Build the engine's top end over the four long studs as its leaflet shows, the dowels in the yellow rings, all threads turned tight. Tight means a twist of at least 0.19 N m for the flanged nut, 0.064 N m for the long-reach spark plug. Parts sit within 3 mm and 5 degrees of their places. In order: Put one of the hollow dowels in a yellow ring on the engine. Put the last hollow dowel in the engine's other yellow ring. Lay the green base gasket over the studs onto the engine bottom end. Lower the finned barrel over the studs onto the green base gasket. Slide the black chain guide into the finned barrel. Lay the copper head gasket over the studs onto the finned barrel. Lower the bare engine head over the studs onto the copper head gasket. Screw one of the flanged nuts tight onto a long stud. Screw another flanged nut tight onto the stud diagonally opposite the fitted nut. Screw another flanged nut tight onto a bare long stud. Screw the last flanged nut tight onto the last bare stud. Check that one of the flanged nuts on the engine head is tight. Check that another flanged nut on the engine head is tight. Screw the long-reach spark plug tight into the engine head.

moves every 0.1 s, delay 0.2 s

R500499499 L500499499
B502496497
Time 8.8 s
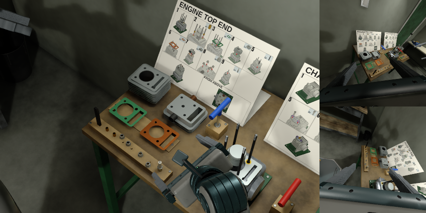C552 R509720386472565570575469558128e546737283 L401705488586550509534456417128e308747464

B508486489
R501500498 B515473479
B522461471
B526452465
B528448461
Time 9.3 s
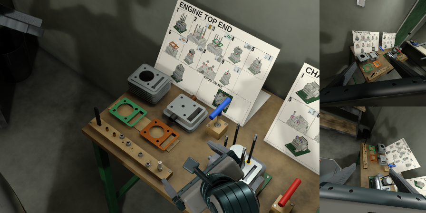C552 R522720377476566572578469554128e554737272 L420705484587549504529456415128e326746466

B527449462
B524456466
L495499500 B519466473
B512478482
hold
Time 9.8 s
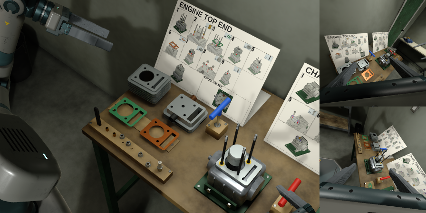C552 R555720350485565574585470544128e572737243 L468705470586550493519457412128e371747464

hold
hold
hold
hold
hold
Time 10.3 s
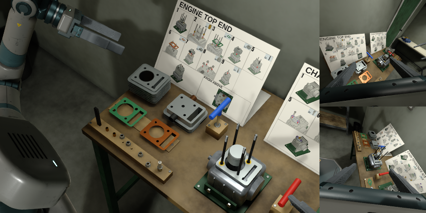C552 R556720349486566574585469543128e573737241 L470705470586550492517456412128e374747464

hold
hold
hold
hold
hold
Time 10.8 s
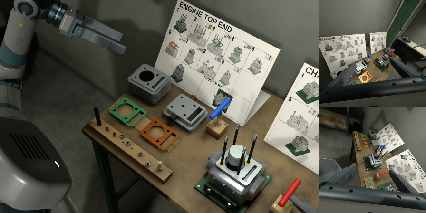C552 R557720348486565574585469543128e574737241 L471705469586550492517456412128e375747464

hold
R499497499 L499496499
R499490499e500491501 L499489499e500490500
R499480499e500482501 L499480499e500481500
R500471499e501473501 L499471499e500472501
R499466498e503468503 L499466498e500466503
R499467499e502470502 L499467499e500467503
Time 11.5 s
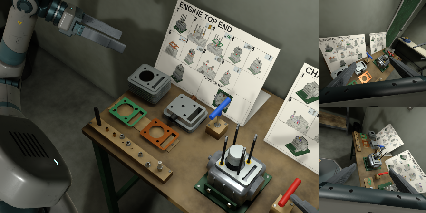C552 R557715348486565574585469543128e574733241 L471700469586550492517456412128e375742464

R499469499e501471502 L500469499e500470501
R499474499e498474500 L500474499e501475498
R499481499e497481498 L499481499e501482497
hold
R500496499
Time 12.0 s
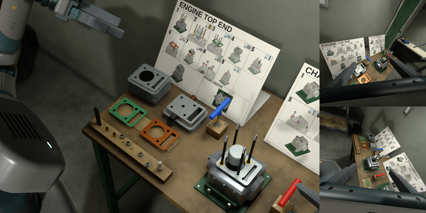C552 R557704348486565574585470543128e574721241 L471689469586550492517456412128e375730464

hold
R500499499
hold
hold
hold
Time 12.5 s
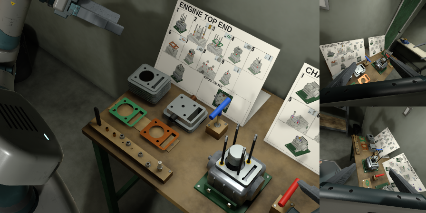C552 R557703348486565574585469543128e574720241 L471688469586550492517456412128e375729464

L500499498
L502499498501501500500
L504500497502502501500
L506500495503503501500
L508501494504504502500
L511502492505505502500
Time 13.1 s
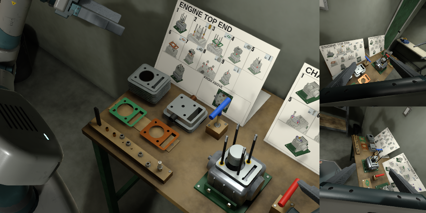C552 R557703348486565574585469543128e574720241 L472688469586551491516458411128e375729465

L513503491505506503500
L515504490506507503500
L516505489507508503500e507488508
L517507488508509503500
L518509487509510504500
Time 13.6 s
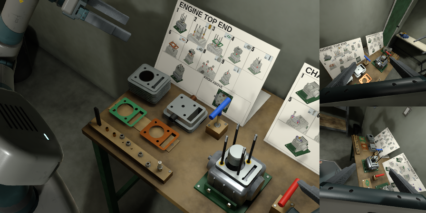C552 R557703348486565574585469543128e574720241 L477690466583555488510465407128e376724467

L519511487510511505500
L518513487511511505500
L517515487511512505500e504478510
L516518486511512506500e503476510
L515520487511513507500e501474510
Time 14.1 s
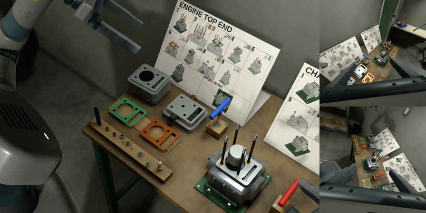C552 R557703348486565574585469543128e573720241 L485695461577562484498478402128e378717471

L513522488511513507500e501475509
L510525490511513507500e500476507
L507527491511513507500e498475506
L504530493511512507500e497475505
L501531495511512507500e495474504
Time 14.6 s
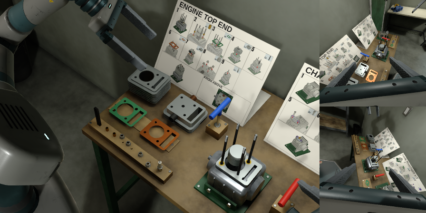C552 R557703348486565574585469543128e573720241 L491705457566573482480493402128e378707475

L497533496510512508500e494474504
L494534498510512508500e493475503
L490536500509512508500e492477501
L486537502509511508500e490478500
L483537504508510508500e489479499
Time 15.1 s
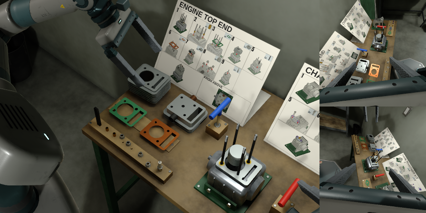C552 R557703348486565574585469543128e574720241 L490719456554582482464503407128e375696476

L480538505507510508500e488480498
L477537506506509508500e488481497
L475537506505509507500e485484495
L472536506504508507500e484486495
L471535505504507506500e485488494
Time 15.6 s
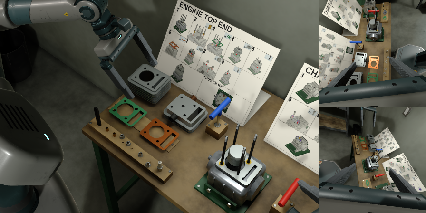C552 R557703348486565574585469543128e574720241 L482734458542589483451507413128e370688475

L469533505503507506500e485489494
L469532505503506506500e485491494
L469531504502506506500e485492494
L469529503501505505500
L470527501501505504500
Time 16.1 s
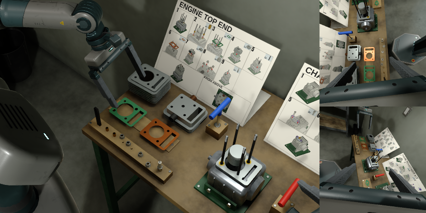C552 R557703348486565574585469543128e573720241 L470748460533593483443505418128e363683471

L471525501500504504500
L473523499500504504500
L475521499500504503500e490497494
Re500501502 L477519498500503503500e489500494
L478517498500503502500
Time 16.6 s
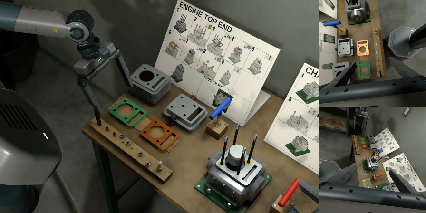C552 R557703348486565574585469543128e573720241 L459758460528594481438502421128e357680468

L481514497499502502500
L482514497
L486511497499501501500
L490508498
L493504498500501501500
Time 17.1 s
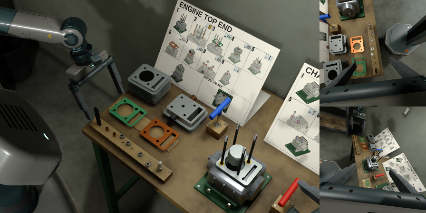C552 R557703348486565574585469543128e574720241 L453763460526594479436500423128e353680466

hold
L498500499
hold
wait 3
L499498498
hold
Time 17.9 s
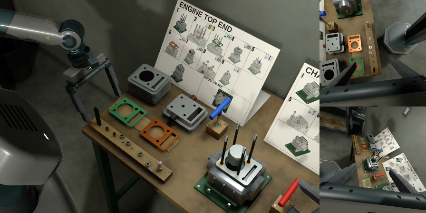C552 R557703348486565574585469543128e574720241 L451765460525595479436500423128e353680465

hold
hold
L499502499500500500481
L499505500500500500460
L499509500500500500463
L499512501500500499460
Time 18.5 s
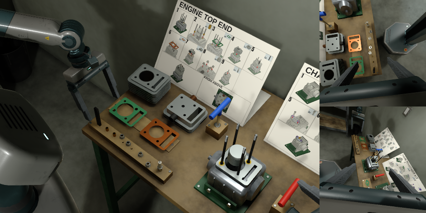C552 R557703348486565574585469543128e574720241 L451765459525595479436500423075e352680465

L499514501500500499464
L498515502500500500474
L499518502
L499522501
L499529500
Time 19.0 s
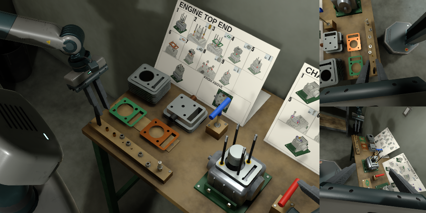C552 R557703348486565574585469543128e573720241 L451771460525594479436500423022e353681466

L499535500
L499540499
L499541499
L499537499
L499532499
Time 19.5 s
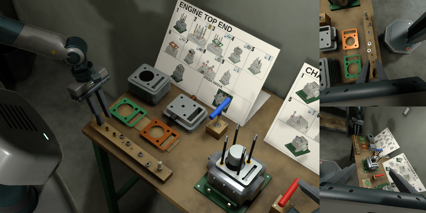C552 R557703348486565574585469543128e574720241 L451785461525595479436500423022e358684469

L499525499501500499500
L499519499
L500511499
hold
hold
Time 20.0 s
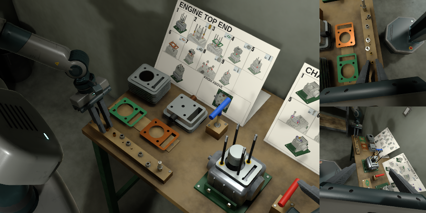C552 R557703348486565574585469543128e574720241 L451795460525594479436500423022e361687470

hold
L499499499500500500478
hold
hold
hold
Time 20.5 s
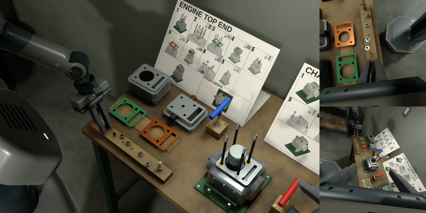C552 R557703348486565574585469543128e573720241 L451795461526594479436501423010e361687470

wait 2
L500495499
L501490498
L502485497
L503481496
L505478494
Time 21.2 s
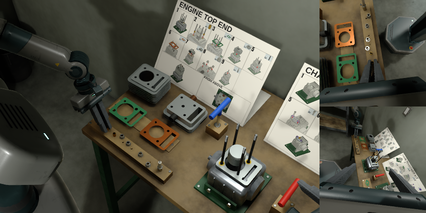C552 R557703348486565574585469543128e574720241 L451794460525594479436500423010e360687470

L507476493
L508477493
L507479493
L504486495
hold
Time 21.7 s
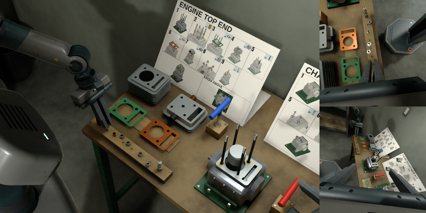C552 R557703348486565574585469543128e574720241 L453786458525594479436500423010e359685470

hold
hold
hold
hold
hold
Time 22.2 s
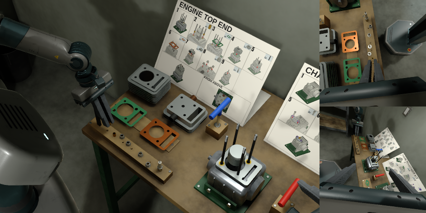C552 R557703348486565574585469543128e573720241 L454783458525594479436500423010e359685470

L499491499500501500500
L499483499500502500500
L500472498500507500500
L500463497500512500500
L502456496500518500500
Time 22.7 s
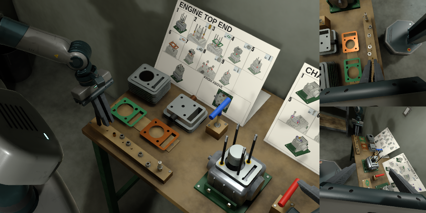C552 R557703348486565574585469543128e574720241 L454781458525594479435500424010e358684469

L505451495500522500500
L510451493500524501500
L515452491500525501500
L521457488500525500500
L526461486500525500500
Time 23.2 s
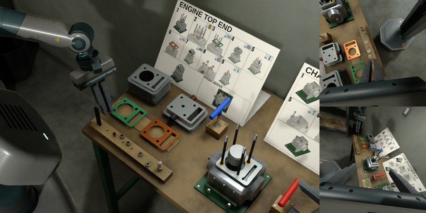C552 R557703348486565574585469543128e573720241 L456763456519595473417500444010e361683471

L532466484500525500500
L538469482500525500500e559506522
L543474479500525500500e567505521
L547477478500525500500e575506518
L549479477500525500500e577504515
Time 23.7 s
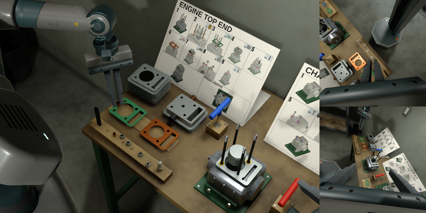C552 R557703348486565574585469543128e574720241 L470748450507595468402500479010e380686479

L550480477500524500500e581504510
L550481477500524500500e581501506
L551480477500524500500
L551481477500525500500
L551480477501525499500
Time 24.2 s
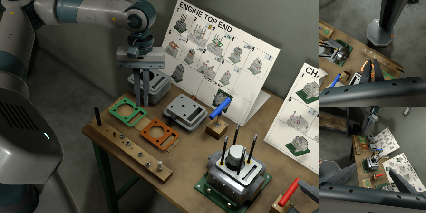C552 R557703348486565574585469543128e573720241 L488741443497594467400500509010e411687484

L551480477501525499500
L550481478500525499500
Re500501501 L550482478500525500500e573484480
L550483479500525500500e570476478
Re500500500 L549485479501524500500e567467474
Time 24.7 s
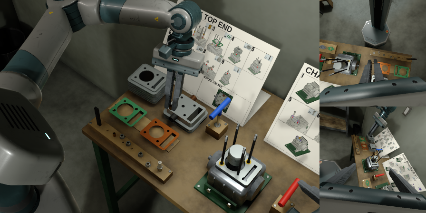C552 R557703348486565574585469543128e574720241 L509733435486594470410500543010e442685480

L549487480501524499500e564467470
L550489479501524499500e562468466
L552491479500525499500e564473460
L554494479500525499500e563473455
L554498479500525499500e563479450
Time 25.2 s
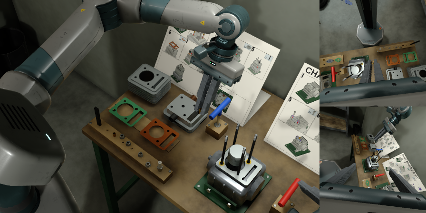C552 R557703348486565574585469543128e573720240 L532728426475594477432500573010e468672469

L554501479501525499500e561481445
L553503480501525499500e558485441
L550504481501523499500
L545505483501521499500
L534507487501517499500
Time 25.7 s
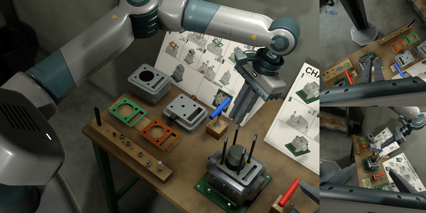C552 R557703348486565574585469543128e574720240 L552728419469594486458500591010e492665448

L522508492500512499500
L512510496
L506510498500503499500
L503511499
L501511499
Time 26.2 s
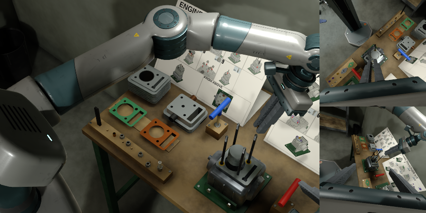C552 R557703348486565574585469543128e574720241 L564731415468594492475500597010e501667436

L500508499
L499505500
hold
hold
hold
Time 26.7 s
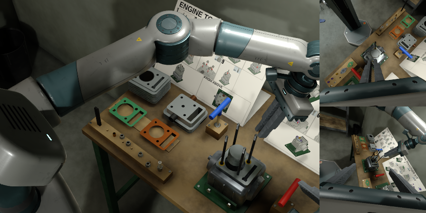C552 R557703348486565574585469543128e574720240 L565735414468594492476500597010e502669435

L498500500
hold
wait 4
L497499501
L496499501
hold
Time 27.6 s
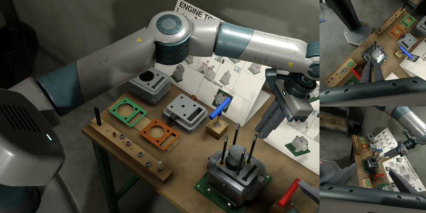C552 R557703348486565574585469543128e574720240 L565735414468594492476500597010e502669435

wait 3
L498499501
L496499503
L495500505
L494500506
L495500505
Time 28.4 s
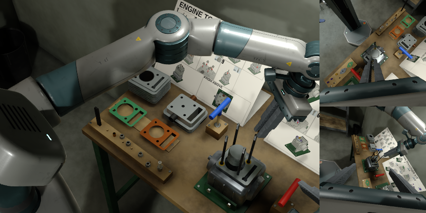C552 R557703348486565574585469543128e574720240 L564735415468594492476500597010e501669437

L496501503
hold
L498501501
L499501500
L499501500
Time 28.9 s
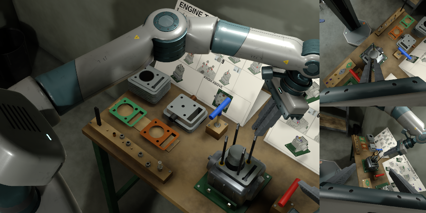C552 R557703348486565574585469543128e574720240 L563736416468594492476500597010e500669438

L498501500
L498502500
L498503500
L498505500
L498506500
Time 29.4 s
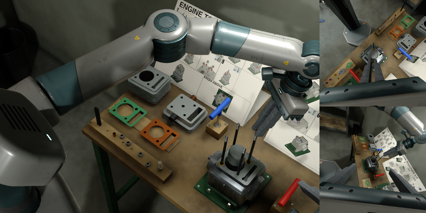C552 R557703348486565574585469543128e574720240 L563737416468594492476500597010e501670438

L498507500
L498506500
hold
hold
hold
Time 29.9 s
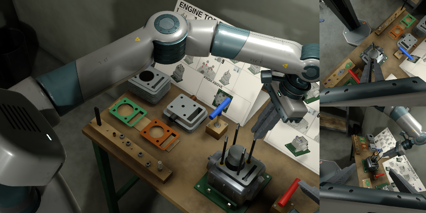C552 R557703348486565574585469543128e574720240 L563739416468594492476500597010e501671438

hold
L498508501
L498519500
L498529500
L498535500
L498537500
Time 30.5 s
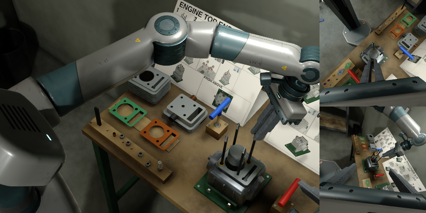C552 R557703348486565574585469543128e574720240 L563743416468594492476500597010e501674438

L498538500
L498538500
L498538500
L498537500
L499535500
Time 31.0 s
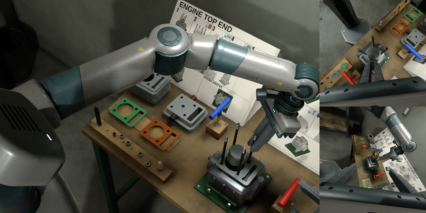C552 R557703348486565574585469543128e574720240 L563760416468594492476500597010e501683437

L499528500
L499521500
L498515500
L498511501
hold
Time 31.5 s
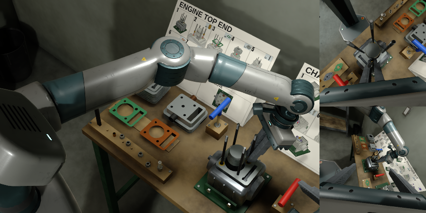C552 R557703348486565574585469543128e574720240 L563770416468594492476500597010e502690436

L498503500500500500512
hold
L498500500
hold
hold
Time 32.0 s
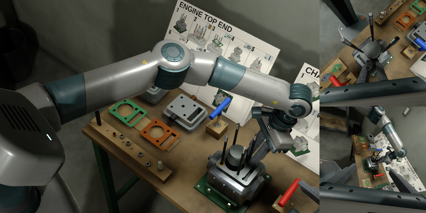C552 R557703348486565574585469543128e574720240 L563773416468594492476500597022e502691435

L499487500
L499473500
L499453500e499471503
L498440500
L497431500
L497427500
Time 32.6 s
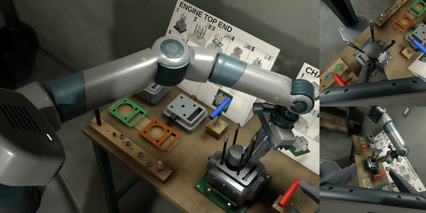C552 R557703348486565574585469543128e573720240 L563761416468594492476500597022e502684437

L494428501500498500500
L487433504500495499500
L470452510501485499500
L453471516502474498500e454481552
L439488521502466498500e439487563
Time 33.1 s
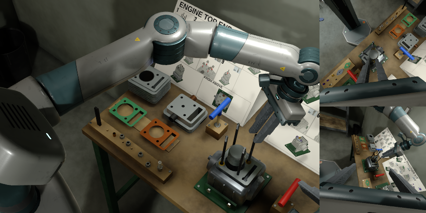C552 R557703348486565575585469543128e573720240 L561737417469595492473500596022e497668442

L433496523502463497500
L431502523502462497500
L431506523502461497500
L432512522501460498500
L433517523499460499500
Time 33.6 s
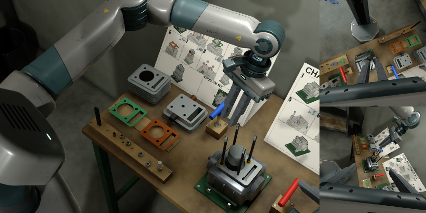C552 R557703348486565574585469543128e574720240 L538732425479596484434498575022e469664467

L434522522498461499500e416510537
L435526522498461499500
L436528522498462499500
L438529522498462499500
L438529522498462499500
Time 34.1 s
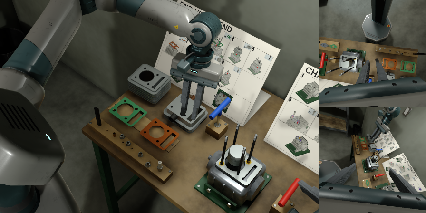C552 R557703348486565574585469543128e573720240 L513740434493597476405500530022e435668481

L439529522498462499503
L438529522498462499500
L439529523498462499500
L439530523498462499500
L441533523499462500500
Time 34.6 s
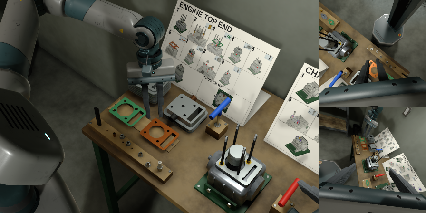C552 R557703348486565574585469543128e573720240 L486753443510596474404502472025e398676483

L445539521499461500500
L450544520498460499500
L457550517497461498500
L464553514497463498500
L474547510497470499500
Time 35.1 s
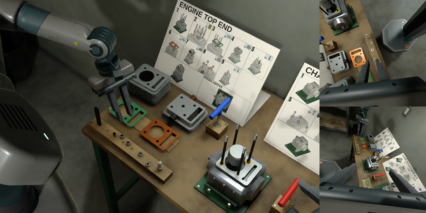C552 R557703348486565574585469543128e574720240 L466768451522595480428502430025e367683474

L482537507498477499500
L490523504499486499500
hold
hold
hold
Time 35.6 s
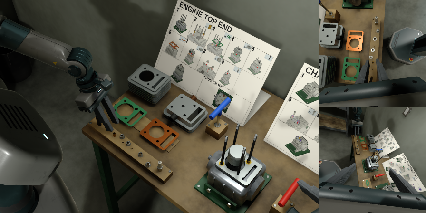C552 R557703348486565574585469543128e574720240 L457784455530594486458500409025e360685470

hold
hold
hold
L500499499
L501499498
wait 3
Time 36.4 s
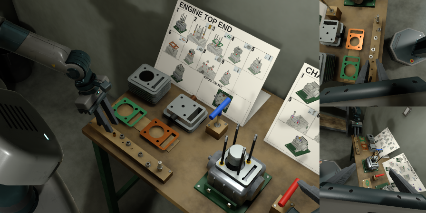C552 R557703348486565574585469543128e574720240 L457784454530594486458500409025e360685470

L500499499
hold
L500500499500500500497
L500508500500500501497
L499518501
L499523502
L499523502
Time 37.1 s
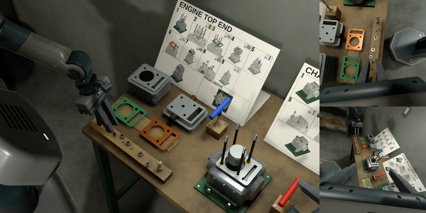C552 R557703348486565574585469543128e574720240 L458786454530595486458500409022e362685471

L499520500
L499516500e511501506
L499510499e509500504
hold
hold
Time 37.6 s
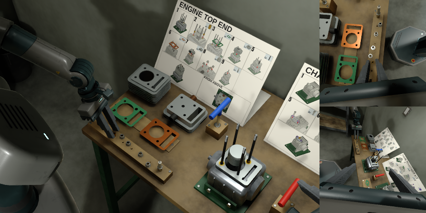C552 R557703348486565574585469543128e574720240 L458795455529595486458500409022e365687473

hold
hold
L499500499500500500478
hold
hold
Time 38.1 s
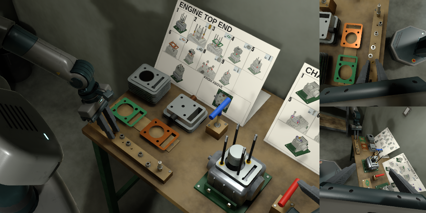C552 R557703348486565574585469543128e574720240 L458795455529595486458500409010e366686473

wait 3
L500492499
L500483499500499500500
L501468499500498500500
L501456499500496500500
L505444497500494500500
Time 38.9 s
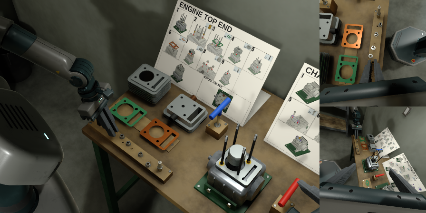C552 R557703348486565574585469543128e574720240 L458789455530595487459500409010e364686472

L511436494500492500500
L520433490500492500500
L527435486500491500500
L535440481500491500500
L542445478500491500500
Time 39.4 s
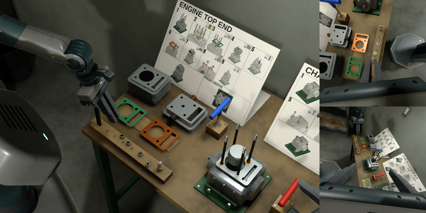C552 R557703348486565574585469543128e574720240 L464765452531595490470500405010e360683470

Re500501501 L548450475500492500500e558483524
L551455473500492500500
L553457472500492500500
L554458471500492500500
L555459470500492499500
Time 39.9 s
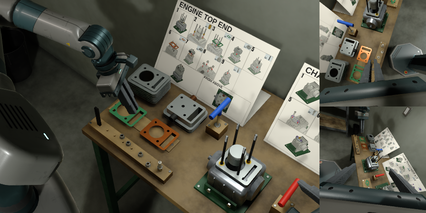C552 R557703348486565574585469543128e574720241 L482747444531595494480500402010e382677479

L555461470500492499500e578471507
L556465470500492499500
L558469469500492499500
L561475468500492500500
L562482467500492500500e583479487
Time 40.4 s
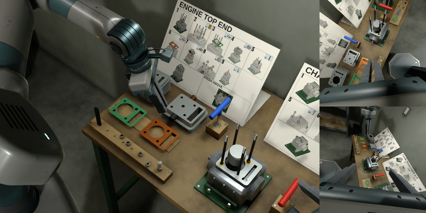C552 R557703348486565574585469543128e574720241 L504733433532595497491500400010e413666483

L563490466500492499500e583483481
L563497467500492499500e578487478
L560502468500492499500
L555505471500493499500
L543507477500495499500
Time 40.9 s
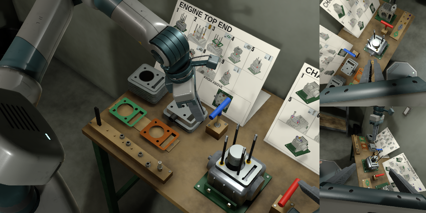C552 R557703348486565574585469543128e574720241 L530729421531595501502500400010e445659477

L530509484500496499500
L517509491
L509510495
L504510498
L501511498
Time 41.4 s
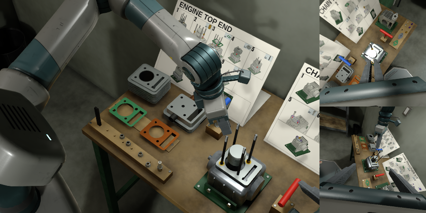C552 R557703348486565574585469543128e574720240 L543732415532595503508500400010e460660471

L500508499
hold
L499502500
hold
hold
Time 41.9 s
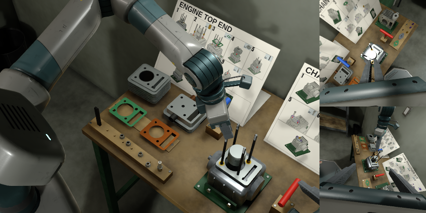C552 R557703348486565574585469543128e574720240 L544736414532595503508500400010e461662471

hold
hold
hold
L498500501
L497500501
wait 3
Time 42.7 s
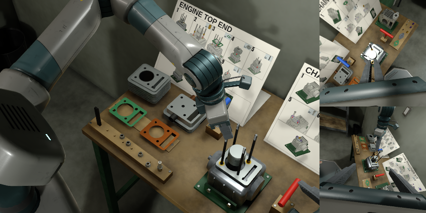C552 R557703348486565574585469543128e574720240 L543736415532595503508500400010e461663471

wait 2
L498500502
hold
L498501502
hold
L498501500
L498502500
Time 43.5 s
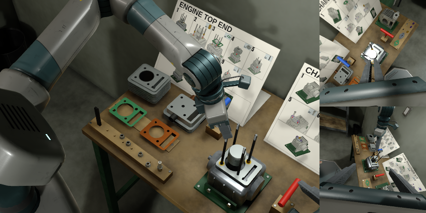C552 R557703348486565574585469543128e574720240 L543737415532595503508500400010e460663471

L498504500
L499505500
L499506500
L499507500
hold
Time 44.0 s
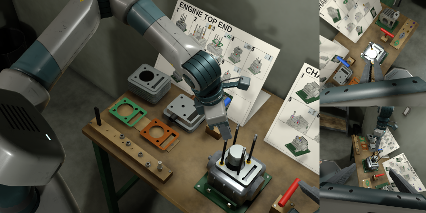C552 R557703348486565574585469543128e574720240 L543738415532595503508500400010e460664472

hold
hold
L498501500
L498509500
L498519500e503510500
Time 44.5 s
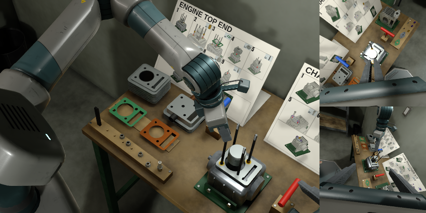C552 R557703348486565574585469543128e574720240 L543740415532595503508500400010e461665472

L498529500
L498534500
L498537500
L498538500
L498538500
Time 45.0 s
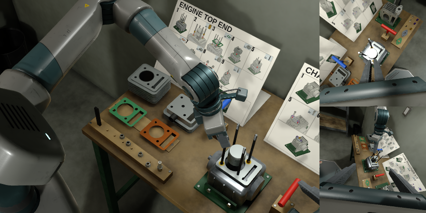C552 R557703348486565574585469543128e573720240 L543752415532595503508500400010e462671472

L498539500e504524499
L498537500
L498535500
L498528500
L498520500
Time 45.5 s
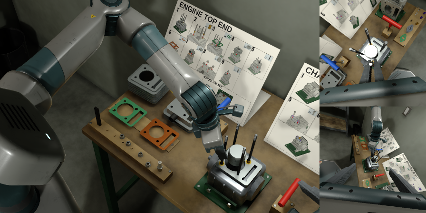C552 R557703348486565574585469543128e573720240 L543766415532595503508500400010e463681472

L498514500
L498511500
L498508500
L498504500500500500513
hold
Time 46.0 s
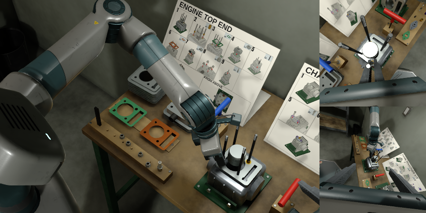C552 R557703348486565574585469543128e573720240 L543772415532595503508500400010e463686471

hold
hold
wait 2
L499487500
L499474500e500481501
L499456500
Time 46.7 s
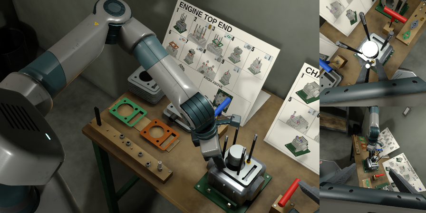C552 R557703348486565574585469543128e573720240 L543772415532595503508500400023e463686471

L498443500
L498433500
L498429500e494457500
L497428502e492455499
L493432505500501499500
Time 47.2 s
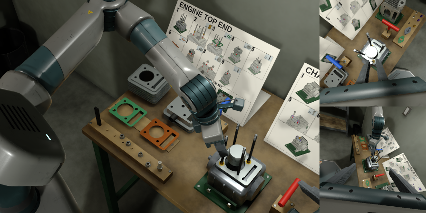C552 R557703348486565574585469543128e574720240 L543748415532595503508500400023e461672472

L480449517499504497500
L467470530498508494506
L456490541497511491500
L451504546496513490516e406523530
L450513546496513489500e400527524
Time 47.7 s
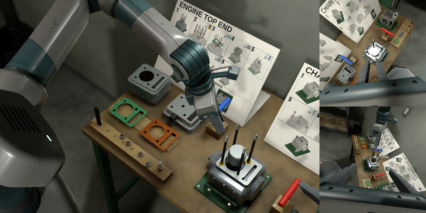C552 R557703348486565575585469543128e574720240 L533733424539592498499498400039e444664478

L451518545497513489510
L452521543497513489500
L452522543497513490510
L452523544497513490500
L452523544497513490510
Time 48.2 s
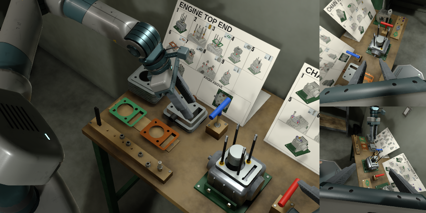C552 R557703348486565574585469543128e574720240 L514740442550585485481495402059e404675483

L452523544497513490500
L452522544497513489509
L452522544497513489500
L452522544497512489511
L452524543497512490500
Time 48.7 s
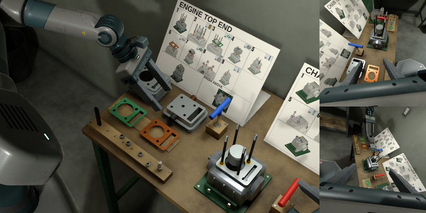C552 R557703348486565574585469543128e574720241 L494750459558576471463494407088e373682476

L453526542497513490508
L455531540497514489500
L458536537497514489500
L463542532497513489500
L469544526497512489500e517510508
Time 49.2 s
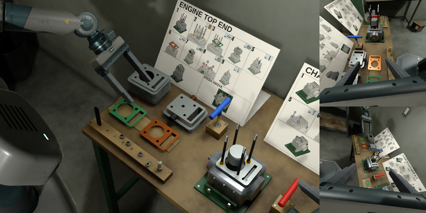C552 R557703348486565574585469543128e574720241 L476762475562566457446496416097e362685471

L477540518498510491500
L484532512499508493500
L491520506500505496500
hold
hold
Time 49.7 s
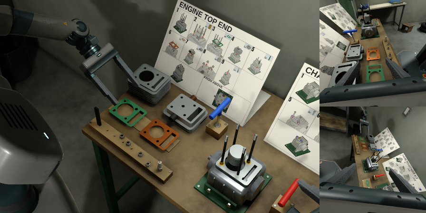C552 R557703349486565574585469543128e573720241 L468775482563558448437500423097e369689474

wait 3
L500499499
hold
L501499498
hold
hold
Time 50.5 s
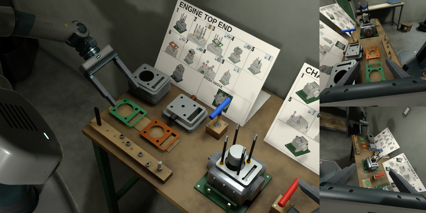C552 R557703348486565574585469543128e573720241 L468776482563558448436500423097e370689474

hold
hold
L500508499
L500518499
L500529499
L500534499
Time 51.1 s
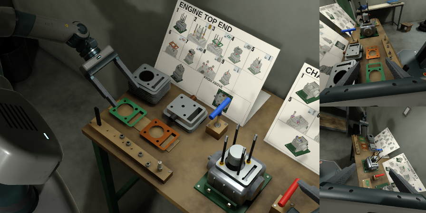C552 R557703348486565574585469543128e573720241 L468779482563557448436500423097e371690475

L501536499
L500534499500500500500
L500528499
L500522499
L500517499
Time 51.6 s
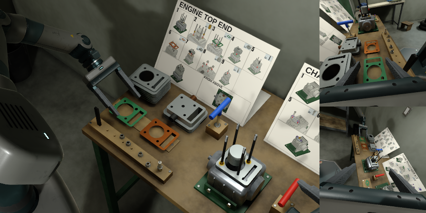C552 R557703349486565574585469543128e573720241 L469792482563557447436500423097e377697477

L500514499
hold
hold
hold
L499499499
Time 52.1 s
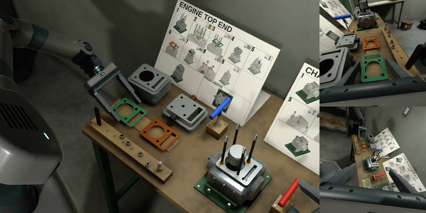C552 R557703348486565574585469543128e573720241 L469798482563557448436500423097e380700477

L499499499500500500494
hold
L500499499500500500494
L500499499
L500499499500500500494
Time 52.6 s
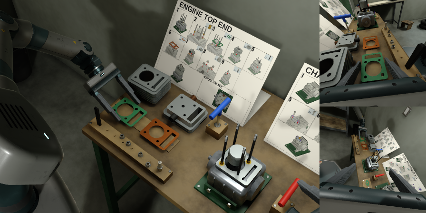C552 R557703348486565574585469543128e573720241 L469798482563557448436500423087e380700477

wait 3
L500492499
L500484499
L500475499
L500468499
L501456497
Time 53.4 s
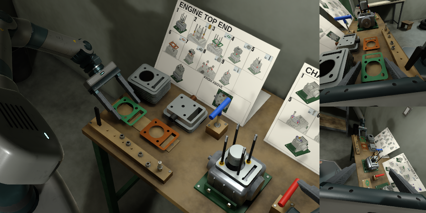C552 R557703349486565574585469543128e573720241 L469793482563557448436500423087e378698477

L503445496
L509436491
L515434486
L524436479
L531441473
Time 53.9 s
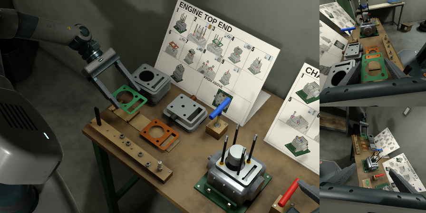C552 R557703348486565574585469543128e573720241 L472771479563558448436500423087e369689474

L538448467e502488503
L542454463
L546458461
L547462459
L548463459500500499500
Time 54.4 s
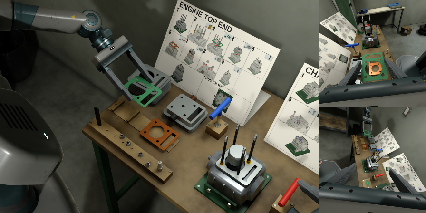C552 R557703348486565574585469543128e573720241 L486754468563558448436500423087e369685475

L548464458
L548464458
L549464458
Re500501500 L550466457e545488512
L551469456e551484511
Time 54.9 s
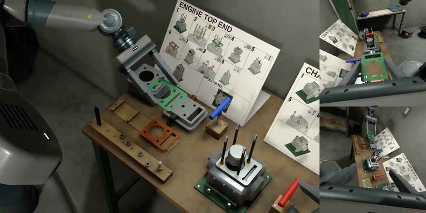C552 R557703348486565574585469543128e574720241 L506740452563558448436500423087e381683479

L552474455
L552479455
L553485454
L554491453
L554496453
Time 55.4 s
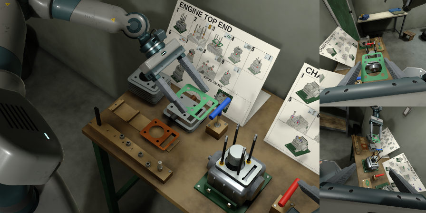C552 R557703348486565574585469543128e574720240 L529730434563558447436500423087e402677483

L554500453e573485495
L551502456e569485492
L546504460e565486489
L535506469
L524508478
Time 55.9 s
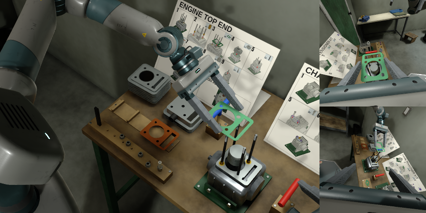C552 R557703348486565574585469543128e573720240 L549731418562558447436500423087e429671482

L514510487
L507510493
L503510496
L501510497
L500508498
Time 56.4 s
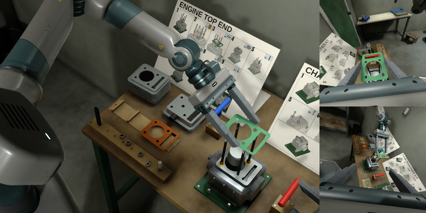C552 R557703348486565574585469543128e573720240 L556735412563557448436500423087e439670480

hold
L499502500
hold
hold
hold
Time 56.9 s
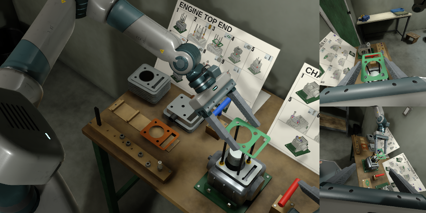C552 R557703348486565574585469543128e573720240 L557737412563558448436500423087e440671480

hold
hold
hold
L498499500
hold
hold
L498499499
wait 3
L501500499
L503500499
L503501499
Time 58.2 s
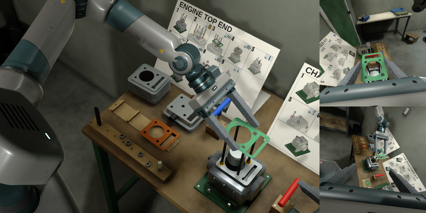C552 R557703348486565574585469543128e573720240 L556737412563558448436500423087e440672480

hold
L500501500
L499501500
hold
L498501499
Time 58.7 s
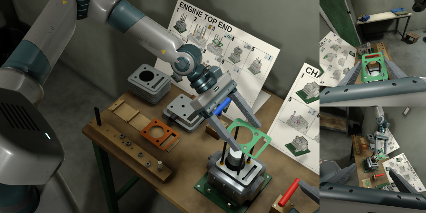C552 R557703348486565574585469543128e573720240 L557738412563558448436500423087e441672480

L499503499
L499505499
L499506499
L499507500
L498505500
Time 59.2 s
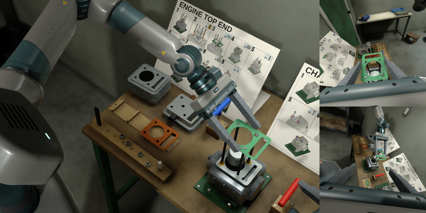C552 R557703348486565574585469543128e573720240 L557739412563558448436500423087e441673480

hold
hold
hold
L499501499
L499509499
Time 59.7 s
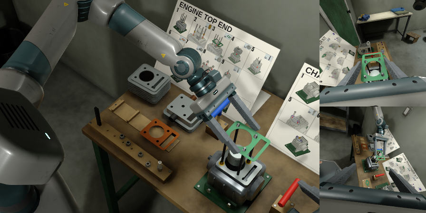C552 R557703348486565574585469543128e573720240 L557741412563557448436500423087e441674480

L499519499
L499528499
L499534499
L499536499501500500500
L498537500
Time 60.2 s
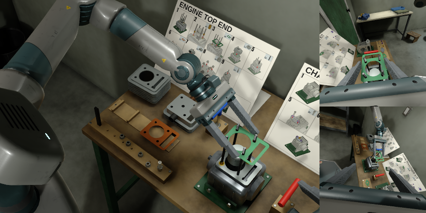C552 R557703348486565574585469543128e573720240 L557750412563558448436500423087e442679480

L498537500
L498537500
L499534499
L499529499
L499522499e504516497
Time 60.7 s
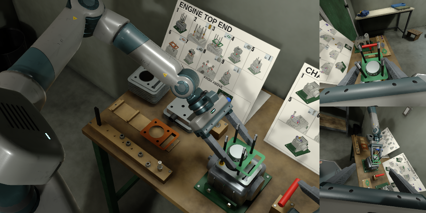C552 R557703348486565574585469543128e573720240 L557765412563558448436501423087e444689479

L498517500
L498510500
hold
hold
hold
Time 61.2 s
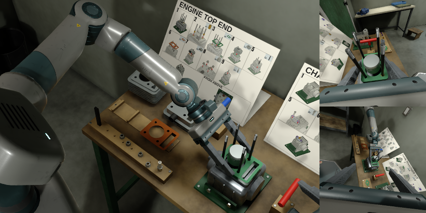C552 R557703348486565574585469543128e573720240 L557770412563558448436501423087e445694478

hold
L499499499
L499500499500500501500
L499502498
L499503498
L498504498
L498503499
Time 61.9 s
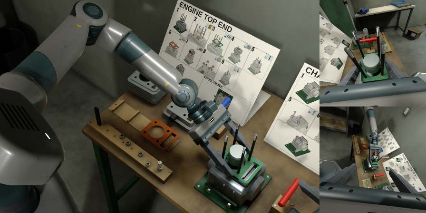C552 R557703348486565574585469543128e573720240 L558771412563558448436500423087e445694478

hold
L499499499500500500500
L499499499500500501500
hold
hold
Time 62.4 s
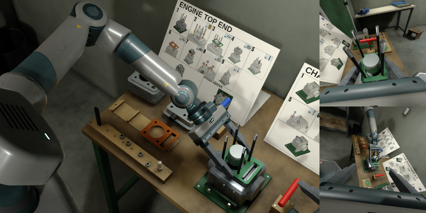C552 R557703348486565574585469543128e573720240 L558771412563558448436501423087e445694478

hold
hold
L497497500
L497495500499500500500
L497494500
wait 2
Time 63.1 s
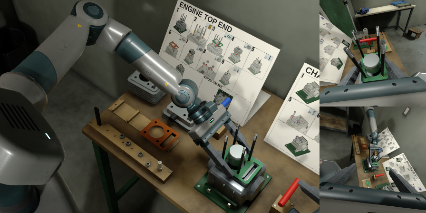C552 R557703348486565574585469543128e573720240 L557770412563558448436500423087e445694478

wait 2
L498500499
L498502499
L498504498
L498505498
L497504498
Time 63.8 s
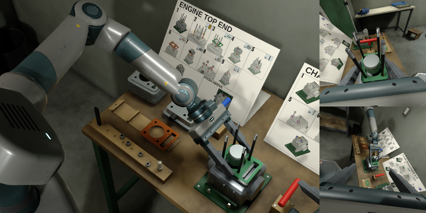C552 R557703348486565574585469543128e573720240 L557770412563558448436500423087e445694478

L497503498
L498499499
hold
hold
hold
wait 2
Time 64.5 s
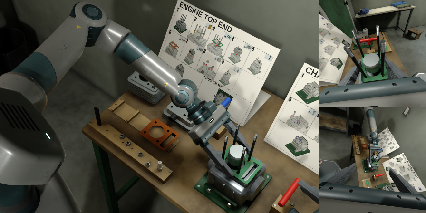C552 R557703348486565574585469543128e573720240 L557771412563558448436500423087e445695478

L498496498
L498494497
hold
hold
L498497497500501500500
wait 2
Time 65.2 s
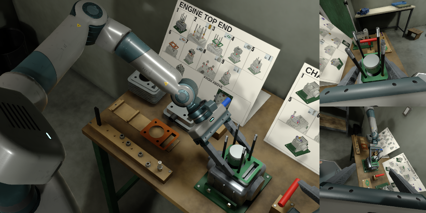C552 R557703348486565574585469543128e573720240 L557770412563558448436500423087e445693478

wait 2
L498499497
L498501497
L498503497
L498505496
L497505496
hold
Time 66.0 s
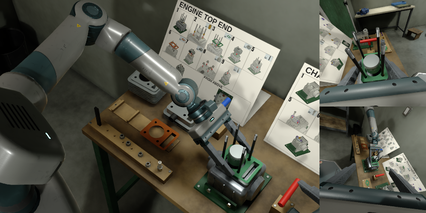C552 R557703348486565574585469543128e573720240 L557771412563558448436500423087e445694478

L498498499500500500500
L498498498
hold
hold
hold
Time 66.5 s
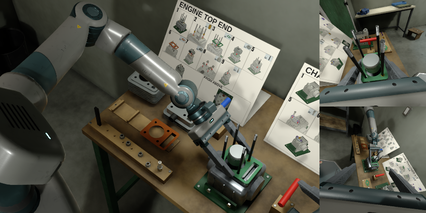C552 R557703348486565574585470543128e573720240 L557771412563558448436501423087e445694478

hold
L497496497500501501500
L497494497
L497494497
L497495497
hold
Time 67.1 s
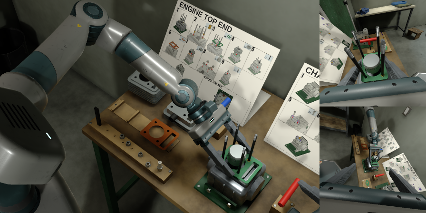C552 R557703348486565574585470543128e573720240 L557770412563558448436500423087e445693478

hold
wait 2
L497500497
L497502497
L497504497499501500500
L497506497
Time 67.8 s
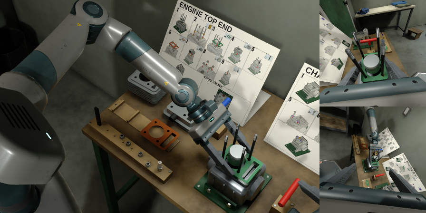C552 R557703348486565574585469543128e573720240 L557770412563558448436500423087e445693478

hold
L498498499500500500500
L498496498
hold
L498497498
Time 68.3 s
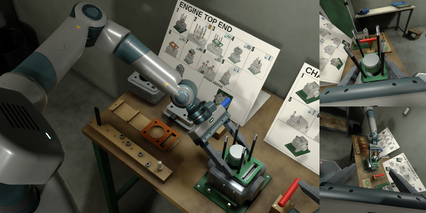C552 R557703348486565574585470543128e573720240 L557771412563558448436500423087e444695478

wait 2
L497496497500501501500
L497494496
hold
L497495496
hold
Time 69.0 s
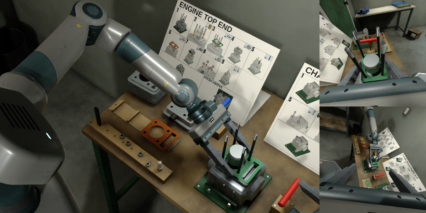C552 R557703348486565574585470543128e573720240 L557770412563558448436500423087e445693478

hold
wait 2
L496500496
L496503496499502500500
L496505496
L496507496
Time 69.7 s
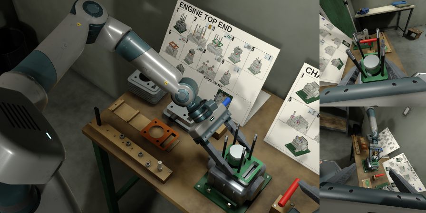C552 R557703348486565574585469543128e573720240 L557770412563558448436500423087e445693478

L499499499500500500500
L499496499
hold
hold
hold
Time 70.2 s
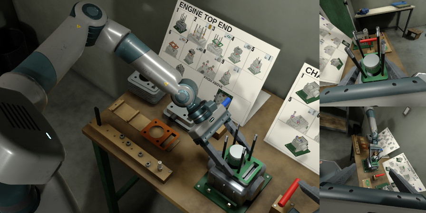C552 R557703348486565574585469543128e573720240 L557770412563558448436500423087e444694478

hold
L499496499
L498495498
L498494498
hold
hold
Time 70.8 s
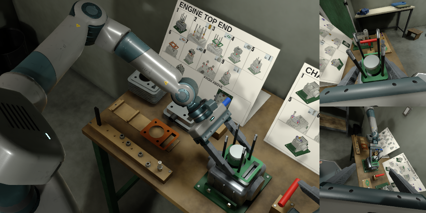C552 R557703348486565574585469543128e573720240 L557769412563558448436500423087e444693478

hold
hold
L499501498
L499503498
L499505498
L498506498
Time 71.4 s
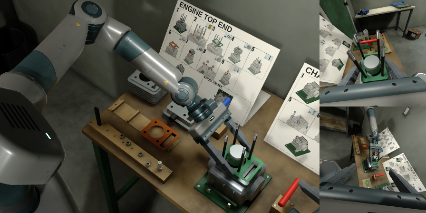C552 R557703348486565574585469543128e573720240 L557769412563558448436500423087e445693478

L498507498
L498506498
hold
L498502498
hold
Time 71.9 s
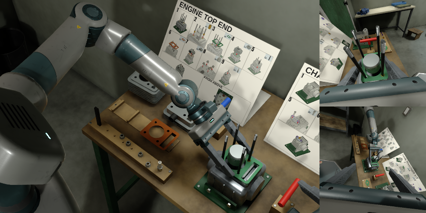C552 R557703348486565574585469543128e573720240 L558771412563558448436500423087e445695478

L499499499500500500500
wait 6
L498499499
L498498499500500501500
L499499499
L499500499
L499501499
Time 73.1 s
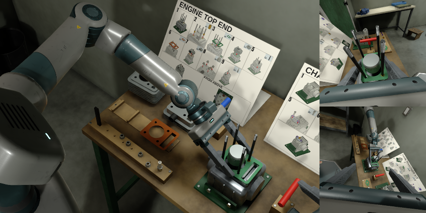C552 R557703348486565574585469543128e573720240 L558771412563558448436500423087e445695478

L499502499
hold
hold
hold
L499503499
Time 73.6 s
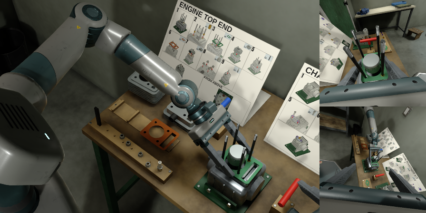C552 R557703348486565574585469543128e573720240 L558771412563558448436501423087e445695478

L498504499
L498505499
L499504499
hold
hold
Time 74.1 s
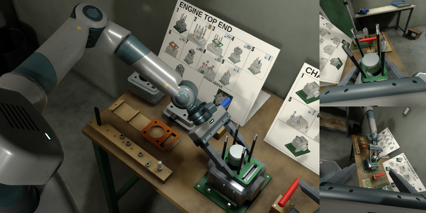C552 R557703348486565574585469543128e573720240 L558772412563558448436501423087e445696478

hold
hold
L498501499500500501517
L498500498
L499496498
hold
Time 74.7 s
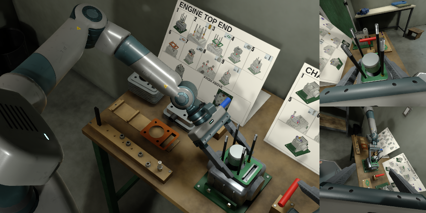C552 R557703348486565574585469543128e573720240 L557773412563558448436501423104e445696478

L498497499
hold
hold
hold
hold
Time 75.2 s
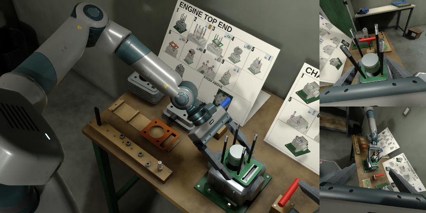C552 R557703348486565574585469543128e573720240 L557772412563558448436501423104e445695478

hold
L495489503
L490479508
L480468517
L470464525
L461465534
L457469540500500500503
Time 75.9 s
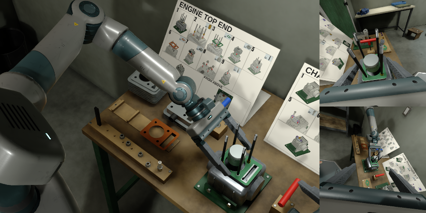C552 R557703348486565574585470543128e573720240 L553765416563558449436501423104e438691480

L456477546
L457484550
L459492555500499500500e444507502
L461497557500499500504e449506500
L463500558e456506498
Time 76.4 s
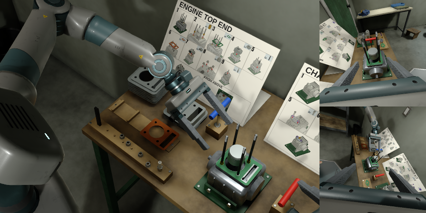C552 R557703348486565574585469543128e573720240 L536756434563558449437501423107e413691483

L464502559499499500500e461505497
L464503559499498500500
L464503560500498500504
L465502560
L465502559500499500503
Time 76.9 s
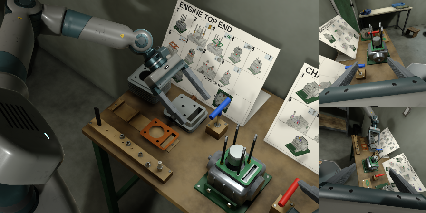C552 R557703348486565574585469543128e573720240 L521757458564558450438500421115e396693482

L465503559500498500500
L464504559
L464505559500498500500
L465507559500498500504e496500499
L466515556
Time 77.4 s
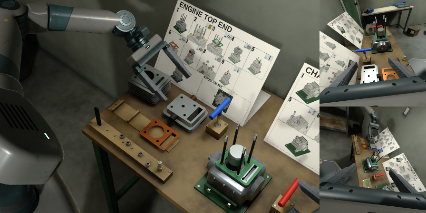C552 R557703348486565574585469543128e573720240 L508758479565558451440500420118e388694480

L469523553500498500500
L473533546
L477540538
L483538527
L488532517501499500500
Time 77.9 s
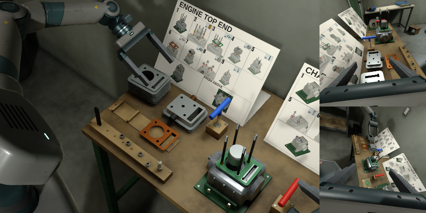C552 R557703348486565574585469543128e574720240 L494768502567557452441500419122e391698480

L493519509
hold
hold
L500500499
hold
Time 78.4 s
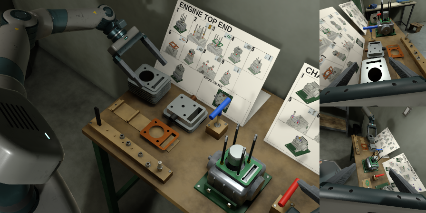C552 R557703348486565574585469543128e574720240 L491776507567557453442501419122e394702480

hold
L500508498500499501500
L500516498
L500521498
L500519498
L499517498
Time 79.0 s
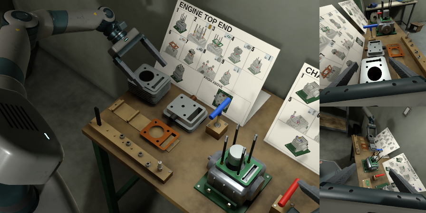C552 R557703348486565574585469543128e574720240 L491780507567558453442500418122e396704480

L499514499
L499513499
L499512499
L499512499
L499511499
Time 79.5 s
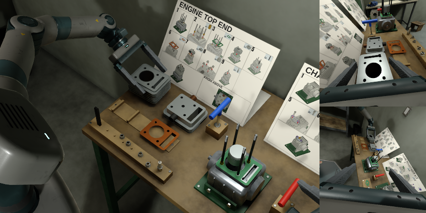C552 R557703348486565574585469543128e574720240 L491787506567558453443500418122e398708479

L499508498
hold
hold
L500499499
L500499499500500500460
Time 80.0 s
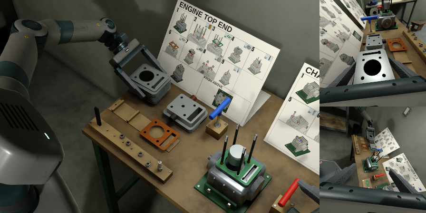C552 R557703348486565574585469543128e574720240 L491790506567558453443500418122e400710479

L500499499500500500460
L500498499500500500460
L500498499500500500490
L500498499500500500490
L500498499500500500490
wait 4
L500491499
L500483499
L500472499
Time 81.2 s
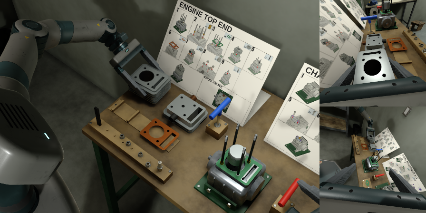C552 R557703348486565574585469543128e574720240 L491791506567558453443500418108e400710479

L500460499e489477504
L499445498
L500434496
L505428491
L511428482
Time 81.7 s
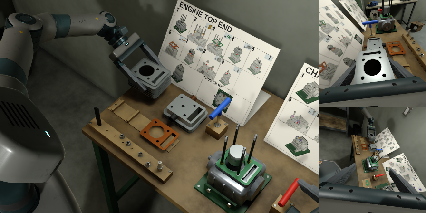C552 R557702349486565574585469543128e573720240 L491776506567558453443500418108e394701480

L519433471
L526439460500501499500
L531448452500502499500
L534454447e502487502
L536459445499502499500e508487503
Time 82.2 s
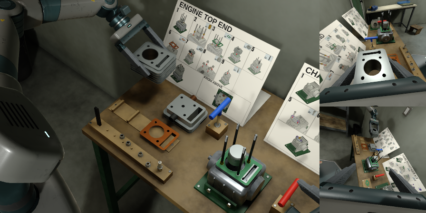C552 R557703349486565574585469543128e573720240 L499752495566558453442500418108e386691480

L537460444499502499500
L537461443
L536461443500502500500
L536461443
L537461443500502499500e528489505
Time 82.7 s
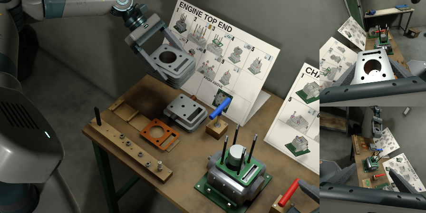C552 R557703349486566574585470543128e573720240 L513739476565558451441499420108e390686481

L537463443500502499500e532488505
L538465442e538487505
L538469441500502499500e542486505
L539474439e545487503
L540480438499502500500e550486501
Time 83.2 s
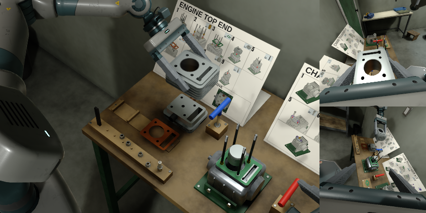C552 R557703349486565574585469543128e573720240 L530725452564558450439500421108e402682483

L540485437e554486499
L540492437e559487496
L540496438500501499500e561487493
L539500440e559487491
L536501445500501499500e557490489
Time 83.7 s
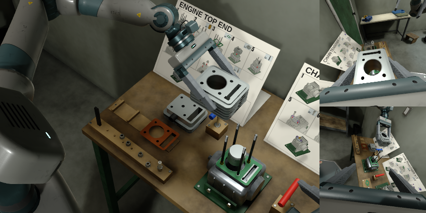C552 R557703348486565574585469543128e574720240 L546721430563558449438499422108e423676483

L528503456e548493489
L519506468500501500500e536498491
L511507481e523502494
L505508490e514503496
L501509495e510506497
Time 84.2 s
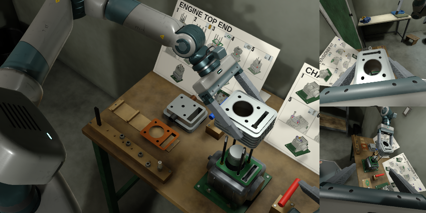C552 R557703348486565574585470543128e573720240 L560724411562558448436499423108e440673480

L500508498e505506499
L499505499e504506499
Le503504499
L498500500
hold
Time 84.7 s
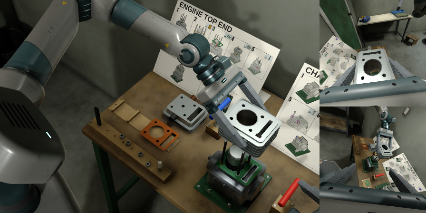C552 R557703348486565574585470543128e573720240 L561728410562558448436499423108e442674480

L498497500
hold
hold
L497497499500500499500
L496498499
L495499500500501499500
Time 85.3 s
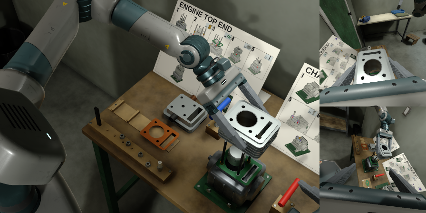C552 R557703348486565574585470543128e574720240 L561728410562558448436499423108e442674480

L496499500
L497499500
L498499500
L498500500
L498501499
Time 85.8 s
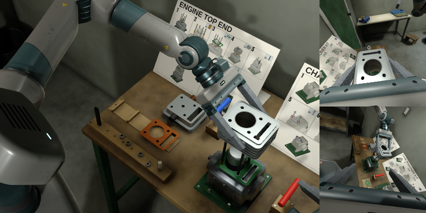C552 R557703348486565574585470543128e574720240 L560730410562558447436499423108e441675480

L498503499
L498504499
L498504500
hold
hold
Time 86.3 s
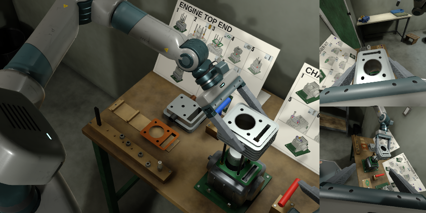C552 R557703348486565574585470543128e574720240 L560732410562558447436499423108e442677480

hold
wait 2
L498505500
L498514500
L498522499
L498524500
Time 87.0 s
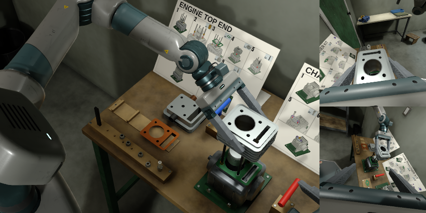C552 R557703348486565574585469543128e574720240 L560735410562558447436499423108e442678480

L497525499
L497525500e505513498
L497525499e504514498
L498525500
L498525500
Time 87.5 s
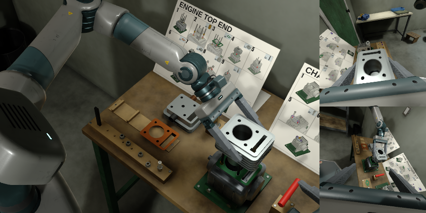C552 R557703348486565574585470543128e574720240 L560746410562558447436499423108e443684480

L498526500
L498524500500499499500
L498522500
L498518500
L498514499
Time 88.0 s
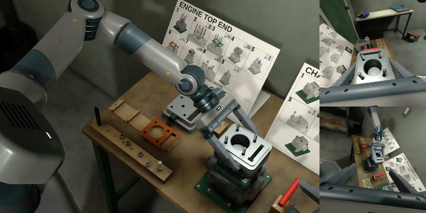C552 R557703348486565574585470543128e573720240 L560757410563557448436500423108e444691479

hold
L497502499
hold
hold
hold
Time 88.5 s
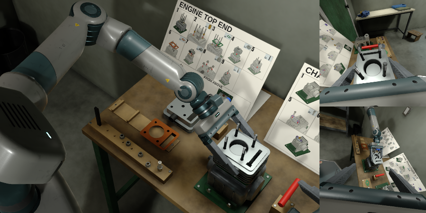C552 R557703348486565574585469543128e573720240 L560762410563557448436500423108e444694478

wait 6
L499499499
L499501499
L499503499501500500500
L498503499
L498504499
L498503499500500501500
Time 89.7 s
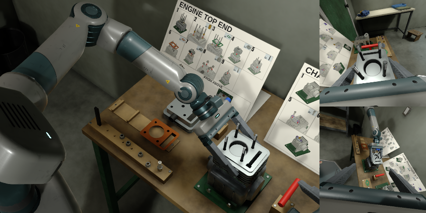C552 R557703348486565574585470543128e573720240 L560764410563558448436500423108e445695478

hold
hold
hold
L498496499500500500500
hold
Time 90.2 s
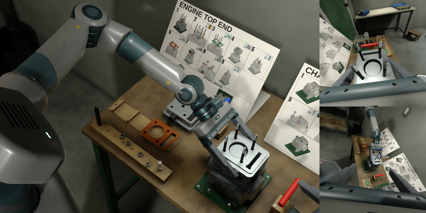C552 R557703348486565574585469543128e573720240 L560765410563558448436499423108e445696478

hold
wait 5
L498496499500500500516
L498499499
hold
hold
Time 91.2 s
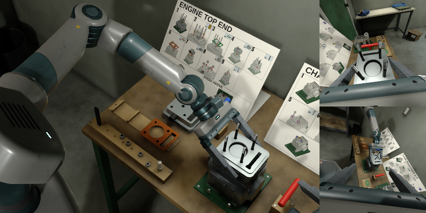C552 R557703348486565574585469543128e573720240 L560764410563558448436500423124e445695478

hold
L499500500
hold
hold
L495489503
L489480508
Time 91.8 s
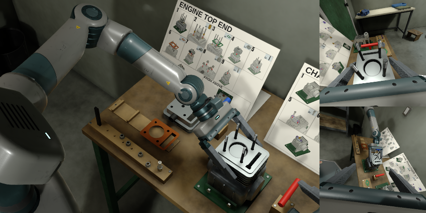C552 R557703348486565574585469543128e573720240 L560765410563558448436499423124e445696478

L479469517
L468464525
L458465532
L450469536501501500489
L444479536504501504500
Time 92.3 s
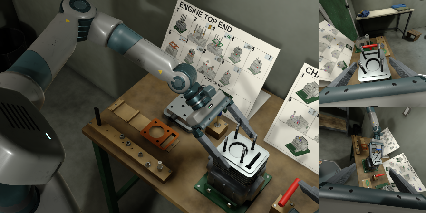C552 R557703348486565574585469543128e573720240 L550753418563558448437500423124e433691481

L439487535507500508482e445479507
L435495533510500512500e451475504
L433501531511500513488e452475502
L432504530512500514500
L431507530512500514487
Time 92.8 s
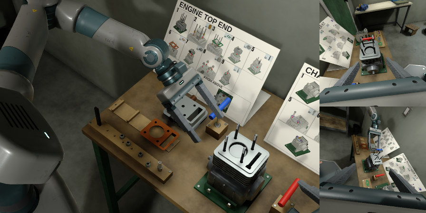C552 R557703348486565574585469543128e573720240 L525749431555570455436500423089e410683484

L430507530512500515500
L430507530512500515489
L430506530512500515500
L430506531512500515488
L430506531513500515500
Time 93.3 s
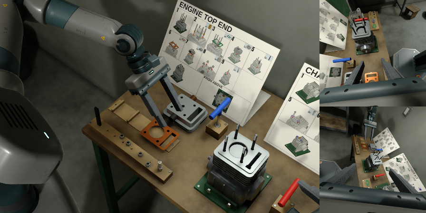C552 R557703348486565574585469543128e573720240 L501752442542584466437500423065e390678482

L430506531513501515487
L430506531513500515500
L430506531513500515487
L430508531513500515500
L431512531513500516497
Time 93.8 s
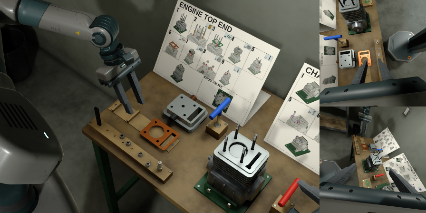C552 R557703348486565574585469543128e573720240 L470754455522596482436501423027e373679476

L435519529513500515500
L441524527512500515500
L453525521510500512500
L466522515508500509500
L480515508505500506500
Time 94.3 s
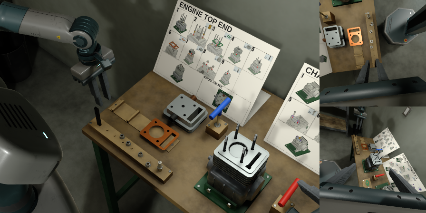C552 R557703348486565574585469543128e573720240 L448762464505600496436500423024e361681470

hold
hold
hold
hold
hold
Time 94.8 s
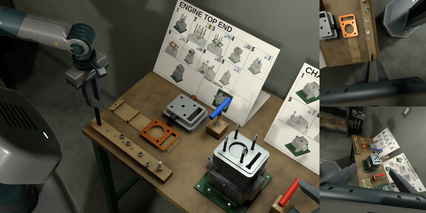C552 R557703348486565574585469543128e573720240 L443766466500600500436500423024e360681470

hold
L500500499
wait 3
L500510500500501500500
L500519501500501500497
L500525501500502500500
L500524501
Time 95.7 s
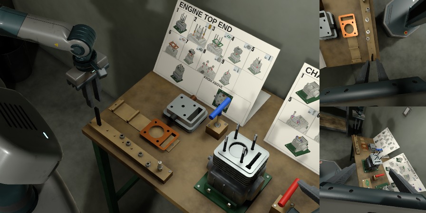C552 R557703348486565574585469543128e573720240 L443769467500600500436500423021e361682470

L500520500
L499516499
L500514499
L499513499
hold
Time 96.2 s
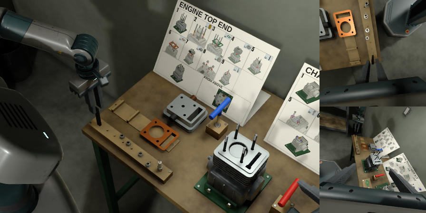C552 R557703348486565574585469543128e573720240 L443777467500600500435500424021e363683471

hold
L500501499
hold
L500500499500500500494
hold
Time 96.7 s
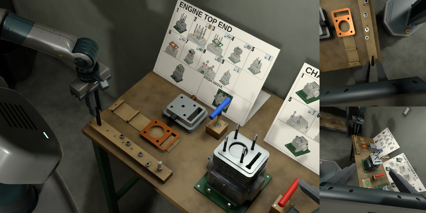C552 R557703348486565574585469543128e573720240 L443779467500600500435500424020e363683472

L499499499500500500495
hold
L499499499500500500497
hold
hold
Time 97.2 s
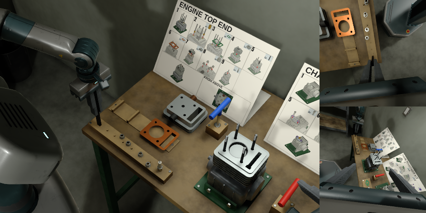C552 R557703348486565574585469543128e573720240 L443779467500600500435500424007e363683472

hold
L500499499500500499497
hold
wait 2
L500491500
L500482499
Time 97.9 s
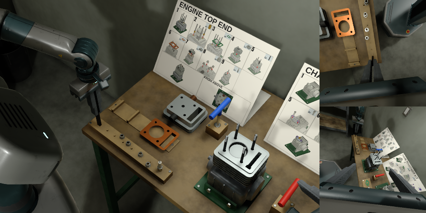C552 R557703348486565574585469543128e573720240 L443779467500600500435500424007e363683472

L500473499
L500466499
L503455497
L507446494
L517441487
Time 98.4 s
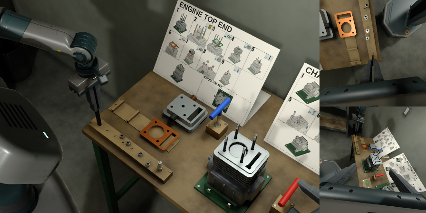C552 R557703348486565574585469543128e573720240 L444769467501600500435500424007e361682470

L527443480
L539452472500500501500
L548462466e563484524
L553471462
L556475460
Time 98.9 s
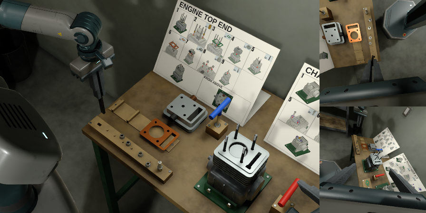C552 R557703348486565574585469543128e573720240 L453750461500600500435500424007e372678476

L556477459
L557478459
L558479459
L558479459e583481501
L558479459499499499500e580481496
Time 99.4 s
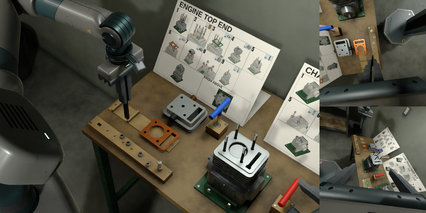C552 R557703348486565574585469543128e573720240 L478740445499600501435500424007e403671483

L557479459e579480490
L557480459e576481486
L557480459
L557481459500500500500
L557483458
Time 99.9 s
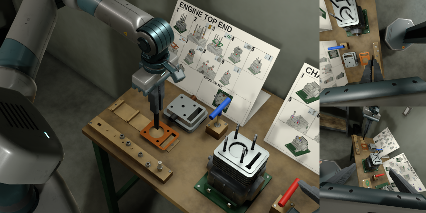C552 R557703348486565574585469543128e573720240 L502732429500600500436500424007e435663480

L557486456
L556489455
L555493454e564492464
L555495453e562494461
L555497453e559495458
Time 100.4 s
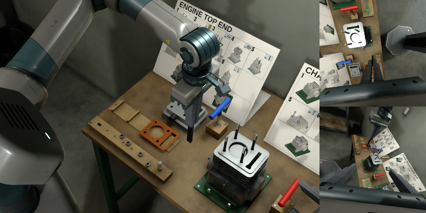C552 R557703348486565574585469543128e573720240 L523727414498600500436499424007e463659469

L555499453
L556501461
L557502472
L550504492
L539505510
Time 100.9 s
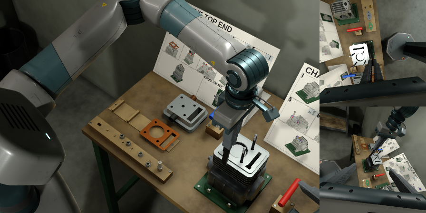C552 R557703348486565574585469543128e573720240 L549726396498600500436499424007e486658452

L525507517
L513509516
L506510509
L502510505
L501507502
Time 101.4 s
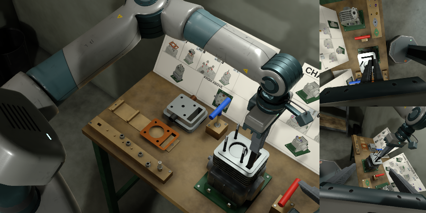C552 R557703348486565574585469543128e573720240 L560729399499600500436499424007e490661449

L499505501
hold
hold
hold
hold
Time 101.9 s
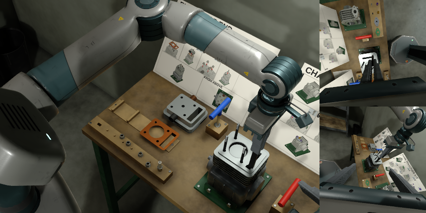C552 R557703348486565574585469543128e573720240 L560732400499600500435499424007e490662449

hold
hold
L498499501
L497499501
hold
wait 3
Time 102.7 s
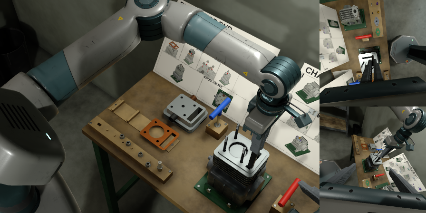C552 R557703348486565574585469543128e573720240 L560732400499600500435499424007e490662449

L497500502500499499500
L495500503
L495501503
L496501502
L497501501
hold
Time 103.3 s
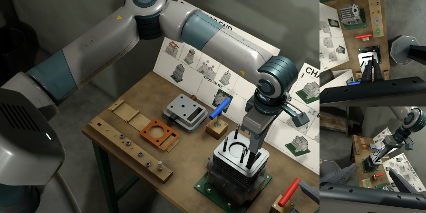C552 R557703348486565574585469543128e573720240 L559733401500600500436500423007e489663450

L498501500
hold
L498502501
L499504501
L499506500
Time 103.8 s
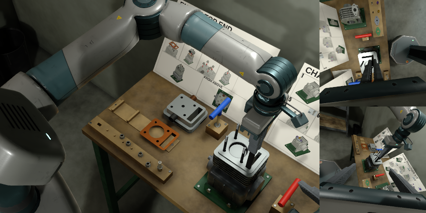C552 R557703348486565574585469543128e573720240 L559733401500600500436500423007e489663450

L499507500
L499506500
hold
hold
hold
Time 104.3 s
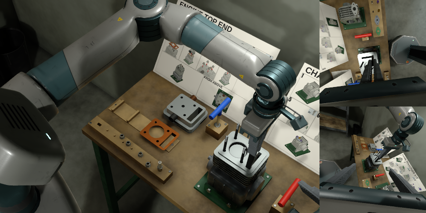C552 R557703348486565574585469543128e573720240 L559736401500600500436500423007e489665450

L498507500
L498515500
L497522500
L497525501
L498525501
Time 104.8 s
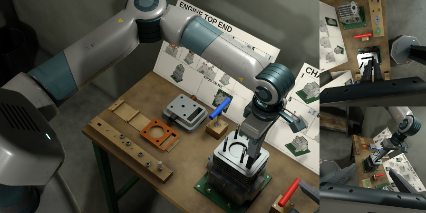C552 R557703348486565574585469543128e573720240 L559740401500600500436500423007e490667451

L498524501
L498520500
L498516500
L498510500
hold
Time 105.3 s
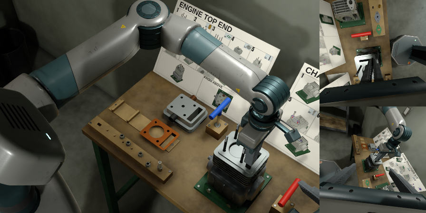C552 R557703348486565574585469543128e573720240 L559749401500600500436500423007e490672451

hold
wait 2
L498500500
L498502500
L498504500
L498506500
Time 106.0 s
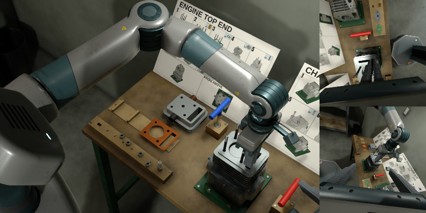C552 R557703348486565574585469543128e573720240 L559751401500600500436500423007e490673451

L498506501
L499506501
L499506501
L499507500
L498506500
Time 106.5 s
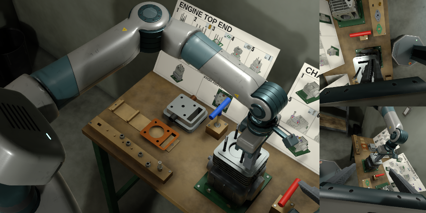C552 R557703348486565574585469543128e573720240 L559753401500600500436500423007e490675451

L498506500
L498505500
hold
hold
L499501500499500501500
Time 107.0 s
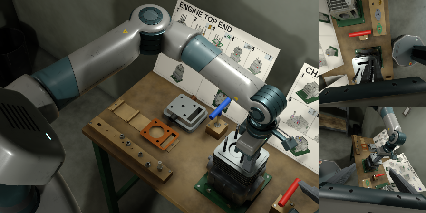C552 R557703348486565574585469543128e573720240 L559756401500600500436500423007e490676451

hold
hold
L498501500
L499499500500500500500
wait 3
L499499500500500500513
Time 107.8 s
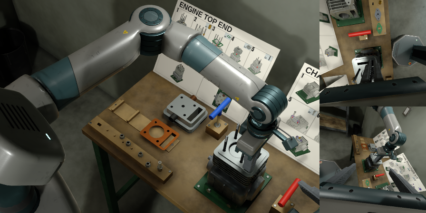C552 R557703348486565574585469543128e573720240 L559756401499600500436499423007e490676451

hold
hold
L498499500
hold
L498490500
L498479500
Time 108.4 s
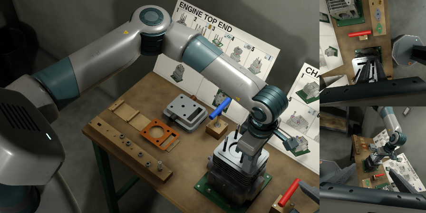C552 R557703348486565574585469543128e573720240 L559756401499600500436499423020e491676451

L498461500
L497447501500499499500
L492445506500496498500
L484452514500492497500
L473468524500486495500
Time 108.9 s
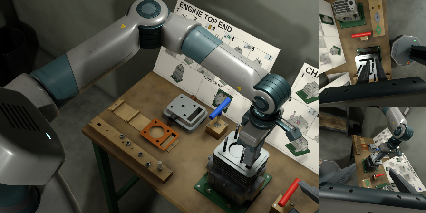C552 R557703348486565574585469543128e573720240 L558742401500600500437500422020e489668452

L465482533500482493500
L459492538500479492500
L457497539500477492500
L457500539501477492500e447498535
L458503538501477492508e447501532
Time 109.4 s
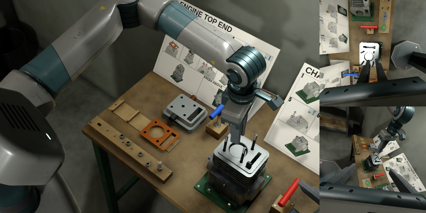C552 R557703348486565574585469543128e573720240 L544734415510599502461506408020e472663465

L460507537501477491500e447503529
L461512536500477491518
L463519535500477491500
L464525533500477492519
L466532532501477492500
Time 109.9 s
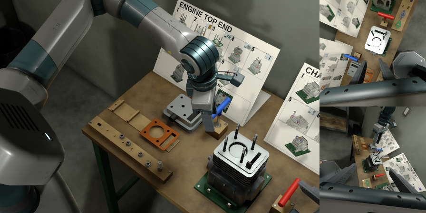C552 R557703348486565575585469543128e573720240 L530737428520598507489510401046e450665476

L467536530501477492519
L468538529501477492500
L469539529501477491519e462529510
Re500501501 L469540529501477491500e462528508
L469540529501477491518
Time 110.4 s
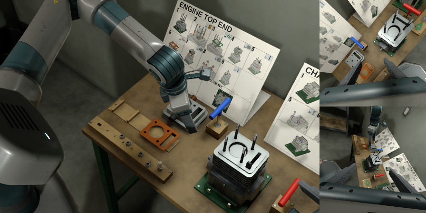C552 R557703348486565574585469543128e573720240 L516753441528594518525510404103e433676482

L470541528501477491500
L471542527501477491506
L472544525501477491500
L474545524501477491500e474532499
L476546522501478491500e478530498
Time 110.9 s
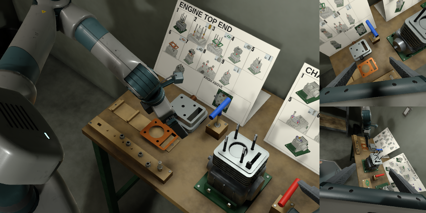C552 R557703348486565574585469543128e573720240 L504770452532590529556507417127e418688483

L479545520501479492500
L482540516501482493500
L487531512500486494500
L491520507500491496500
hold
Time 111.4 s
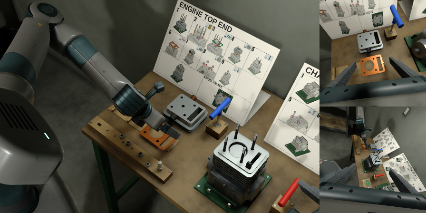C552 R557703348486565574585469543128e573720240 L497786459532587538575501434127e411700482

hold
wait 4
L500499499
L501499499
hold
hold
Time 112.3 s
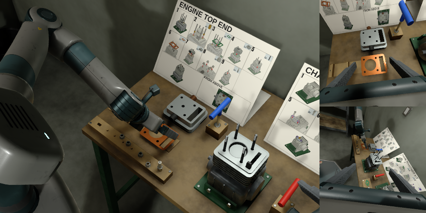C552 R557703348486565574585469543128e573720240 L496788459532586539577500436127e411702482

hold
L500510501
L500520503500499500500
L500526503e506510498
L499524502
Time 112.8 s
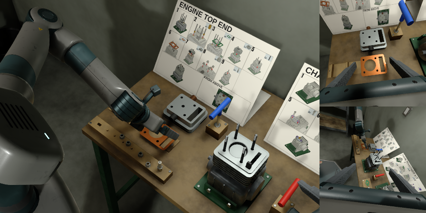C552 R557703348486565574585469543128e573720240 L497792460532586539577500436127e411703481

L499519501500500500500
L499516499
L499510499
hold
hold
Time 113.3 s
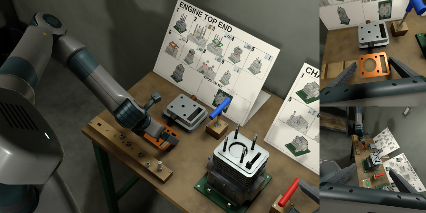C552 R557703348486565574585469543128e573720240 L497799460532587539577500437127e413706481

L499500500
L499500500500500500460
L499500500500500500460
L499499500500500500460
L500499500500500500490
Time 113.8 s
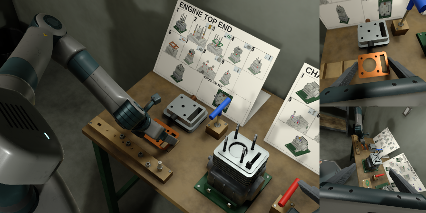C552 R557703348486565574585469543128e573720240 L497799461532587539577500437113e413707481

L500499500500500500490
L500499500500500500490
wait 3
L499499499
hold
hold
L499492500
L499485500
L499476500
L500470499
L501459498e498479505
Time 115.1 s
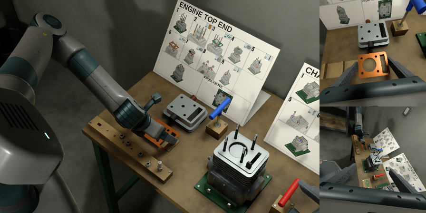C552 R557703348486565574585469543128e573720240 L497796461532587539577500437113e412705481

L502448498e499474505
L505438495e503468506
L508434492
L514433487
L518434484
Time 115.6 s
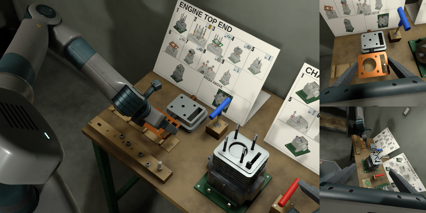C552 R557703348486565574585469543128e573720240 L498776460532587539577500437113e411695483

L524437480e535471501
L527440477e543470498
Re500500500 L531443474e550469495
L534445471
L537449469
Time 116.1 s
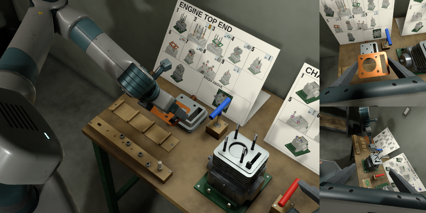C552 R557703348486565574585469543128e573720240 L508751452532587538577500436113e425684483

L541453466
L544461463e565476479
L547468461500500500500e567477474
L550477459
L552486457
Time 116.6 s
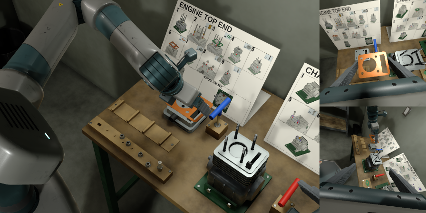C552 R557703348486565574585469543128e573719240 L525734439531587539577500437113e449673478

L553494456
L553499456
L549503459
L543504463e546502465
L532506472
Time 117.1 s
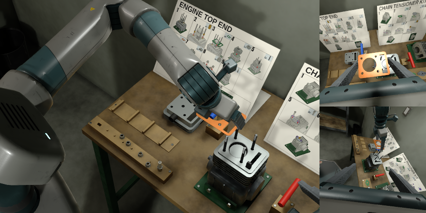C552 R557703348486565574585469543128e573719240 L547731423531587539578501437113e474671464

L522508481
L512509489
L506510494
L502510497
L501510498
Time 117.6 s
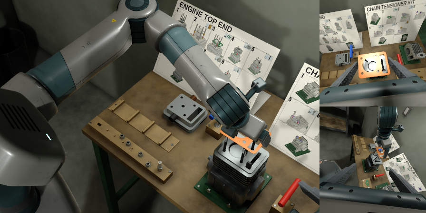C552 R557703348486565574585469543128e573719240 L556734415531587539577500437113e484673457

L500507499
L499504500
L499502501
L498501501
hold
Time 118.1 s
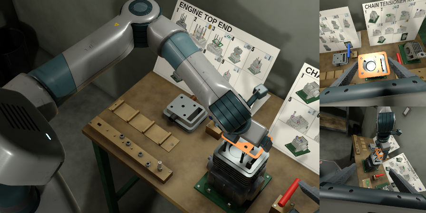C552 R557703348486565574585469543128e573720240 L557737414531587539577500437113e485675456

hold
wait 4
L497499501
hold
hold
hold
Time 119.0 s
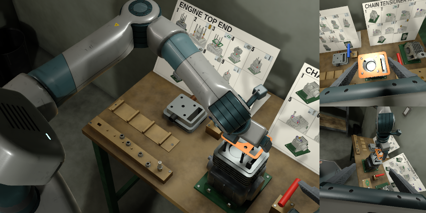C552 R557703348486565574585469543128e573720240 L557738415531587539577500437113e485675456

hold
L499499500
L499500500501500500500
hold
L499501501
L499501501
hold
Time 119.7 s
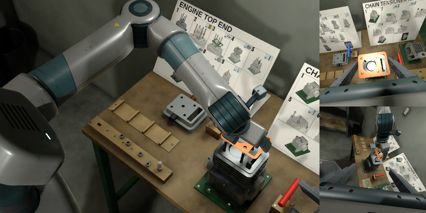C552 R557703348486565574585469543128e573720240 L557738415531586539577501437113e485675456

L498502501
L498504500
L498506500
L498507500
L499507500
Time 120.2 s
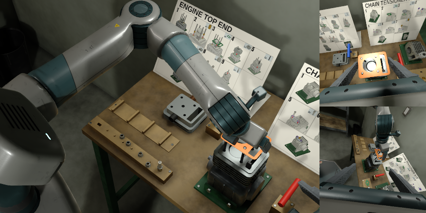C552 R557703348486565574585469543128e573720240 L557740415531586539577501437113e485676456

L499509500
L498511500
L498511500
hold
hold
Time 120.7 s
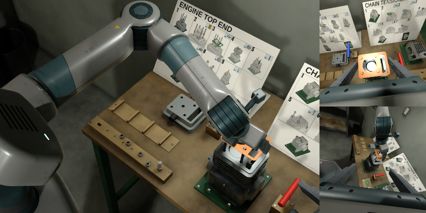C552 R557703348486565574585469543128e573720240 L557741415532586540577501437113e485677456

hold
L498506500
L498512500
L498519500
L498526500
L498529500
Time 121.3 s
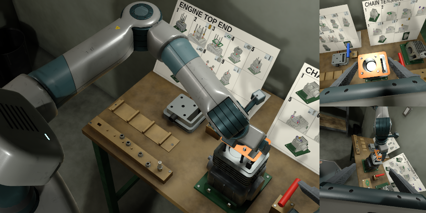C552 R557703348486565574585469543128e573720240 L557743415532586540577501437113e485679456

L498529500
L498527500
L498524500
L498521500
L498515500
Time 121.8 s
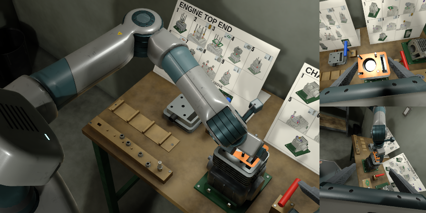C552 R557703348486565574585469543128e573720240 L557751415532586540577501437113e485684456

hold
hold
hold
hold
L499499500500500500500
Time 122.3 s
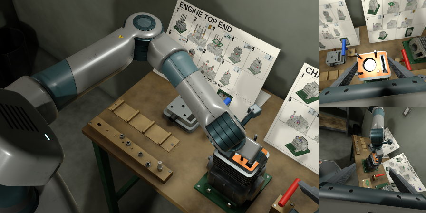C552 R557703348486565574585469543128e573720240 L557754415532586540577501437113e485686456

hold
hold
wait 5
L498499500500500500511
hold
hold
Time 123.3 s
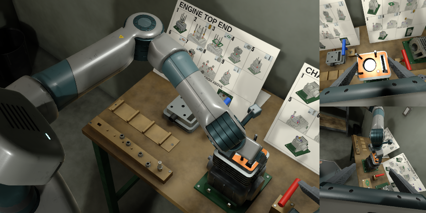C552 R557703348486565574585469543128e573720240 L557754415532586540577501437124e485686456

hold
L499499501
L499496501499500500500
L500494501
L500492502
L500492502499501500477
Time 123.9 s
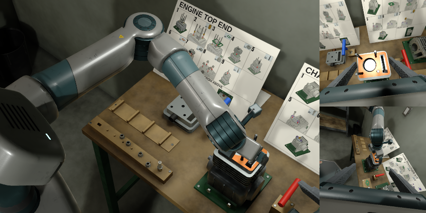C552 R557703348486565574585469543128e573720240 L557754415531586540577501437124e485686456

L499493502
L499496501
L499502500
L499507500
L499510500
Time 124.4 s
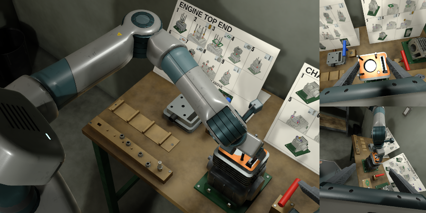C552 R557703348486565574585469543128e573720240 L557752416532587539577500436101e484685457

L498511500
L498514500
L498517500
hold
hold
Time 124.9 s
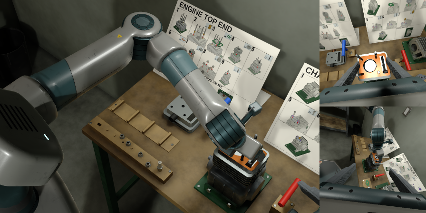C552 R557703348486565574585469543128e573720240 L557755416532586539577501436101e485687456

L498508500499500501500
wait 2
L498506500
L498496500500500501500
L498482500
L499462500
L498444500e499464502
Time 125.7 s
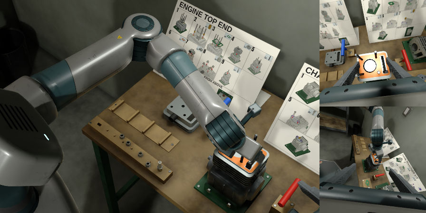C552 R557703348486565574585469543128e573720240 L557755416532586539577501436101e485687456

L496442502501503499500
L494449504501507497500
L494466505501513496500
L496479505500518494500
L497489503500521494500
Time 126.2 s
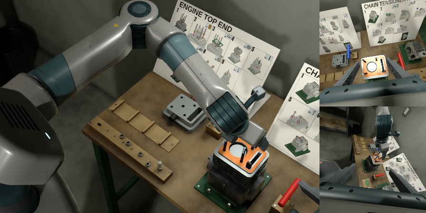C552 R557703348486565575585469543128e573719240 L557735416536585538573500431101e481674459

L498492502500523493500
L498494501500524493500
L498494501500524492500
L497495501500524492500
L496496501500524493500e461506522
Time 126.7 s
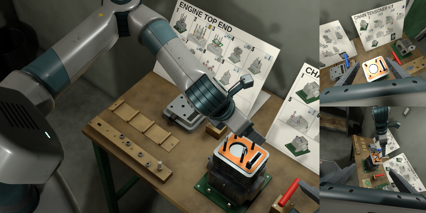C552 R557703348486565574585469543128e573719240 L556732417551582526551495414101e469675468

L495496502501523493500
L495496502501523493500
L494496502500524492500
L494497502500524493500
L494497502500524493500
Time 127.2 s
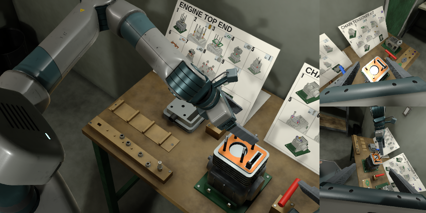C552 R557703348486565574585469543128e573720240 L555730418566575505517492402101e453678476

L494497501500524493500e463504513
L493497501500524492500e465502511
L493497501500524492500
L492497502500523493500
L492497502500523493500
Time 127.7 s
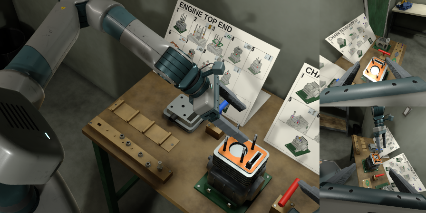C552 R557703348486565574585469543128e573720240 L553730418570569485486493401101e437679481

L492496502500523493500
L492496502500524492500
L492496502500523492500
L493496502500522492500
L494497502500518494500
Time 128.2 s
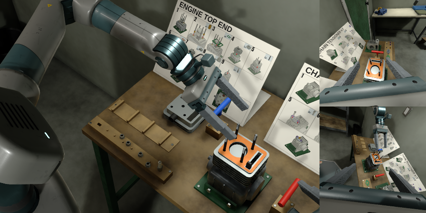C552 R557703348486565574585469543128e573719240 L550729419567562460452496412101e428679483

L495497501500514495500
L496497499
hold
L498499499501502499500
hold
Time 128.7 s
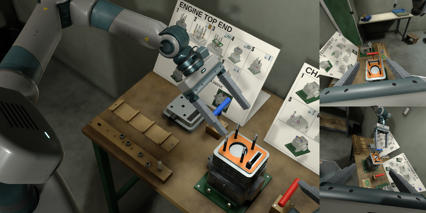C552 R557703348486565574585469543128e573719240 L549728420563558448437499422101e426683483

hold
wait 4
L499499498
hold
hold
hold
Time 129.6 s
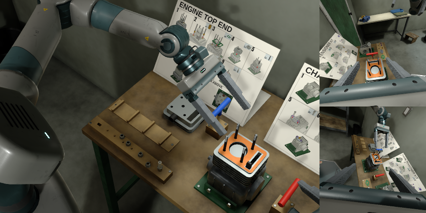C552 R557703348486565574585469543128e573719240 L548728419563558448436500423101e426684483

L495500510e494500501
L490501521
L484506537
L480512547
L477521553
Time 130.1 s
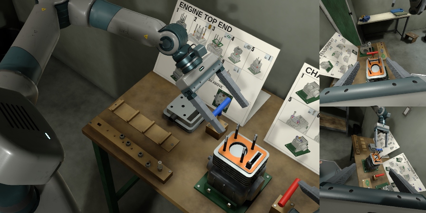C552 R557703348486565574585469543128e573720240 L546729426563558448436500423101e422684483

L477529554
L478536552
L479541549
L480544548
L480545547500499500500e487520497
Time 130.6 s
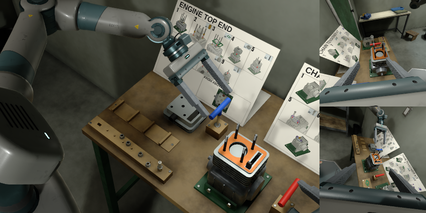C552 R557703348486565574585469543128e573720240 L537742447563558448436500423101e410693483

L480547546e491519497
L481548545
L482550542
L483552539
L484554534
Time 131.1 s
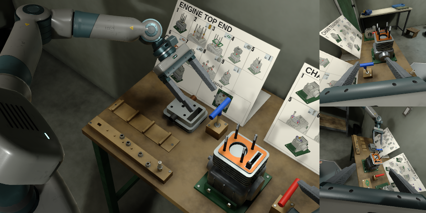C552 R557703348486565574585469543128e573720240 L529761465563557448436500423101e406701482

L487552529
L490544522
L493534516
L495520509
L497510504
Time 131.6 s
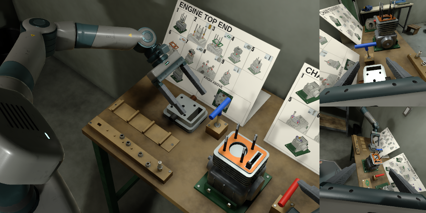C552 R557703348486565574585469543128e573720240 L525778475563557448436500423101e408711479

hold
hold
hold
L500507498
L501513497
L501517497499501501500
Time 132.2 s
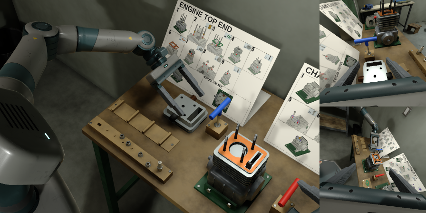C552 R557703348486565574585469543128e573720240 L524781476563557448437500423101e408712479

L501516497
L500513498
L500512499
L499512499
L499512499
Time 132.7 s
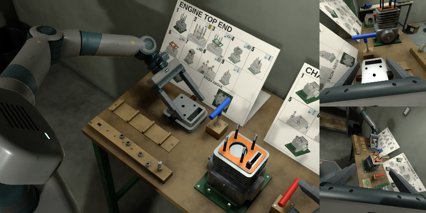C552 R557703348486565574585469543128e573720240 L525787476562557447436499423101e411716478

L499512499
L500510500
L499507500
hold
L499501499
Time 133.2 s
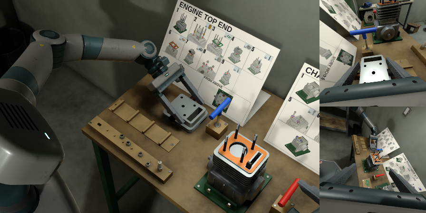C552 R557703348486565574585469543128e573720240 L525792476562557447436499423101e413719477

hold
L500499499501500500460
L500499499501500500460
L499499499500500500460
L499499499500500500490
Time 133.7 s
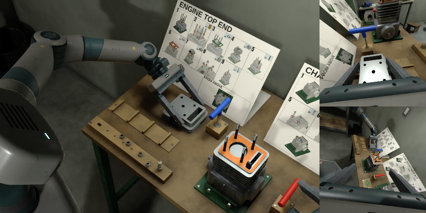C552 R557703348486565574585469543128e573720240 L525793476562558447436499423088e413719477

L499499499500500500490
L499499499500500500490
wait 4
L500492499e502493502
L500484499
L500474499
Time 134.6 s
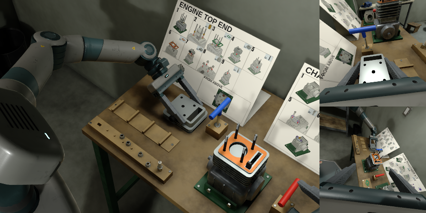C552 R557703348486565574585469543128e573720240 L525793475562557447436499423088e413719477

L500464500
L499451499501500499500
L500441496
L503432493
L505429488
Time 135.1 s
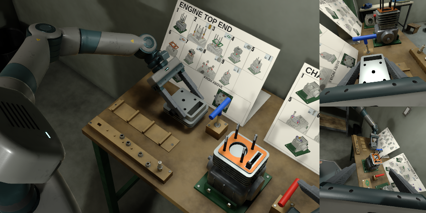C552 R557703349486565574585469543128e573720240 L525777475563558448436499423088e409711479

L508429482
L510430477e497470506
L513433471e503470506
L516435467
L518438463
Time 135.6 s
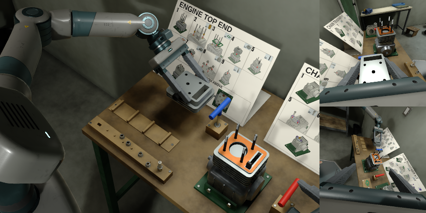C552 R557703349486565574585470543128e573720240 L528753469563558447436499423088e405699482

L520440460
L521443456
L523447453
L525454449
L527462445e535481500
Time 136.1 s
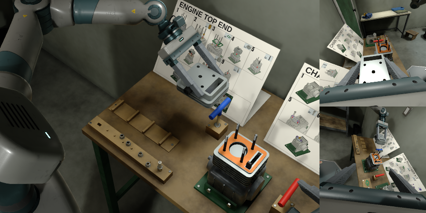C552 R557703348486565574585469543128e573720240 L538729451563558448436499423088e410689484

L529472441e537483499
L530480438e543484497
L531489436e547486495
L531495437e549487493
L529500440
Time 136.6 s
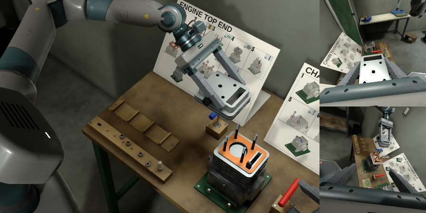C552 R557703348486565574585469543128e573720240 L551721428563558448436499423088e424682483

L526503445
L519505458
L513507471
L507508484
L503508491
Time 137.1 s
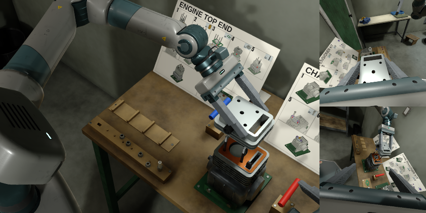C552 R557703348486565574585470543128e573720240 L561723410562558447436499423088e440679480

L501509496
L499508497
L499506498
L498503499
hold
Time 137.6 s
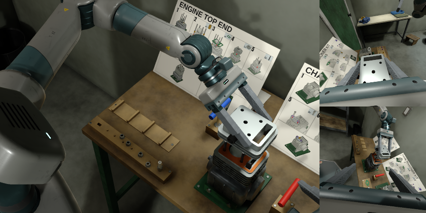C552 R557703348486565574585469543128e573720240 L562727408563558447436499423088e443681480

L498499500
hold
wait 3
L498497501
L497498501500500501500
L497499501
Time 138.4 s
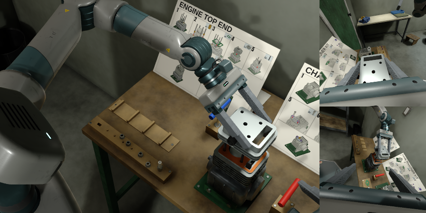C552 R557703348486565574585470543128e573720240 L562728408562558447436499423088e443682480

hold
L498500500
L498500500
L498502500
L498503500
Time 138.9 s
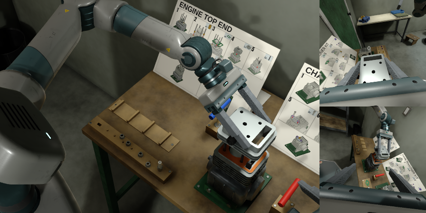C552 R557703348486565574585469543128e573720240 L562729409562558447436499423088e443682480

L498504500
L498505500
hold
L498501500
hold
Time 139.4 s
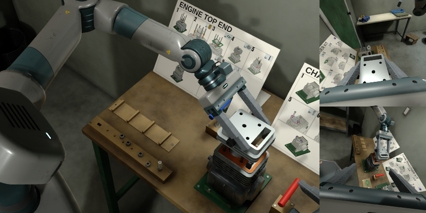C552 R557703348486565574585470543128e573720240 L562732409562558447436499423088e443684480

hold
hold
L498504499
L498512499
L498519499500500499500e502509499
L498521499
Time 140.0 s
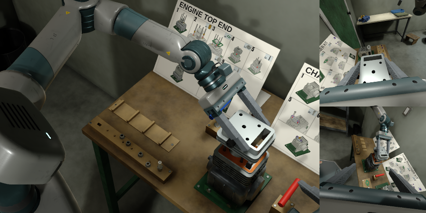C552 R557703348486565574585469543128e573720240 L562734409562558447436499423088e443685480

L498521499
L498519499
L498515499
L498512499
L498507499
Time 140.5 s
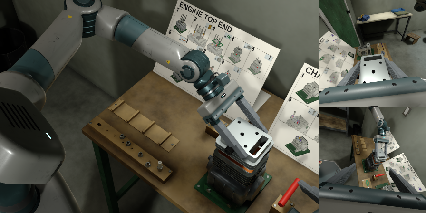C552 R557703348486565574585470543128e573720240 L562742409563557447436499423088e443689479

hold
hold
hold
L498498499
L498500499
L498502499
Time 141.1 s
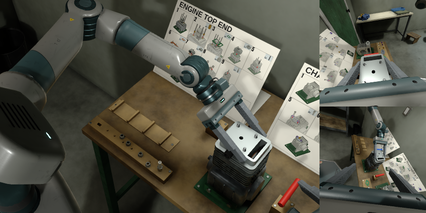C552 R557703348486565574585469543128e573720240 L562745409563557447436499423088e443690479

L498503500
L498504500
hold
hold
hold
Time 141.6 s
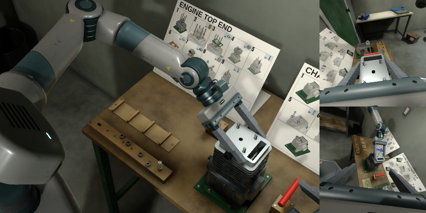C552 R557703348486565574585469543128e573720240 L562746409562557447436499423088e443691479

L498497500500500500500
hold
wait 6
L499499499500500500516
hold
hold
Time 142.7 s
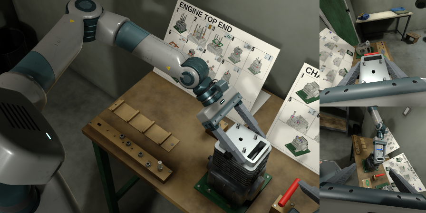C552 R557703348486565574585469543128e573720240 L562746409562557447436499423089e443691479

L498501500
hold
hold
hold
L498497500
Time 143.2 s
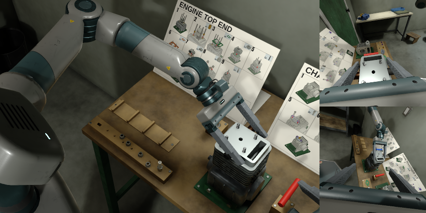C552 R557703348486565574585469543128e573720240 L562746409562557447436499423104e443692479

L494490503
L489480508
L478470517
L467465526
L456467533500499500500
L448476536501499501489
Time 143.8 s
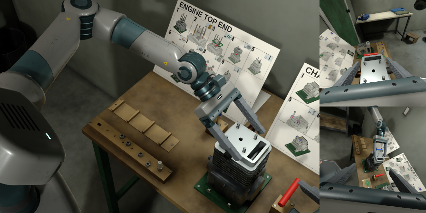C552 R557703348486565574585470543128e573720240 L558741412562557447436499423104e436688481

L444491535503497506500e445485508
L442506532506494511482
L440519528508492516500
L438528526509490518489
L436533525509490519500
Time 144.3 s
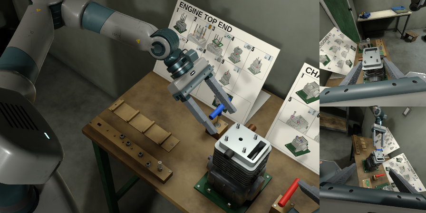C552 R557703348486565574585469543128e573720240 L537735425561563452440498420081e414682484

L436535526509490519488
L435536525509490519500
L435536525510490519489
L435536525510490519500e473498497
L435536525510490519488e475499497
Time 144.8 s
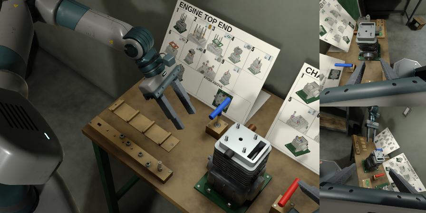C552 R557703348486565574585469543128e573720240 L509750436546584470454493411047e399680483

L435536525510490519500e477501496
L435537524509490520489e478503497
L437539524510490520500e485506497
L440543523510490520500e493508498
L445547520510490519500e500509500
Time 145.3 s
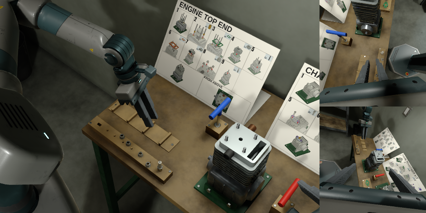C552 R557703348486565574585469543128e573720240 L483765445525596486468495405024e388681481

L451548517509490518500
L462542513508492515500
L473533510506494512500
L484521506504496507500
hold
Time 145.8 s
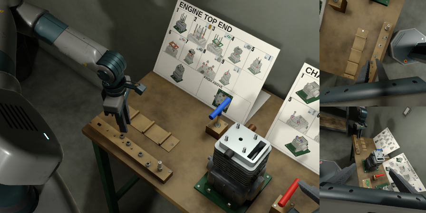C552 R557703348486565574585469543128e573720240 L465783452503600499481499402024e389685481

hold
hold
hold
hold
hold
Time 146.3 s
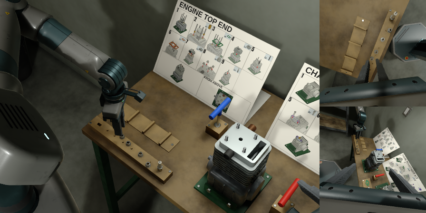C552 R557703348486565574585469543128e573720240 L463786453500600500483500401024e390686481

hold
L500499499
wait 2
L500509501
L501518502
L501523502
L501522502
L500518501
L500514500500500500500
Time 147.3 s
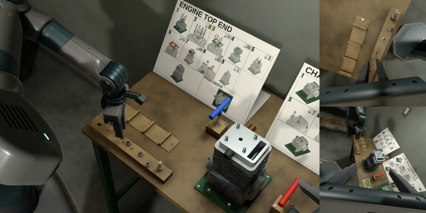C552 R557703348486565574585469543128e573720240 L464792453500600500483500401024e392688482

L499509500
hold
hold
hold
L499499499500500500476
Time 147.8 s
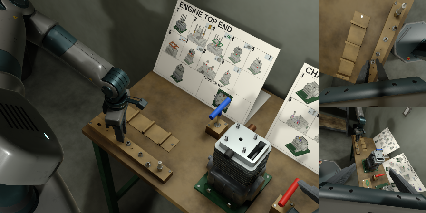C552 R557703348486565574585469543128e573720240 L464796454500600500483500401024e394690482

hold
hold
hold
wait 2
L500492500
L500483500
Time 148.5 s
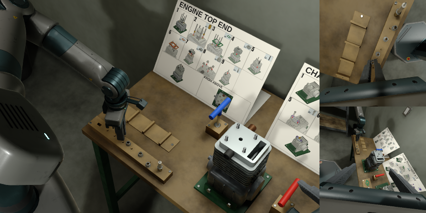C552 R557703348486565574585469543128e573720240 L464796454499600500483500401012e394690482

L500469499500498500500e495486500
L501458498500496500500
L505446497500494500500
L510438494500492500500
L519436491500491500500
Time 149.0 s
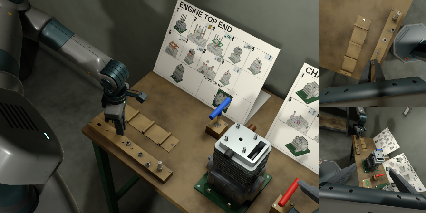C552 R557703348486565574585469543128e573720240 L465784454500600500486500401012e391685482

Re500501501 L527437487500491500500e525476504
L536442483500491501500
L544448480500491501500
L550454478500491500500
L554459476500492500500
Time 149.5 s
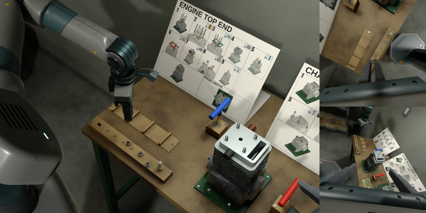C552 R557703348486565574585469543128e573720240 L476760449500600500499500400012e400676483

L556461475500492499500e566475496
L556463475500492500500
L556463475500492500500
L556464474500492500500
L557464474500492499500
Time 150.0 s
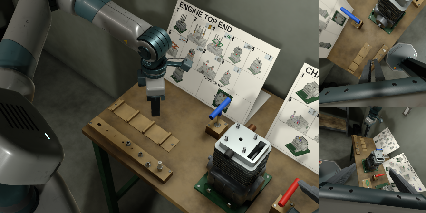C552 R557703348486565574585469543128e573720240 L498745440499600500510500401012e426667482

L558467474500492499500
L560470474500491499500e560480477
L561474473500491499500e561482473
L563480472500491499500e561486470
L564486472500492499500e561492467
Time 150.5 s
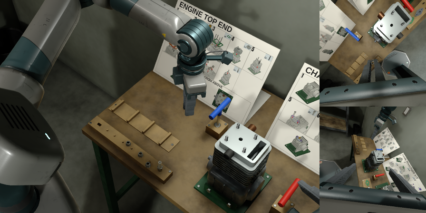C552 R557703348486565574585469543128e573720240 L522732431499600500522500402012e450658475

L564493472500492499500e560497465
L564499472500492499500e559500462
L560503474500493499500e555505462
L554506476500493499500
L542508482
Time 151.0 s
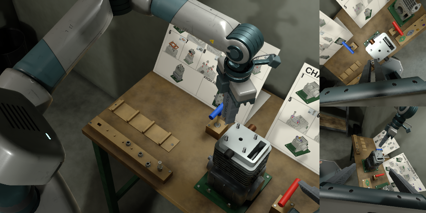C552 R557703348486565574585469543128e573720240 L548729420499600500533500405012e474656461

L529509488501496498500
L516510494
L508510497
L503510499
L501510499
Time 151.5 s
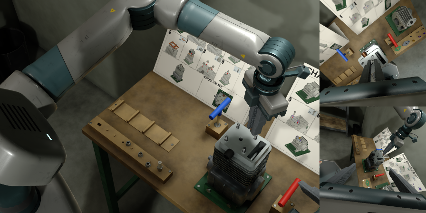C552 R557703348486565574585469543128e573720240 L561733415500600500538501407012e485659453

L500508499
L499505500
L499502500
L498501500
hold
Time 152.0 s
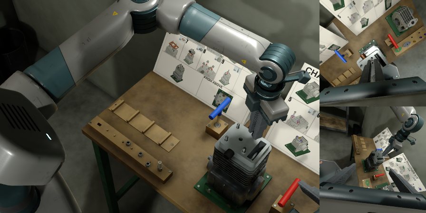C552 R557703348486565574585469543128e573720240 L562736415500600501538501407012e486661453

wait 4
L498499501
L497499502
hold
L498499501
hold
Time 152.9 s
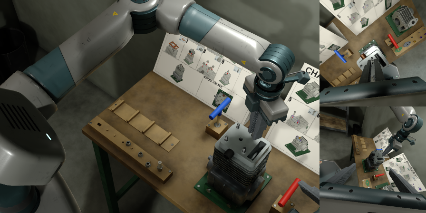C552 R557703348486565574585469543128e573720240 L561736415500600501538501407012e485661454

hold
L500499501
L501499502
L503500503
L504500504
L504500504
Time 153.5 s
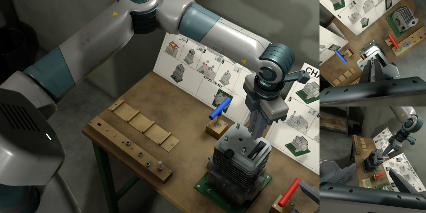C552 R557703348486565574585469543128e573720240 L562736416500600501538500407012e486661453

L502500503
L500500501
hold
L498500500
L498501500
hold
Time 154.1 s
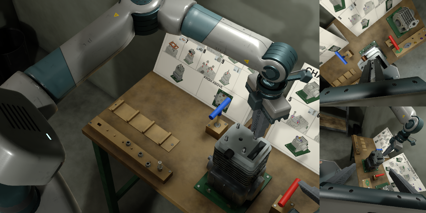C552 R557703348486565574585469543128e573720240 L563737416500600501538501407012e486662453

hold
L499502501
L499504501
L499506500
L498506500
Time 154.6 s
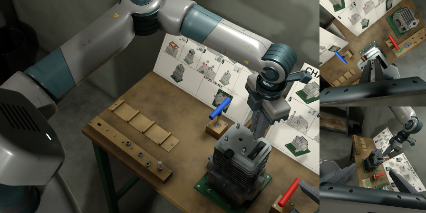C552 R557703348486565574585469543128e573720240 L563738416500600501538501407012e486662453

L498506500
L498506500
L498505500
hold
hold
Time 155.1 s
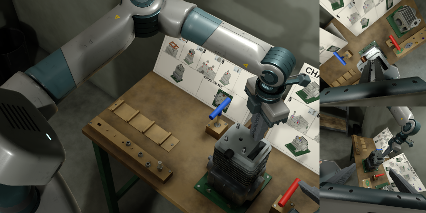C552 R557703348486565574585469543128e573720240 L563741416500600501538501407012e487664453

L499500500
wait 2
L499500500500522500506
L499500500500544500500
L499500500500562500500
L499500500500570500500
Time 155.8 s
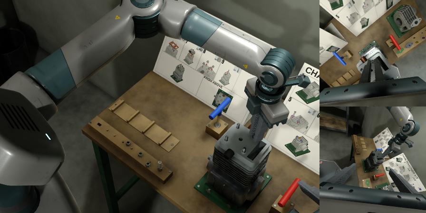C552 R557703348486565574585469543128e573720240 L563741416500600501528501404012e487665453

L499500500500572500500
L499500500500573501500
L499500500500573501500e502507499
L499500500500573501500
L499500500500574500500
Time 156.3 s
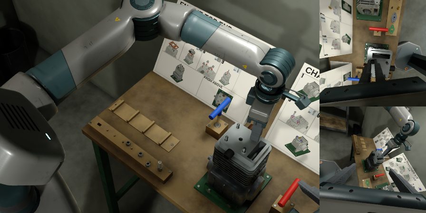C552 R557703348486565574585469543128e573720240 L563741417500600500439500421013e487668454

L499500500500573500500
L498500500500573500500
L498500500500573500500
L498499500500573500500
L498499500500573501500
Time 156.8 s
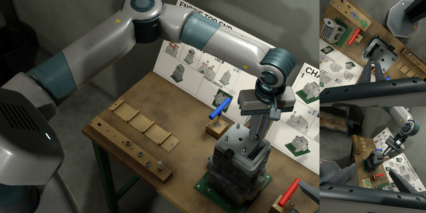C552 R557703348486565574585469543128e573720240 L563741417500600500400500509013e487670454

L498499500500573501500e502503498
L498499500501573500500
L498499500501573500500
L498499500501569500500
L498499500500551501500
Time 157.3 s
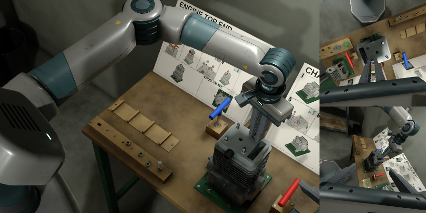C552 R557703348486565574585469543128e573720240 L563741417500600500454500589013e486671454

hold
L498499500500512500500
hold
hold
hold
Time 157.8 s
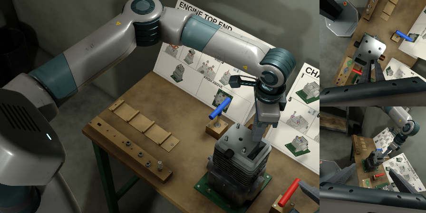C552 R557703348486565574585469543128e573720240 L563741416500600500506500600013e487672454

L498499500500500500510
L498499500500500500508
hold
hold
L499499500500487500500
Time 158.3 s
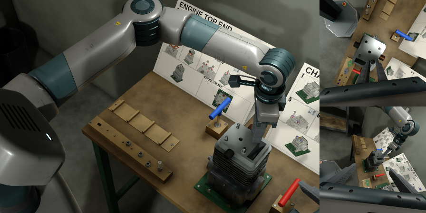C552 R557703348486565574585469543128e573720240 L563741416500600500507500600021e486672454

L499499500500465500500
L499499500500444500500
L498499500500431500500
L498499501500426499500e502496498
L498499501500425499500
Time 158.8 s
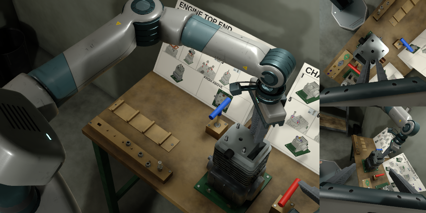C552 R557703348486565574585469543128e573720240 L563741416500600500460500592021e487672454

L498499501500424499500
L498499500499424499500
L499499500499424499500e500495499
L499499500499424499500
L499499500500424500500
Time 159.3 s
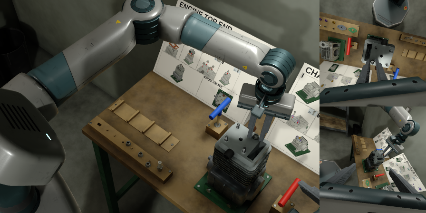C552 R557703348486565574585469543128e573720240 L563741416500600500400500501021e487670454

L498499500500424500500
L499499500500424499500
L498499500500424499500
L498499501500423499500e501494498
L498499501499423499500
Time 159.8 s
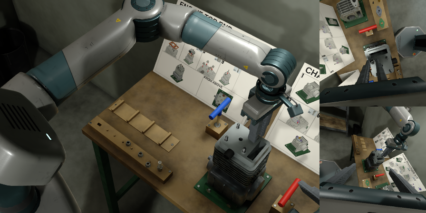C552 R557703348486565574585469543128e573720240 L563741416500600501449500414021e487667453

L498499500499424499500
L498499500500424499500
L499499500500424500500e502492496
L499499500500424500500
L499499500500424500500
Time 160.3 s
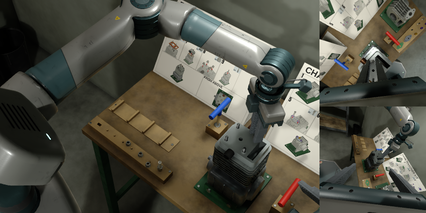C552 R557703348486565574585469543128e573720240 L563741416500600500539500408021e487664453

L498499500500424499500
L498499500500424499500
L498499501500423499500
L498499501500423499500e502490495
L499499500500424499500
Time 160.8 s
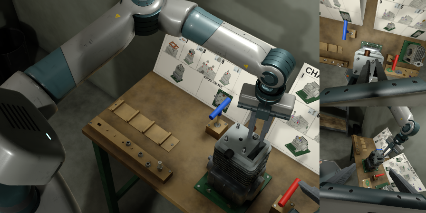C552 R557703348486565574585469543128e573720240 L563741416500600500599500488021e487661452

L499499500499436500490
L499499500499459500500
L498500500500491500500
L498500500500525500500
L498500500500550500497
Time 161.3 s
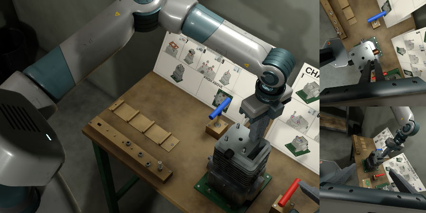C552 R557703348486565574585469543128e574720240 L563741416500600500581500559013e487658451

L498500500500564500500
L498500500500569500500
L498500500500570500500
L498500500500571500500
L498500500500571500500
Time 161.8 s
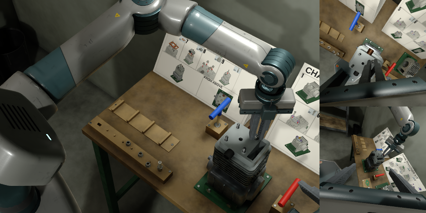C552 R557703348486565574585469543128e574720240 L563741416500600500599500484013e487661452

L498500500500571500500e501508501
L498500500500571500500
L498500500500571500500
L498499500501571500500
L498499500501571501500
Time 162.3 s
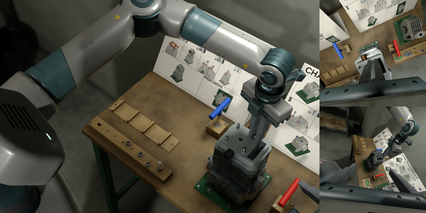C552 R557703348486565574585469543128e573720240 L563741416500600500542500409013e486664453

L498499500501571501500
L498499500500571501500
L498499500500571500500
L498499500500571500500
L498499500500571500500
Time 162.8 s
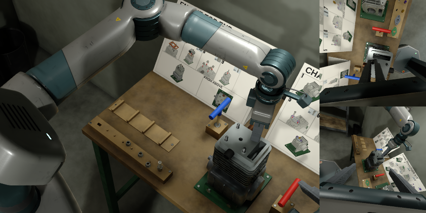C552 R557703348486565574585469543128e573720240 L563742416500600501448500415013e487667454

L498499500500571501500
L498499500500571501500e504504497
L498499500500570501500
L498499500500571501500
L498499500500571500500
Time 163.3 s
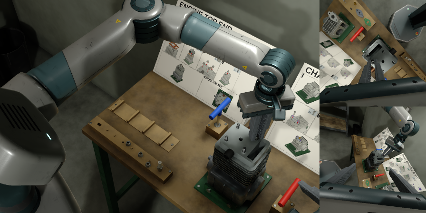C552 R557703348486565574585469543128e573720240 L563742416500600500400500495013e487669454

L498499500500571500500
L498499500500571500500
L498499500501571500500
L498499500501571500500
L498499500501571500500
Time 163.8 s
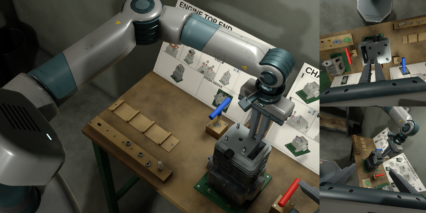C552 R557703348486565574585469543128e573720240 L563742416500600500440500580013e486671454

L498499500500559501500
L498499500500538501500
hold
L498499500500507500500
hold
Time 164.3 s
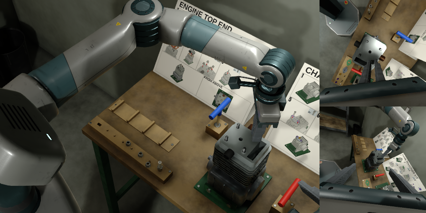C552 R557703348486565574585469543128e573720240 L563742416500600500506500600013e487673454

hold
hold
L498499500500500500508
hold
hold
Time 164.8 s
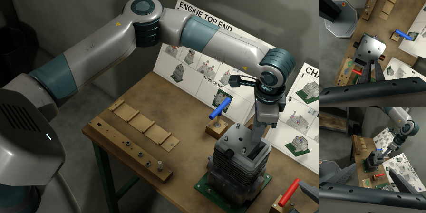C552 R557703348486565574585469543128e573720240 L563742416500600500508500600021e487673454

hold
L499499500500496500500
L499499500500477500500e503497497
L499499500500454499500
L499499500500436499500
L498499501500428499500
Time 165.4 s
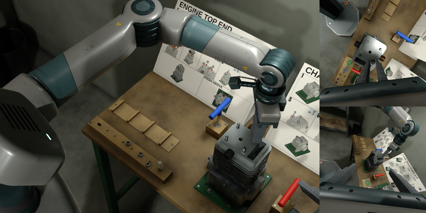C552 R557703348486565574585469543128e573720240 L563742416500600500480500598021e487672454

L498499501500425500500
L498499501499424500500
L499499500499424499500e502496498
L499498500500424499500
L498498500500424499500
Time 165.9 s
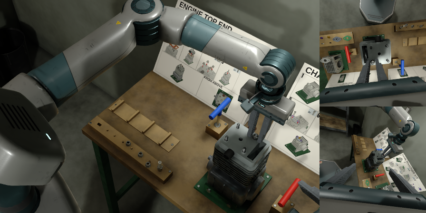C552 R557703348486565574585469543128e573720240 L563742416500600500406500533021e487671454

L498499500500424499500
L498499500499424499500
L499499501499424499500e501494498
L499499501499424499500
L499499500500423500500
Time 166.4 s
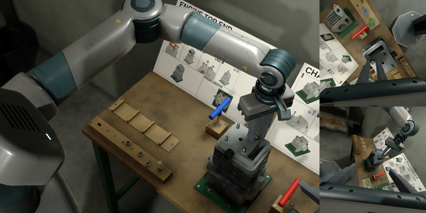C552 R557703348486565574585469543128e573720240 L563742416500600500417500444021e487668454

L498499500500423500500
L498499500500424500500
L498499501500424499500
L498499501500424499500e501493498
L498499500500424499500
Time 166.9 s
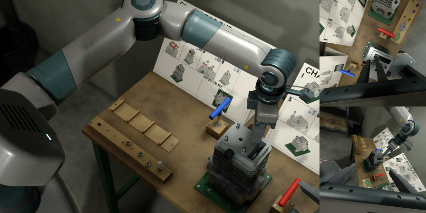C552 R557703348486565574585469543128e574720240 L563742416500600500508500400021e487666453

L499499500499424499500
L498499500499424499500
L499499500500424499500
L499499500500423500500e502490495
L498499500500423500500
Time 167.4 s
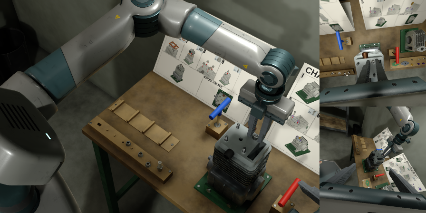C552 R557703348486565574585469543128e573720240 L563742416500600500590500457021e486663453

L498499500500423500500
L498499500500428499489
L498499500500447499500
L498499500500474500500
L498500500500511500500
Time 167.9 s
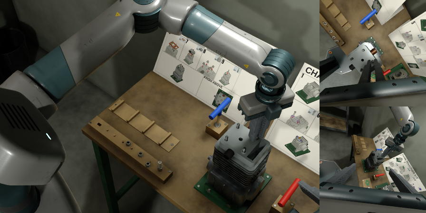C552 R557703348486565574585469543128e573720240 L563742416500600501586500552013e487658451

L498500500500542500500
L498500500500563500500
L498500500500572501500
L498500500500575501500
L498499500500576501500
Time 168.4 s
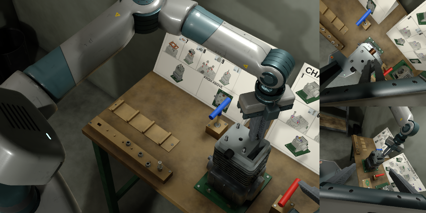C552 R557703348486565574585469543128e573720240 L563742416500600500600500507013e487660452

L498499500500576500500
L498499500500576500500
L498499500500576500500e502508500
L498499500500576500500
L498499500500576501500
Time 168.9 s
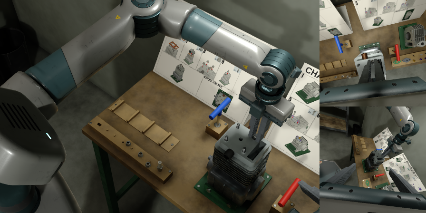C552 R557703348486565574585469543128e573720240 L563742416500600500548500412013e487664453

L498499500500576501500
L498499500500576501500
L499499500500576500500
L499499500500576500500
L499499500500576500500
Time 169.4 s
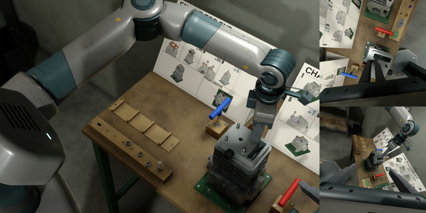C552 R557703348486565574585469543128e573720240 L563742416500600500457500410013e487667454

L498499500500577500500
L498499500500577500500e502504499
L498499500500577501500
L498499500500576501500
L498499500500576501500
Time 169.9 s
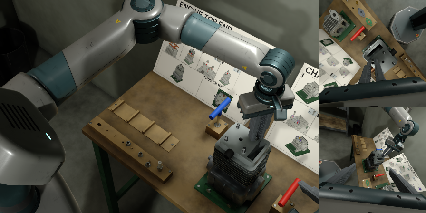C552 R557703348486565574585469543128e573720240 L563742417500600500400500503013e486669454

L498499500500576500500
L498499500500576500500
L498499500500576500500
L498499500501576500500
L498499500501573500500
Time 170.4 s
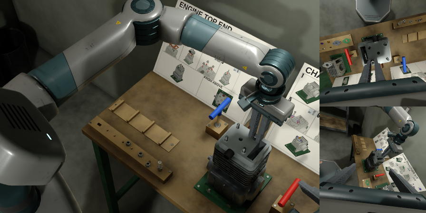C552 R557703348486565574585469543128e573720240 L563742417500600500452500588013e487672454

L498499500501553500500
L498499500500531500500
hold
hold
hold
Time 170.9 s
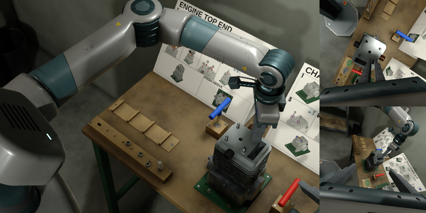C552 R557703348486565574585469543128e573720240 L563742416500600500507500600013e486673454

hold
hold
L498499500500500500508
hold
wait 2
L499499500500487500500
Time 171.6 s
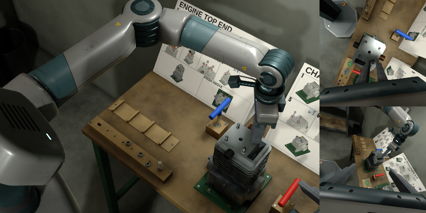C552 R557703348486565574585469543128e573720240 L563742416500600500508500600021e486673455

L499499500500465500500e501496498
L499499500500444500500
L498498500500431500500
L498498500499426500500
L498498501499425499500
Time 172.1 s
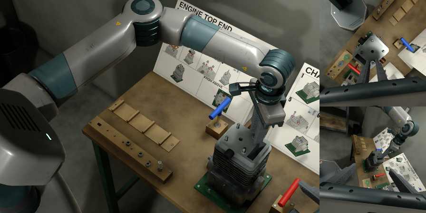C552 R557703348486565574585469543128e573720240 L563742416500600500461500592021e487671454

L499499501500424499500
L499499501500424499500e500495499
L499499500500424500500
L498499500499424499500
L498500500499424499500
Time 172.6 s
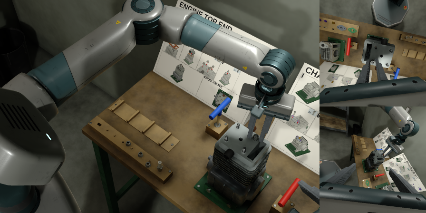C552 R557703348486565574585469543128e573720240 L563742417500600501401500513021e487670454

L498499500500423499500
L498499500500423500500
L499499500500424500500e501493497
L499499500500424499500
L499499501500424499500
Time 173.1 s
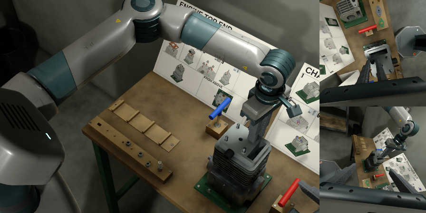C552 R557703348486565574585469543128e573720240 L563742416500600500439500420021e487668454

L498499500499424499500
L498499501499424499500
L498499501500424499500
L499498500500424500500e502492496
L498499500500424500500
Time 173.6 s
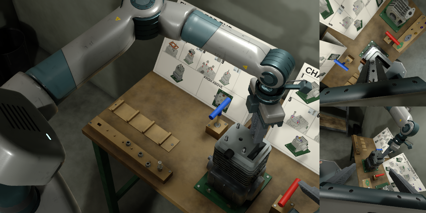C552 R557703348486565574585469543128e573720240 L563742417500600500548500412021e486665453

L498499500500423500500
L498499500500423499500
L499499500500424499500
L498499500500424499500
L499499500499424499500e503491495
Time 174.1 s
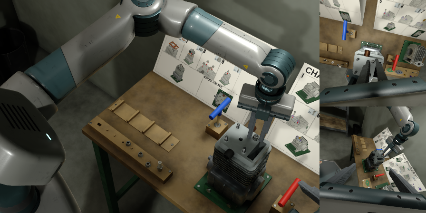C552 R557703348486565574585469543128e573720240 L563742416500600500599500487021e487662452

L499499500499436500479
L499499500500458500500
L498499500500491500500
L498500500500525500500
L498500500500550500500
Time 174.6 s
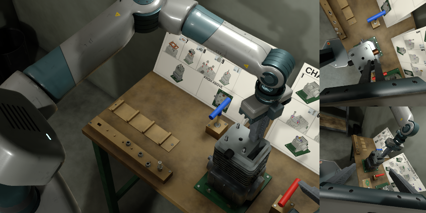C552 R557703348486565574585469543128e573720240 L563742416500600500583500556012e487659451

L498500500500563500500
L498499500500568500500
L498499500500570500500
L498499500500570500500
L498499500500570500500
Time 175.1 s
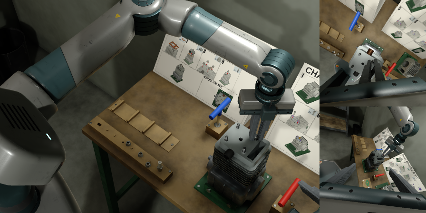C552 R557703348486565574585469543128e573720240 L563742416500600500596500474012e487662453

L498499500500571500500
L498499500501571500500
L498499500501571500500e502505499
L498499500501570500500
L498499500500570501500
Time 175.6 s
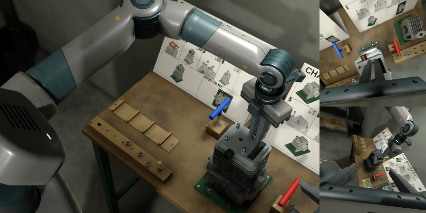C552 R557703348486565574585469543128e573720240 L563742416500600500542500409012e486665453

L498499500500570501500
L498499500500571501500
L498499500500571500500
L498499500500571500500
L498499500500570500500
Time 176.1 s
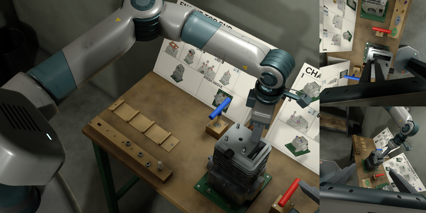C552 R557703348486565574585469543128e573720240 L563742416500600500441500419012e487668454

L498499500500570501500
L498499500501570501500
L498499500501571500500
L498499500501571500500e503503498
L498499500500567500500
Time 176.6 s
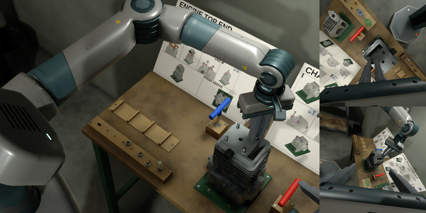C552 R557703348486565574585469543128e573720240 L563742416500600500400500493012e487670454

L498499500500560501500
L498499500500554501500
L498499500500550501500
L498499500501548500500
L498499500501548500500
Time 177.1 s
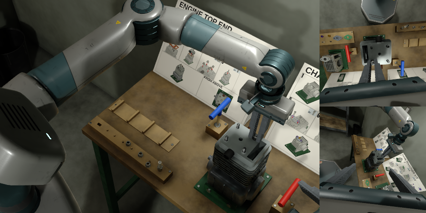C552 R557703348486565574585469543128e573720240 L563742416500600500432500573012e486671454

L498499500501540500500
L498499500500526500500
hold
hold
hold
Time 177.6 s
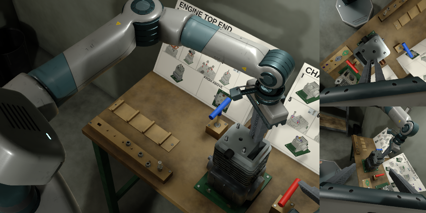C552 R557703348486565574585469543128e573720240 L563742416500600500466500594012e486672454

hold
L499499500500501500511
hold
hold
hold
L498497500
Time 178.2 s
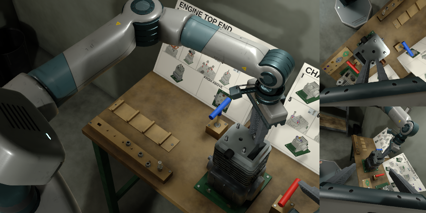C552 R557703348486565574585469543128e573720240 L563742416500600500468500595023e487672454

L497486501
L494475502500499500500
L481472507500494500500
L466476511500487500500
L451485517500481500500e464487529
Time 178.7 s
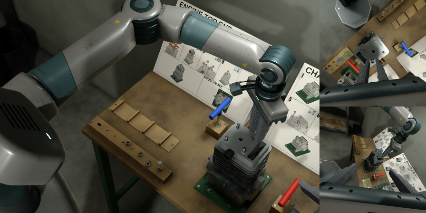C552 R557703348486565574585470543128e573720240 L562737417500600500467500594023e485669455

L442492521500477500500
L438498522500475500500
L437502522499474501500
L439507521499474501500
L440513521499474501500
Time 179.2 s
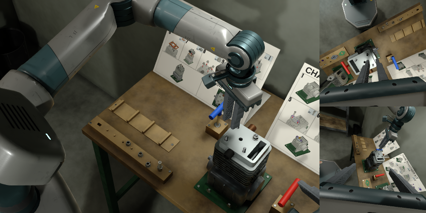C552 R557703348486565574585469543128e573720240 L541733424501600501440500580023e468665468

L441520520500474501500
L443526520500474501500
L444530519500474500500
L445533518500475500500
L446535518499475500500e449519516
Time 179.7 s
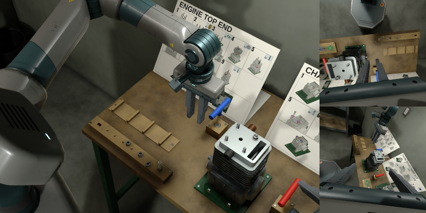C552 R557703348486565574585469543128e573720240 L518741432500600501416500554023e447670478

L446536518499475501500e450518513
L446536518499474501500
L446536518500474501500
L448537517500474500500
L449538517500474500500
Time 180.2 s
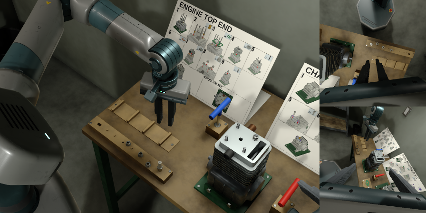C552 R557703348486565574585469543128e573720240 L495757439500600500402500518023e425678483

L451540516500475500500
L454542515500475500500
L459545514500475500500
L464545512500476500500e466516497
L471540509500480500500
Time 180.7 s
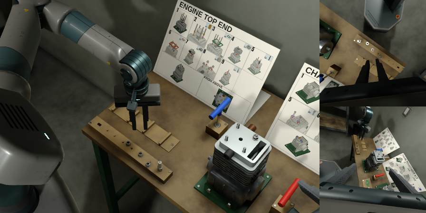C552 R557703348486565574585469543128e573720240 L476774445500600500401500483023e405686483

L479531507501485500500
L487519503501491500500
L494509501
hold
hold
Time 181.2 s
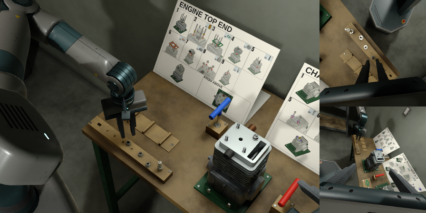C552 R557703348486565574585469543128e573720240 L470785448500600500406500467023e397690482

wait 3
L500499499
hold
hold
L500509498499499500500
L500519497499497500500
L500525497
L500525497500497500500
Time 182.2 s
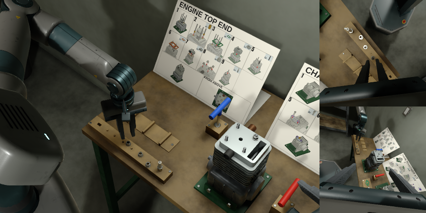C552 R557703348486565574585469543128e574720240 L470788447500600500406499465023e398692482

L500521498
L499516498
L499510499
hold
hold
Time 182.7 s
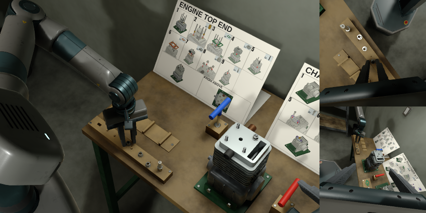C552 R557703348486565574585469543128e574720240 L470796447499600500407499463023e400696482

hold
L500499499500500500477
hold
hold
L499499500
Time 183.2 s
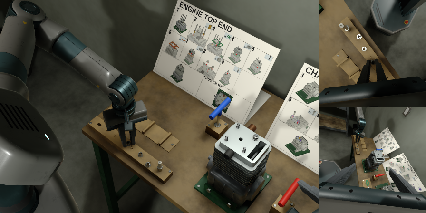C552 R557703348486565574585469543128e574720240 L470796447499600500407499463012e400696482

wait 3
L499492499
L500484499500498500500
L500472499500494499500
L500462499500489500500
L501453498500483500500e494479502
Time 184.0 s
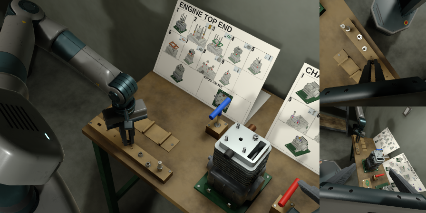C552 R557703348486565574585469543128e574720240 L470791447500600500408500460012e399694482

L505446497500479500500
L509443495500477500500
L513443492500476500500
L518444490500476500500
L523446488500476500500
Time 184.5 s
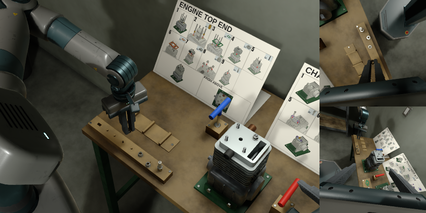C552 R557703348486565574585469543128e573720240 L473769445500600500424500435012e398686483

L528448485500476500500e536479503
L532450483500476500500e542478501
L535452481500476500500e547477500
L538454480500476500500e550477498
L540456479500476500500e553475495
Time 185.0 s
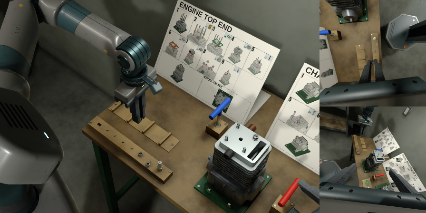C552 R557703348486565574585469543128e573720240 L484751440500600500446500416012e411678484

L541458478500476500500
L541462478500476500500
L542466478500476500500
L545471477500476499500
L548476476500476499500
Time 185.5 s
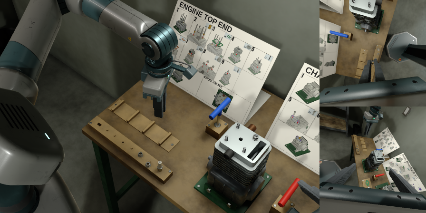C552 R557703348486565574585469543128e573720240 L502734432499600500480500402012e432669482

L551483474500476499500e556485480
L553489473500476499500e557488477
L554495472500475499500e556491475
L554500472500476499500e555496473
L551504474500477499500e550498473
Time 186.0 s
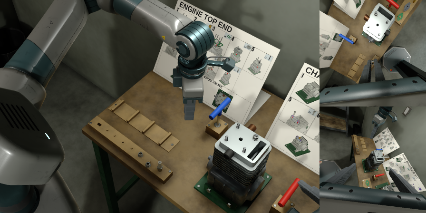C552 R557703348486565574585469543128e573720240 L524729422499600500514500401012e454663474

L545506477500480499500
L533507483500485499500
L522507489500490499500
L512508494
L506509497
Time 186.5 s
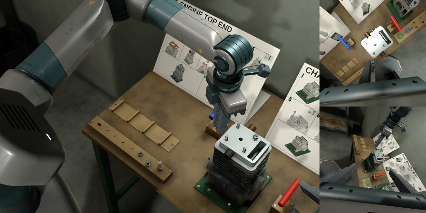C552 R557703348486565574585469543128e573720240 L539731414500600500536500407012e471663465

L503510499500499499500
L501510499
L500508499
L499505499
hold
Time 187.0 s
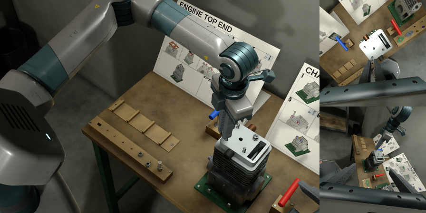C552 R557703348486565574585469543128e573720240 L541735414500600500538500407012e473665465

L498501500
hold
hold
hold
hold
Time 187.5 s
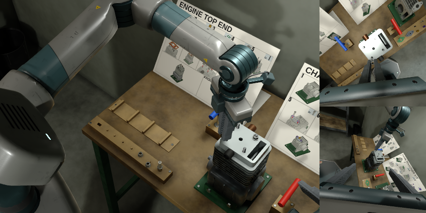C552 R557703348486565574585469543128e573720240 L541736414500600500538500407012e473665465

hold
hold
L498499501
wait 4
L500499502
L503499503
L504500504
L505500504
L504501503
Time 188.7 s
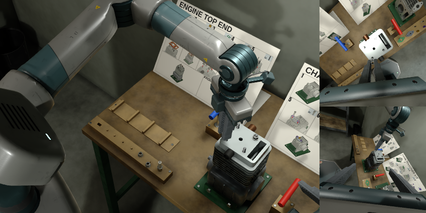C552 R557703348486565574585469543128e573720240 L541736414500600500538500407012e473666465

hold
L500501501
hold
L499501500
L499501500
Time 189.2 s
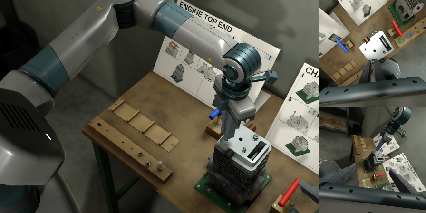C552 R557703348486565574585469543128e573720240 L543737415500600500538500407012e473666464

L499501500
L498501500
L498501500
L498501500
L499502501
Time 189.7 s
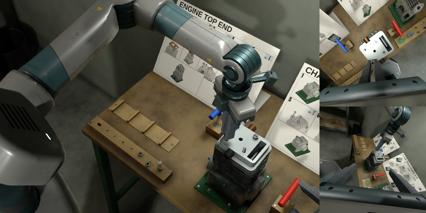C552 R557703348486565574585469543128e573720240 L543737415500600500538500407012e473667464

L499504501
L499506500
L498507500
L498507500
L498506500
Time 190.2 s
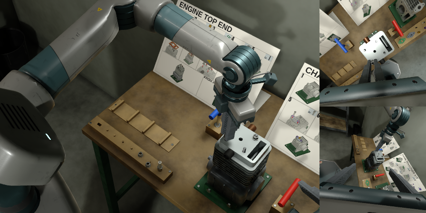C552 R557703348486565574585469543128e573720240 L543739415500600500538500407012e473668464

L498506500
hold
hold
L498501501500523500506
L498501501500546501500
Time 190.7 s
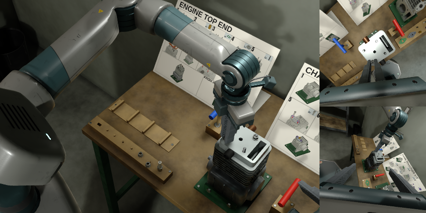C552 R557703348486565574585469543128e573720240 L543741415501600500538500407012e474669465

L498501501501565501500
L498501501501573500500
L498501501501576500500e502504499
L498501501500577500500
L498501501501577501500
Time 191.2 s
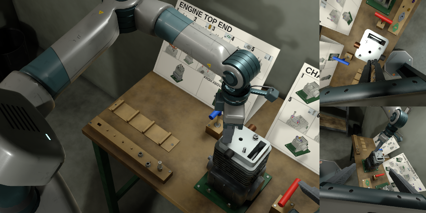C552 R557703348486565574585469543128e573720240 L543741415501600500462500408013e474671465

L498501501501577501500
L498501501501577500500
L498501501501577500500
L498501501500577500500
L498501501501577501500e503503498
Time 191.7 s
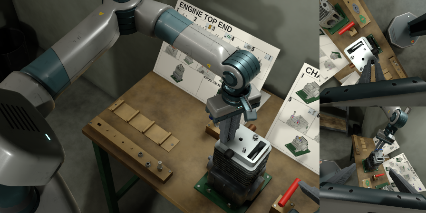C552 R557703348486565574585469543128e573720240 L543741415500600500403500477013e474672465

L498501501501576501500
L498501501501576500500
L498500501501577500500
L498500501501577500500
L498500501501577500500
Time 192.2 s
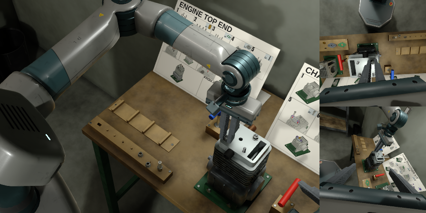C552 R557703348486565574585469543128e573720240 L543741415500600500431500572013e474674465

L499500501501573500500e503502498
L499500501501554500500
hold
hold
hold
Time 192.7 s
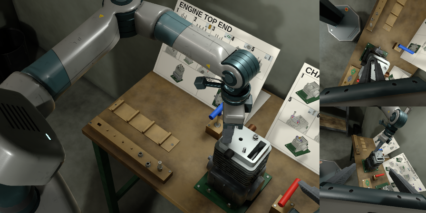C552 R557703348486565574585469543128e573720240 L543741415500600500520500598013e474674465

hold
hold
L498500501500500500510
L499500501500500500508
hold
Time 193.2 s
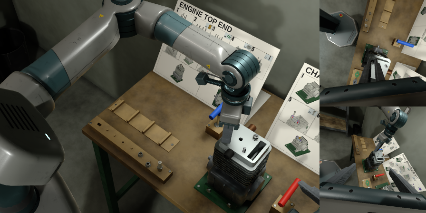C552 R557703348486565574585469543128e573720240 L543741415500600500524500597014e474674465

hold
L498499499500488500500
L498499499500466500500
L498499500500444500500
L498499500500431500500
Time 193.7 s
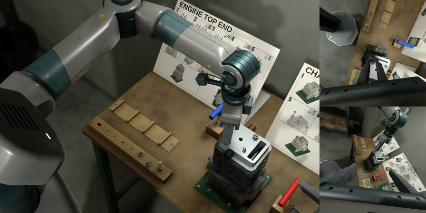C552 R557703348486565574585469543128e573720240 L543742415500600500512500599021e474674465

L499499501500426499500e501496499
L499499500499425499500
L499499500499424499500
L498499500499424499500
L498499500499424500500
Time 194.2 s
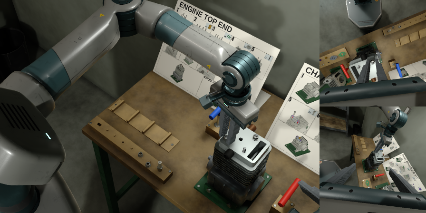C552 R557703348486565574585469543128e573720240 L543742415500600500424500565021e474673465

L498499500499424500500e501497499
L499500500499424500500
L499500500500424500500
L498499500500424499500
L498499500500423499500e501496499
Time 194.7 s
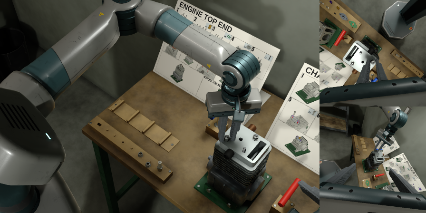C552 R557703348486565574585469543128e573720240 L543742415500600500406500467021e474672465

L498499501499423499500
L499499501499423499500
L499499501499424500500e502495498
L499499500499424500500
L499499500500424500500
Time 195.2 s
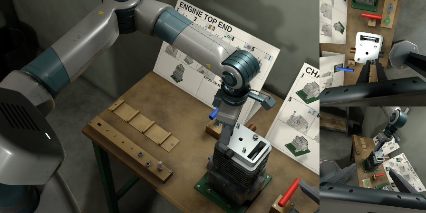C552 R557703348486565574585469543128e573720240 L543742415500600500492500400021e474671465

L498499500500424499500
L498499500500424499500
L498499500500424499500e500494499
L498499501499424500500
L499499500499424500500
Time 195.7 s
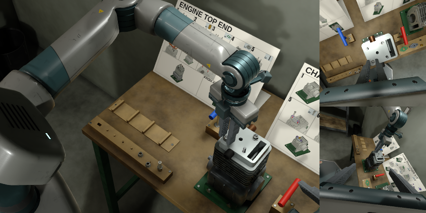C552 R557703348486565574585469543128e573720240 L543742415500600500576500435021e474669464

L499499500499424500500
L498499500500424500500
L498499500500436500490e502495498
L498500500500458500500
L499500500500491500500
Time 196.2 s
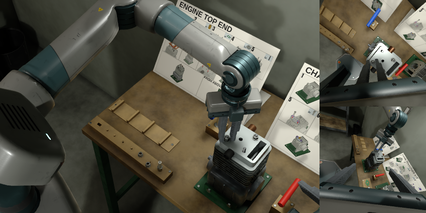C552 R557703348486565574585470543128e573720240 L543742415500600500595500531015e474666464

L499500500500525500500
L499500500500550500500
L498500500500563500497
L498500500500569500500
L498500500500570500500e501505500
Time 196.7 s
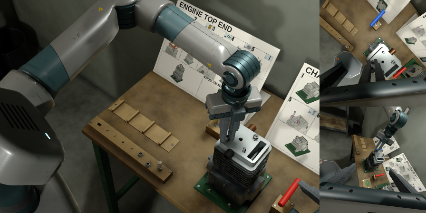C552 R557703348486565574585469543128e573720240 L543742415500600500600500495013e474667464

L498500500500571500500
L498500500500571500500
L498500500500571500500
L498500500500571500500
L498500500501571500500
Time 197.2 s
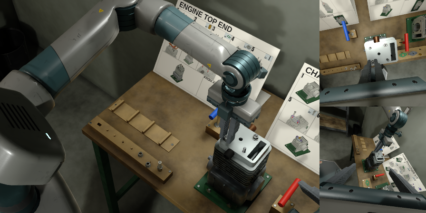C552 R557703348486565574585469543128e573720240 L543742415500600500552500415013e474669464

L498500501501571500500
L498500501501571500500e500502500
L498500501500571500500
L498500501500571501500
L498500501501570501500
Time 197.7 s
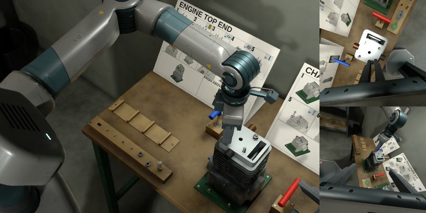C552 R557703348486565574585469543128e573720240 L543742415501600500468500405013e474670465

L498500501501570500500
L498499501501571500500
L498499501501571500500
L498499501501571500500
L498499501501571500500
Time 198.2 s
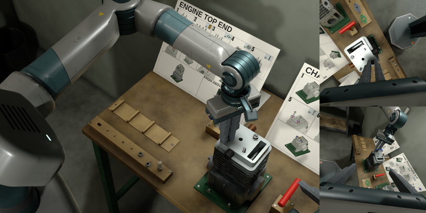C552 R557703348486565574585469543128e574720240 L543742415501600500404501473013e474672465

L498499501501571501500e502503499
L498499501501571501500
L498499501501571500500
L499499501501571500500
L499499501501571500500
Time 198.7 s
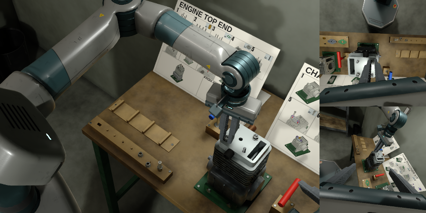C552 R557703348486565574585469543128e573720240 L543742415500600500424500565013e474674465

L499499501501571500500e501499499
L499499501501570500500
L499499501501559500500
L499499501501538500500
hold
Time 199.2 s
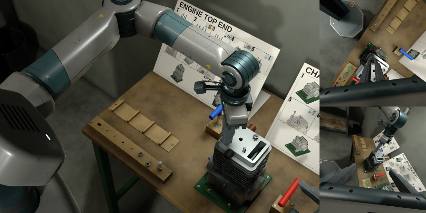C552 R557703348486565574585469543128e574720240 L543742415500600500514500599013e474674465

hold
L499499501500502500500
hold
hold
hold
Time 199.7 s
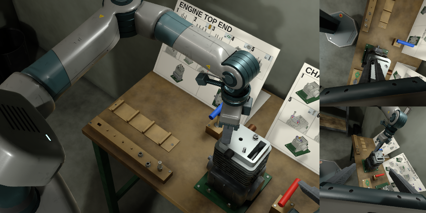C552 R557703348486565574585469543128e574720240 L543742415500600500525500597013e474674465

L499499501500500500508
hold
L498499500500496500500
L498499499500477499500
L498499499500454499500
L498499500500436500500
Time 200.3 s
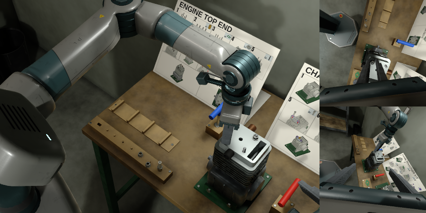C552 R557703348486565574585470543128e574720240 L543742415500600500522500597021e474674465

L498499501500428500500
L499499500499425500500
L499499500499424500500e501495499
L499499500499424499500
L498499500500424499500
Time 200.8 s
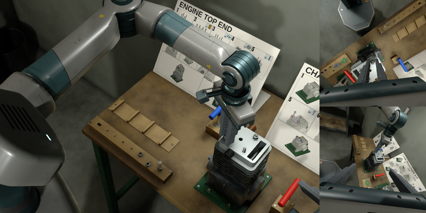C552 R557703348486565574585470543128e574720240 L543742415500600500432500573021e474674465

L498500500500424500500
L498499500499424500500
L499499501499424500500
L499499500499424499500
L498499500500424499500e501497499
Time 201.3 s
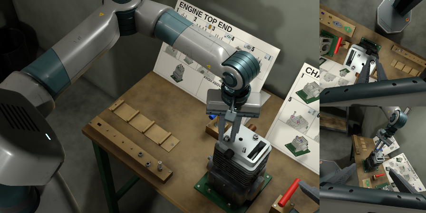C552 R557703348486565574585469543128e573720240 L543742415500600500402500478021e474672465

L498499500500424499500
L498499500500423500500
L499499500499423500500e502495498
L499499500499423499500
L499499501499424499500
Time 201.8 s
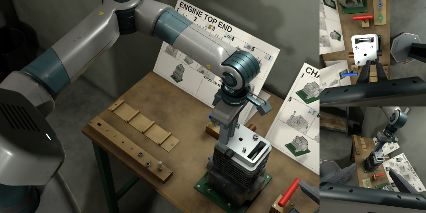C552 R557703348486565574585469543128e573720240 L543742415500600500461500408021e474671464

L498499501500424499500
L498499501500424500500
L498499500500424500500e502495498
L499499500499424500500
L499499500499424499500
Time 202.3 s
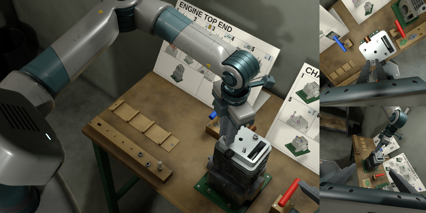C552 R557703348486565574585469543128e573720240 L543742415500600500560500420021e474669464

L499499500499424499500
L498499500500424500500e500493499
L498500500500427500489
L498500500500447500500
L498500500500473500500
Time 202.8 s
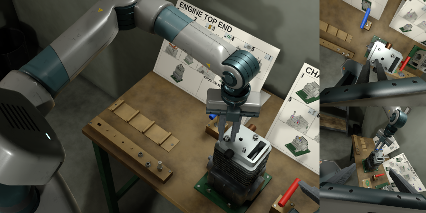C552 R557703348486565574585469543128e573720240 L543742415500600500598500522013e474666464

L499501500500511500500
L499501500500542500500
L499501500500563500500
L498501500500572500500
L498500500500575500500
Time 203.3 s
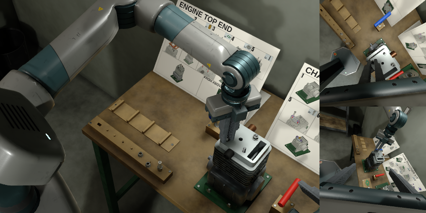C552 R557703348486565574585469543128e573720240 L543742415500600500599500511013e474667464

L498500500501577500500e501505500
L498500500501577500500
L498500500501578500500
L498500500500577501500
L498500500500577501500
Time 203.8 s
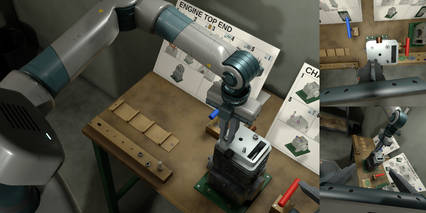C552 R557703348486565574585469543128e573720240 L543742415501600500568500427013e474669464

L498500500500576501500
L498500501500576500500e502504499
L498500501500576500500
L498500501501576500500
L498500501501576500500
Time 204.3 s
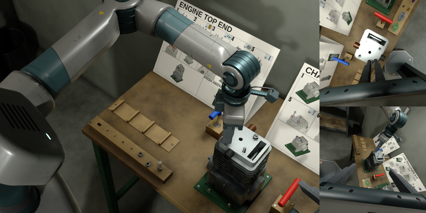C552 R557703348486565574585469543128e573720240 L543742415500600500461500408013e474671465

L498500501501576500500
L498500501501576500500
L498500501501576500500
L498500501501576501500
L498500501501576501500e503502498
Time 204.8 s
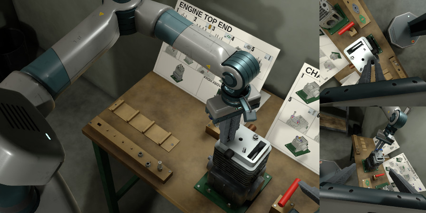C552 R557703348486565574585469543128e573720240 L543742415501600500403501477013e474673465

L498500501501576501500
L498500501501577500500
L499500501501577500500
L499500501501576500500
L499500501501576500500
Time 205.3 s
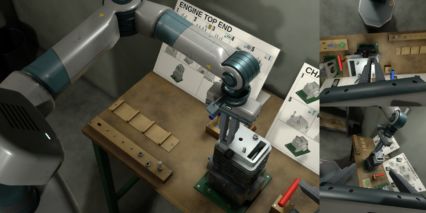C552 R557703348486565574585469543128e573720240 L543742415500600500432500573013e474674465

L499500501501572500500
L499499501501553500500
L499499501501531500500
hold
L499499501500504500500
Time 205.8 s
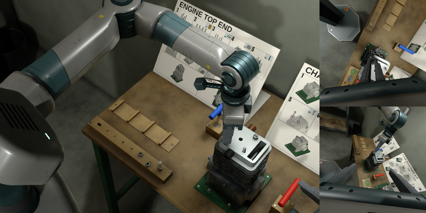C552 R557703348486565574585469543128e573720240 L543742415501600500517500598013e474675465

hold
hold
hold
L499499501500499500508
hold
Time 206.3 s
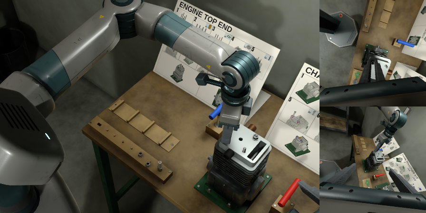C552 R557703348486565574585469543128e573720240 L543742415500600500524500597013e474675465

hold
hold
L498499499500488500500
L498499499500466500500e501497499
L498499500500444500500
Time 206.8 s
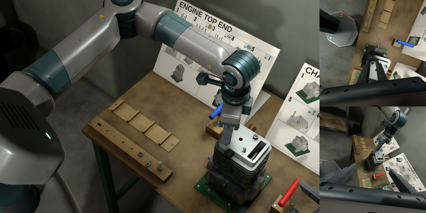C552 R557703348486565574585469543128e573720240 L543742415500600500521500598021e474675465

L499499500500431499500
L499499500500426499500
L499499500500425499500e501496499
L498499500499424500500
L498499500499424500500
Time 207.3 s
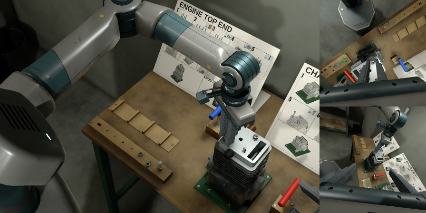C552 R557703348486565574585469543128e573720240 L543742415500600501439500579021e474674465

L499500501499424499500
L499500501499424499500
L499499501499424499500e501497499
L498499500499423500500
L498499500500423500500
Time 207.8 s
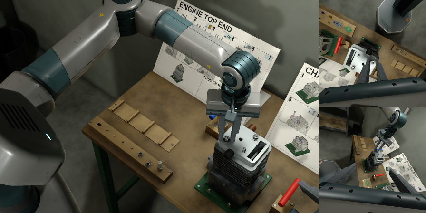C552 R557703348486565574585469543128e573720240 L543742415500600500401500488021e474673465

L498499500500424500500
L499499500500424499500
L499499500499424499500e501496499
L498499500499424499500
L498499500499424499500
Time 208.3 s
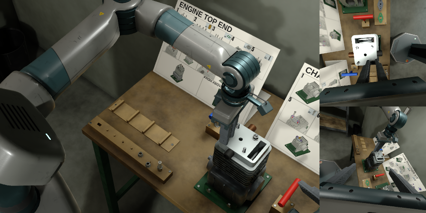C552 R557703348486565574585469543128e573720240 L543742415500600500461500408021e474671465

L498499500499424500500
L499499500500424500500e502496498
L499499500500423500500
L499499500500423500500
L498499501500424499500e500494499
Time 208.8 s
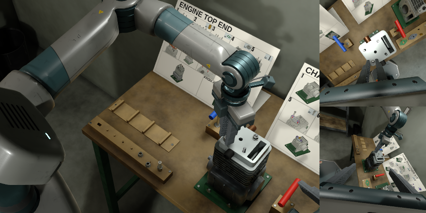C552 R557703348486565574585469543128e573720240 L543742415500600500569500427021e474669464

L498499501499424499500
L498499501499424499500
L499499500499424500500
L499500500499436500479
L499500500500458500500
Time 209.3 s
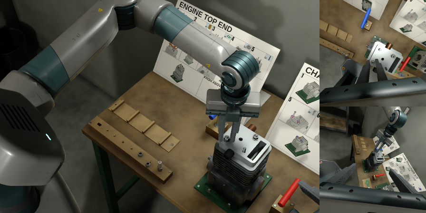C552 R557703348486565574585469543128e573720240 L543742415500600500597500523021e473667464

L498500500500492500500e501497499
L498500500500527500500
L498500500500554500500
L498500500501568500500
L498500500501574500500
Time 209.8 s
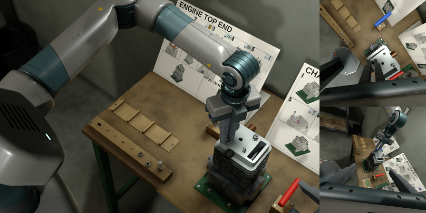C552 R557703348486565574585469543128e573720240 L543742415500600500599500512012e474666464

L498500500501575500500
L498500500500576500500
L498500500500576500500
L498500500501576501500
L498500500501576501500e502504499
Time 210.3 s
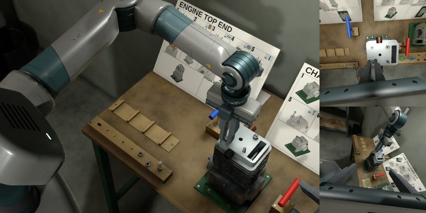C552 R557703348486565574585469543128e573720240 L543742415501600500561500421012e473669465

L498500500501576500500
L498500501501576500500
L498500501501576500500
L498500501501576500500
L498499501501576501500
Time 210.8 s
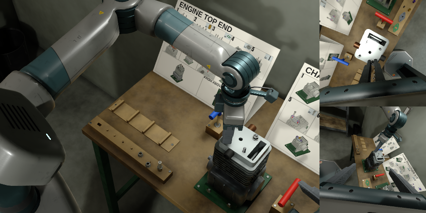C552 R557703348486565574585469543128e573720240 L543742415501600500462500407012e474671465

L498499501501575501500e503502498
L498499501501575501500
L498499501501576500500
L498499501501576500500
L498499501501576500500
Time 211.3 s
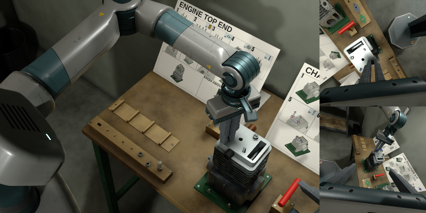C552 R557703348486565574585469543128e573720240 L543742415500600500403500475012e474672465

L498499501501571500500
L498499501501563500500
L499499501501555500500e500500500
L499499501501551500500
L499499501501549500500
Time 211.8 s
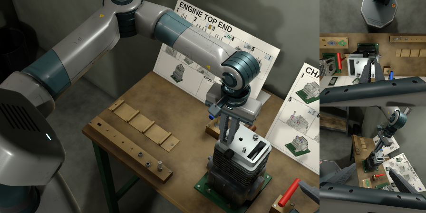C552 R557703348486565574585469543128e573720240 L543742415500600500423500563012e474674465

L499499501501548500500
L499499501501540500500
L498499501500526500500
hold
hold
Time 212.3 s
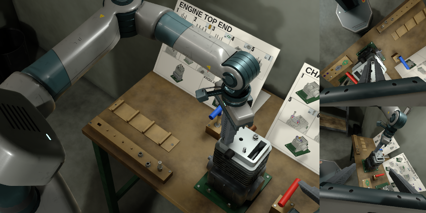C552 R557703348486565574585469543128e573720240 L543742415500600500473500596012e474674465

hold
hold
L498499501501501500511
hold
hold
hold
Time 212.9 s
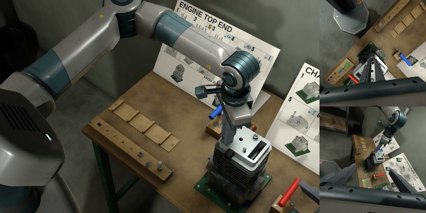C552 R557703348486565574585469543128e574720240 L543742415500600500475500597023e474674465

L499497499
L498487500
L496477501500499500500
L488472504500494500500
L477476507499488500500
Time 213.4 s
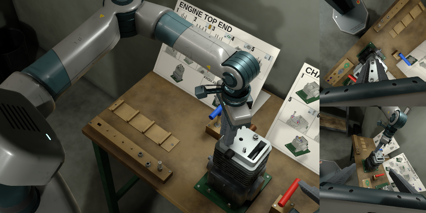C552 R557703348486565574585469543128e573720240 L543741415500600501475500597023e474673465

L467485511499482500500
L459495514500478500500
L457505515500476500500e466500520
L458512515500476500500
L461517513499475500500
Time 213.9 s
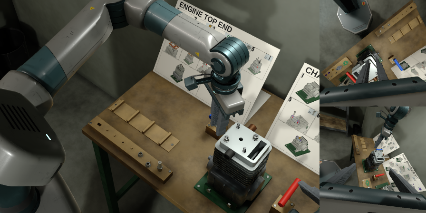C552 R557703348486565574585469543128e573720240 L533734419500600500457500590023e464670471

L464520512499475500500
L466524512500475500500
L467526512500476500500
L467528511500476500500
L466529511499476500500
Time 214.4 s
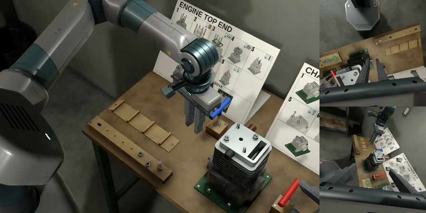C552 R557703348486565574585469543128e573720240 L517743424501600501427500568023e450674477

L466530511500475500500
L466530511500475500500
L466530511500475500500e468516509
L466530512500476500500e467515508
L467530512499476500500
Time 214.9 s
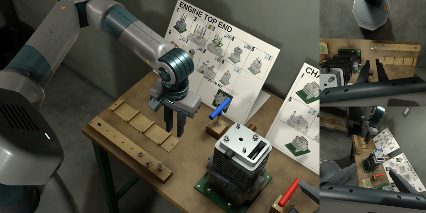C552 R557703348486565574585469543128e573720240 L505754428501600501409500542023e438681481

L468531511499476500500
L469532510500475500500
L471533510500475500500
L472534509500475500500
L473535509500476500500
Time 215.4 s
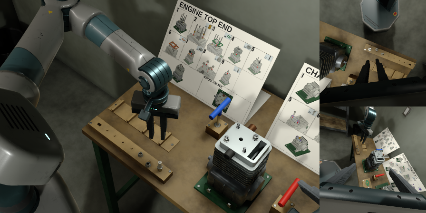C552 R557703348486565574585469543128e573720240 L493766432501600500400501510023e424688483

L475536508500476500500
L477535507500478500500
L481529506500481500500e484514498
L486522504500486500500e489508499
L492513502500491500500
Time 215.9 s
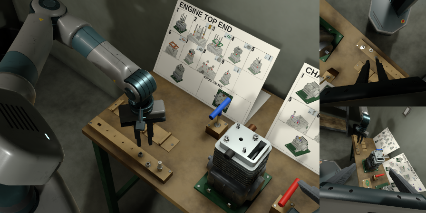C552 R557703348486565574585469543128e573720240 L482782436500600500403500474023e414696483

hold
L498502500
hold
hold
hold
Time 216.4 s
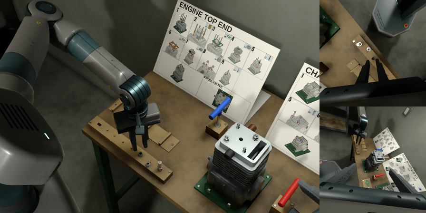C552 R557703348486565574585469543128e573720240 L480785436500600500406500467023e413697483

hold
hold
L500499499
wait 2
L500509499500498500500
L500519498500496500500
L499524498500495500500
L499523499500495500500
L499519499
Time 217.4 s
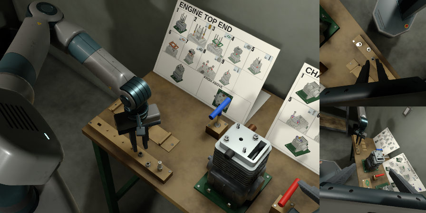C552 R557703348486565574585469543128e573720240 L481790436500600500407500464023e413699482

L500515499
L499510499
hold
hold
hold
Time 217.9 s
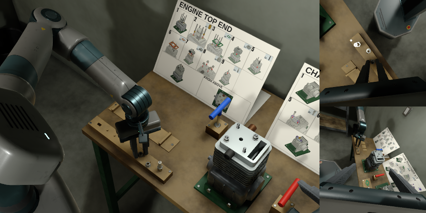C552 R557703348486565574585469543128e573720240 L481796436500600500408500461023e414703482

L499499500500500500477
hold
hold
hold
hold
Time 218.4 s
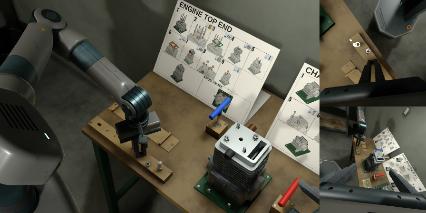C552 R557703348486565574585469543128e573720240 L481796436500600500408500461012e414703482

hold
L500492499500499499500
L500483499500497499500
L500469499500493500500
L500458499500487500500
L503448498500482500500e502475504
L506442496500478500500
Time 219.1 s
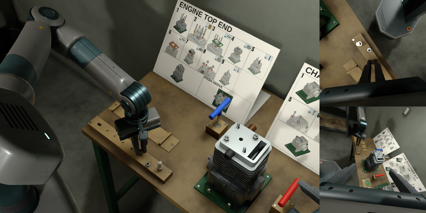C552 R557703348486565574585469543128e573720240 L481786436500600500412500453012e413699482

L511439494500476500500
L516440491499474501500
L522442489499474501500
L527444486500474500500
L532446484500475500500e543476496
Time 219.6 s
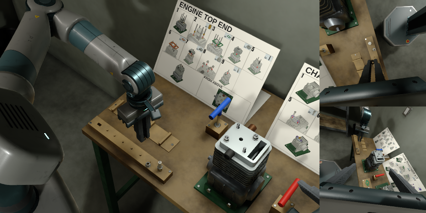C552 R557703348486565574585469543128e573720240 L486765434500600500430500429012e417689483

L537448481500475500500e547474495
Re500501500 L541450480500475500500e551473491
L543452479500474500500e552473489
L544455478500474500500e551474487
L545459478500474500500e552474483
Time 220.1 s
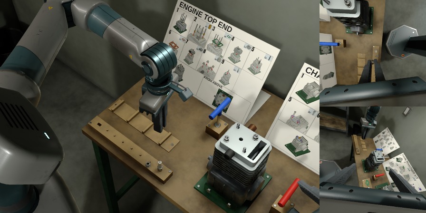C552 R557703348486565574585469543128e573720240 L501745427500600500459500409012e436679481

L546465478500475499500
L548470477500475499500
L551477475500475499500
L555483474500474499500
L558491472500474499500
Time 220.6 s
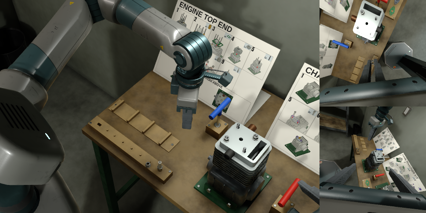C552 R557703348486565574585469543128e573719240 L520731419500600500493500400012e456670474

L559497472500474499500
L557502473500476499500
L553505475500478499500
L540507481500482499500
L527508487500487499500
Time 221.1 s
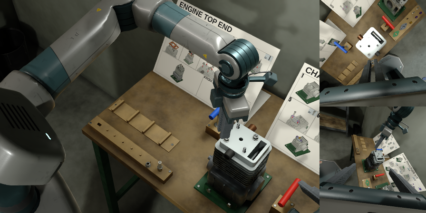C552 R557703348486565574585469543128e573719240 L546730408499600500530500405012e478668461

L515510493
L508510497
L504511498500499499500
L502510499
L500508499
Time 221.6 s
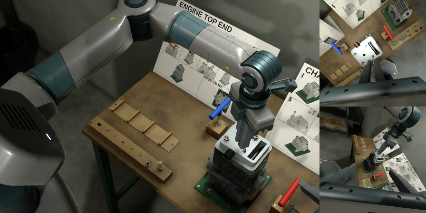C552 R557703348486565574585469543128e573719240 L552734405500600500538500408012e484670457

L499505500
hold
L498501500
hold
hold
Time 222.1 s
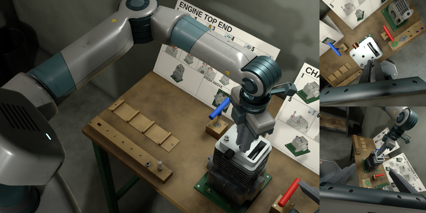C552 R557703348486565574585469543128e573719240 L552736405500600500538500408012e484672456

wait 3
L498499501
hold
hold
L499499501
L501500502
L503500503
L505500503
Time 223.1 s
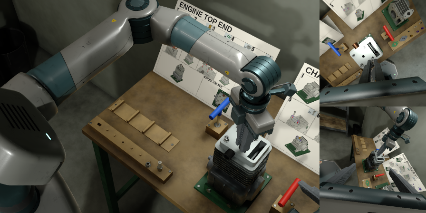C552 R557703348486565574585469543128e573719240 L552736405500600500538500408012e484672457

L504500503
L502501502
hold
L499501501
L499501501
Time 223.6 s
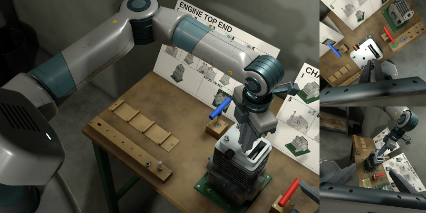C552 R557703348486565574585469543128e573719240 L554737406500600500538500408012e485672456

hold
L499501500
L498501500
L498503500
L498504500
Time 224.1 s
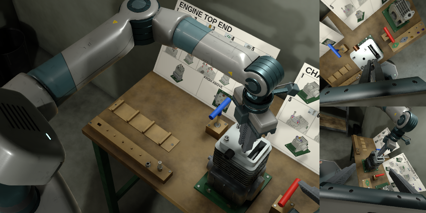C552 R557703348486565574585469543128e573719240 L554738406500600500538500408012e485673456

L499506500
L499507500
L499509500
L499512500
L499513501
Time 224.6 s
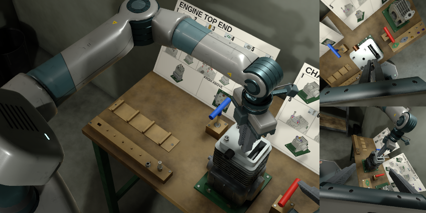C552 R557702348486565574585469543128e573719240 L554738406501600500538500408012e485673456

hold
hold
L497500501
hold
hold
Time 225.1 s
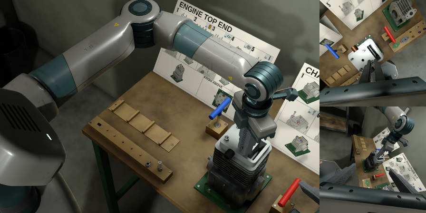C552 R557703348486565574585469543128e573720240 L554741406500600500538500408012e485675456

L497500501501521500506
L497500501501542500500
L497500501501559500500
L497500501501566501500
L497500501501568501500e502501498
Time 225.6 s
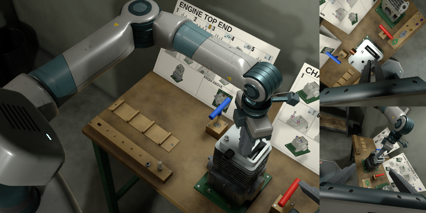C552 R557703348486565574585469543128e573719240 L554741406501600500497500400013e485675456

L497500501501569501500
L497500501501569501500
L497500501501569501500
L497500501501569501500
L497500501501570501500
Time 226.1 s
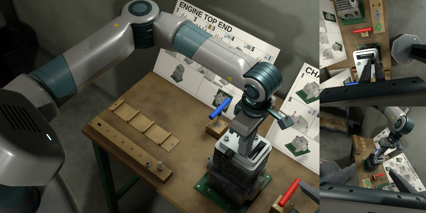C552 R557703348486565574585469543128e574720240 L554742406501600500417501443013e485676456

L497500502501570500500
L497500502501570500500
L497500502501569501500
L497500502501569501500
L498500501501569501500
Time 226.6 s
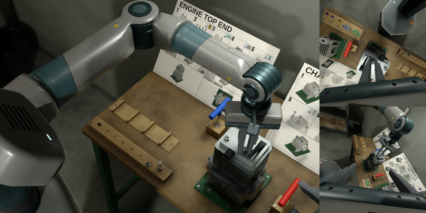C552 R557703348486565574585469543128e573720240 L554742406501600500403501525013e485677456

L498500501501569501500
L498499501501570501500
L498499501501570500500
L498499501501570500500
L498499501501565500500e501499499
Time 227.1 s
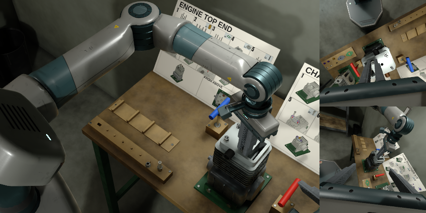C552 R557703348486565574585469543128e573720240 L554742406500600500473501596013e485678456

L498499501501547500500
L498499501501527500500
hold
hold
hold
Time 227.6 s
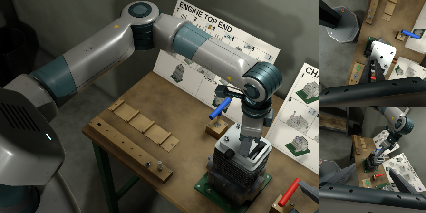C552 R557703348486565574585469543128e573719240 L554742406500600500523500597013e485677456

hold
L498499501500500500510
L498499501500500500508
L498499501
hold
L498499500500488500500
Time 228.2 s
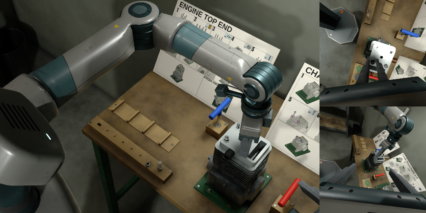C552 R557703348486565574585469543128e573719240 L554742406500600500524500597021e485677456

L499499500500465500500
L498499500500444500500
L499499500500431500500
L498499500499427500500
L499499500499425499500
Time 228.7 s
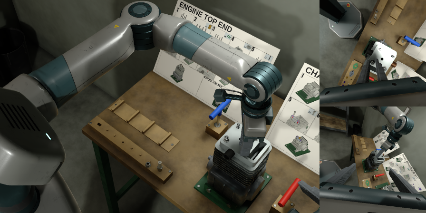C552 R557703348486565574585469543128e573719240 L554742406500600500476500597021e485677456

L498499500499424499500e500498500
L498499500500424499500
L498499501500424500500
L499499501499424500500
L499500501499423500500
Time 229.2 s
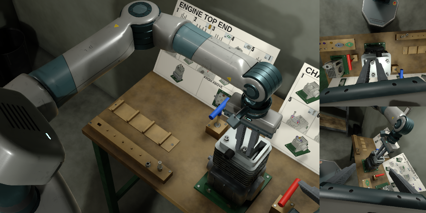C552 R557703348486565574585469543128e573719240 L554742406500600500404500529021e485676456

L499499500499423499500
L498499500500424499500e502497498
L498499500500424499500
L498499500499424499500
L499499500499424499500
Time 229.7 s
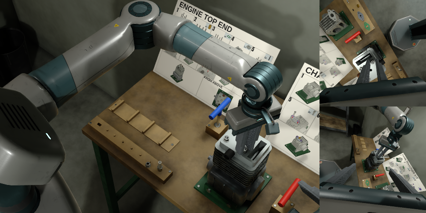C552 R557703348486565574585469543128e573720240 L554742406500600500420500440021e485676456

L499499500499424500500
L499499500499424500500
L498499500499424500500
L498499500500423499500e501497499
L498499500500423499500
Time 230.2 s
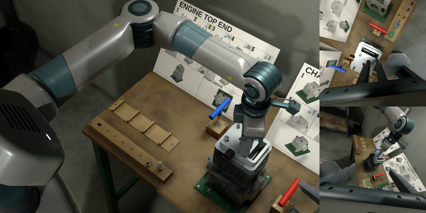C552 R557703348486565574585469543128e574720240 L554742406500600500522500403021e485675456

L498499500500424500500
L498499500499424500500
L499499501499424500500e502496498
L499499501499424499500
L499499501500424499500
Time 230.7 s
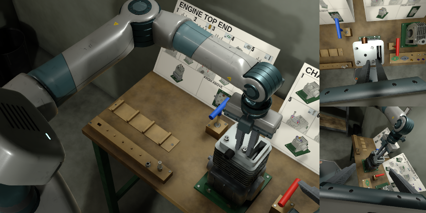C552 R557703348486565574585469543128e573719240 L554742406500600500596500471021e485674456

L498499500500436500490
L498500500500458500500
L498500500500491500500
L498500500500525500500
L498501500500550500497
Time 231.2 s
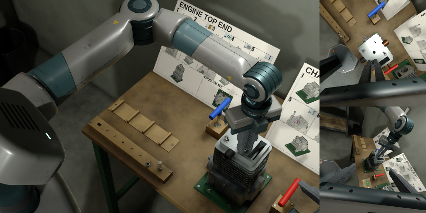C552 R557703348486565574585469543128e573719240 L554742406500600500590500544013e485673456

L498500500500564501500
L498500500500569501500
L498500500501571500500
L497500500501571500500
L497500500501572500500
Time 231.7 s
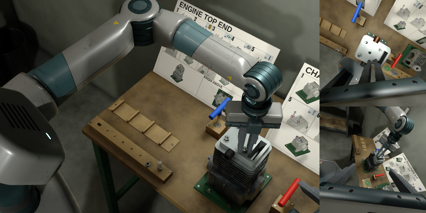C552 R557703348486565574585470543128e573719240 L554742406500600500597500476013e485674456

L497500500500572501500
L496500500500572501500
L496500500501572501500
L496500501501572501500
L496500501501572501500
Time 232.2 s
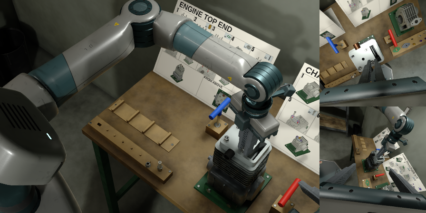C552 R557703348486565574585470543128e573719240 L555742406501600500526500403013e485675456

L496500501501571501500
L496500501501571501500
L496500502501571501500
L496500502501572501500
L496500502501572501500
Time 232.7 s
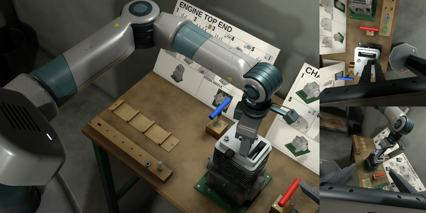C552 R557703348486565574585469543128e573719240 L555742406501600500435501424013e485676456

L497500503501572501500
L497500503501571501500
L497500503501571501500e502499498
L497500503501571500500
L498500503502572500500
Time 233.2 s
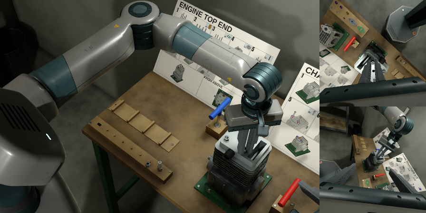C552 R557703348486565574585469543128e573719240 L554742405501600499401501511013e485677456

L498500503502572500500
L498500503502572500500
L498500503501571500500
L499499502501571500500
L499499502501571500500
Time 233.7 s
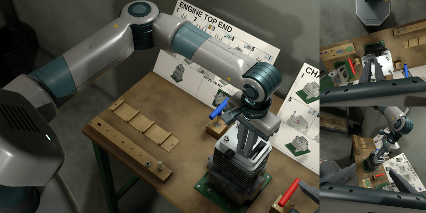C552 R557703348486565574585469543128e574720240 L554742406501600499454501589013e485677456

L499499502502560500500
L499499502501539500500
hold
L499499501501507500500
hold
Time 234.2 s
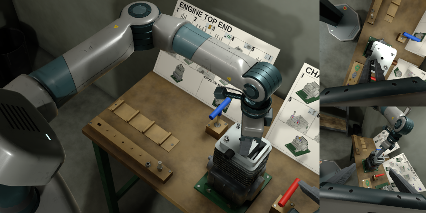C552 R557703348486565574585469543128e573720240 L554742406500600500522500598013e485678456

hold
L499499501500500500508
hold
hold
hold
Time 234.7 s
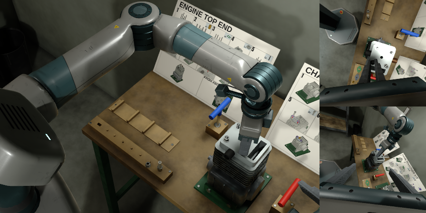C552 R557703348486565574585469543128e573720240 L554742406500600500525500597021e485678456

L498499500500496499500
L498499500500477499500
L498499500500454499500
L499499500500436500500
L499499500499428500500e502496498
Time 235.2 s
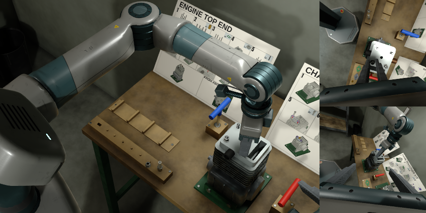C552 R557703348486565574585469543128e573720240 L554742406500600500513500599021e485678456

L499499500499425500500
L498499500499424499500
L498499501500424500500
L498499500499424500500
L499499500499424500500
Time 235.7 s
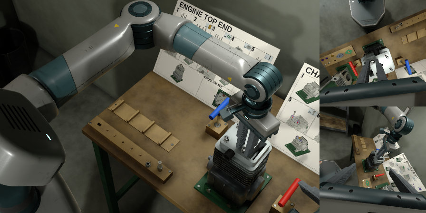C552 R557703348486565574585469543128e574720240 L554742406500600500425500566021e485676456

L499500500499424499500
L498500500500424499500
L498500500500424499500
L498499500499424500500
L499499500499424500500
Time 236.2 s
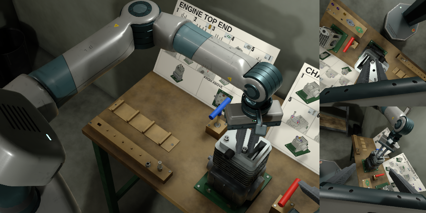C552 R557703348486565574585469543128e574720240 L554742406500600500405500468021e485676456

L499499500499423500500
L498499500500423499500e501497499
L498499500500424499500
L498499500500424499500
L498499501499424500500
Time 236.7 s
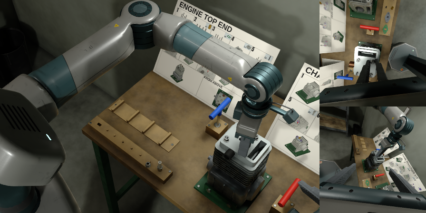C552 R557703348486565574585469543128e573720240 L554742406500600500491500400021e485675456

L499499501499424500500
L499499501499424500500
L499499500500424500500e502496498
L498499500500424500500
L498499500500423499500
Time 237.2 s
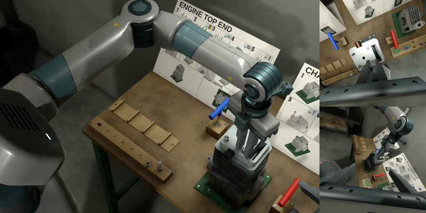C552 R557703348486565574585470543128e573719240 L554742406500600500581500442021e485675456

L498499500500423499500
L499499501500427499489
L499499501499447500500
L499500500499474500500
L498500500500511500500
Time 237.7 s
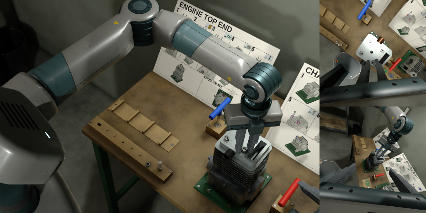C552 R557703348486565574585469543128e573719240 L554742406500600500593499536013e485674456

L498500500500542500500
L498500500501562500500
L498500500501572500500
L498500500501575500500
L497500500501576500500
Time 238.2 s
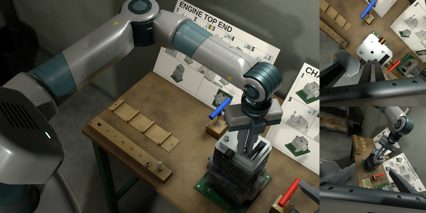C552 R557703348486565574585469543128e573719240 L554742406500600500600500500013e485674456

L497500500501576501500
L497500500501576501500
L497500500501576501500
L496500500500577501500
L496500501500577501500
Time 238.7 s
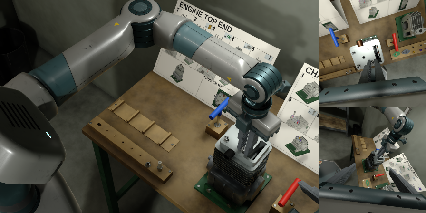C552 R557703348486565574585470543128e573719240 L555742406501600500542500409013e485675456

L496499501501577501500
L496499501501576501500
L496499502501576501500
L496499502501576501500
L497499502501576501500
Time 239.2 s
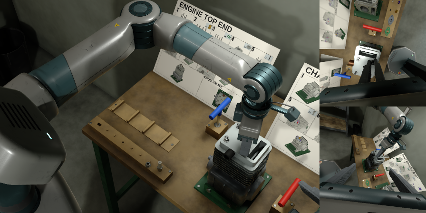C552 R557703348486565574585469543128e573719240 L555742406501600500442500419013e485676456

L497499502501576501500
L497499502501576501500
L497499503501576500500
L497499503501576500500
L498499503501576500500
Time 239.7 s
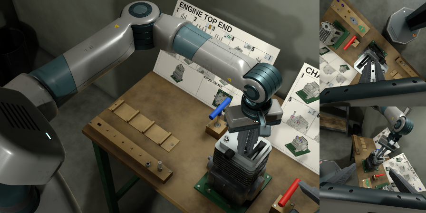C552 R557703348486565574585469543128e573719240 L554742405501600499400501509013e485677456

L498499503502576500500
L498499502502576500500
L498499502502577500500
L498499502502577500500
L499499502501573500500
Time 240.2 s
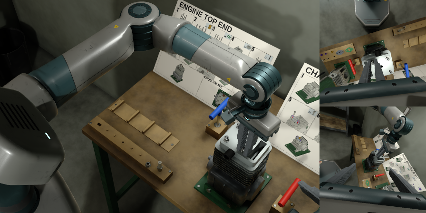C552 R557703348486565574585469543128e573719240 L554742406501600499449501586013e485678456

L499499502501553500500
hold
L499499501501512500500
hold
hold
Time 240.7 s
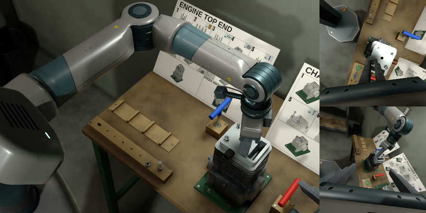C552 R557703348486565574585469543128e573719240 L554742406500600499523500597013e485678456

hold
L499499501500500500508
hold
hold
hold
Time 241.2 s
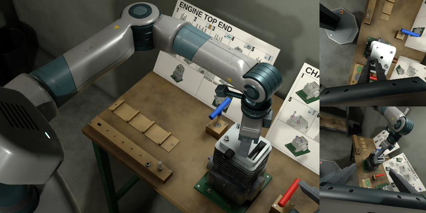C552 R557703348486565574585469543128e573719240 L554742406500600500525500597021e485678456

L498499500500487500500
L498499500500465499500e501497499
L498499500500444499500
L498499500500431499500
L498499500499426500500
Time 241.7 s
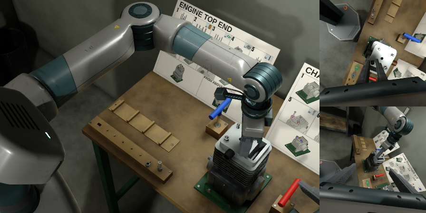C552 R557703348486565574585469543128e573719240 L554742406501600500487500599021e485677456

L499499501499425500500
L499499501499424500500
L499499500499424500500
L498499500500424500500e502497498
L498499500500424500500
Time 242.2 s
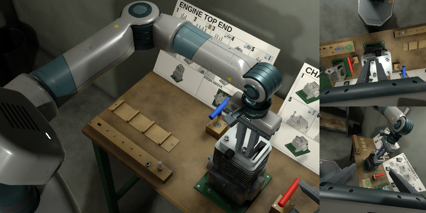C552 R557703348486565574585469543128e573719240 L554742406500600500413500549021e485677456

L498499500500424499500
L499499500499424499500
L499499500499424499500
L499499501499423499500
L498499500500423500500
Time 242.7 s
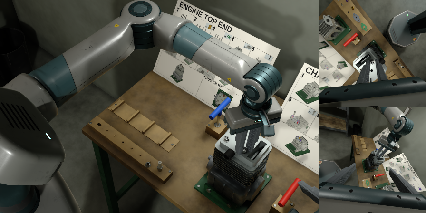C552 R557703348486565574585469543128e573719240 L554742406500600500414500449021e485676456

L498499500500424500500e502496498
L498499500500424500500
L499499500500424499500
L498499500499424499500
L498499500499424499500
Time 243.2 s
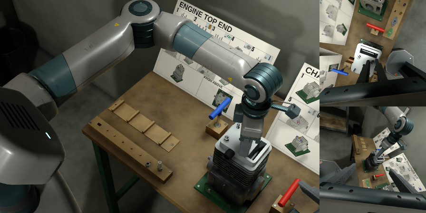C552 R557703348486565574585469543128e573719240 L554742406500600500501500400021e485675456

L498499501499424499500
L499499501500424500500
L499499500500423500500e503496497
L499499500500423500500
L498499500499424500500
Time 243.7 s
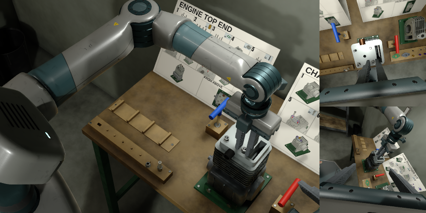C552 R557703348486565574585469543128e573719240 L554742406500600500592500461021e485675456

L498499500499424499500
L498499501499436499479
L499500500500458500500
L499500500500491500500
L498500500500525500500
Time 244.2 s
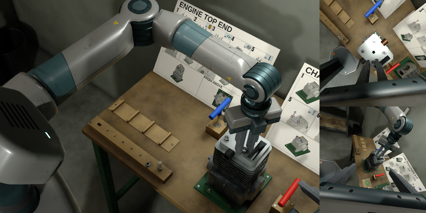C552 R557703348486565574585469543128e573719240 L554742406501600500591499541012e485674456

L498500500500550500500
L498500500500563500500
L498500500501568500500
L498500500501570500500
L497500500501571500500
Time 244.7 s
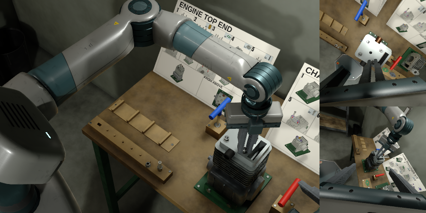C552 R557703348486565574585470543128e573719240 L554742406500600500599500486012e485674456

L497500500501571500500
L497500500501571501500
L496500500501571501500
L496500500501571501500
L496500501501571501500
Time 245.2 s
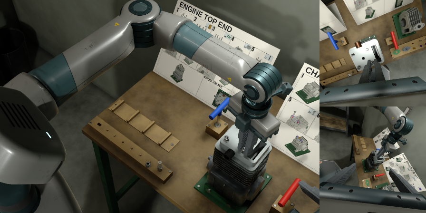C552 R557703348486565574585470543128e573719240 L555742406501600500536500407012e485675456

L496499501501570501500
L496499501501570501500
L496499501501570501500
L496499502501571501500
L496499502501571501500
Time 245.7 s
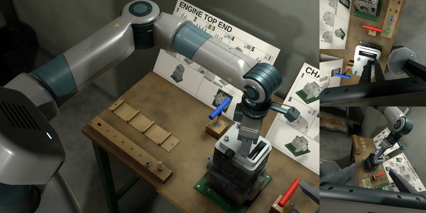C552 R557703348486565574585469543128e573719240 L555742406501600500444500417012e485676456

L496499502501571501500
L497499503502571501500
L497499503502571500500
L497499503502571500500
L497499503501570500500
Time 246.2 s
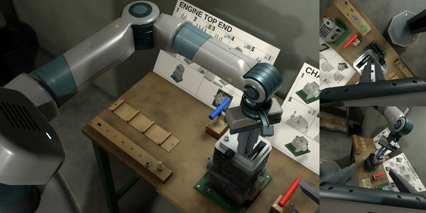C552 R557703348486565574585469543128e573719240 L554742405500600499401500490012e485677456

L498499503501566500500
L498499503501560500500
L498499503501554500500
L498499503502550500500
L499499503502549500500
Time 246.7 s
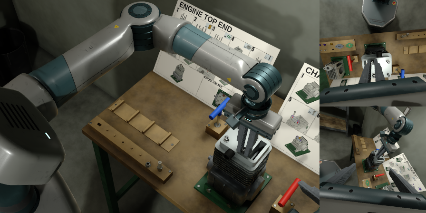C552 R557703348486565574585469543128e573719240 L554742406500600499429501570012e485678456

L499499502502548500500
L499499502501540500500
L499499502501526500500
hold
hold
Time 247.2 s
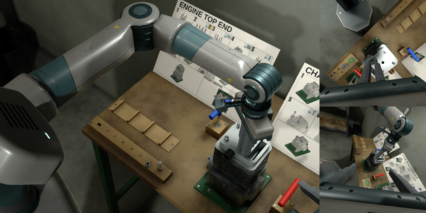C552 R557703348486565574585469543128e573719240 L554742406500600500480500598012e485678456

L499499502500503499500
hold
hold
L499499502500501500511
hold
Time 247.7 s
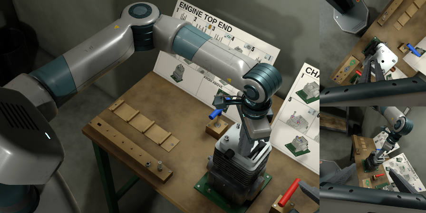C552 R557703348486565574585469543128e573719240 L554743406500600500483500599012e485678456

hold
hold
L498497499
L497486500
L495475501500499499500
L486471504500494499500e491481507
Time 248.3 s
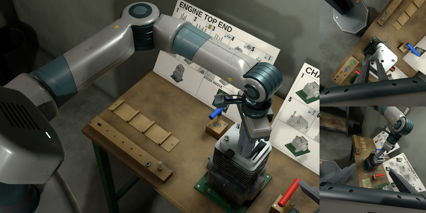C552 R557703348486565574585469543128e573719240 L554742406500600500484500599023e485678456

L475475508500487500500
L464484512500481500500
L457492515500477500500
L454498515500475500500
L453502515500474501500
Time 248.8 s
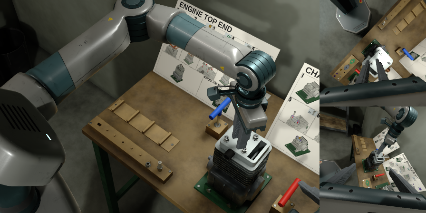C552 R557703348486565574585469543128e574720240 L545733409501600500467500594023e478672462

L454506515499474501500
L456510514499474501500
L458515513499475500500
L460519513500475500500
L463525512500475500500
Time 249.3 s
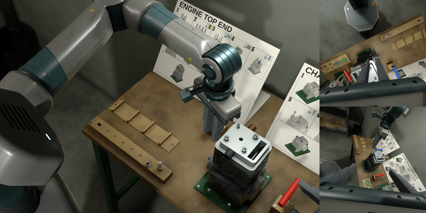C552 R557703348486565574585469543128e573720240 L527736414501600500436500577023e464673471

L464529511500474501500
L466532511500474501500
L466535511499474501500e471520512
L468535511499475500500e469520512
L468536510500475500500e470521511
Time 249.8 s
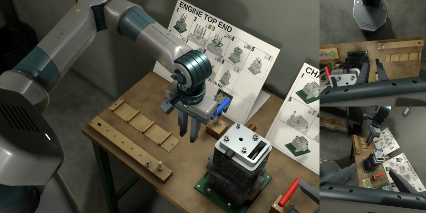C552 R557703348486565574585469543128e573720240 L515746418500600501415500553023e451680477

L468536510500474500500e471521509
L468537509500474500500
L469537509500474500500
L471537509500475500500
L472539509500475500500
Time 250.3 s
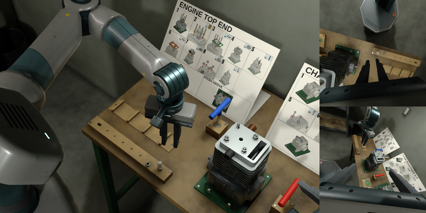C552 R557703348486565574585469543128e573720240 L502761422500600500402500519023e439689480

L473540509500475500500
L474540508500475499500
L476538507500476500500
L480532506500480500500
L486525504500485500500
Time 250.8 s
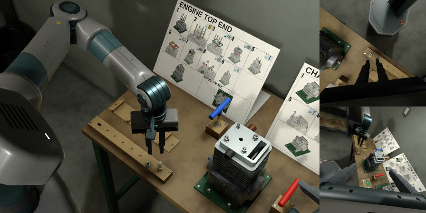C552 R557703348486565574585469543128e573720240 L492777426500600500401500485023e428699481

L491515503500491500500
L495507501500495500500
hold
hold
hold
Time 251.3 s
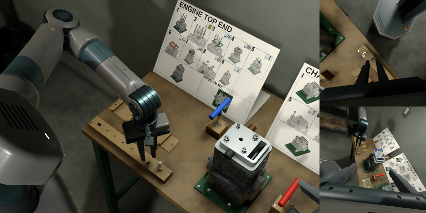C552 R557703348486565574585469543128e573720240 L487785427500600500405500468023e424703481

hold
hold
L500500499
hold
hold
L500499500
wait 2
L499509499500497499500e501503499
L498518498500494499500e501508498
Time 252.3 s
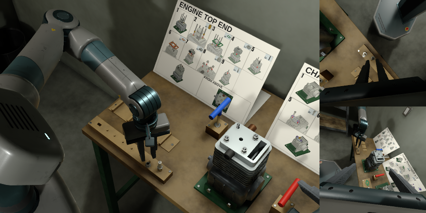C552 R557703348486565574585469543128e573720240 L487785427500600500405500468023e424703481

L498523498500492499500
L498522499500493500500
L499518499
L499515499
L499510500
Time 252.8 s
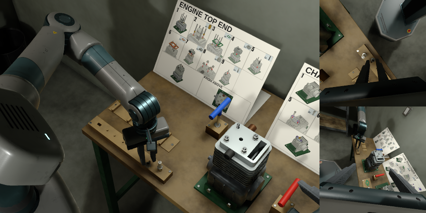C552 R557703348486565574585469543128e573720240 L487793427500600500408500460023e424706480

hold
hold
hold
L499499499500500500477
hold
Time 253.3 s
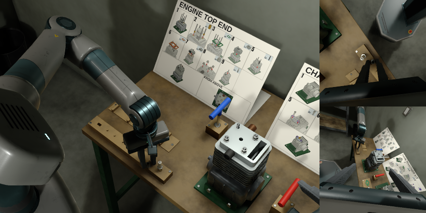C552 R557703348486565574585469543128e573720240 L487796427500600500408500460023e424708480

hold
hold
L499500500
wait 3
L499492500500499500500
L499483500500497500500
L500470500500492500500
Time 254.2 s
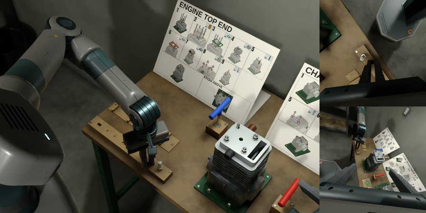C552 R557703348486565574585469543128e573720240 L487795427500600500409500460012e424708480

L500461499500487500500
L502451499500482500500
L504445499500478500500e505474505
L507441500500476500500e509471504
L511440499500475500500e513471503
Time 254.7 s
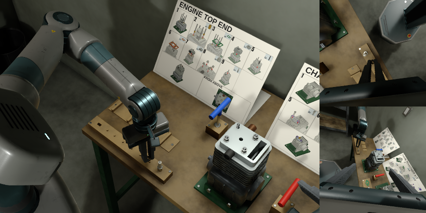C552 R557703348486565574585469543128e573720240 L488780427500600500417500444012e424701481

L515441498500475500500e517470502
L518442498500475500500
L522444498500475500500
L526445499500474500500
L529447498500474500500
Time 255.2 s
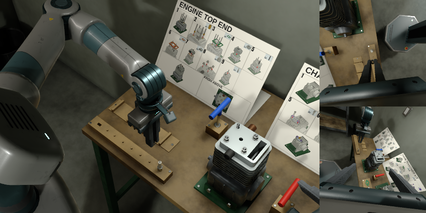C552 R557703348486565574585469543128e573720240 L494757426501600500441501419012e430689482

L532449498500475500500
L535453498500475500500
L537458498500475500500
L541465498500475500500
L545471497500475499500e537480486
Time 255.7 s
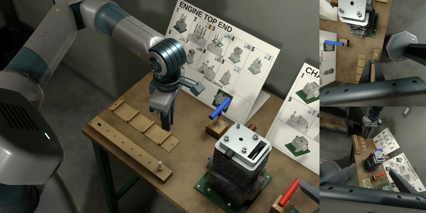C552 R557703348486565574585469543128e573720240 L507737426500600500473500404012e442679480

L550478497500475499500
L553484497500474499500
L557492497500474499500
L559498498500475499500
L557503498500476499500
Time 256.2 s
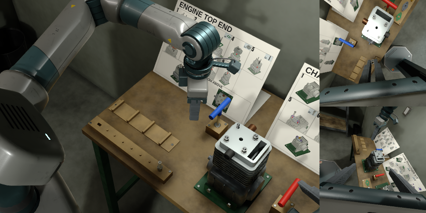C552 R557703348486565574585469543128e574720240 L525729426499600500505500400012e458673474

L552506498501478499500
L540508498501482499500
L527509499501488499500
L515509500500493499500
L508510501
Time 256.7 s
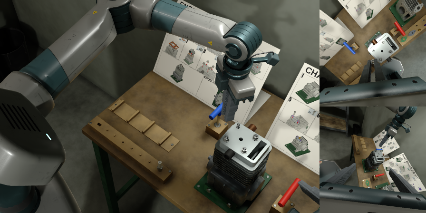C552 R557703348486565574585469543128e574720240 L546731425499600500535500406012e473674465

L504510501
L502511500
L501508500
L499506500
hold
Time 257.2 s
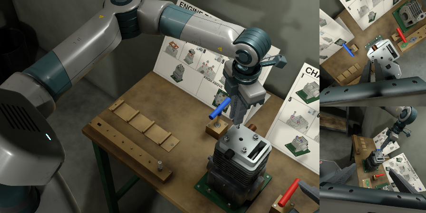C552 R557703348486565574585469543128e573720240 L550735425500600500539500408012e475676464

L498501500
hold
hold
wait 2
L498499501
hold
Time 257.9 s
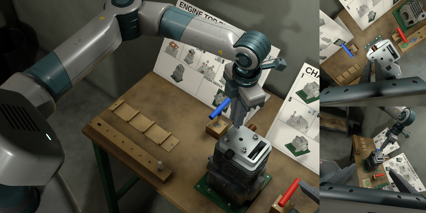C552 R557703348486565574585469543128e574720240 L550736425500600500539500408012e475677464

hold
L499499501
L502499502
L504500502
L505500503
L504500502
L502500502
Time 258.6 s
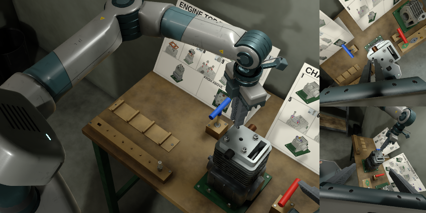C552 R557703348486565574585469543128e573720240 L551736426500600500538500408012e475677464

L500500501
L499501500
hold
hold
L499500500
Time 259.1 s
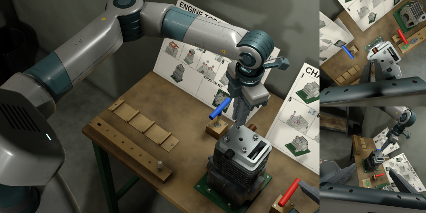C552 R557703348486565574585469543128e573720240 L552737426500600500539500408012e476677464

L498501500
L498502500
L498504500
L499506500
L499506500
L498508501
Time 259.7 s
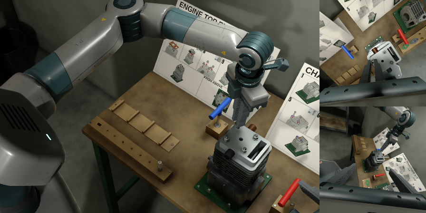C552 R557703348486565574585469543128e574720240 L552738426500600500538500408012e476678464

L498507501
L498506501
hold
hold
hold
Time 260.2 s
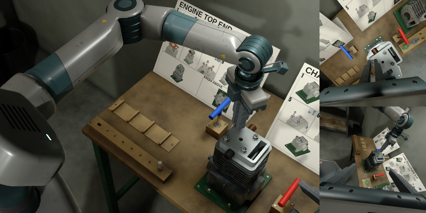C552 R557703348486565574585469543128e574720240 L552741426500600500538500408012e476679464

L498500501501522500506
L498500501501545500500
L498500501501563500500
L498500501501570500500
L498500501501572501500
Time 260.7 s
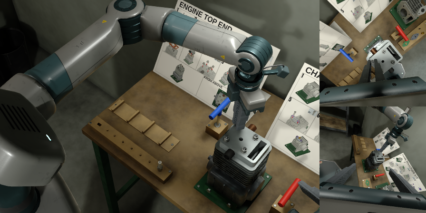C552 R557703348486565574585469543128e574720240 L552741426500600500513500401012e476679464

L498500501501573501500
L498500501500573501500
L498500501500573501500
L498500501500573500500
L498500501500573500500e502499499
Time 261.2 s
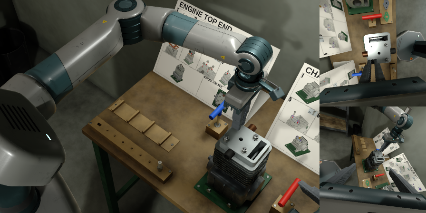C552 R557703348486565574585469543128e574720240 L552741426500600500424500435013e476680464

L497500501501573500500
L497500501501573501500
L497500501501573501500
L497500501501573501500
L497500501501573501500
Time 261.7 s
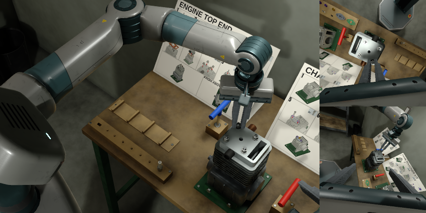C552 R557703348486565574585469543128e573719240 L552741426501600500404501529013e475679464

L497500501501573501500
L497500501501573501500
L497500501501570501500
L497499501501551501500
hold
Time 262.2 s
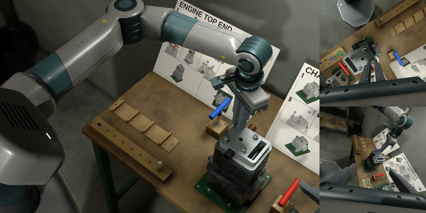C552 R557703348486565574585469543128e573719240 L552741426501600500482500598013e475679464

L497499501500512500500
hold
hold
hold
hold
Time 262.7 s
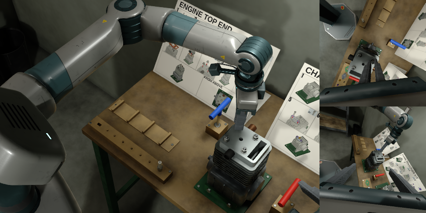C552 R557703348486565574585469543128e573719240 L552741426501600500508500600013e475679464

L498499500500500500500
hold
hold
hold
L498499500500500500500
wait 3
L498499500500500500510
L498499500500500500508
hold
hold
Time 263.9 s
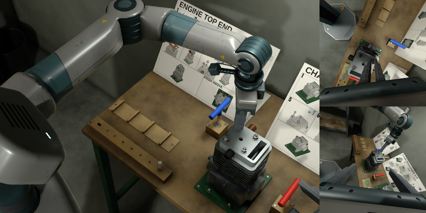C552 R557703348486565574585469543128e573719240 L552741426501600500509500600023e475679464

L499499501500494500500
L498499501500476501500
L497499501500455501500
L497499501500439500500
L498499501500430500500
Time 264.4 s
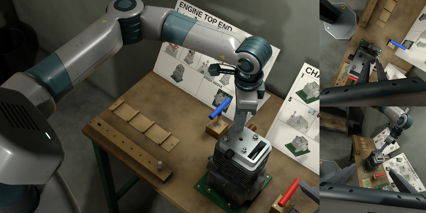C552 R557703348486565574585469543128e573719240 L552741426500600500489500599021e476679464

L498499501500426499500
L499499500500424499500
L499500500500424499500
L499500500499424500500
L498499500499424500500
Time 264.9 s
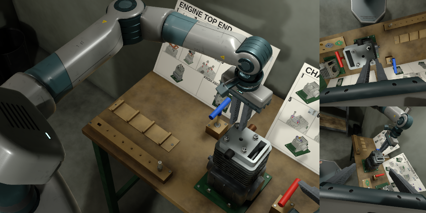C552 R557703348486565574585469543128e573719240 L552741426500600501416500554021e476680464

L498499500499424499500e502499499
L498499500500424499500
L498499500500424499500
L499499500499424499500
L499499500499424499500
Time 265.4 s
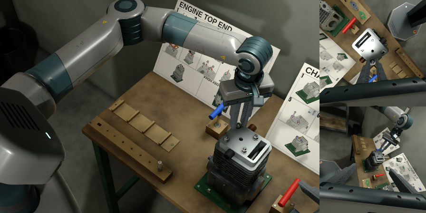C552 R557703348486565574585469543128e573719240 L552741426500600500411500454021e476680464

L499499500499423499500
L498499500500423500500
L498499500500424500500
L498499500500424500500
L499500500500424499500e500499500
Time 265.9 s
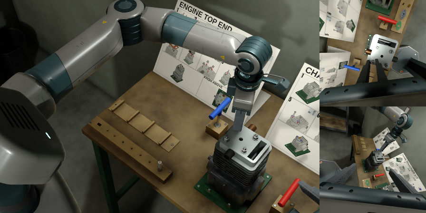C552 R557703348486565574585469543128e573719240 L552741426500600500496500400021e476680464

L499500500500424499500
L498499501499424499500
L498499501499424500500
L498499501499424500500
L499499500500423500500
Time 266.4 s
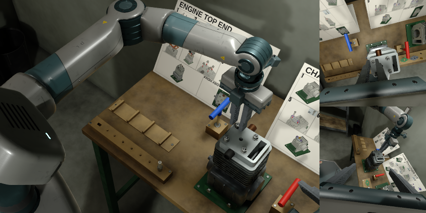C552 R557703348486565574585469543128e573719240 L552741426500600500584500446021e475680464

L499499500500423500500
L499499500500426499490
L498500500500445499500
L498500500500470500500
L498500500500507500500
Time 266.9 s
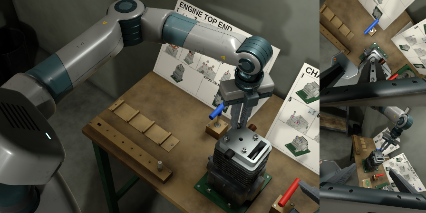C552 R557703348486565574585469543128e573719240 L552741426500600500589500545013e476681464

L498500500500539501497
L498500500500561500500
L498500500500572500500
L498500500500575500500
L498500500500576501500
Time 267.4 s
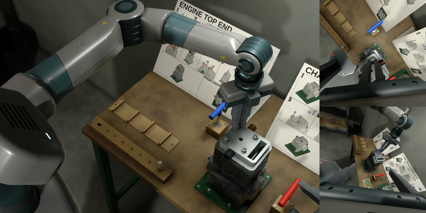C552 R557703348486565574585469543128e573719240 L552741426500600500598500520013e476681464

L497500500501576501500
L497500500501577500500
L497500500501577500500
L497500500500577501500
L496500500500576501500
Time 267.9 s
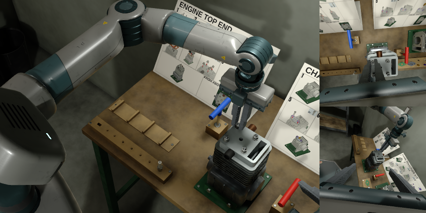C552 R557703348486565574585470543128e573719240 L552741426501600500567500425013e476681464

L496500501500576501500
L496500501501576501500
L496500501501577501500
L496500501501577501500e503497498
L496500502501576501500e502496499
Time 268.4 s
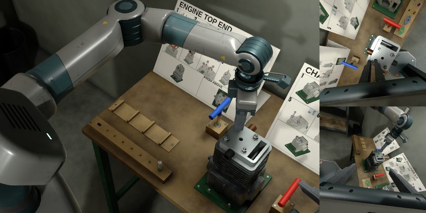C552 R557703348486565574585469543128e573719240 L552741426501600500469500405013e476681464

L497500502501576501500
L497499502501576501500
L497499502501576501500
L497499502501576501500
L497499502501576501500
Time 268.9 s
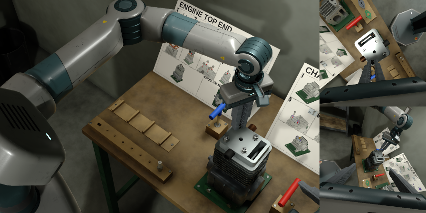C552 R557703348486565574585469543128e573719240 L552741426501600500402501480013e475680464

L497499502501577501500
L498499502501577501500
L498499502501577501500
L498499502501576500500
L498499502501573500500
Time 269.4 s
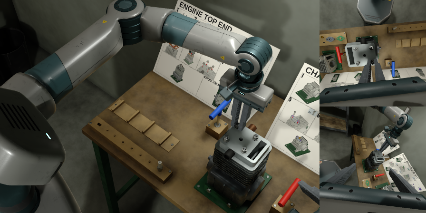C552 R557703348486565574585469543128e573719240 L552741426500600500434500575013e476680464

L498499502501555500500
L498499502501533500500
hold
hold
hold
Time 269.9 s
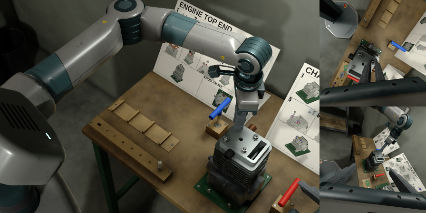C552 R557703348486565574585469543128e573719240 L552741426500600500506500600013e475680464

hold
hold
L499499501500499500508
hold
hold
hold
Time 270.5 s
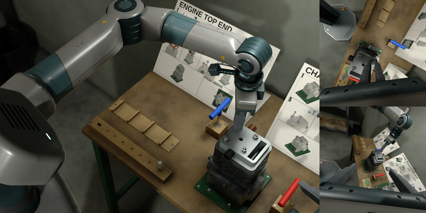C552 R557703348486565574585469543128e573719240 L552742426500600500508500600021e475680464

L498499500500489500500
L498499500500468500500
L498499500500446500500
L499499500500432499500
L499499500500426499500
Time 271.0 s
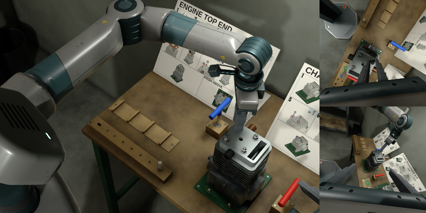C552 R557703348486565574585469543128e573719240 L552742426500600500490500599021e476680464

L499499500500425499500e502498499
L498499500499424500500
L498499500499424500500
L498499500499424499500
L499499500500424499500
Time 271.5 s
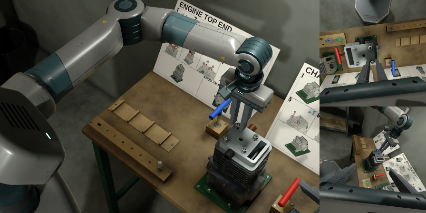C552 R557703348486565574585469543128e573719240 L552741426500600500411500545021e476680464

L499499500500424499500
L499499500500424500500
L498499500499423499500
L498499500499423499500
L498499501500424499500
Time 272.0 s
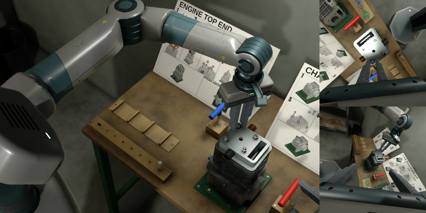C552 R557703348486565574585469543128e573719240 L552741426500600500423500437021e476680464

L498499501500424500500
L499500500500424500500e501499499
L499500500499424500500
L499499500500424499500
L498499500500424499500
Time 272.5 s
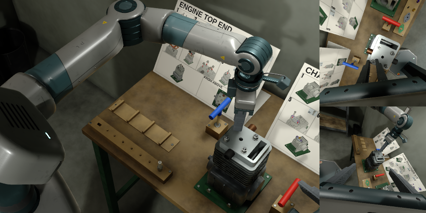C552 R557703348486565574585469543128e573719240 L552742426500600500516500401021e476680464

L498499500500424499500
L498499500499423499500
L498499500499423500500
L499499500499424500500
L499499500500424500500
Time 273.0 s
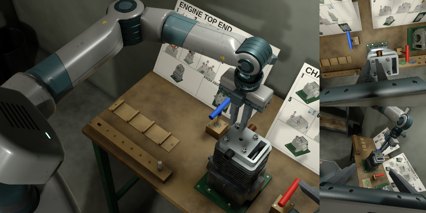C552 R557703348486565574585469543128e573719240 L552741426500600500594500465021e475681464

L499499500500424500500
L498499500500434500489e500499500
L498500500500456500500
L498500501500488500500
L498500500500524500500
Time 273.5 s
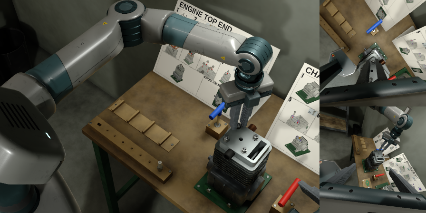C552 R557703348486565574585469543128e573720240 L552741426500600500586500551012e476681464

L498500500500551500500
L498500500500567500500
L498500500500574500500
L498500500501576500500
L497500500501577500500
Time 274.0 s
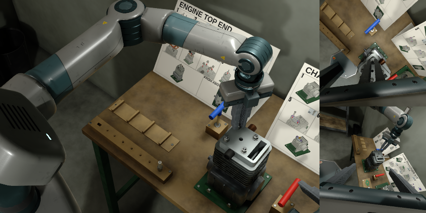C552 R557703348486565574585469543128e573720240 L552742426500600500599500511013e476681464

L497500500501577500500
L497500500500577501500
L497500500500577501500
L497500500500577501500
L497500501501577501500
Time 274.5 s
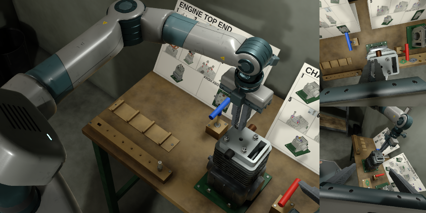C552 R557703348486565574585470543128e573720240 L552742426501600500559500419013e476681464

L497500501501577501500
L497500501501577501500
L497500501500577501500
L497499501500577501500
L497499502500577501500e500496500
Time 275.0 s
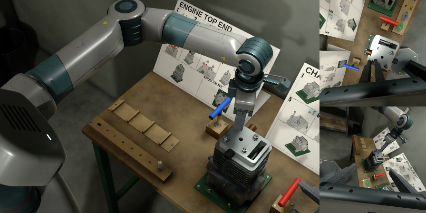C552 R557703348486565574585469543128e574720240 L552742426500600500450500413013e476681464

L497499502501577500500
L497499502501577500500
L497499502501577500500
L497499502501577501500
L497499502501577501500
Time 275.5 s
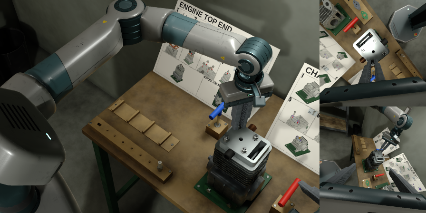C552 R557703348486565574585469543128e573719240 L552742426501600500400501500013e475680464

L498499502501577501500
L498499502501577501500
L498499502501577500500
L498499502501577500500
L498499502501566500500
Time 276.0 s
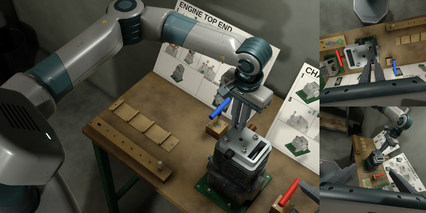C552 R557703348486565574585469543128e573719240 L552742426500600500441500581013e475680464

L498499502501544500500
hold
L498499501
hold
hold
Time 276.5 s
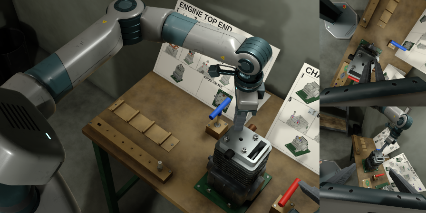C552 R557703348486565574585469543128e573719240 L552742426500600500507500600013e475680464

L498499501501500500508
hold
hold
L499499500500500500500
L499499500500498500500
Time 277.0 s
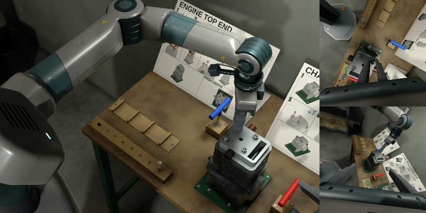C552 R557703348486565574585469543128e573719240 L552742426500600500507500600021e475680464

L499499500500479500500
L499499500500456499500
L499499500499438499500
L498499500499429499500
L498499500499425499500
L498499500499424500500e500499500
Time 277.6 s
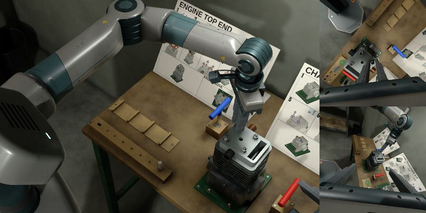C552 R557703348486565574585469543128e573719240 L552742426500600500462500593021e476680464

L499499500500424500500
L499499501500424500500
L499499500500424500500
L498499500500424499500
L498499500499424499500
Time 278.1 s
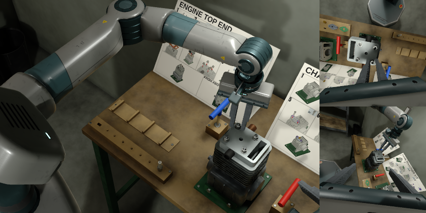C552 R557703348486565574585469543128e573719240 L552742426500600501400500504021e476680464

L498499500499424499500
L499499501499423499500
L499499500500423499500
L499499500500423500500
L498500500500424500500e503499498
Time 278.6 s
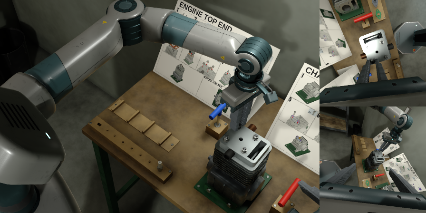C552 R557703348486565574585469543128e573719240 L552742426500600500438500422021e476681464

L498500500500424500500
L498499500500424499500
L498499500500424499500
L499499500500424499500
L498499500499424499500
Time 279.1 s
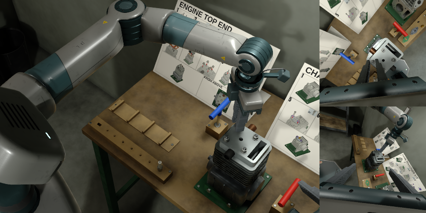C552 R557703348486565574585469543128e573719240 L552742426500600500537500407021e476680464

L499499500499424499500
L498499501499424500500
L498499501500424500500
L498499500500423500500e503499498
L499499500500426500479
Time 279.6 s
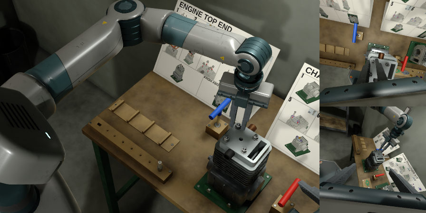C552 R557703348486565574585469543128e573719240 L552742426500600500600500496021e476681464

L499499500500445500500
L498500500500470500500
L498500500500506500500
L498500500500537500500
L498500500500559500500
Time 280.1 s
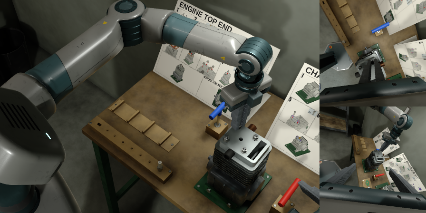C552 R557703348486565574585469543128e573719240 L552742426500600500581500558012e476681464

L498500500500568500500
L498500500500572500500
L498500500500573500500
L497500500501574500500
L497500500501574501500
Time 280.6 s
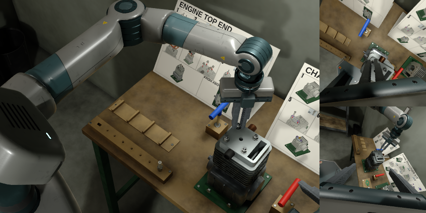C552 R557703348486565574585470543128e573719240 L552742426500600500599500483012e476681464

L497500500501574501500
L497500500501573501500
L496500500500573501500
L496500500500573501500
L496500501500574501500
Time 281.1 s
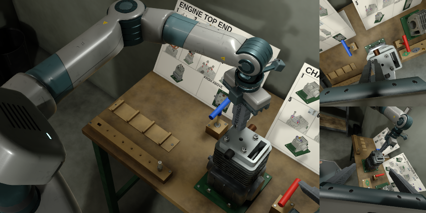C552 R557703348486565574585469543128e573719240 L552742426501600500529500404012e476681464

L496500501501574501500
L496500501501574501500
L496500502501573501500
L496500502501573501500
L497500502501573501500
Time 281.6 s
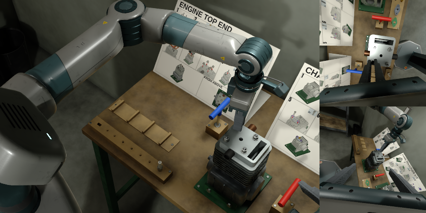C552 R557703348486565574585469543128e573719240 L552742426501600500442500418012e475681464

L497499502501574501500
L497499502501574501500
L497499502501573500500
L497499502501572500500
L497499502501566500500e501495500
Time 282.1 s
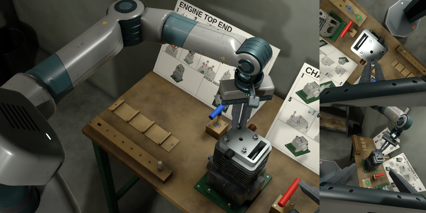C552 R557703348486565574585469543128e573719240 L552742425500600499400500505012e475681464

L498499502501559500500
L498499502501553500500
L498499502501550500500
L498499502501548500500
L498499502501546500500
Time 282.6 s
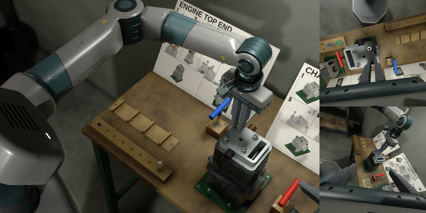C552 R557703348486565574585469543128e573719240 L552742426500600499443501582012e475680464

L498499502501535500500
hold
hold
hold
hold
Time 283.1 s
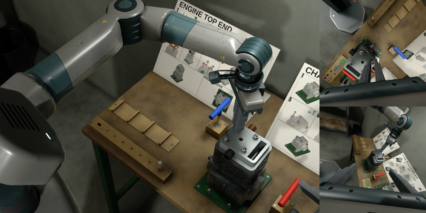C552 R557703348486565574585469543128e573719240 L552742426500600500482500598013e475680464

hold
L499499501501501500511
hold
L499499501
hold
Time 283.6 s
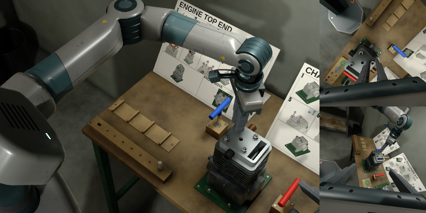C552 R557703348486565574585469543128e573719240 L552742426500600500483500599024e476679464

L499495500
L500487498500499500500
L506483493500496500500
L516486484500490499500
L525492477500485499500
L527497475500484500500
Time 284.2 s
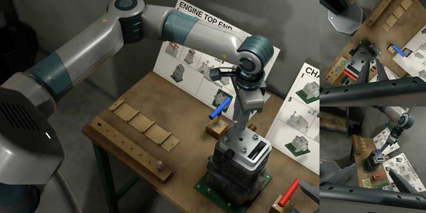C552 R557703348486565574585469543128e573719240 L554738424500600501480499598024e478677462

L523500478500486500500
L515505485
L507509492500495499500
L502512498
L500512499
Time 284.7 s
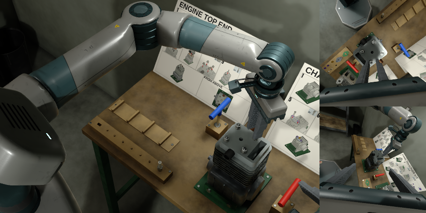C552 R557703348486565574585469543128e573719240 L563739417499600501464499593024e487677455

L499508500
hold
hold
hold
hold
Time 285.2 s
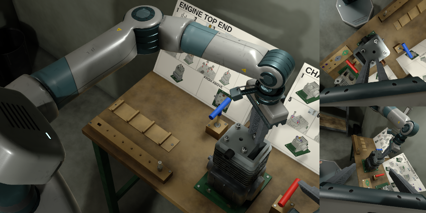C552 R557703348486565574585469543128e573719240 L563742417500600501463499593024e487679454

hold
L499499500500500500476
hold
hold
hold
L498499501500501500500
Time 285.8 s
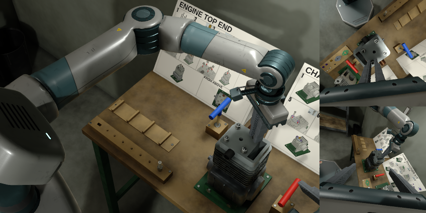C552 R557703348486565574585469543128e573719240 L563742416500600500463500593012e487679454

L498499501500507500500
L498499501500515500500
L498499501500520500500
L498499501500522500500
L498499501500517500500
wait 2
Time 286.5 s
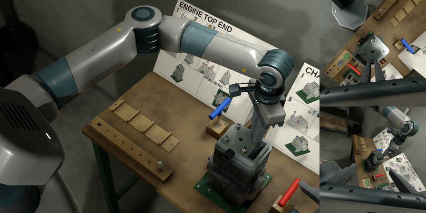C552 R557703348486565574585469543128e573719240 L563742416500600500482500598012e487679455

hold
hold
L498499501501501500511
hold
hold
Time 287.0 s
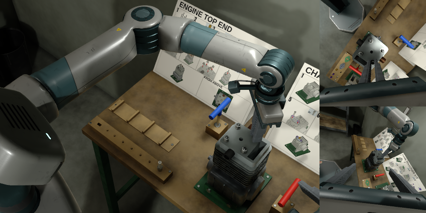C552 R557703348486565574585469543128e573719240 L563742417500600500488500599021e487679455

L499499499500501500500
L499498499
L498491500500499500500
L496483500500497500500
L493482500500491500500
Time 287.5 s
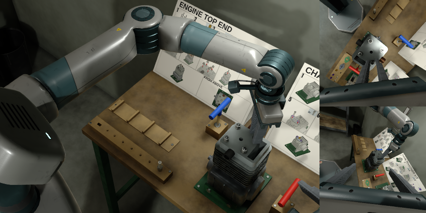C552 R557703348486565574585469543128e573719240 L563742417500600500489500599023e487679455

L490487500500485500500
L487494500500479500500
L486497500499477500500
L485499500499476500500
L484499500499475500500
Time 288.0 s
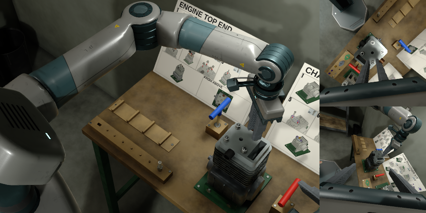C552 R557703348486565574585469543128e573719240 L560737416500600501469499595023e485677456

L484499499500475500500
L484499499500475500500
L484499500500475500500
L484499500500475500500
L485499500500475500500
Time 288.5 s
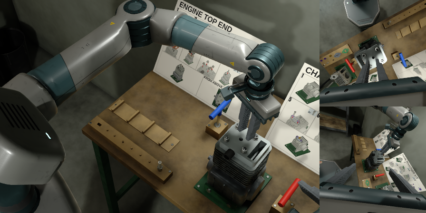C552 R557703348486565574585469543128e573719240 L555737416500600500441500581023e481677459

L485499499500475500500
L485499500500475500500
L484499499500476500500
L484499500500476500500
L484500500499476500500
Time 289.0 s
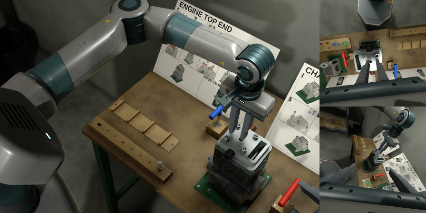C552 R557703348486565574585469543128e573719240 L549737416500600501417500556023e478677462

L486500500499477500500
L488501500499480500500
L491503499500485500500
L493507500500491500500
L495511500
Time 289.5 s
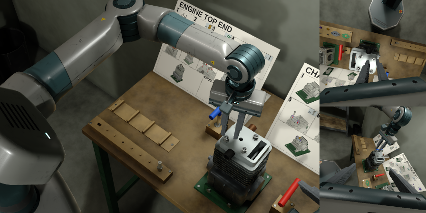C552 R557703348486565574585469543128e573719240 L544738416500600500404500528023e475678464

L497514501500498500500
L498511500
hold
hold
hold
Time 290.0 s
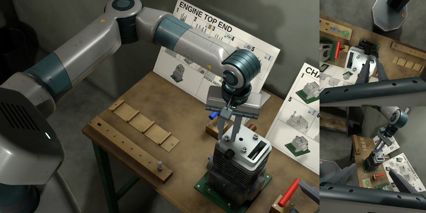C552 R557703348486565574585469543128e573719240 L543742416500600500402500522023e474680465

hold
L498499500500500499477
hold
hold
L498499501500500500500
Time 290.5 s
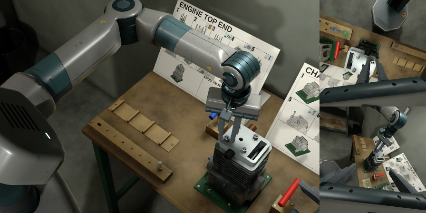C552 R557703348486565574585469543128e573719240 L543742415500600500402500522012e474680465

L498499501500504500500
L498499501500511500500
L498499501500517500500
L498499501500522500500e502497499
L498499500500520500500
L498499500500514500500
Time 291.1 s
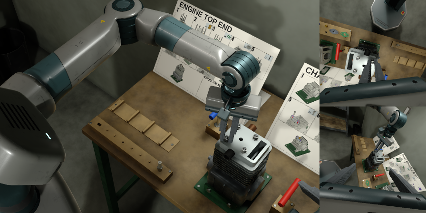C552 R557703348486565574585469543128e573719240 L543742415500600500405500532012e474680465

hold
hold
hold
hold
L498499500500502500510
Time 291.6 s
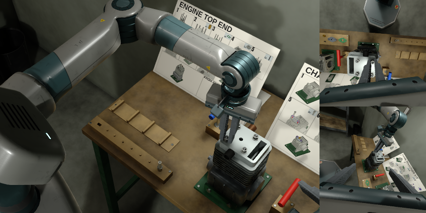C552 R557703348486565574585469543128e573719240 L543742415501600500411501545013e474680465

hold
hold
hold
L498494500
L498483501
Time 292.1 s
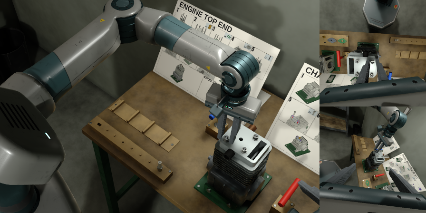C552 R557703348486565574585469543128e573719240 L543742415500600500412500547023e474679465

L489474502500499500500
L471473505500496500500
L454484508500493500500
L443503510500491500500
L442524511500490501503
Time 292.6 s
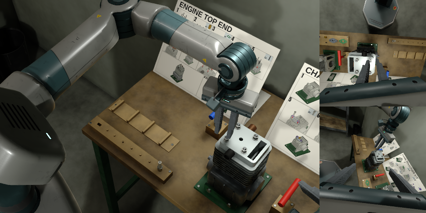C552 R557703348486565575585470543128e573719240 L535735417501600500410501543023e469675468

L447542509500490501500
L452552508500489501500
L456557507500489501500
L458559507500490501500
L459560506500490500500e466532510
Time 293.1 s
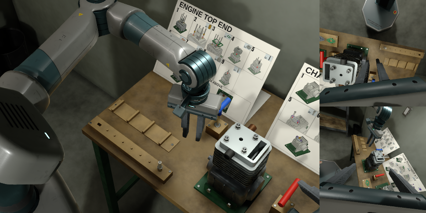C552 R557703348486565574585469543128e573719240 L516750420500600501405500531026e453685476

L460559506500490500503e466532508
L461558506499490500500
L466552505499492500500
L472543504500493500500
L480530503
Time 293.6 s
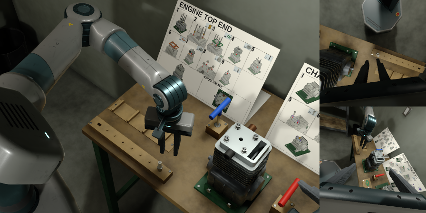C552 R557703348486565574585469543128e573719240 L500775422500600500401500516029e439698479

L488517501500497500500
hold
hold
L499499500
hold
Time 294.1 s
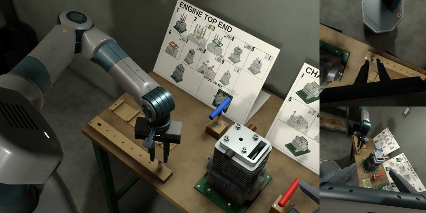C552 R557703348486565574585469543128e573719240 L496781423500600500401500513029e434703479

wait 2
L500507499500501500500
L500516499500501500497
L500524499500502500500
L500527500
L500524500500502499500
L499519500
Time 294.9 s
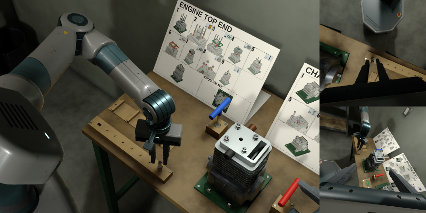C552 R557703348486565574585469543128e573719240 L497786423499600500401499514026e435706478

L499515499
L500512499
hold
L499504500
hold
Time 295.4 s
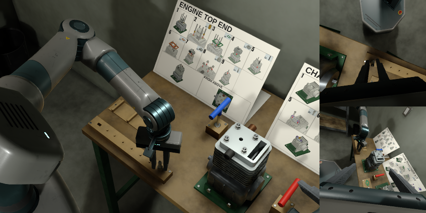C552 R557703348486565574585469543128e573719240 L497794423500600500401500516026e434710477

hold
hold
L499499500500500500474
hold
hold
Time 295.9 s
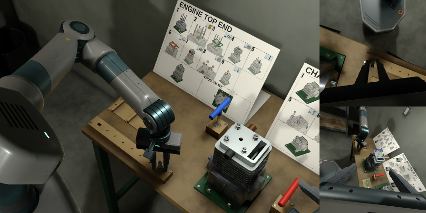C552 R557703348486565574585469543128e573719240 L497795423500600500401500516025e434710477

hold
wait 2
L499491499
L499484499
L500479499500497500500
L499477500500494500500e502487503
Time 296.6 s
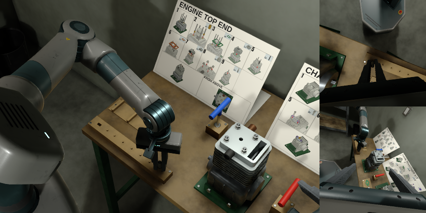C552 R557703348486565574585469543128e573719240 L497793423500600500401500516015e434709478

L500474500500489500500
L499471500500483500500
L499468500500479500500
L499466500500476500500
L500465499500475500500
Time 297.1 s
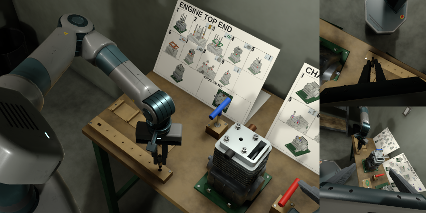C552 R557703348486565574585469543128e573719240 L497782423500600500400500500015e434704479

L502465499500474500500
L503465499500474500500
L505466499500475500500
L506467498500475500500e511483500
L508467498500475500500
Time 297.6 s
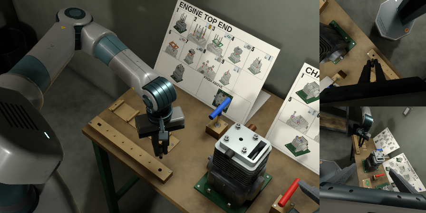C552 R557703348486565574585469543128e573719240 L498768422500600500408500462015e435699480

L510466497500474500500
L513464497500474500500
L516463497500474500500
L519463496500475500500
L521463496500475500500
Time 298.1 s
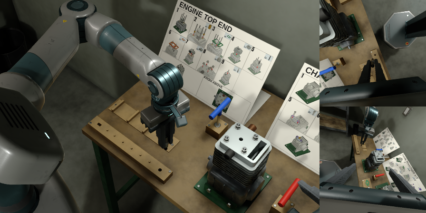C552 R557703348486565574585469543128e573719240 L503755422500600500424500435015e441692479

L523464495500475500500
L525465495500474500500
L527466495500474500500
L528468495500475499500
L528469495500475499500
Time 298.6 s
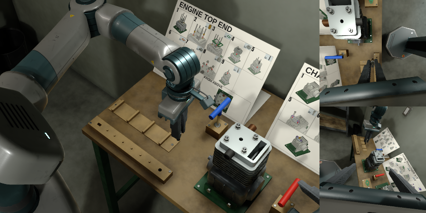C552 R557703348486565574585469543128e573719240 L512741420499600500452500412015e451684477

L529473494500475499500e527481487
L530476495500474500500e526481487
L533480494500474500500
L536483494500474499500
L539487493500475499500
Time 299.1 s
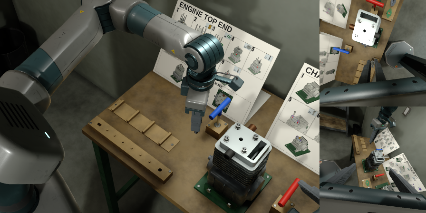C552 R557703348486565574585469543128e573720240 L525731418499600500485500401015e461677472

L540491493501475499500
L541495493501475499500
L541498493501475499500
L536500494500477499500
L529502495500481499500
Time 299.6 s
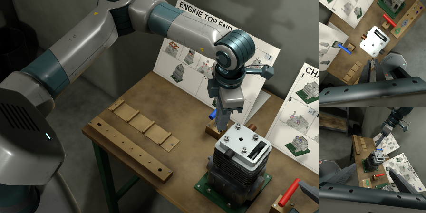C552 R557703348486565574585469543128e573720240 L541728416499600501520501402015e474674465

L520504497500487499500
L513506498
L507508499500497499500
L504510499
L502511500
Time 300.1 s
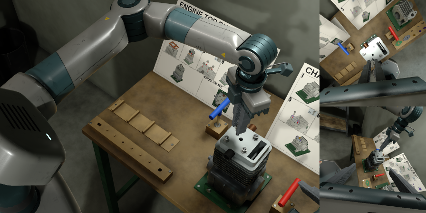C552 R557703348486565574585469543128e573719240 L550730415500600500538501407015e480675460

L501511500
L500508500
L499505500
hold
hold
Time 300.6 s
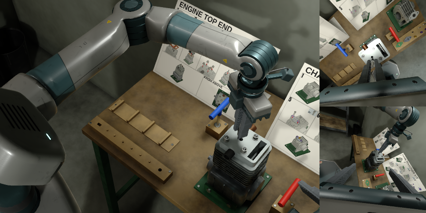C552 R557703348486565574585469543128e573720240 L551734414500600500538500407015e480677460

hold
L499500501
L501500502
L502500503
L504500503
L503501503
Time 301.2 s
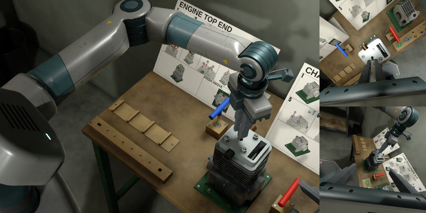C552 R557703348486565574585469543128e573720240 L552734415500600500538500407015e480677460

hold
L500502501
hold
L498502500
hold
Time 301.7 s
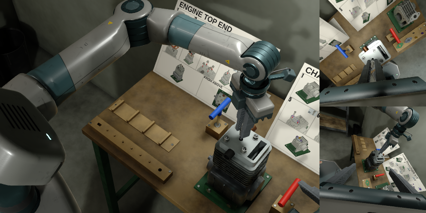C552 R557703348486565574585469543128e573720240 L553735416500600500538500407015e481678460

L498502500
hold
L498503500
L498504500
L498506500
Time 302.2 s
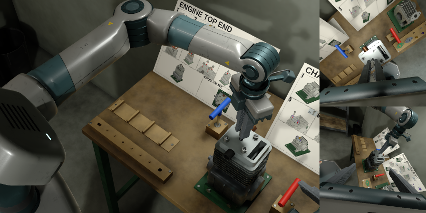C552 R557703348486565574585469543128e573720240 L553736415500600500538500407015e481678460

L499506501
L499506501
L499505501
L499505500
L499505500
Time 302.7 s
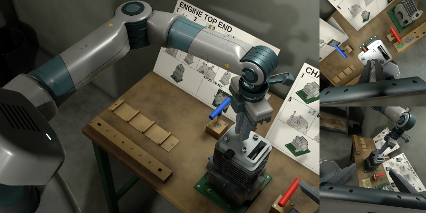C552 R557703348486565574585469543128e573720240 L553739416500600500538500407015e481680460

L498504500
hold
hold
L498502500500522500506
L498502500500545501500
L498502500500564501500
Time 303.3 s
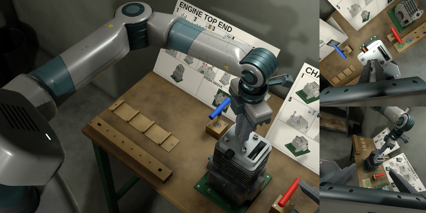C552 R557703348486565574585469543128e573720240 L553740416500600500534500406015e481680460

L498502500500572501500
L498502500500574501500
L498502500500575501500
L498502500500575501500
L498502499500576501500
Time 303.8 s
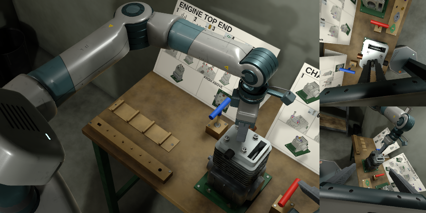C552 R557703348486565574585469543128e573720240 L553740416500600500454500411015e481680460

L498502499500576501500
L497502499500576501500
L497502499500576501500
L497502499500576501500
L497501499500576501500
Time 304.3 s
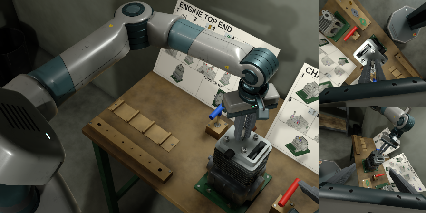C552 R557703348486565574585469543128e573720240 L553740416500600501400500504015e481680460

L497501499500575501500
L496501499500575501500
L496501499500575501500
L496501499501576501500
L496501499501572501500
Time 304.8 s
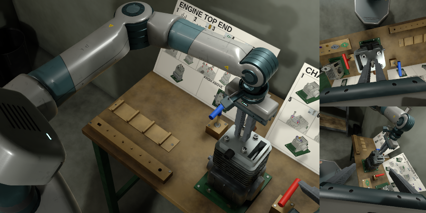C552 R557703348486565574585470543128e573720240 L554740416501600500451500587015e481680460

L496501500501553501500
L496501500500531501500
hold
hold
hold
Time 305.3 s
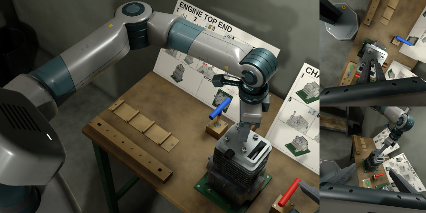C552 R557703348486565574585469543128e573719240 L554740416501600500514500599015e480680460

hold
hold
L498499500500500500500
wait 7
L498499500500500500510
hold
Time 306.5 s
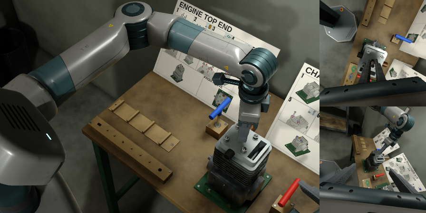C552 R557703348486565574585469543128e573720240 L554740416501600500517500599015e481680460

hold
hold
L499499501500495500500
L497500501500474501500
L496501500500452501500
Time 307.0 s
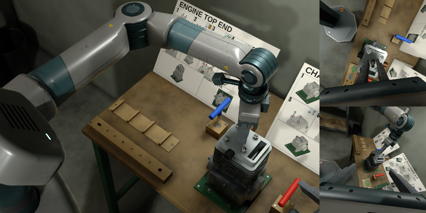C552 R557703348486565574585469543128e573720240 L554740416501600500516500599025e481680460

L496501500500435500500
L497501500500428500500
L498500500500425499500
L499499500499424499500
L499499500500424499500
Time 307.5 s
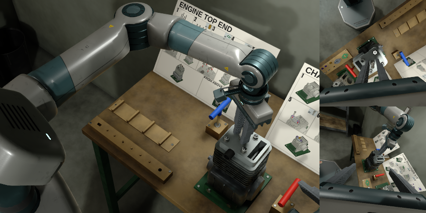C552 R557703348486565574585469543128e573720240 L553741416500600501432499573025e481681460

L499499500499424499500
L498499500500424499500
L498499500500424499500
L498499500500424499500
L499499500499424499500e500500500
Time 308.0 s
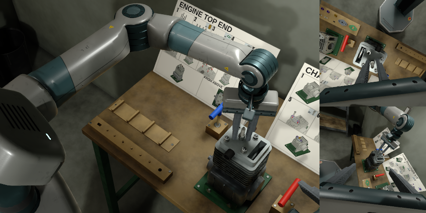C552 R557703348486565574585469543128e573720240 L553741416500600501402500478025e481682460

L499500500499423499500
L499499501500423499500
L498499500500424500500
L498499500500424500500
L498499500500424499500
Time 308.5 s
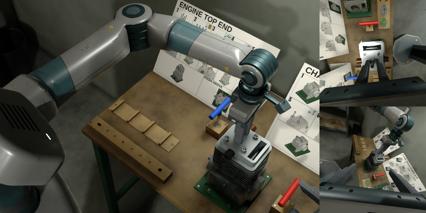C552 R557703348486565574585469543128e573720240 L553741416500600501470500405025e481682460

L498500500500424499500
L498499500500424499500
L499499501500424499500
L499499501500424499500
L499499501500423499500
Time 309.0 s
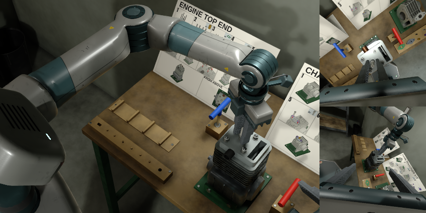C552 R557703348486565574585469543128e573720240 L553741416500600501568501426025e481683460

L498499500500423499500
L498499500500424499500e501501499
L498499500500424499500
L499499500500429500500
L499499500499449500500
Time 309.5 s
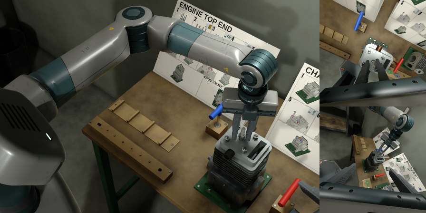C552 R557703348486565574585469543128e573719240 L553741416500600501599500512025e481683460

L499499500
hold
L498500500500496500488
hold
hold
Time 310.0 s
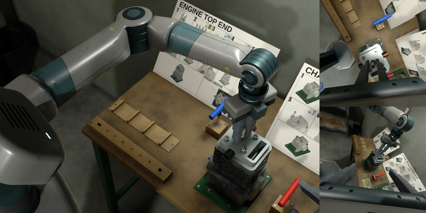C552 R557703348486565574585469543128e573719240 L553741416500600500585500553020e481684460

hold
L498500499500506500500
L498500499500525500496
L498500499500545500500
L497500499500561500500
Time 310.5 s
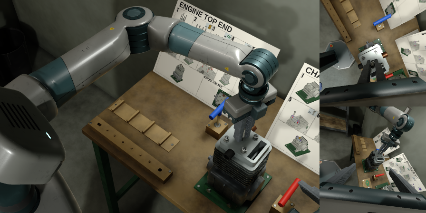C552 R557703348486565574585469543128e573719240 L553741416500600501587500548015e481684460

L497500499500568501500
L497500499500571501500
L497500499500572501500
L497500499500572501500
L497500499500572501500
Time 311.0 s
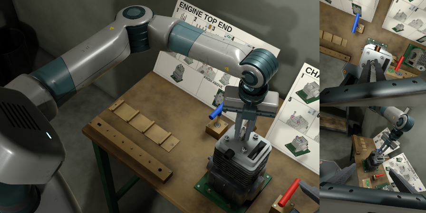C552 R557703348486565574585470543128e573719240 L553741416500600501589500455015e481683460

L496500499500572501500
L496500499500572501500
L496500499500572501500
L496500500500572501500
L496500500500572501500
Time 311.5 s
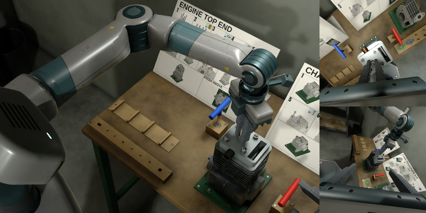C552 R557703348486565574585470543128e573719240 L554741416501600500513500401015e481682460

L496500500501572501500
L496500500501572501500
L496500500501572501500
L496500501501572502500
L496500501501572502500
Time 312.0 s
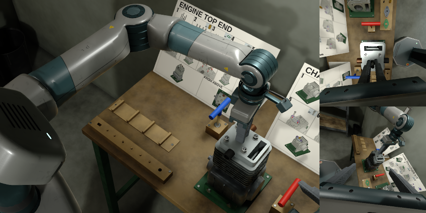C552 R557703348486565574585469543128e573719240 L554741415501600500432501427015e481682460

L496500501501572502500
L497499501500571501500
L497499501500571501500
L497499501500572501500
L497499501501572501500
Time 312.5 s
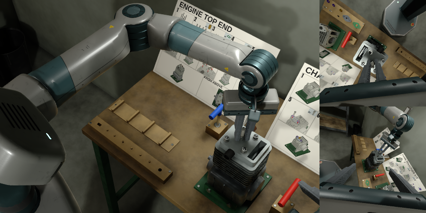C552 R557703348486565574585469543128e573719240 L553741415500600500403500524015e481681460

L497499501501572501500
L497499501501571501500
L497499501501571501500
L498499501500571501500
L498499501500566501500
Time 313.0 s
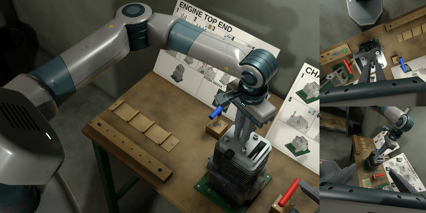C552 R557703348486565574585469543128e573719240 L553741416500600500457500590015e481681460

L498499500500547501500
L498499500500527500500
hold
hold
hold
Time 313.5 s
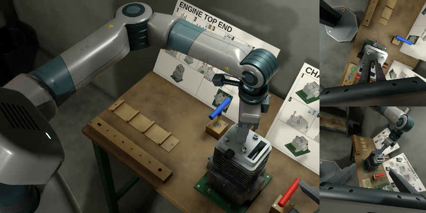C552 R557703348486565574585469543128e573719240 L553741416500600500516500599015e481681460

hold
L498499500500500500510
L498499500500500500509
L498499500500499500500
L499499500500485500500
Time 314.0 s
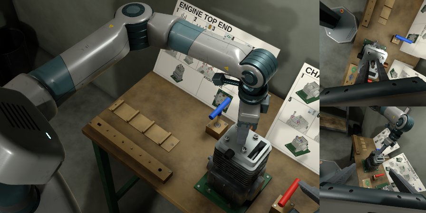C552 R557703348486565574585469543128e573719240 L553741416500600500517500598024e481681460

L499499500500463500500
L499499500500442499500
L498499500500430499500
L498499500500426499500
L498499501500425500500
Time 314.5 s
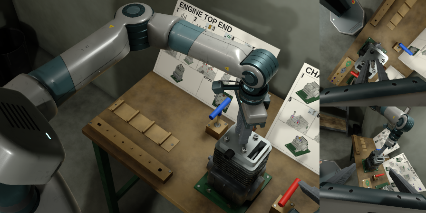C552 R557703348486565574585469543128e573719240 L553741415500600500468500595024e481681460

L499500501500424500500
L499500500500424499500e500499500
L499499500500424499500
L498499500500424499500
L498498500499423499500
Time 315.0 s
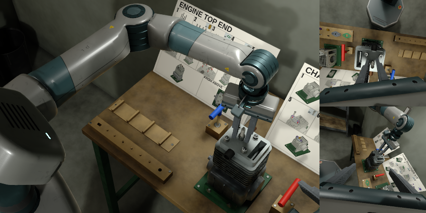C552 R557703348486565574585469543128e573720240 L553741416500600501400500510024e481681460

L498499500500423499500
L498499500500424499500
L499499500500424499500
L499499500500424499500
L499499500500424499500
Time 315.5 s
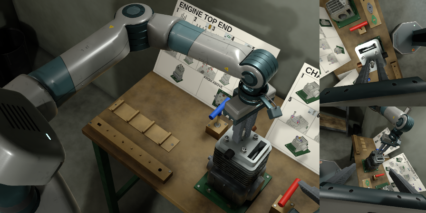C552 R557703348486565574585469543128e573720240 L553741416500600501442500419024e481682460

L498499500500424499500
L498499500500424499500
L498499501500424499500
L498500501500423499500
L499500501500423499500
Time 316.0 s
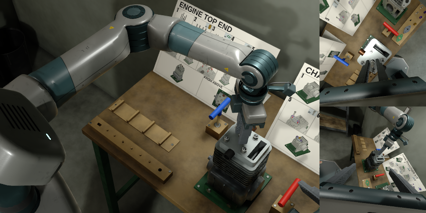C552 R557703348486565574585469543128e573720240 L553741416500600501541501409024e481682460

L499499500500424499500e501501499
L499499500500424499500
L499498500499424499500
L498499500499424499500
L498499501500424499500
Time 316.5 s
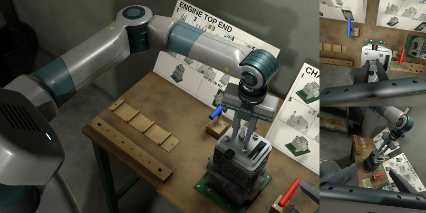C552 R557703348486565574585469543128e573720240 L553741416500600501598500480024e481683460

L498499501500438500500
L499499500500461500500
hold
L498499500500493500488
L498500500500498500500
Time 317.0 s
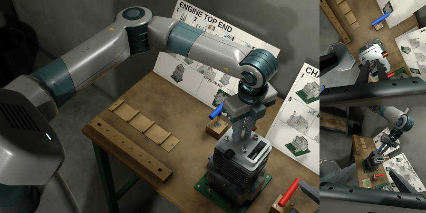C552 R557703348486565574585469543128e573720240 L553741416500600501586500552024e481684459

hold
hold
hold
L498500499500515500500
L498500499500537500500
L497500499500558501500
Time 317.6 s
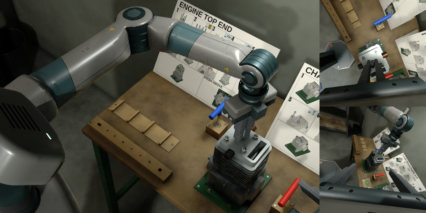C552 R557703348486565574585469543128e573719240 L553741416500600501588500548015e481684460

L497500499500570501500
L497500499500575501500
L497500499500577501500
L497500499500578501500
L497500499500578501500
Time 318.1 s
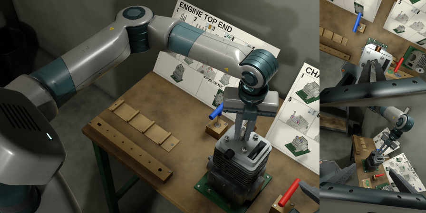C552 R557703348486565574585470543128e573720240 L553741416500600501590500457015e481683460

L496500499500577501500
L496500499500577501500
L496500499500577502500
L496500500500578502500
L496500500500578502500
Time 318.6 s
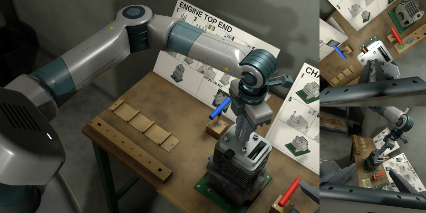C552 R557703348486565574585470543128e573719240 L554741416501600501508500400015e481683460

L496500500500577501500
L496500500500577501500
L496500500500577501500
L496500501501577501500
L496500501501577501500
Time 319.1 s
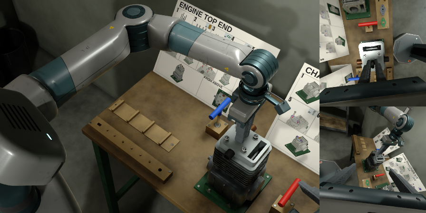C552 R557703348486565574585469543128e573719240 L553741415500600500418500443015e481682460

L497500501501577501500
L497500501501577501500
L497500501501578501500
L497500501501578501500
L497500501501577501500
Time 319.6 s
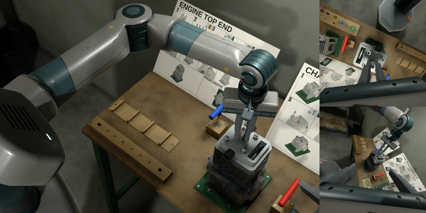C552 R557703348486565574585469543128e573719240 L553741415501600500406500533015e481682460

L497500501501577501500
L497500501500576501500
L497499501500576501500
L498499500501562501500
L498499500501539501500
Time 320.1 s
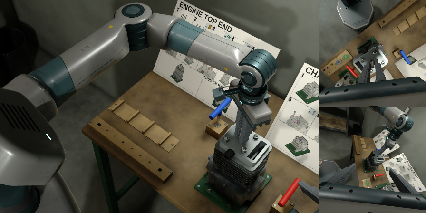C552 R557703348486565574585469543128e573720240 L553741416500600500492500600015e480681460

hold
hold
L498499500500502500500
hold
hold
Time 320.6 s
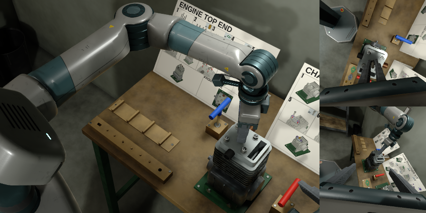C552 R557703348486565574585469543128e573720240 L553741416500600501516499599015e481681460

L498499500500500500510
L498499500500500500509
hold
hold
L499500500500495500500
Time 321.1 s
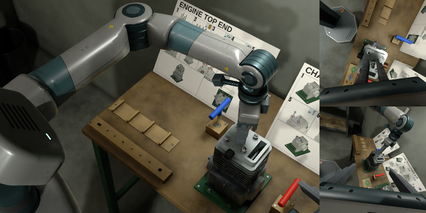C552 R557703348486565574585469543128e573720240 L553741416500600501516499599024e481681460

L498499500500475500500
L498499500500452500500
L498499500500435499500
L499499500500428499500
L499499500500425499500e500499500
L499499501499424499500
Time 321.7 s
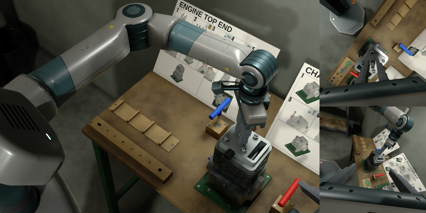C552 R557703348486565574585469543128e573720240 L553741416500600501458499591024e481681460

L499499500499424499500
L498499501500424499500
L498499500500424499500
L498499500500424499500
L498499500500424499500
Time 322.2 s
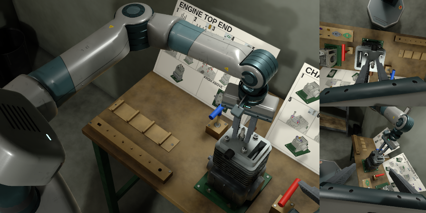C552 R557703348486565574585469543128e574720240 L553741416500600501402500520024e481681460

L499499500499423499500
L499499500499423499500
L499499500499423499500
L498500501500424500500
L498500501500424500500
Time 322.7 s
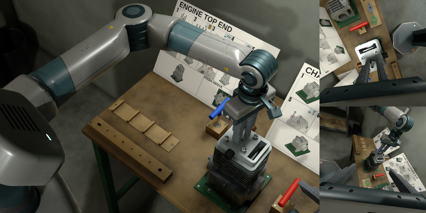C552 R557703348486565574585469543128e574720240 L553741416500600500434500425024e481682460

L498499500500424500500
L499499500500424499500
L499499500500424499500e500499500
L498499500500424499500
L498499500500424499500
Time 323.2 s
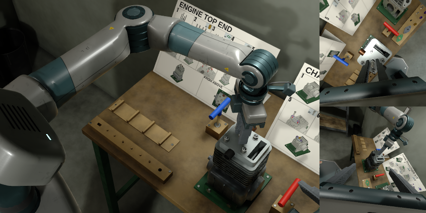C552 R557703348486565574585469543128e574720240 L553741416500600500542500409024e481683460

L498499500500424500500
L499499500500424500500
L499499500500423500500
L499499500500423499500
L498499500500429499500
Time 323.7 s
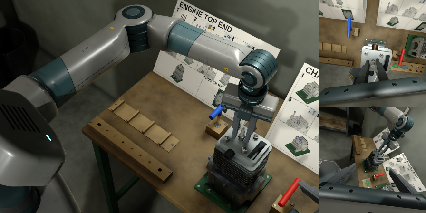C552 R557703348486565574585469543128e574720240 L553741416500600500598501480024e481683460

L498499501500450499500
L498499501500472500500
hold
L499499500500496500496
hold
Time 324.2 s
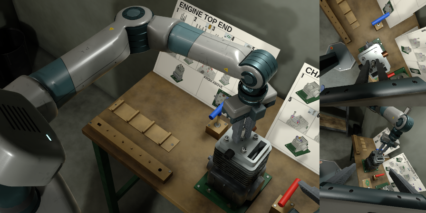C552 R557703348486565574585469543128e574720240 L553741416500600500585500552024e481683460

L499500500500500500496
hold
L497500499500500500496
hold
L497500499500505500496
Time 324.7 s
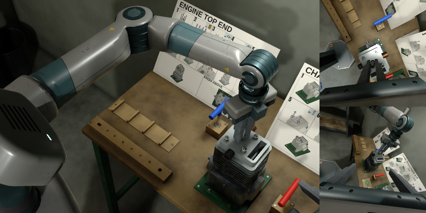C552 R557703348486565574585469543128e574720240 L553741416500600501584500554016e481683459

L497500499500526500500
L497500499500548501500
L498500499500565501506
L497500499500573501500
L497500499500576501500
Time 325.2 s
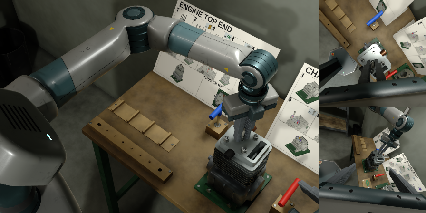C552 R557703348486565574585470543128e574720240 L553741416500600501600500508015e481683460

L497500499500576501500
L497500499500576501500
L496500499500577501500
L496500499500577502500
L496500499500577502500
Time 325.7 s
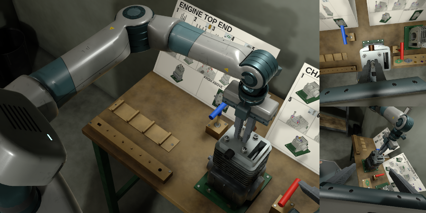C552 R557703348486565574585470543128e574720240 L554741416501600501558500418015e481683460

L496499499500577502500
L496499500500577501500
L496499500500577501500
L496499500500576501500
L496499500500576501500
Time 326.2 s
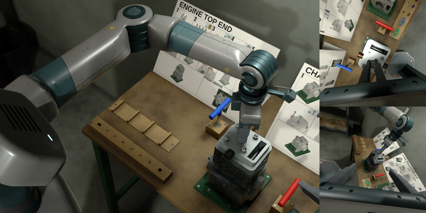C552 R557703348486565574585470543128e574720240 L554741416501600500458501409015e481682460

L496499500501576501500
L496499501501577501500
L496499501501577501500
L497499501501577502500
L497499501501575501500
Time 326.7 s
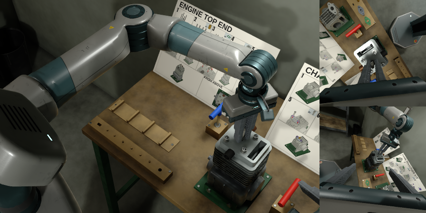C552 R557703348486565574585469543128e574720240 L553742415501600500401501490015e480682460

L497499501501567501500
L497499501500559501500
L497499501500552501500
L497499501501550501500
L497499501501549501500
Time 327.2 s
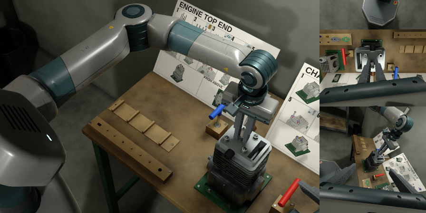C552 R557703348486565574585469543128e574720240 L553742415500600500423500564015e481682460

L497499501501545501500
L498499501500532501500
L498499501500518500500
hold
L498499500500503500500
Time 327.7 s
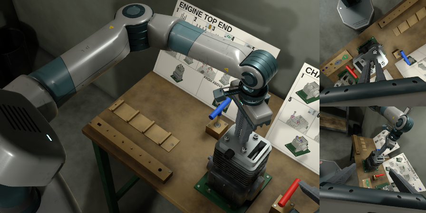C552 R557703348486565574585469543128e574720240 L553742416500600500465500594015e481682460

hold
hold
L498499500500501500515
hold
hold
hold
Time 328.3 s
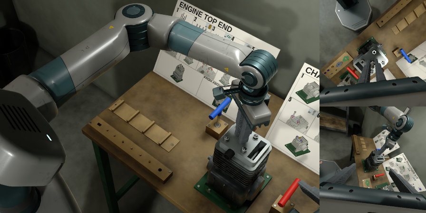C552 R557703348486565574585469543128e574720240 L553742416500600500467500595030e481682460

hold
L499492500
L498482500
L498466500
L498451500500500500503
L492448497500496500500
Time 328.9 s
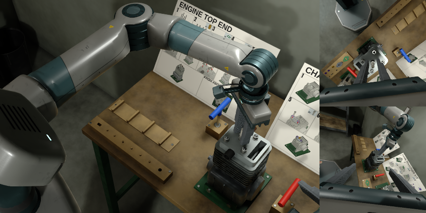C552 R557703348486565574585470543128e574720240 L553737416500600500468500595030e481679460

L484454492500491500505e496471501
L473467486500485500500
L465478482500481500505
L460487479500478500500
L458491478499477500505
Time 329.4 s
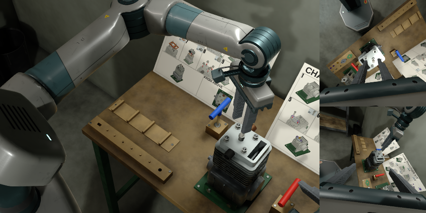C552 R557703348486565574585469543128e573720240 L548722413500600501458500591044e479669461

L458493477499477500500
L458493477499477501505
L458493477499477501500
L457493476499476501505
L458494477500477500500
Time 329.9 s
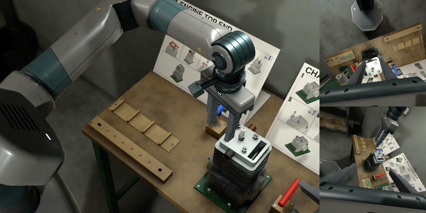C552 R557703348486565574585469543128e573720240 L533718403500600501432500573053e474666464

L459494478500478501500e493486503
L465495482500481501500e495489502
L471495486499484501500e495489501
L481497490e497495501
L489498495499494500500e498498501
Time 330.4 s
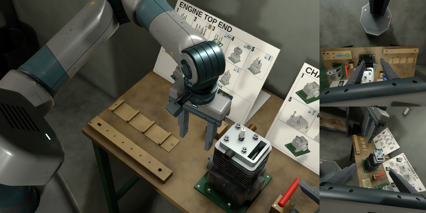C552 R557703348486565574585469543128e573720240 L517716394500600501412500548058e472661464

hold
hold
hold
L498499500
hold
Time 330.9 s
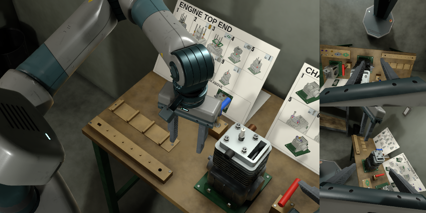C552 R557703348486565574585469543128e573720240 L514716393500600500410500544058e471660465

hold
hold
hold
hold
hold
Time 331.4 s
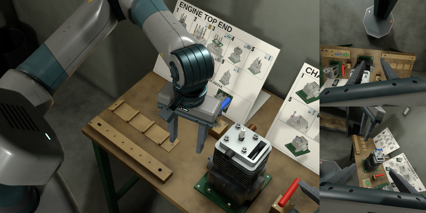C552 R557703348486565574585469543128e573720240 L514716393500600500410500544058e471660465

hold
hold
hold
hold
hold
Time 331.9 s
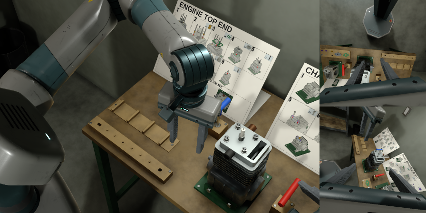C552 R557703348486565574585469543128e573720240 L514716393500600500410500544058e471660465

done
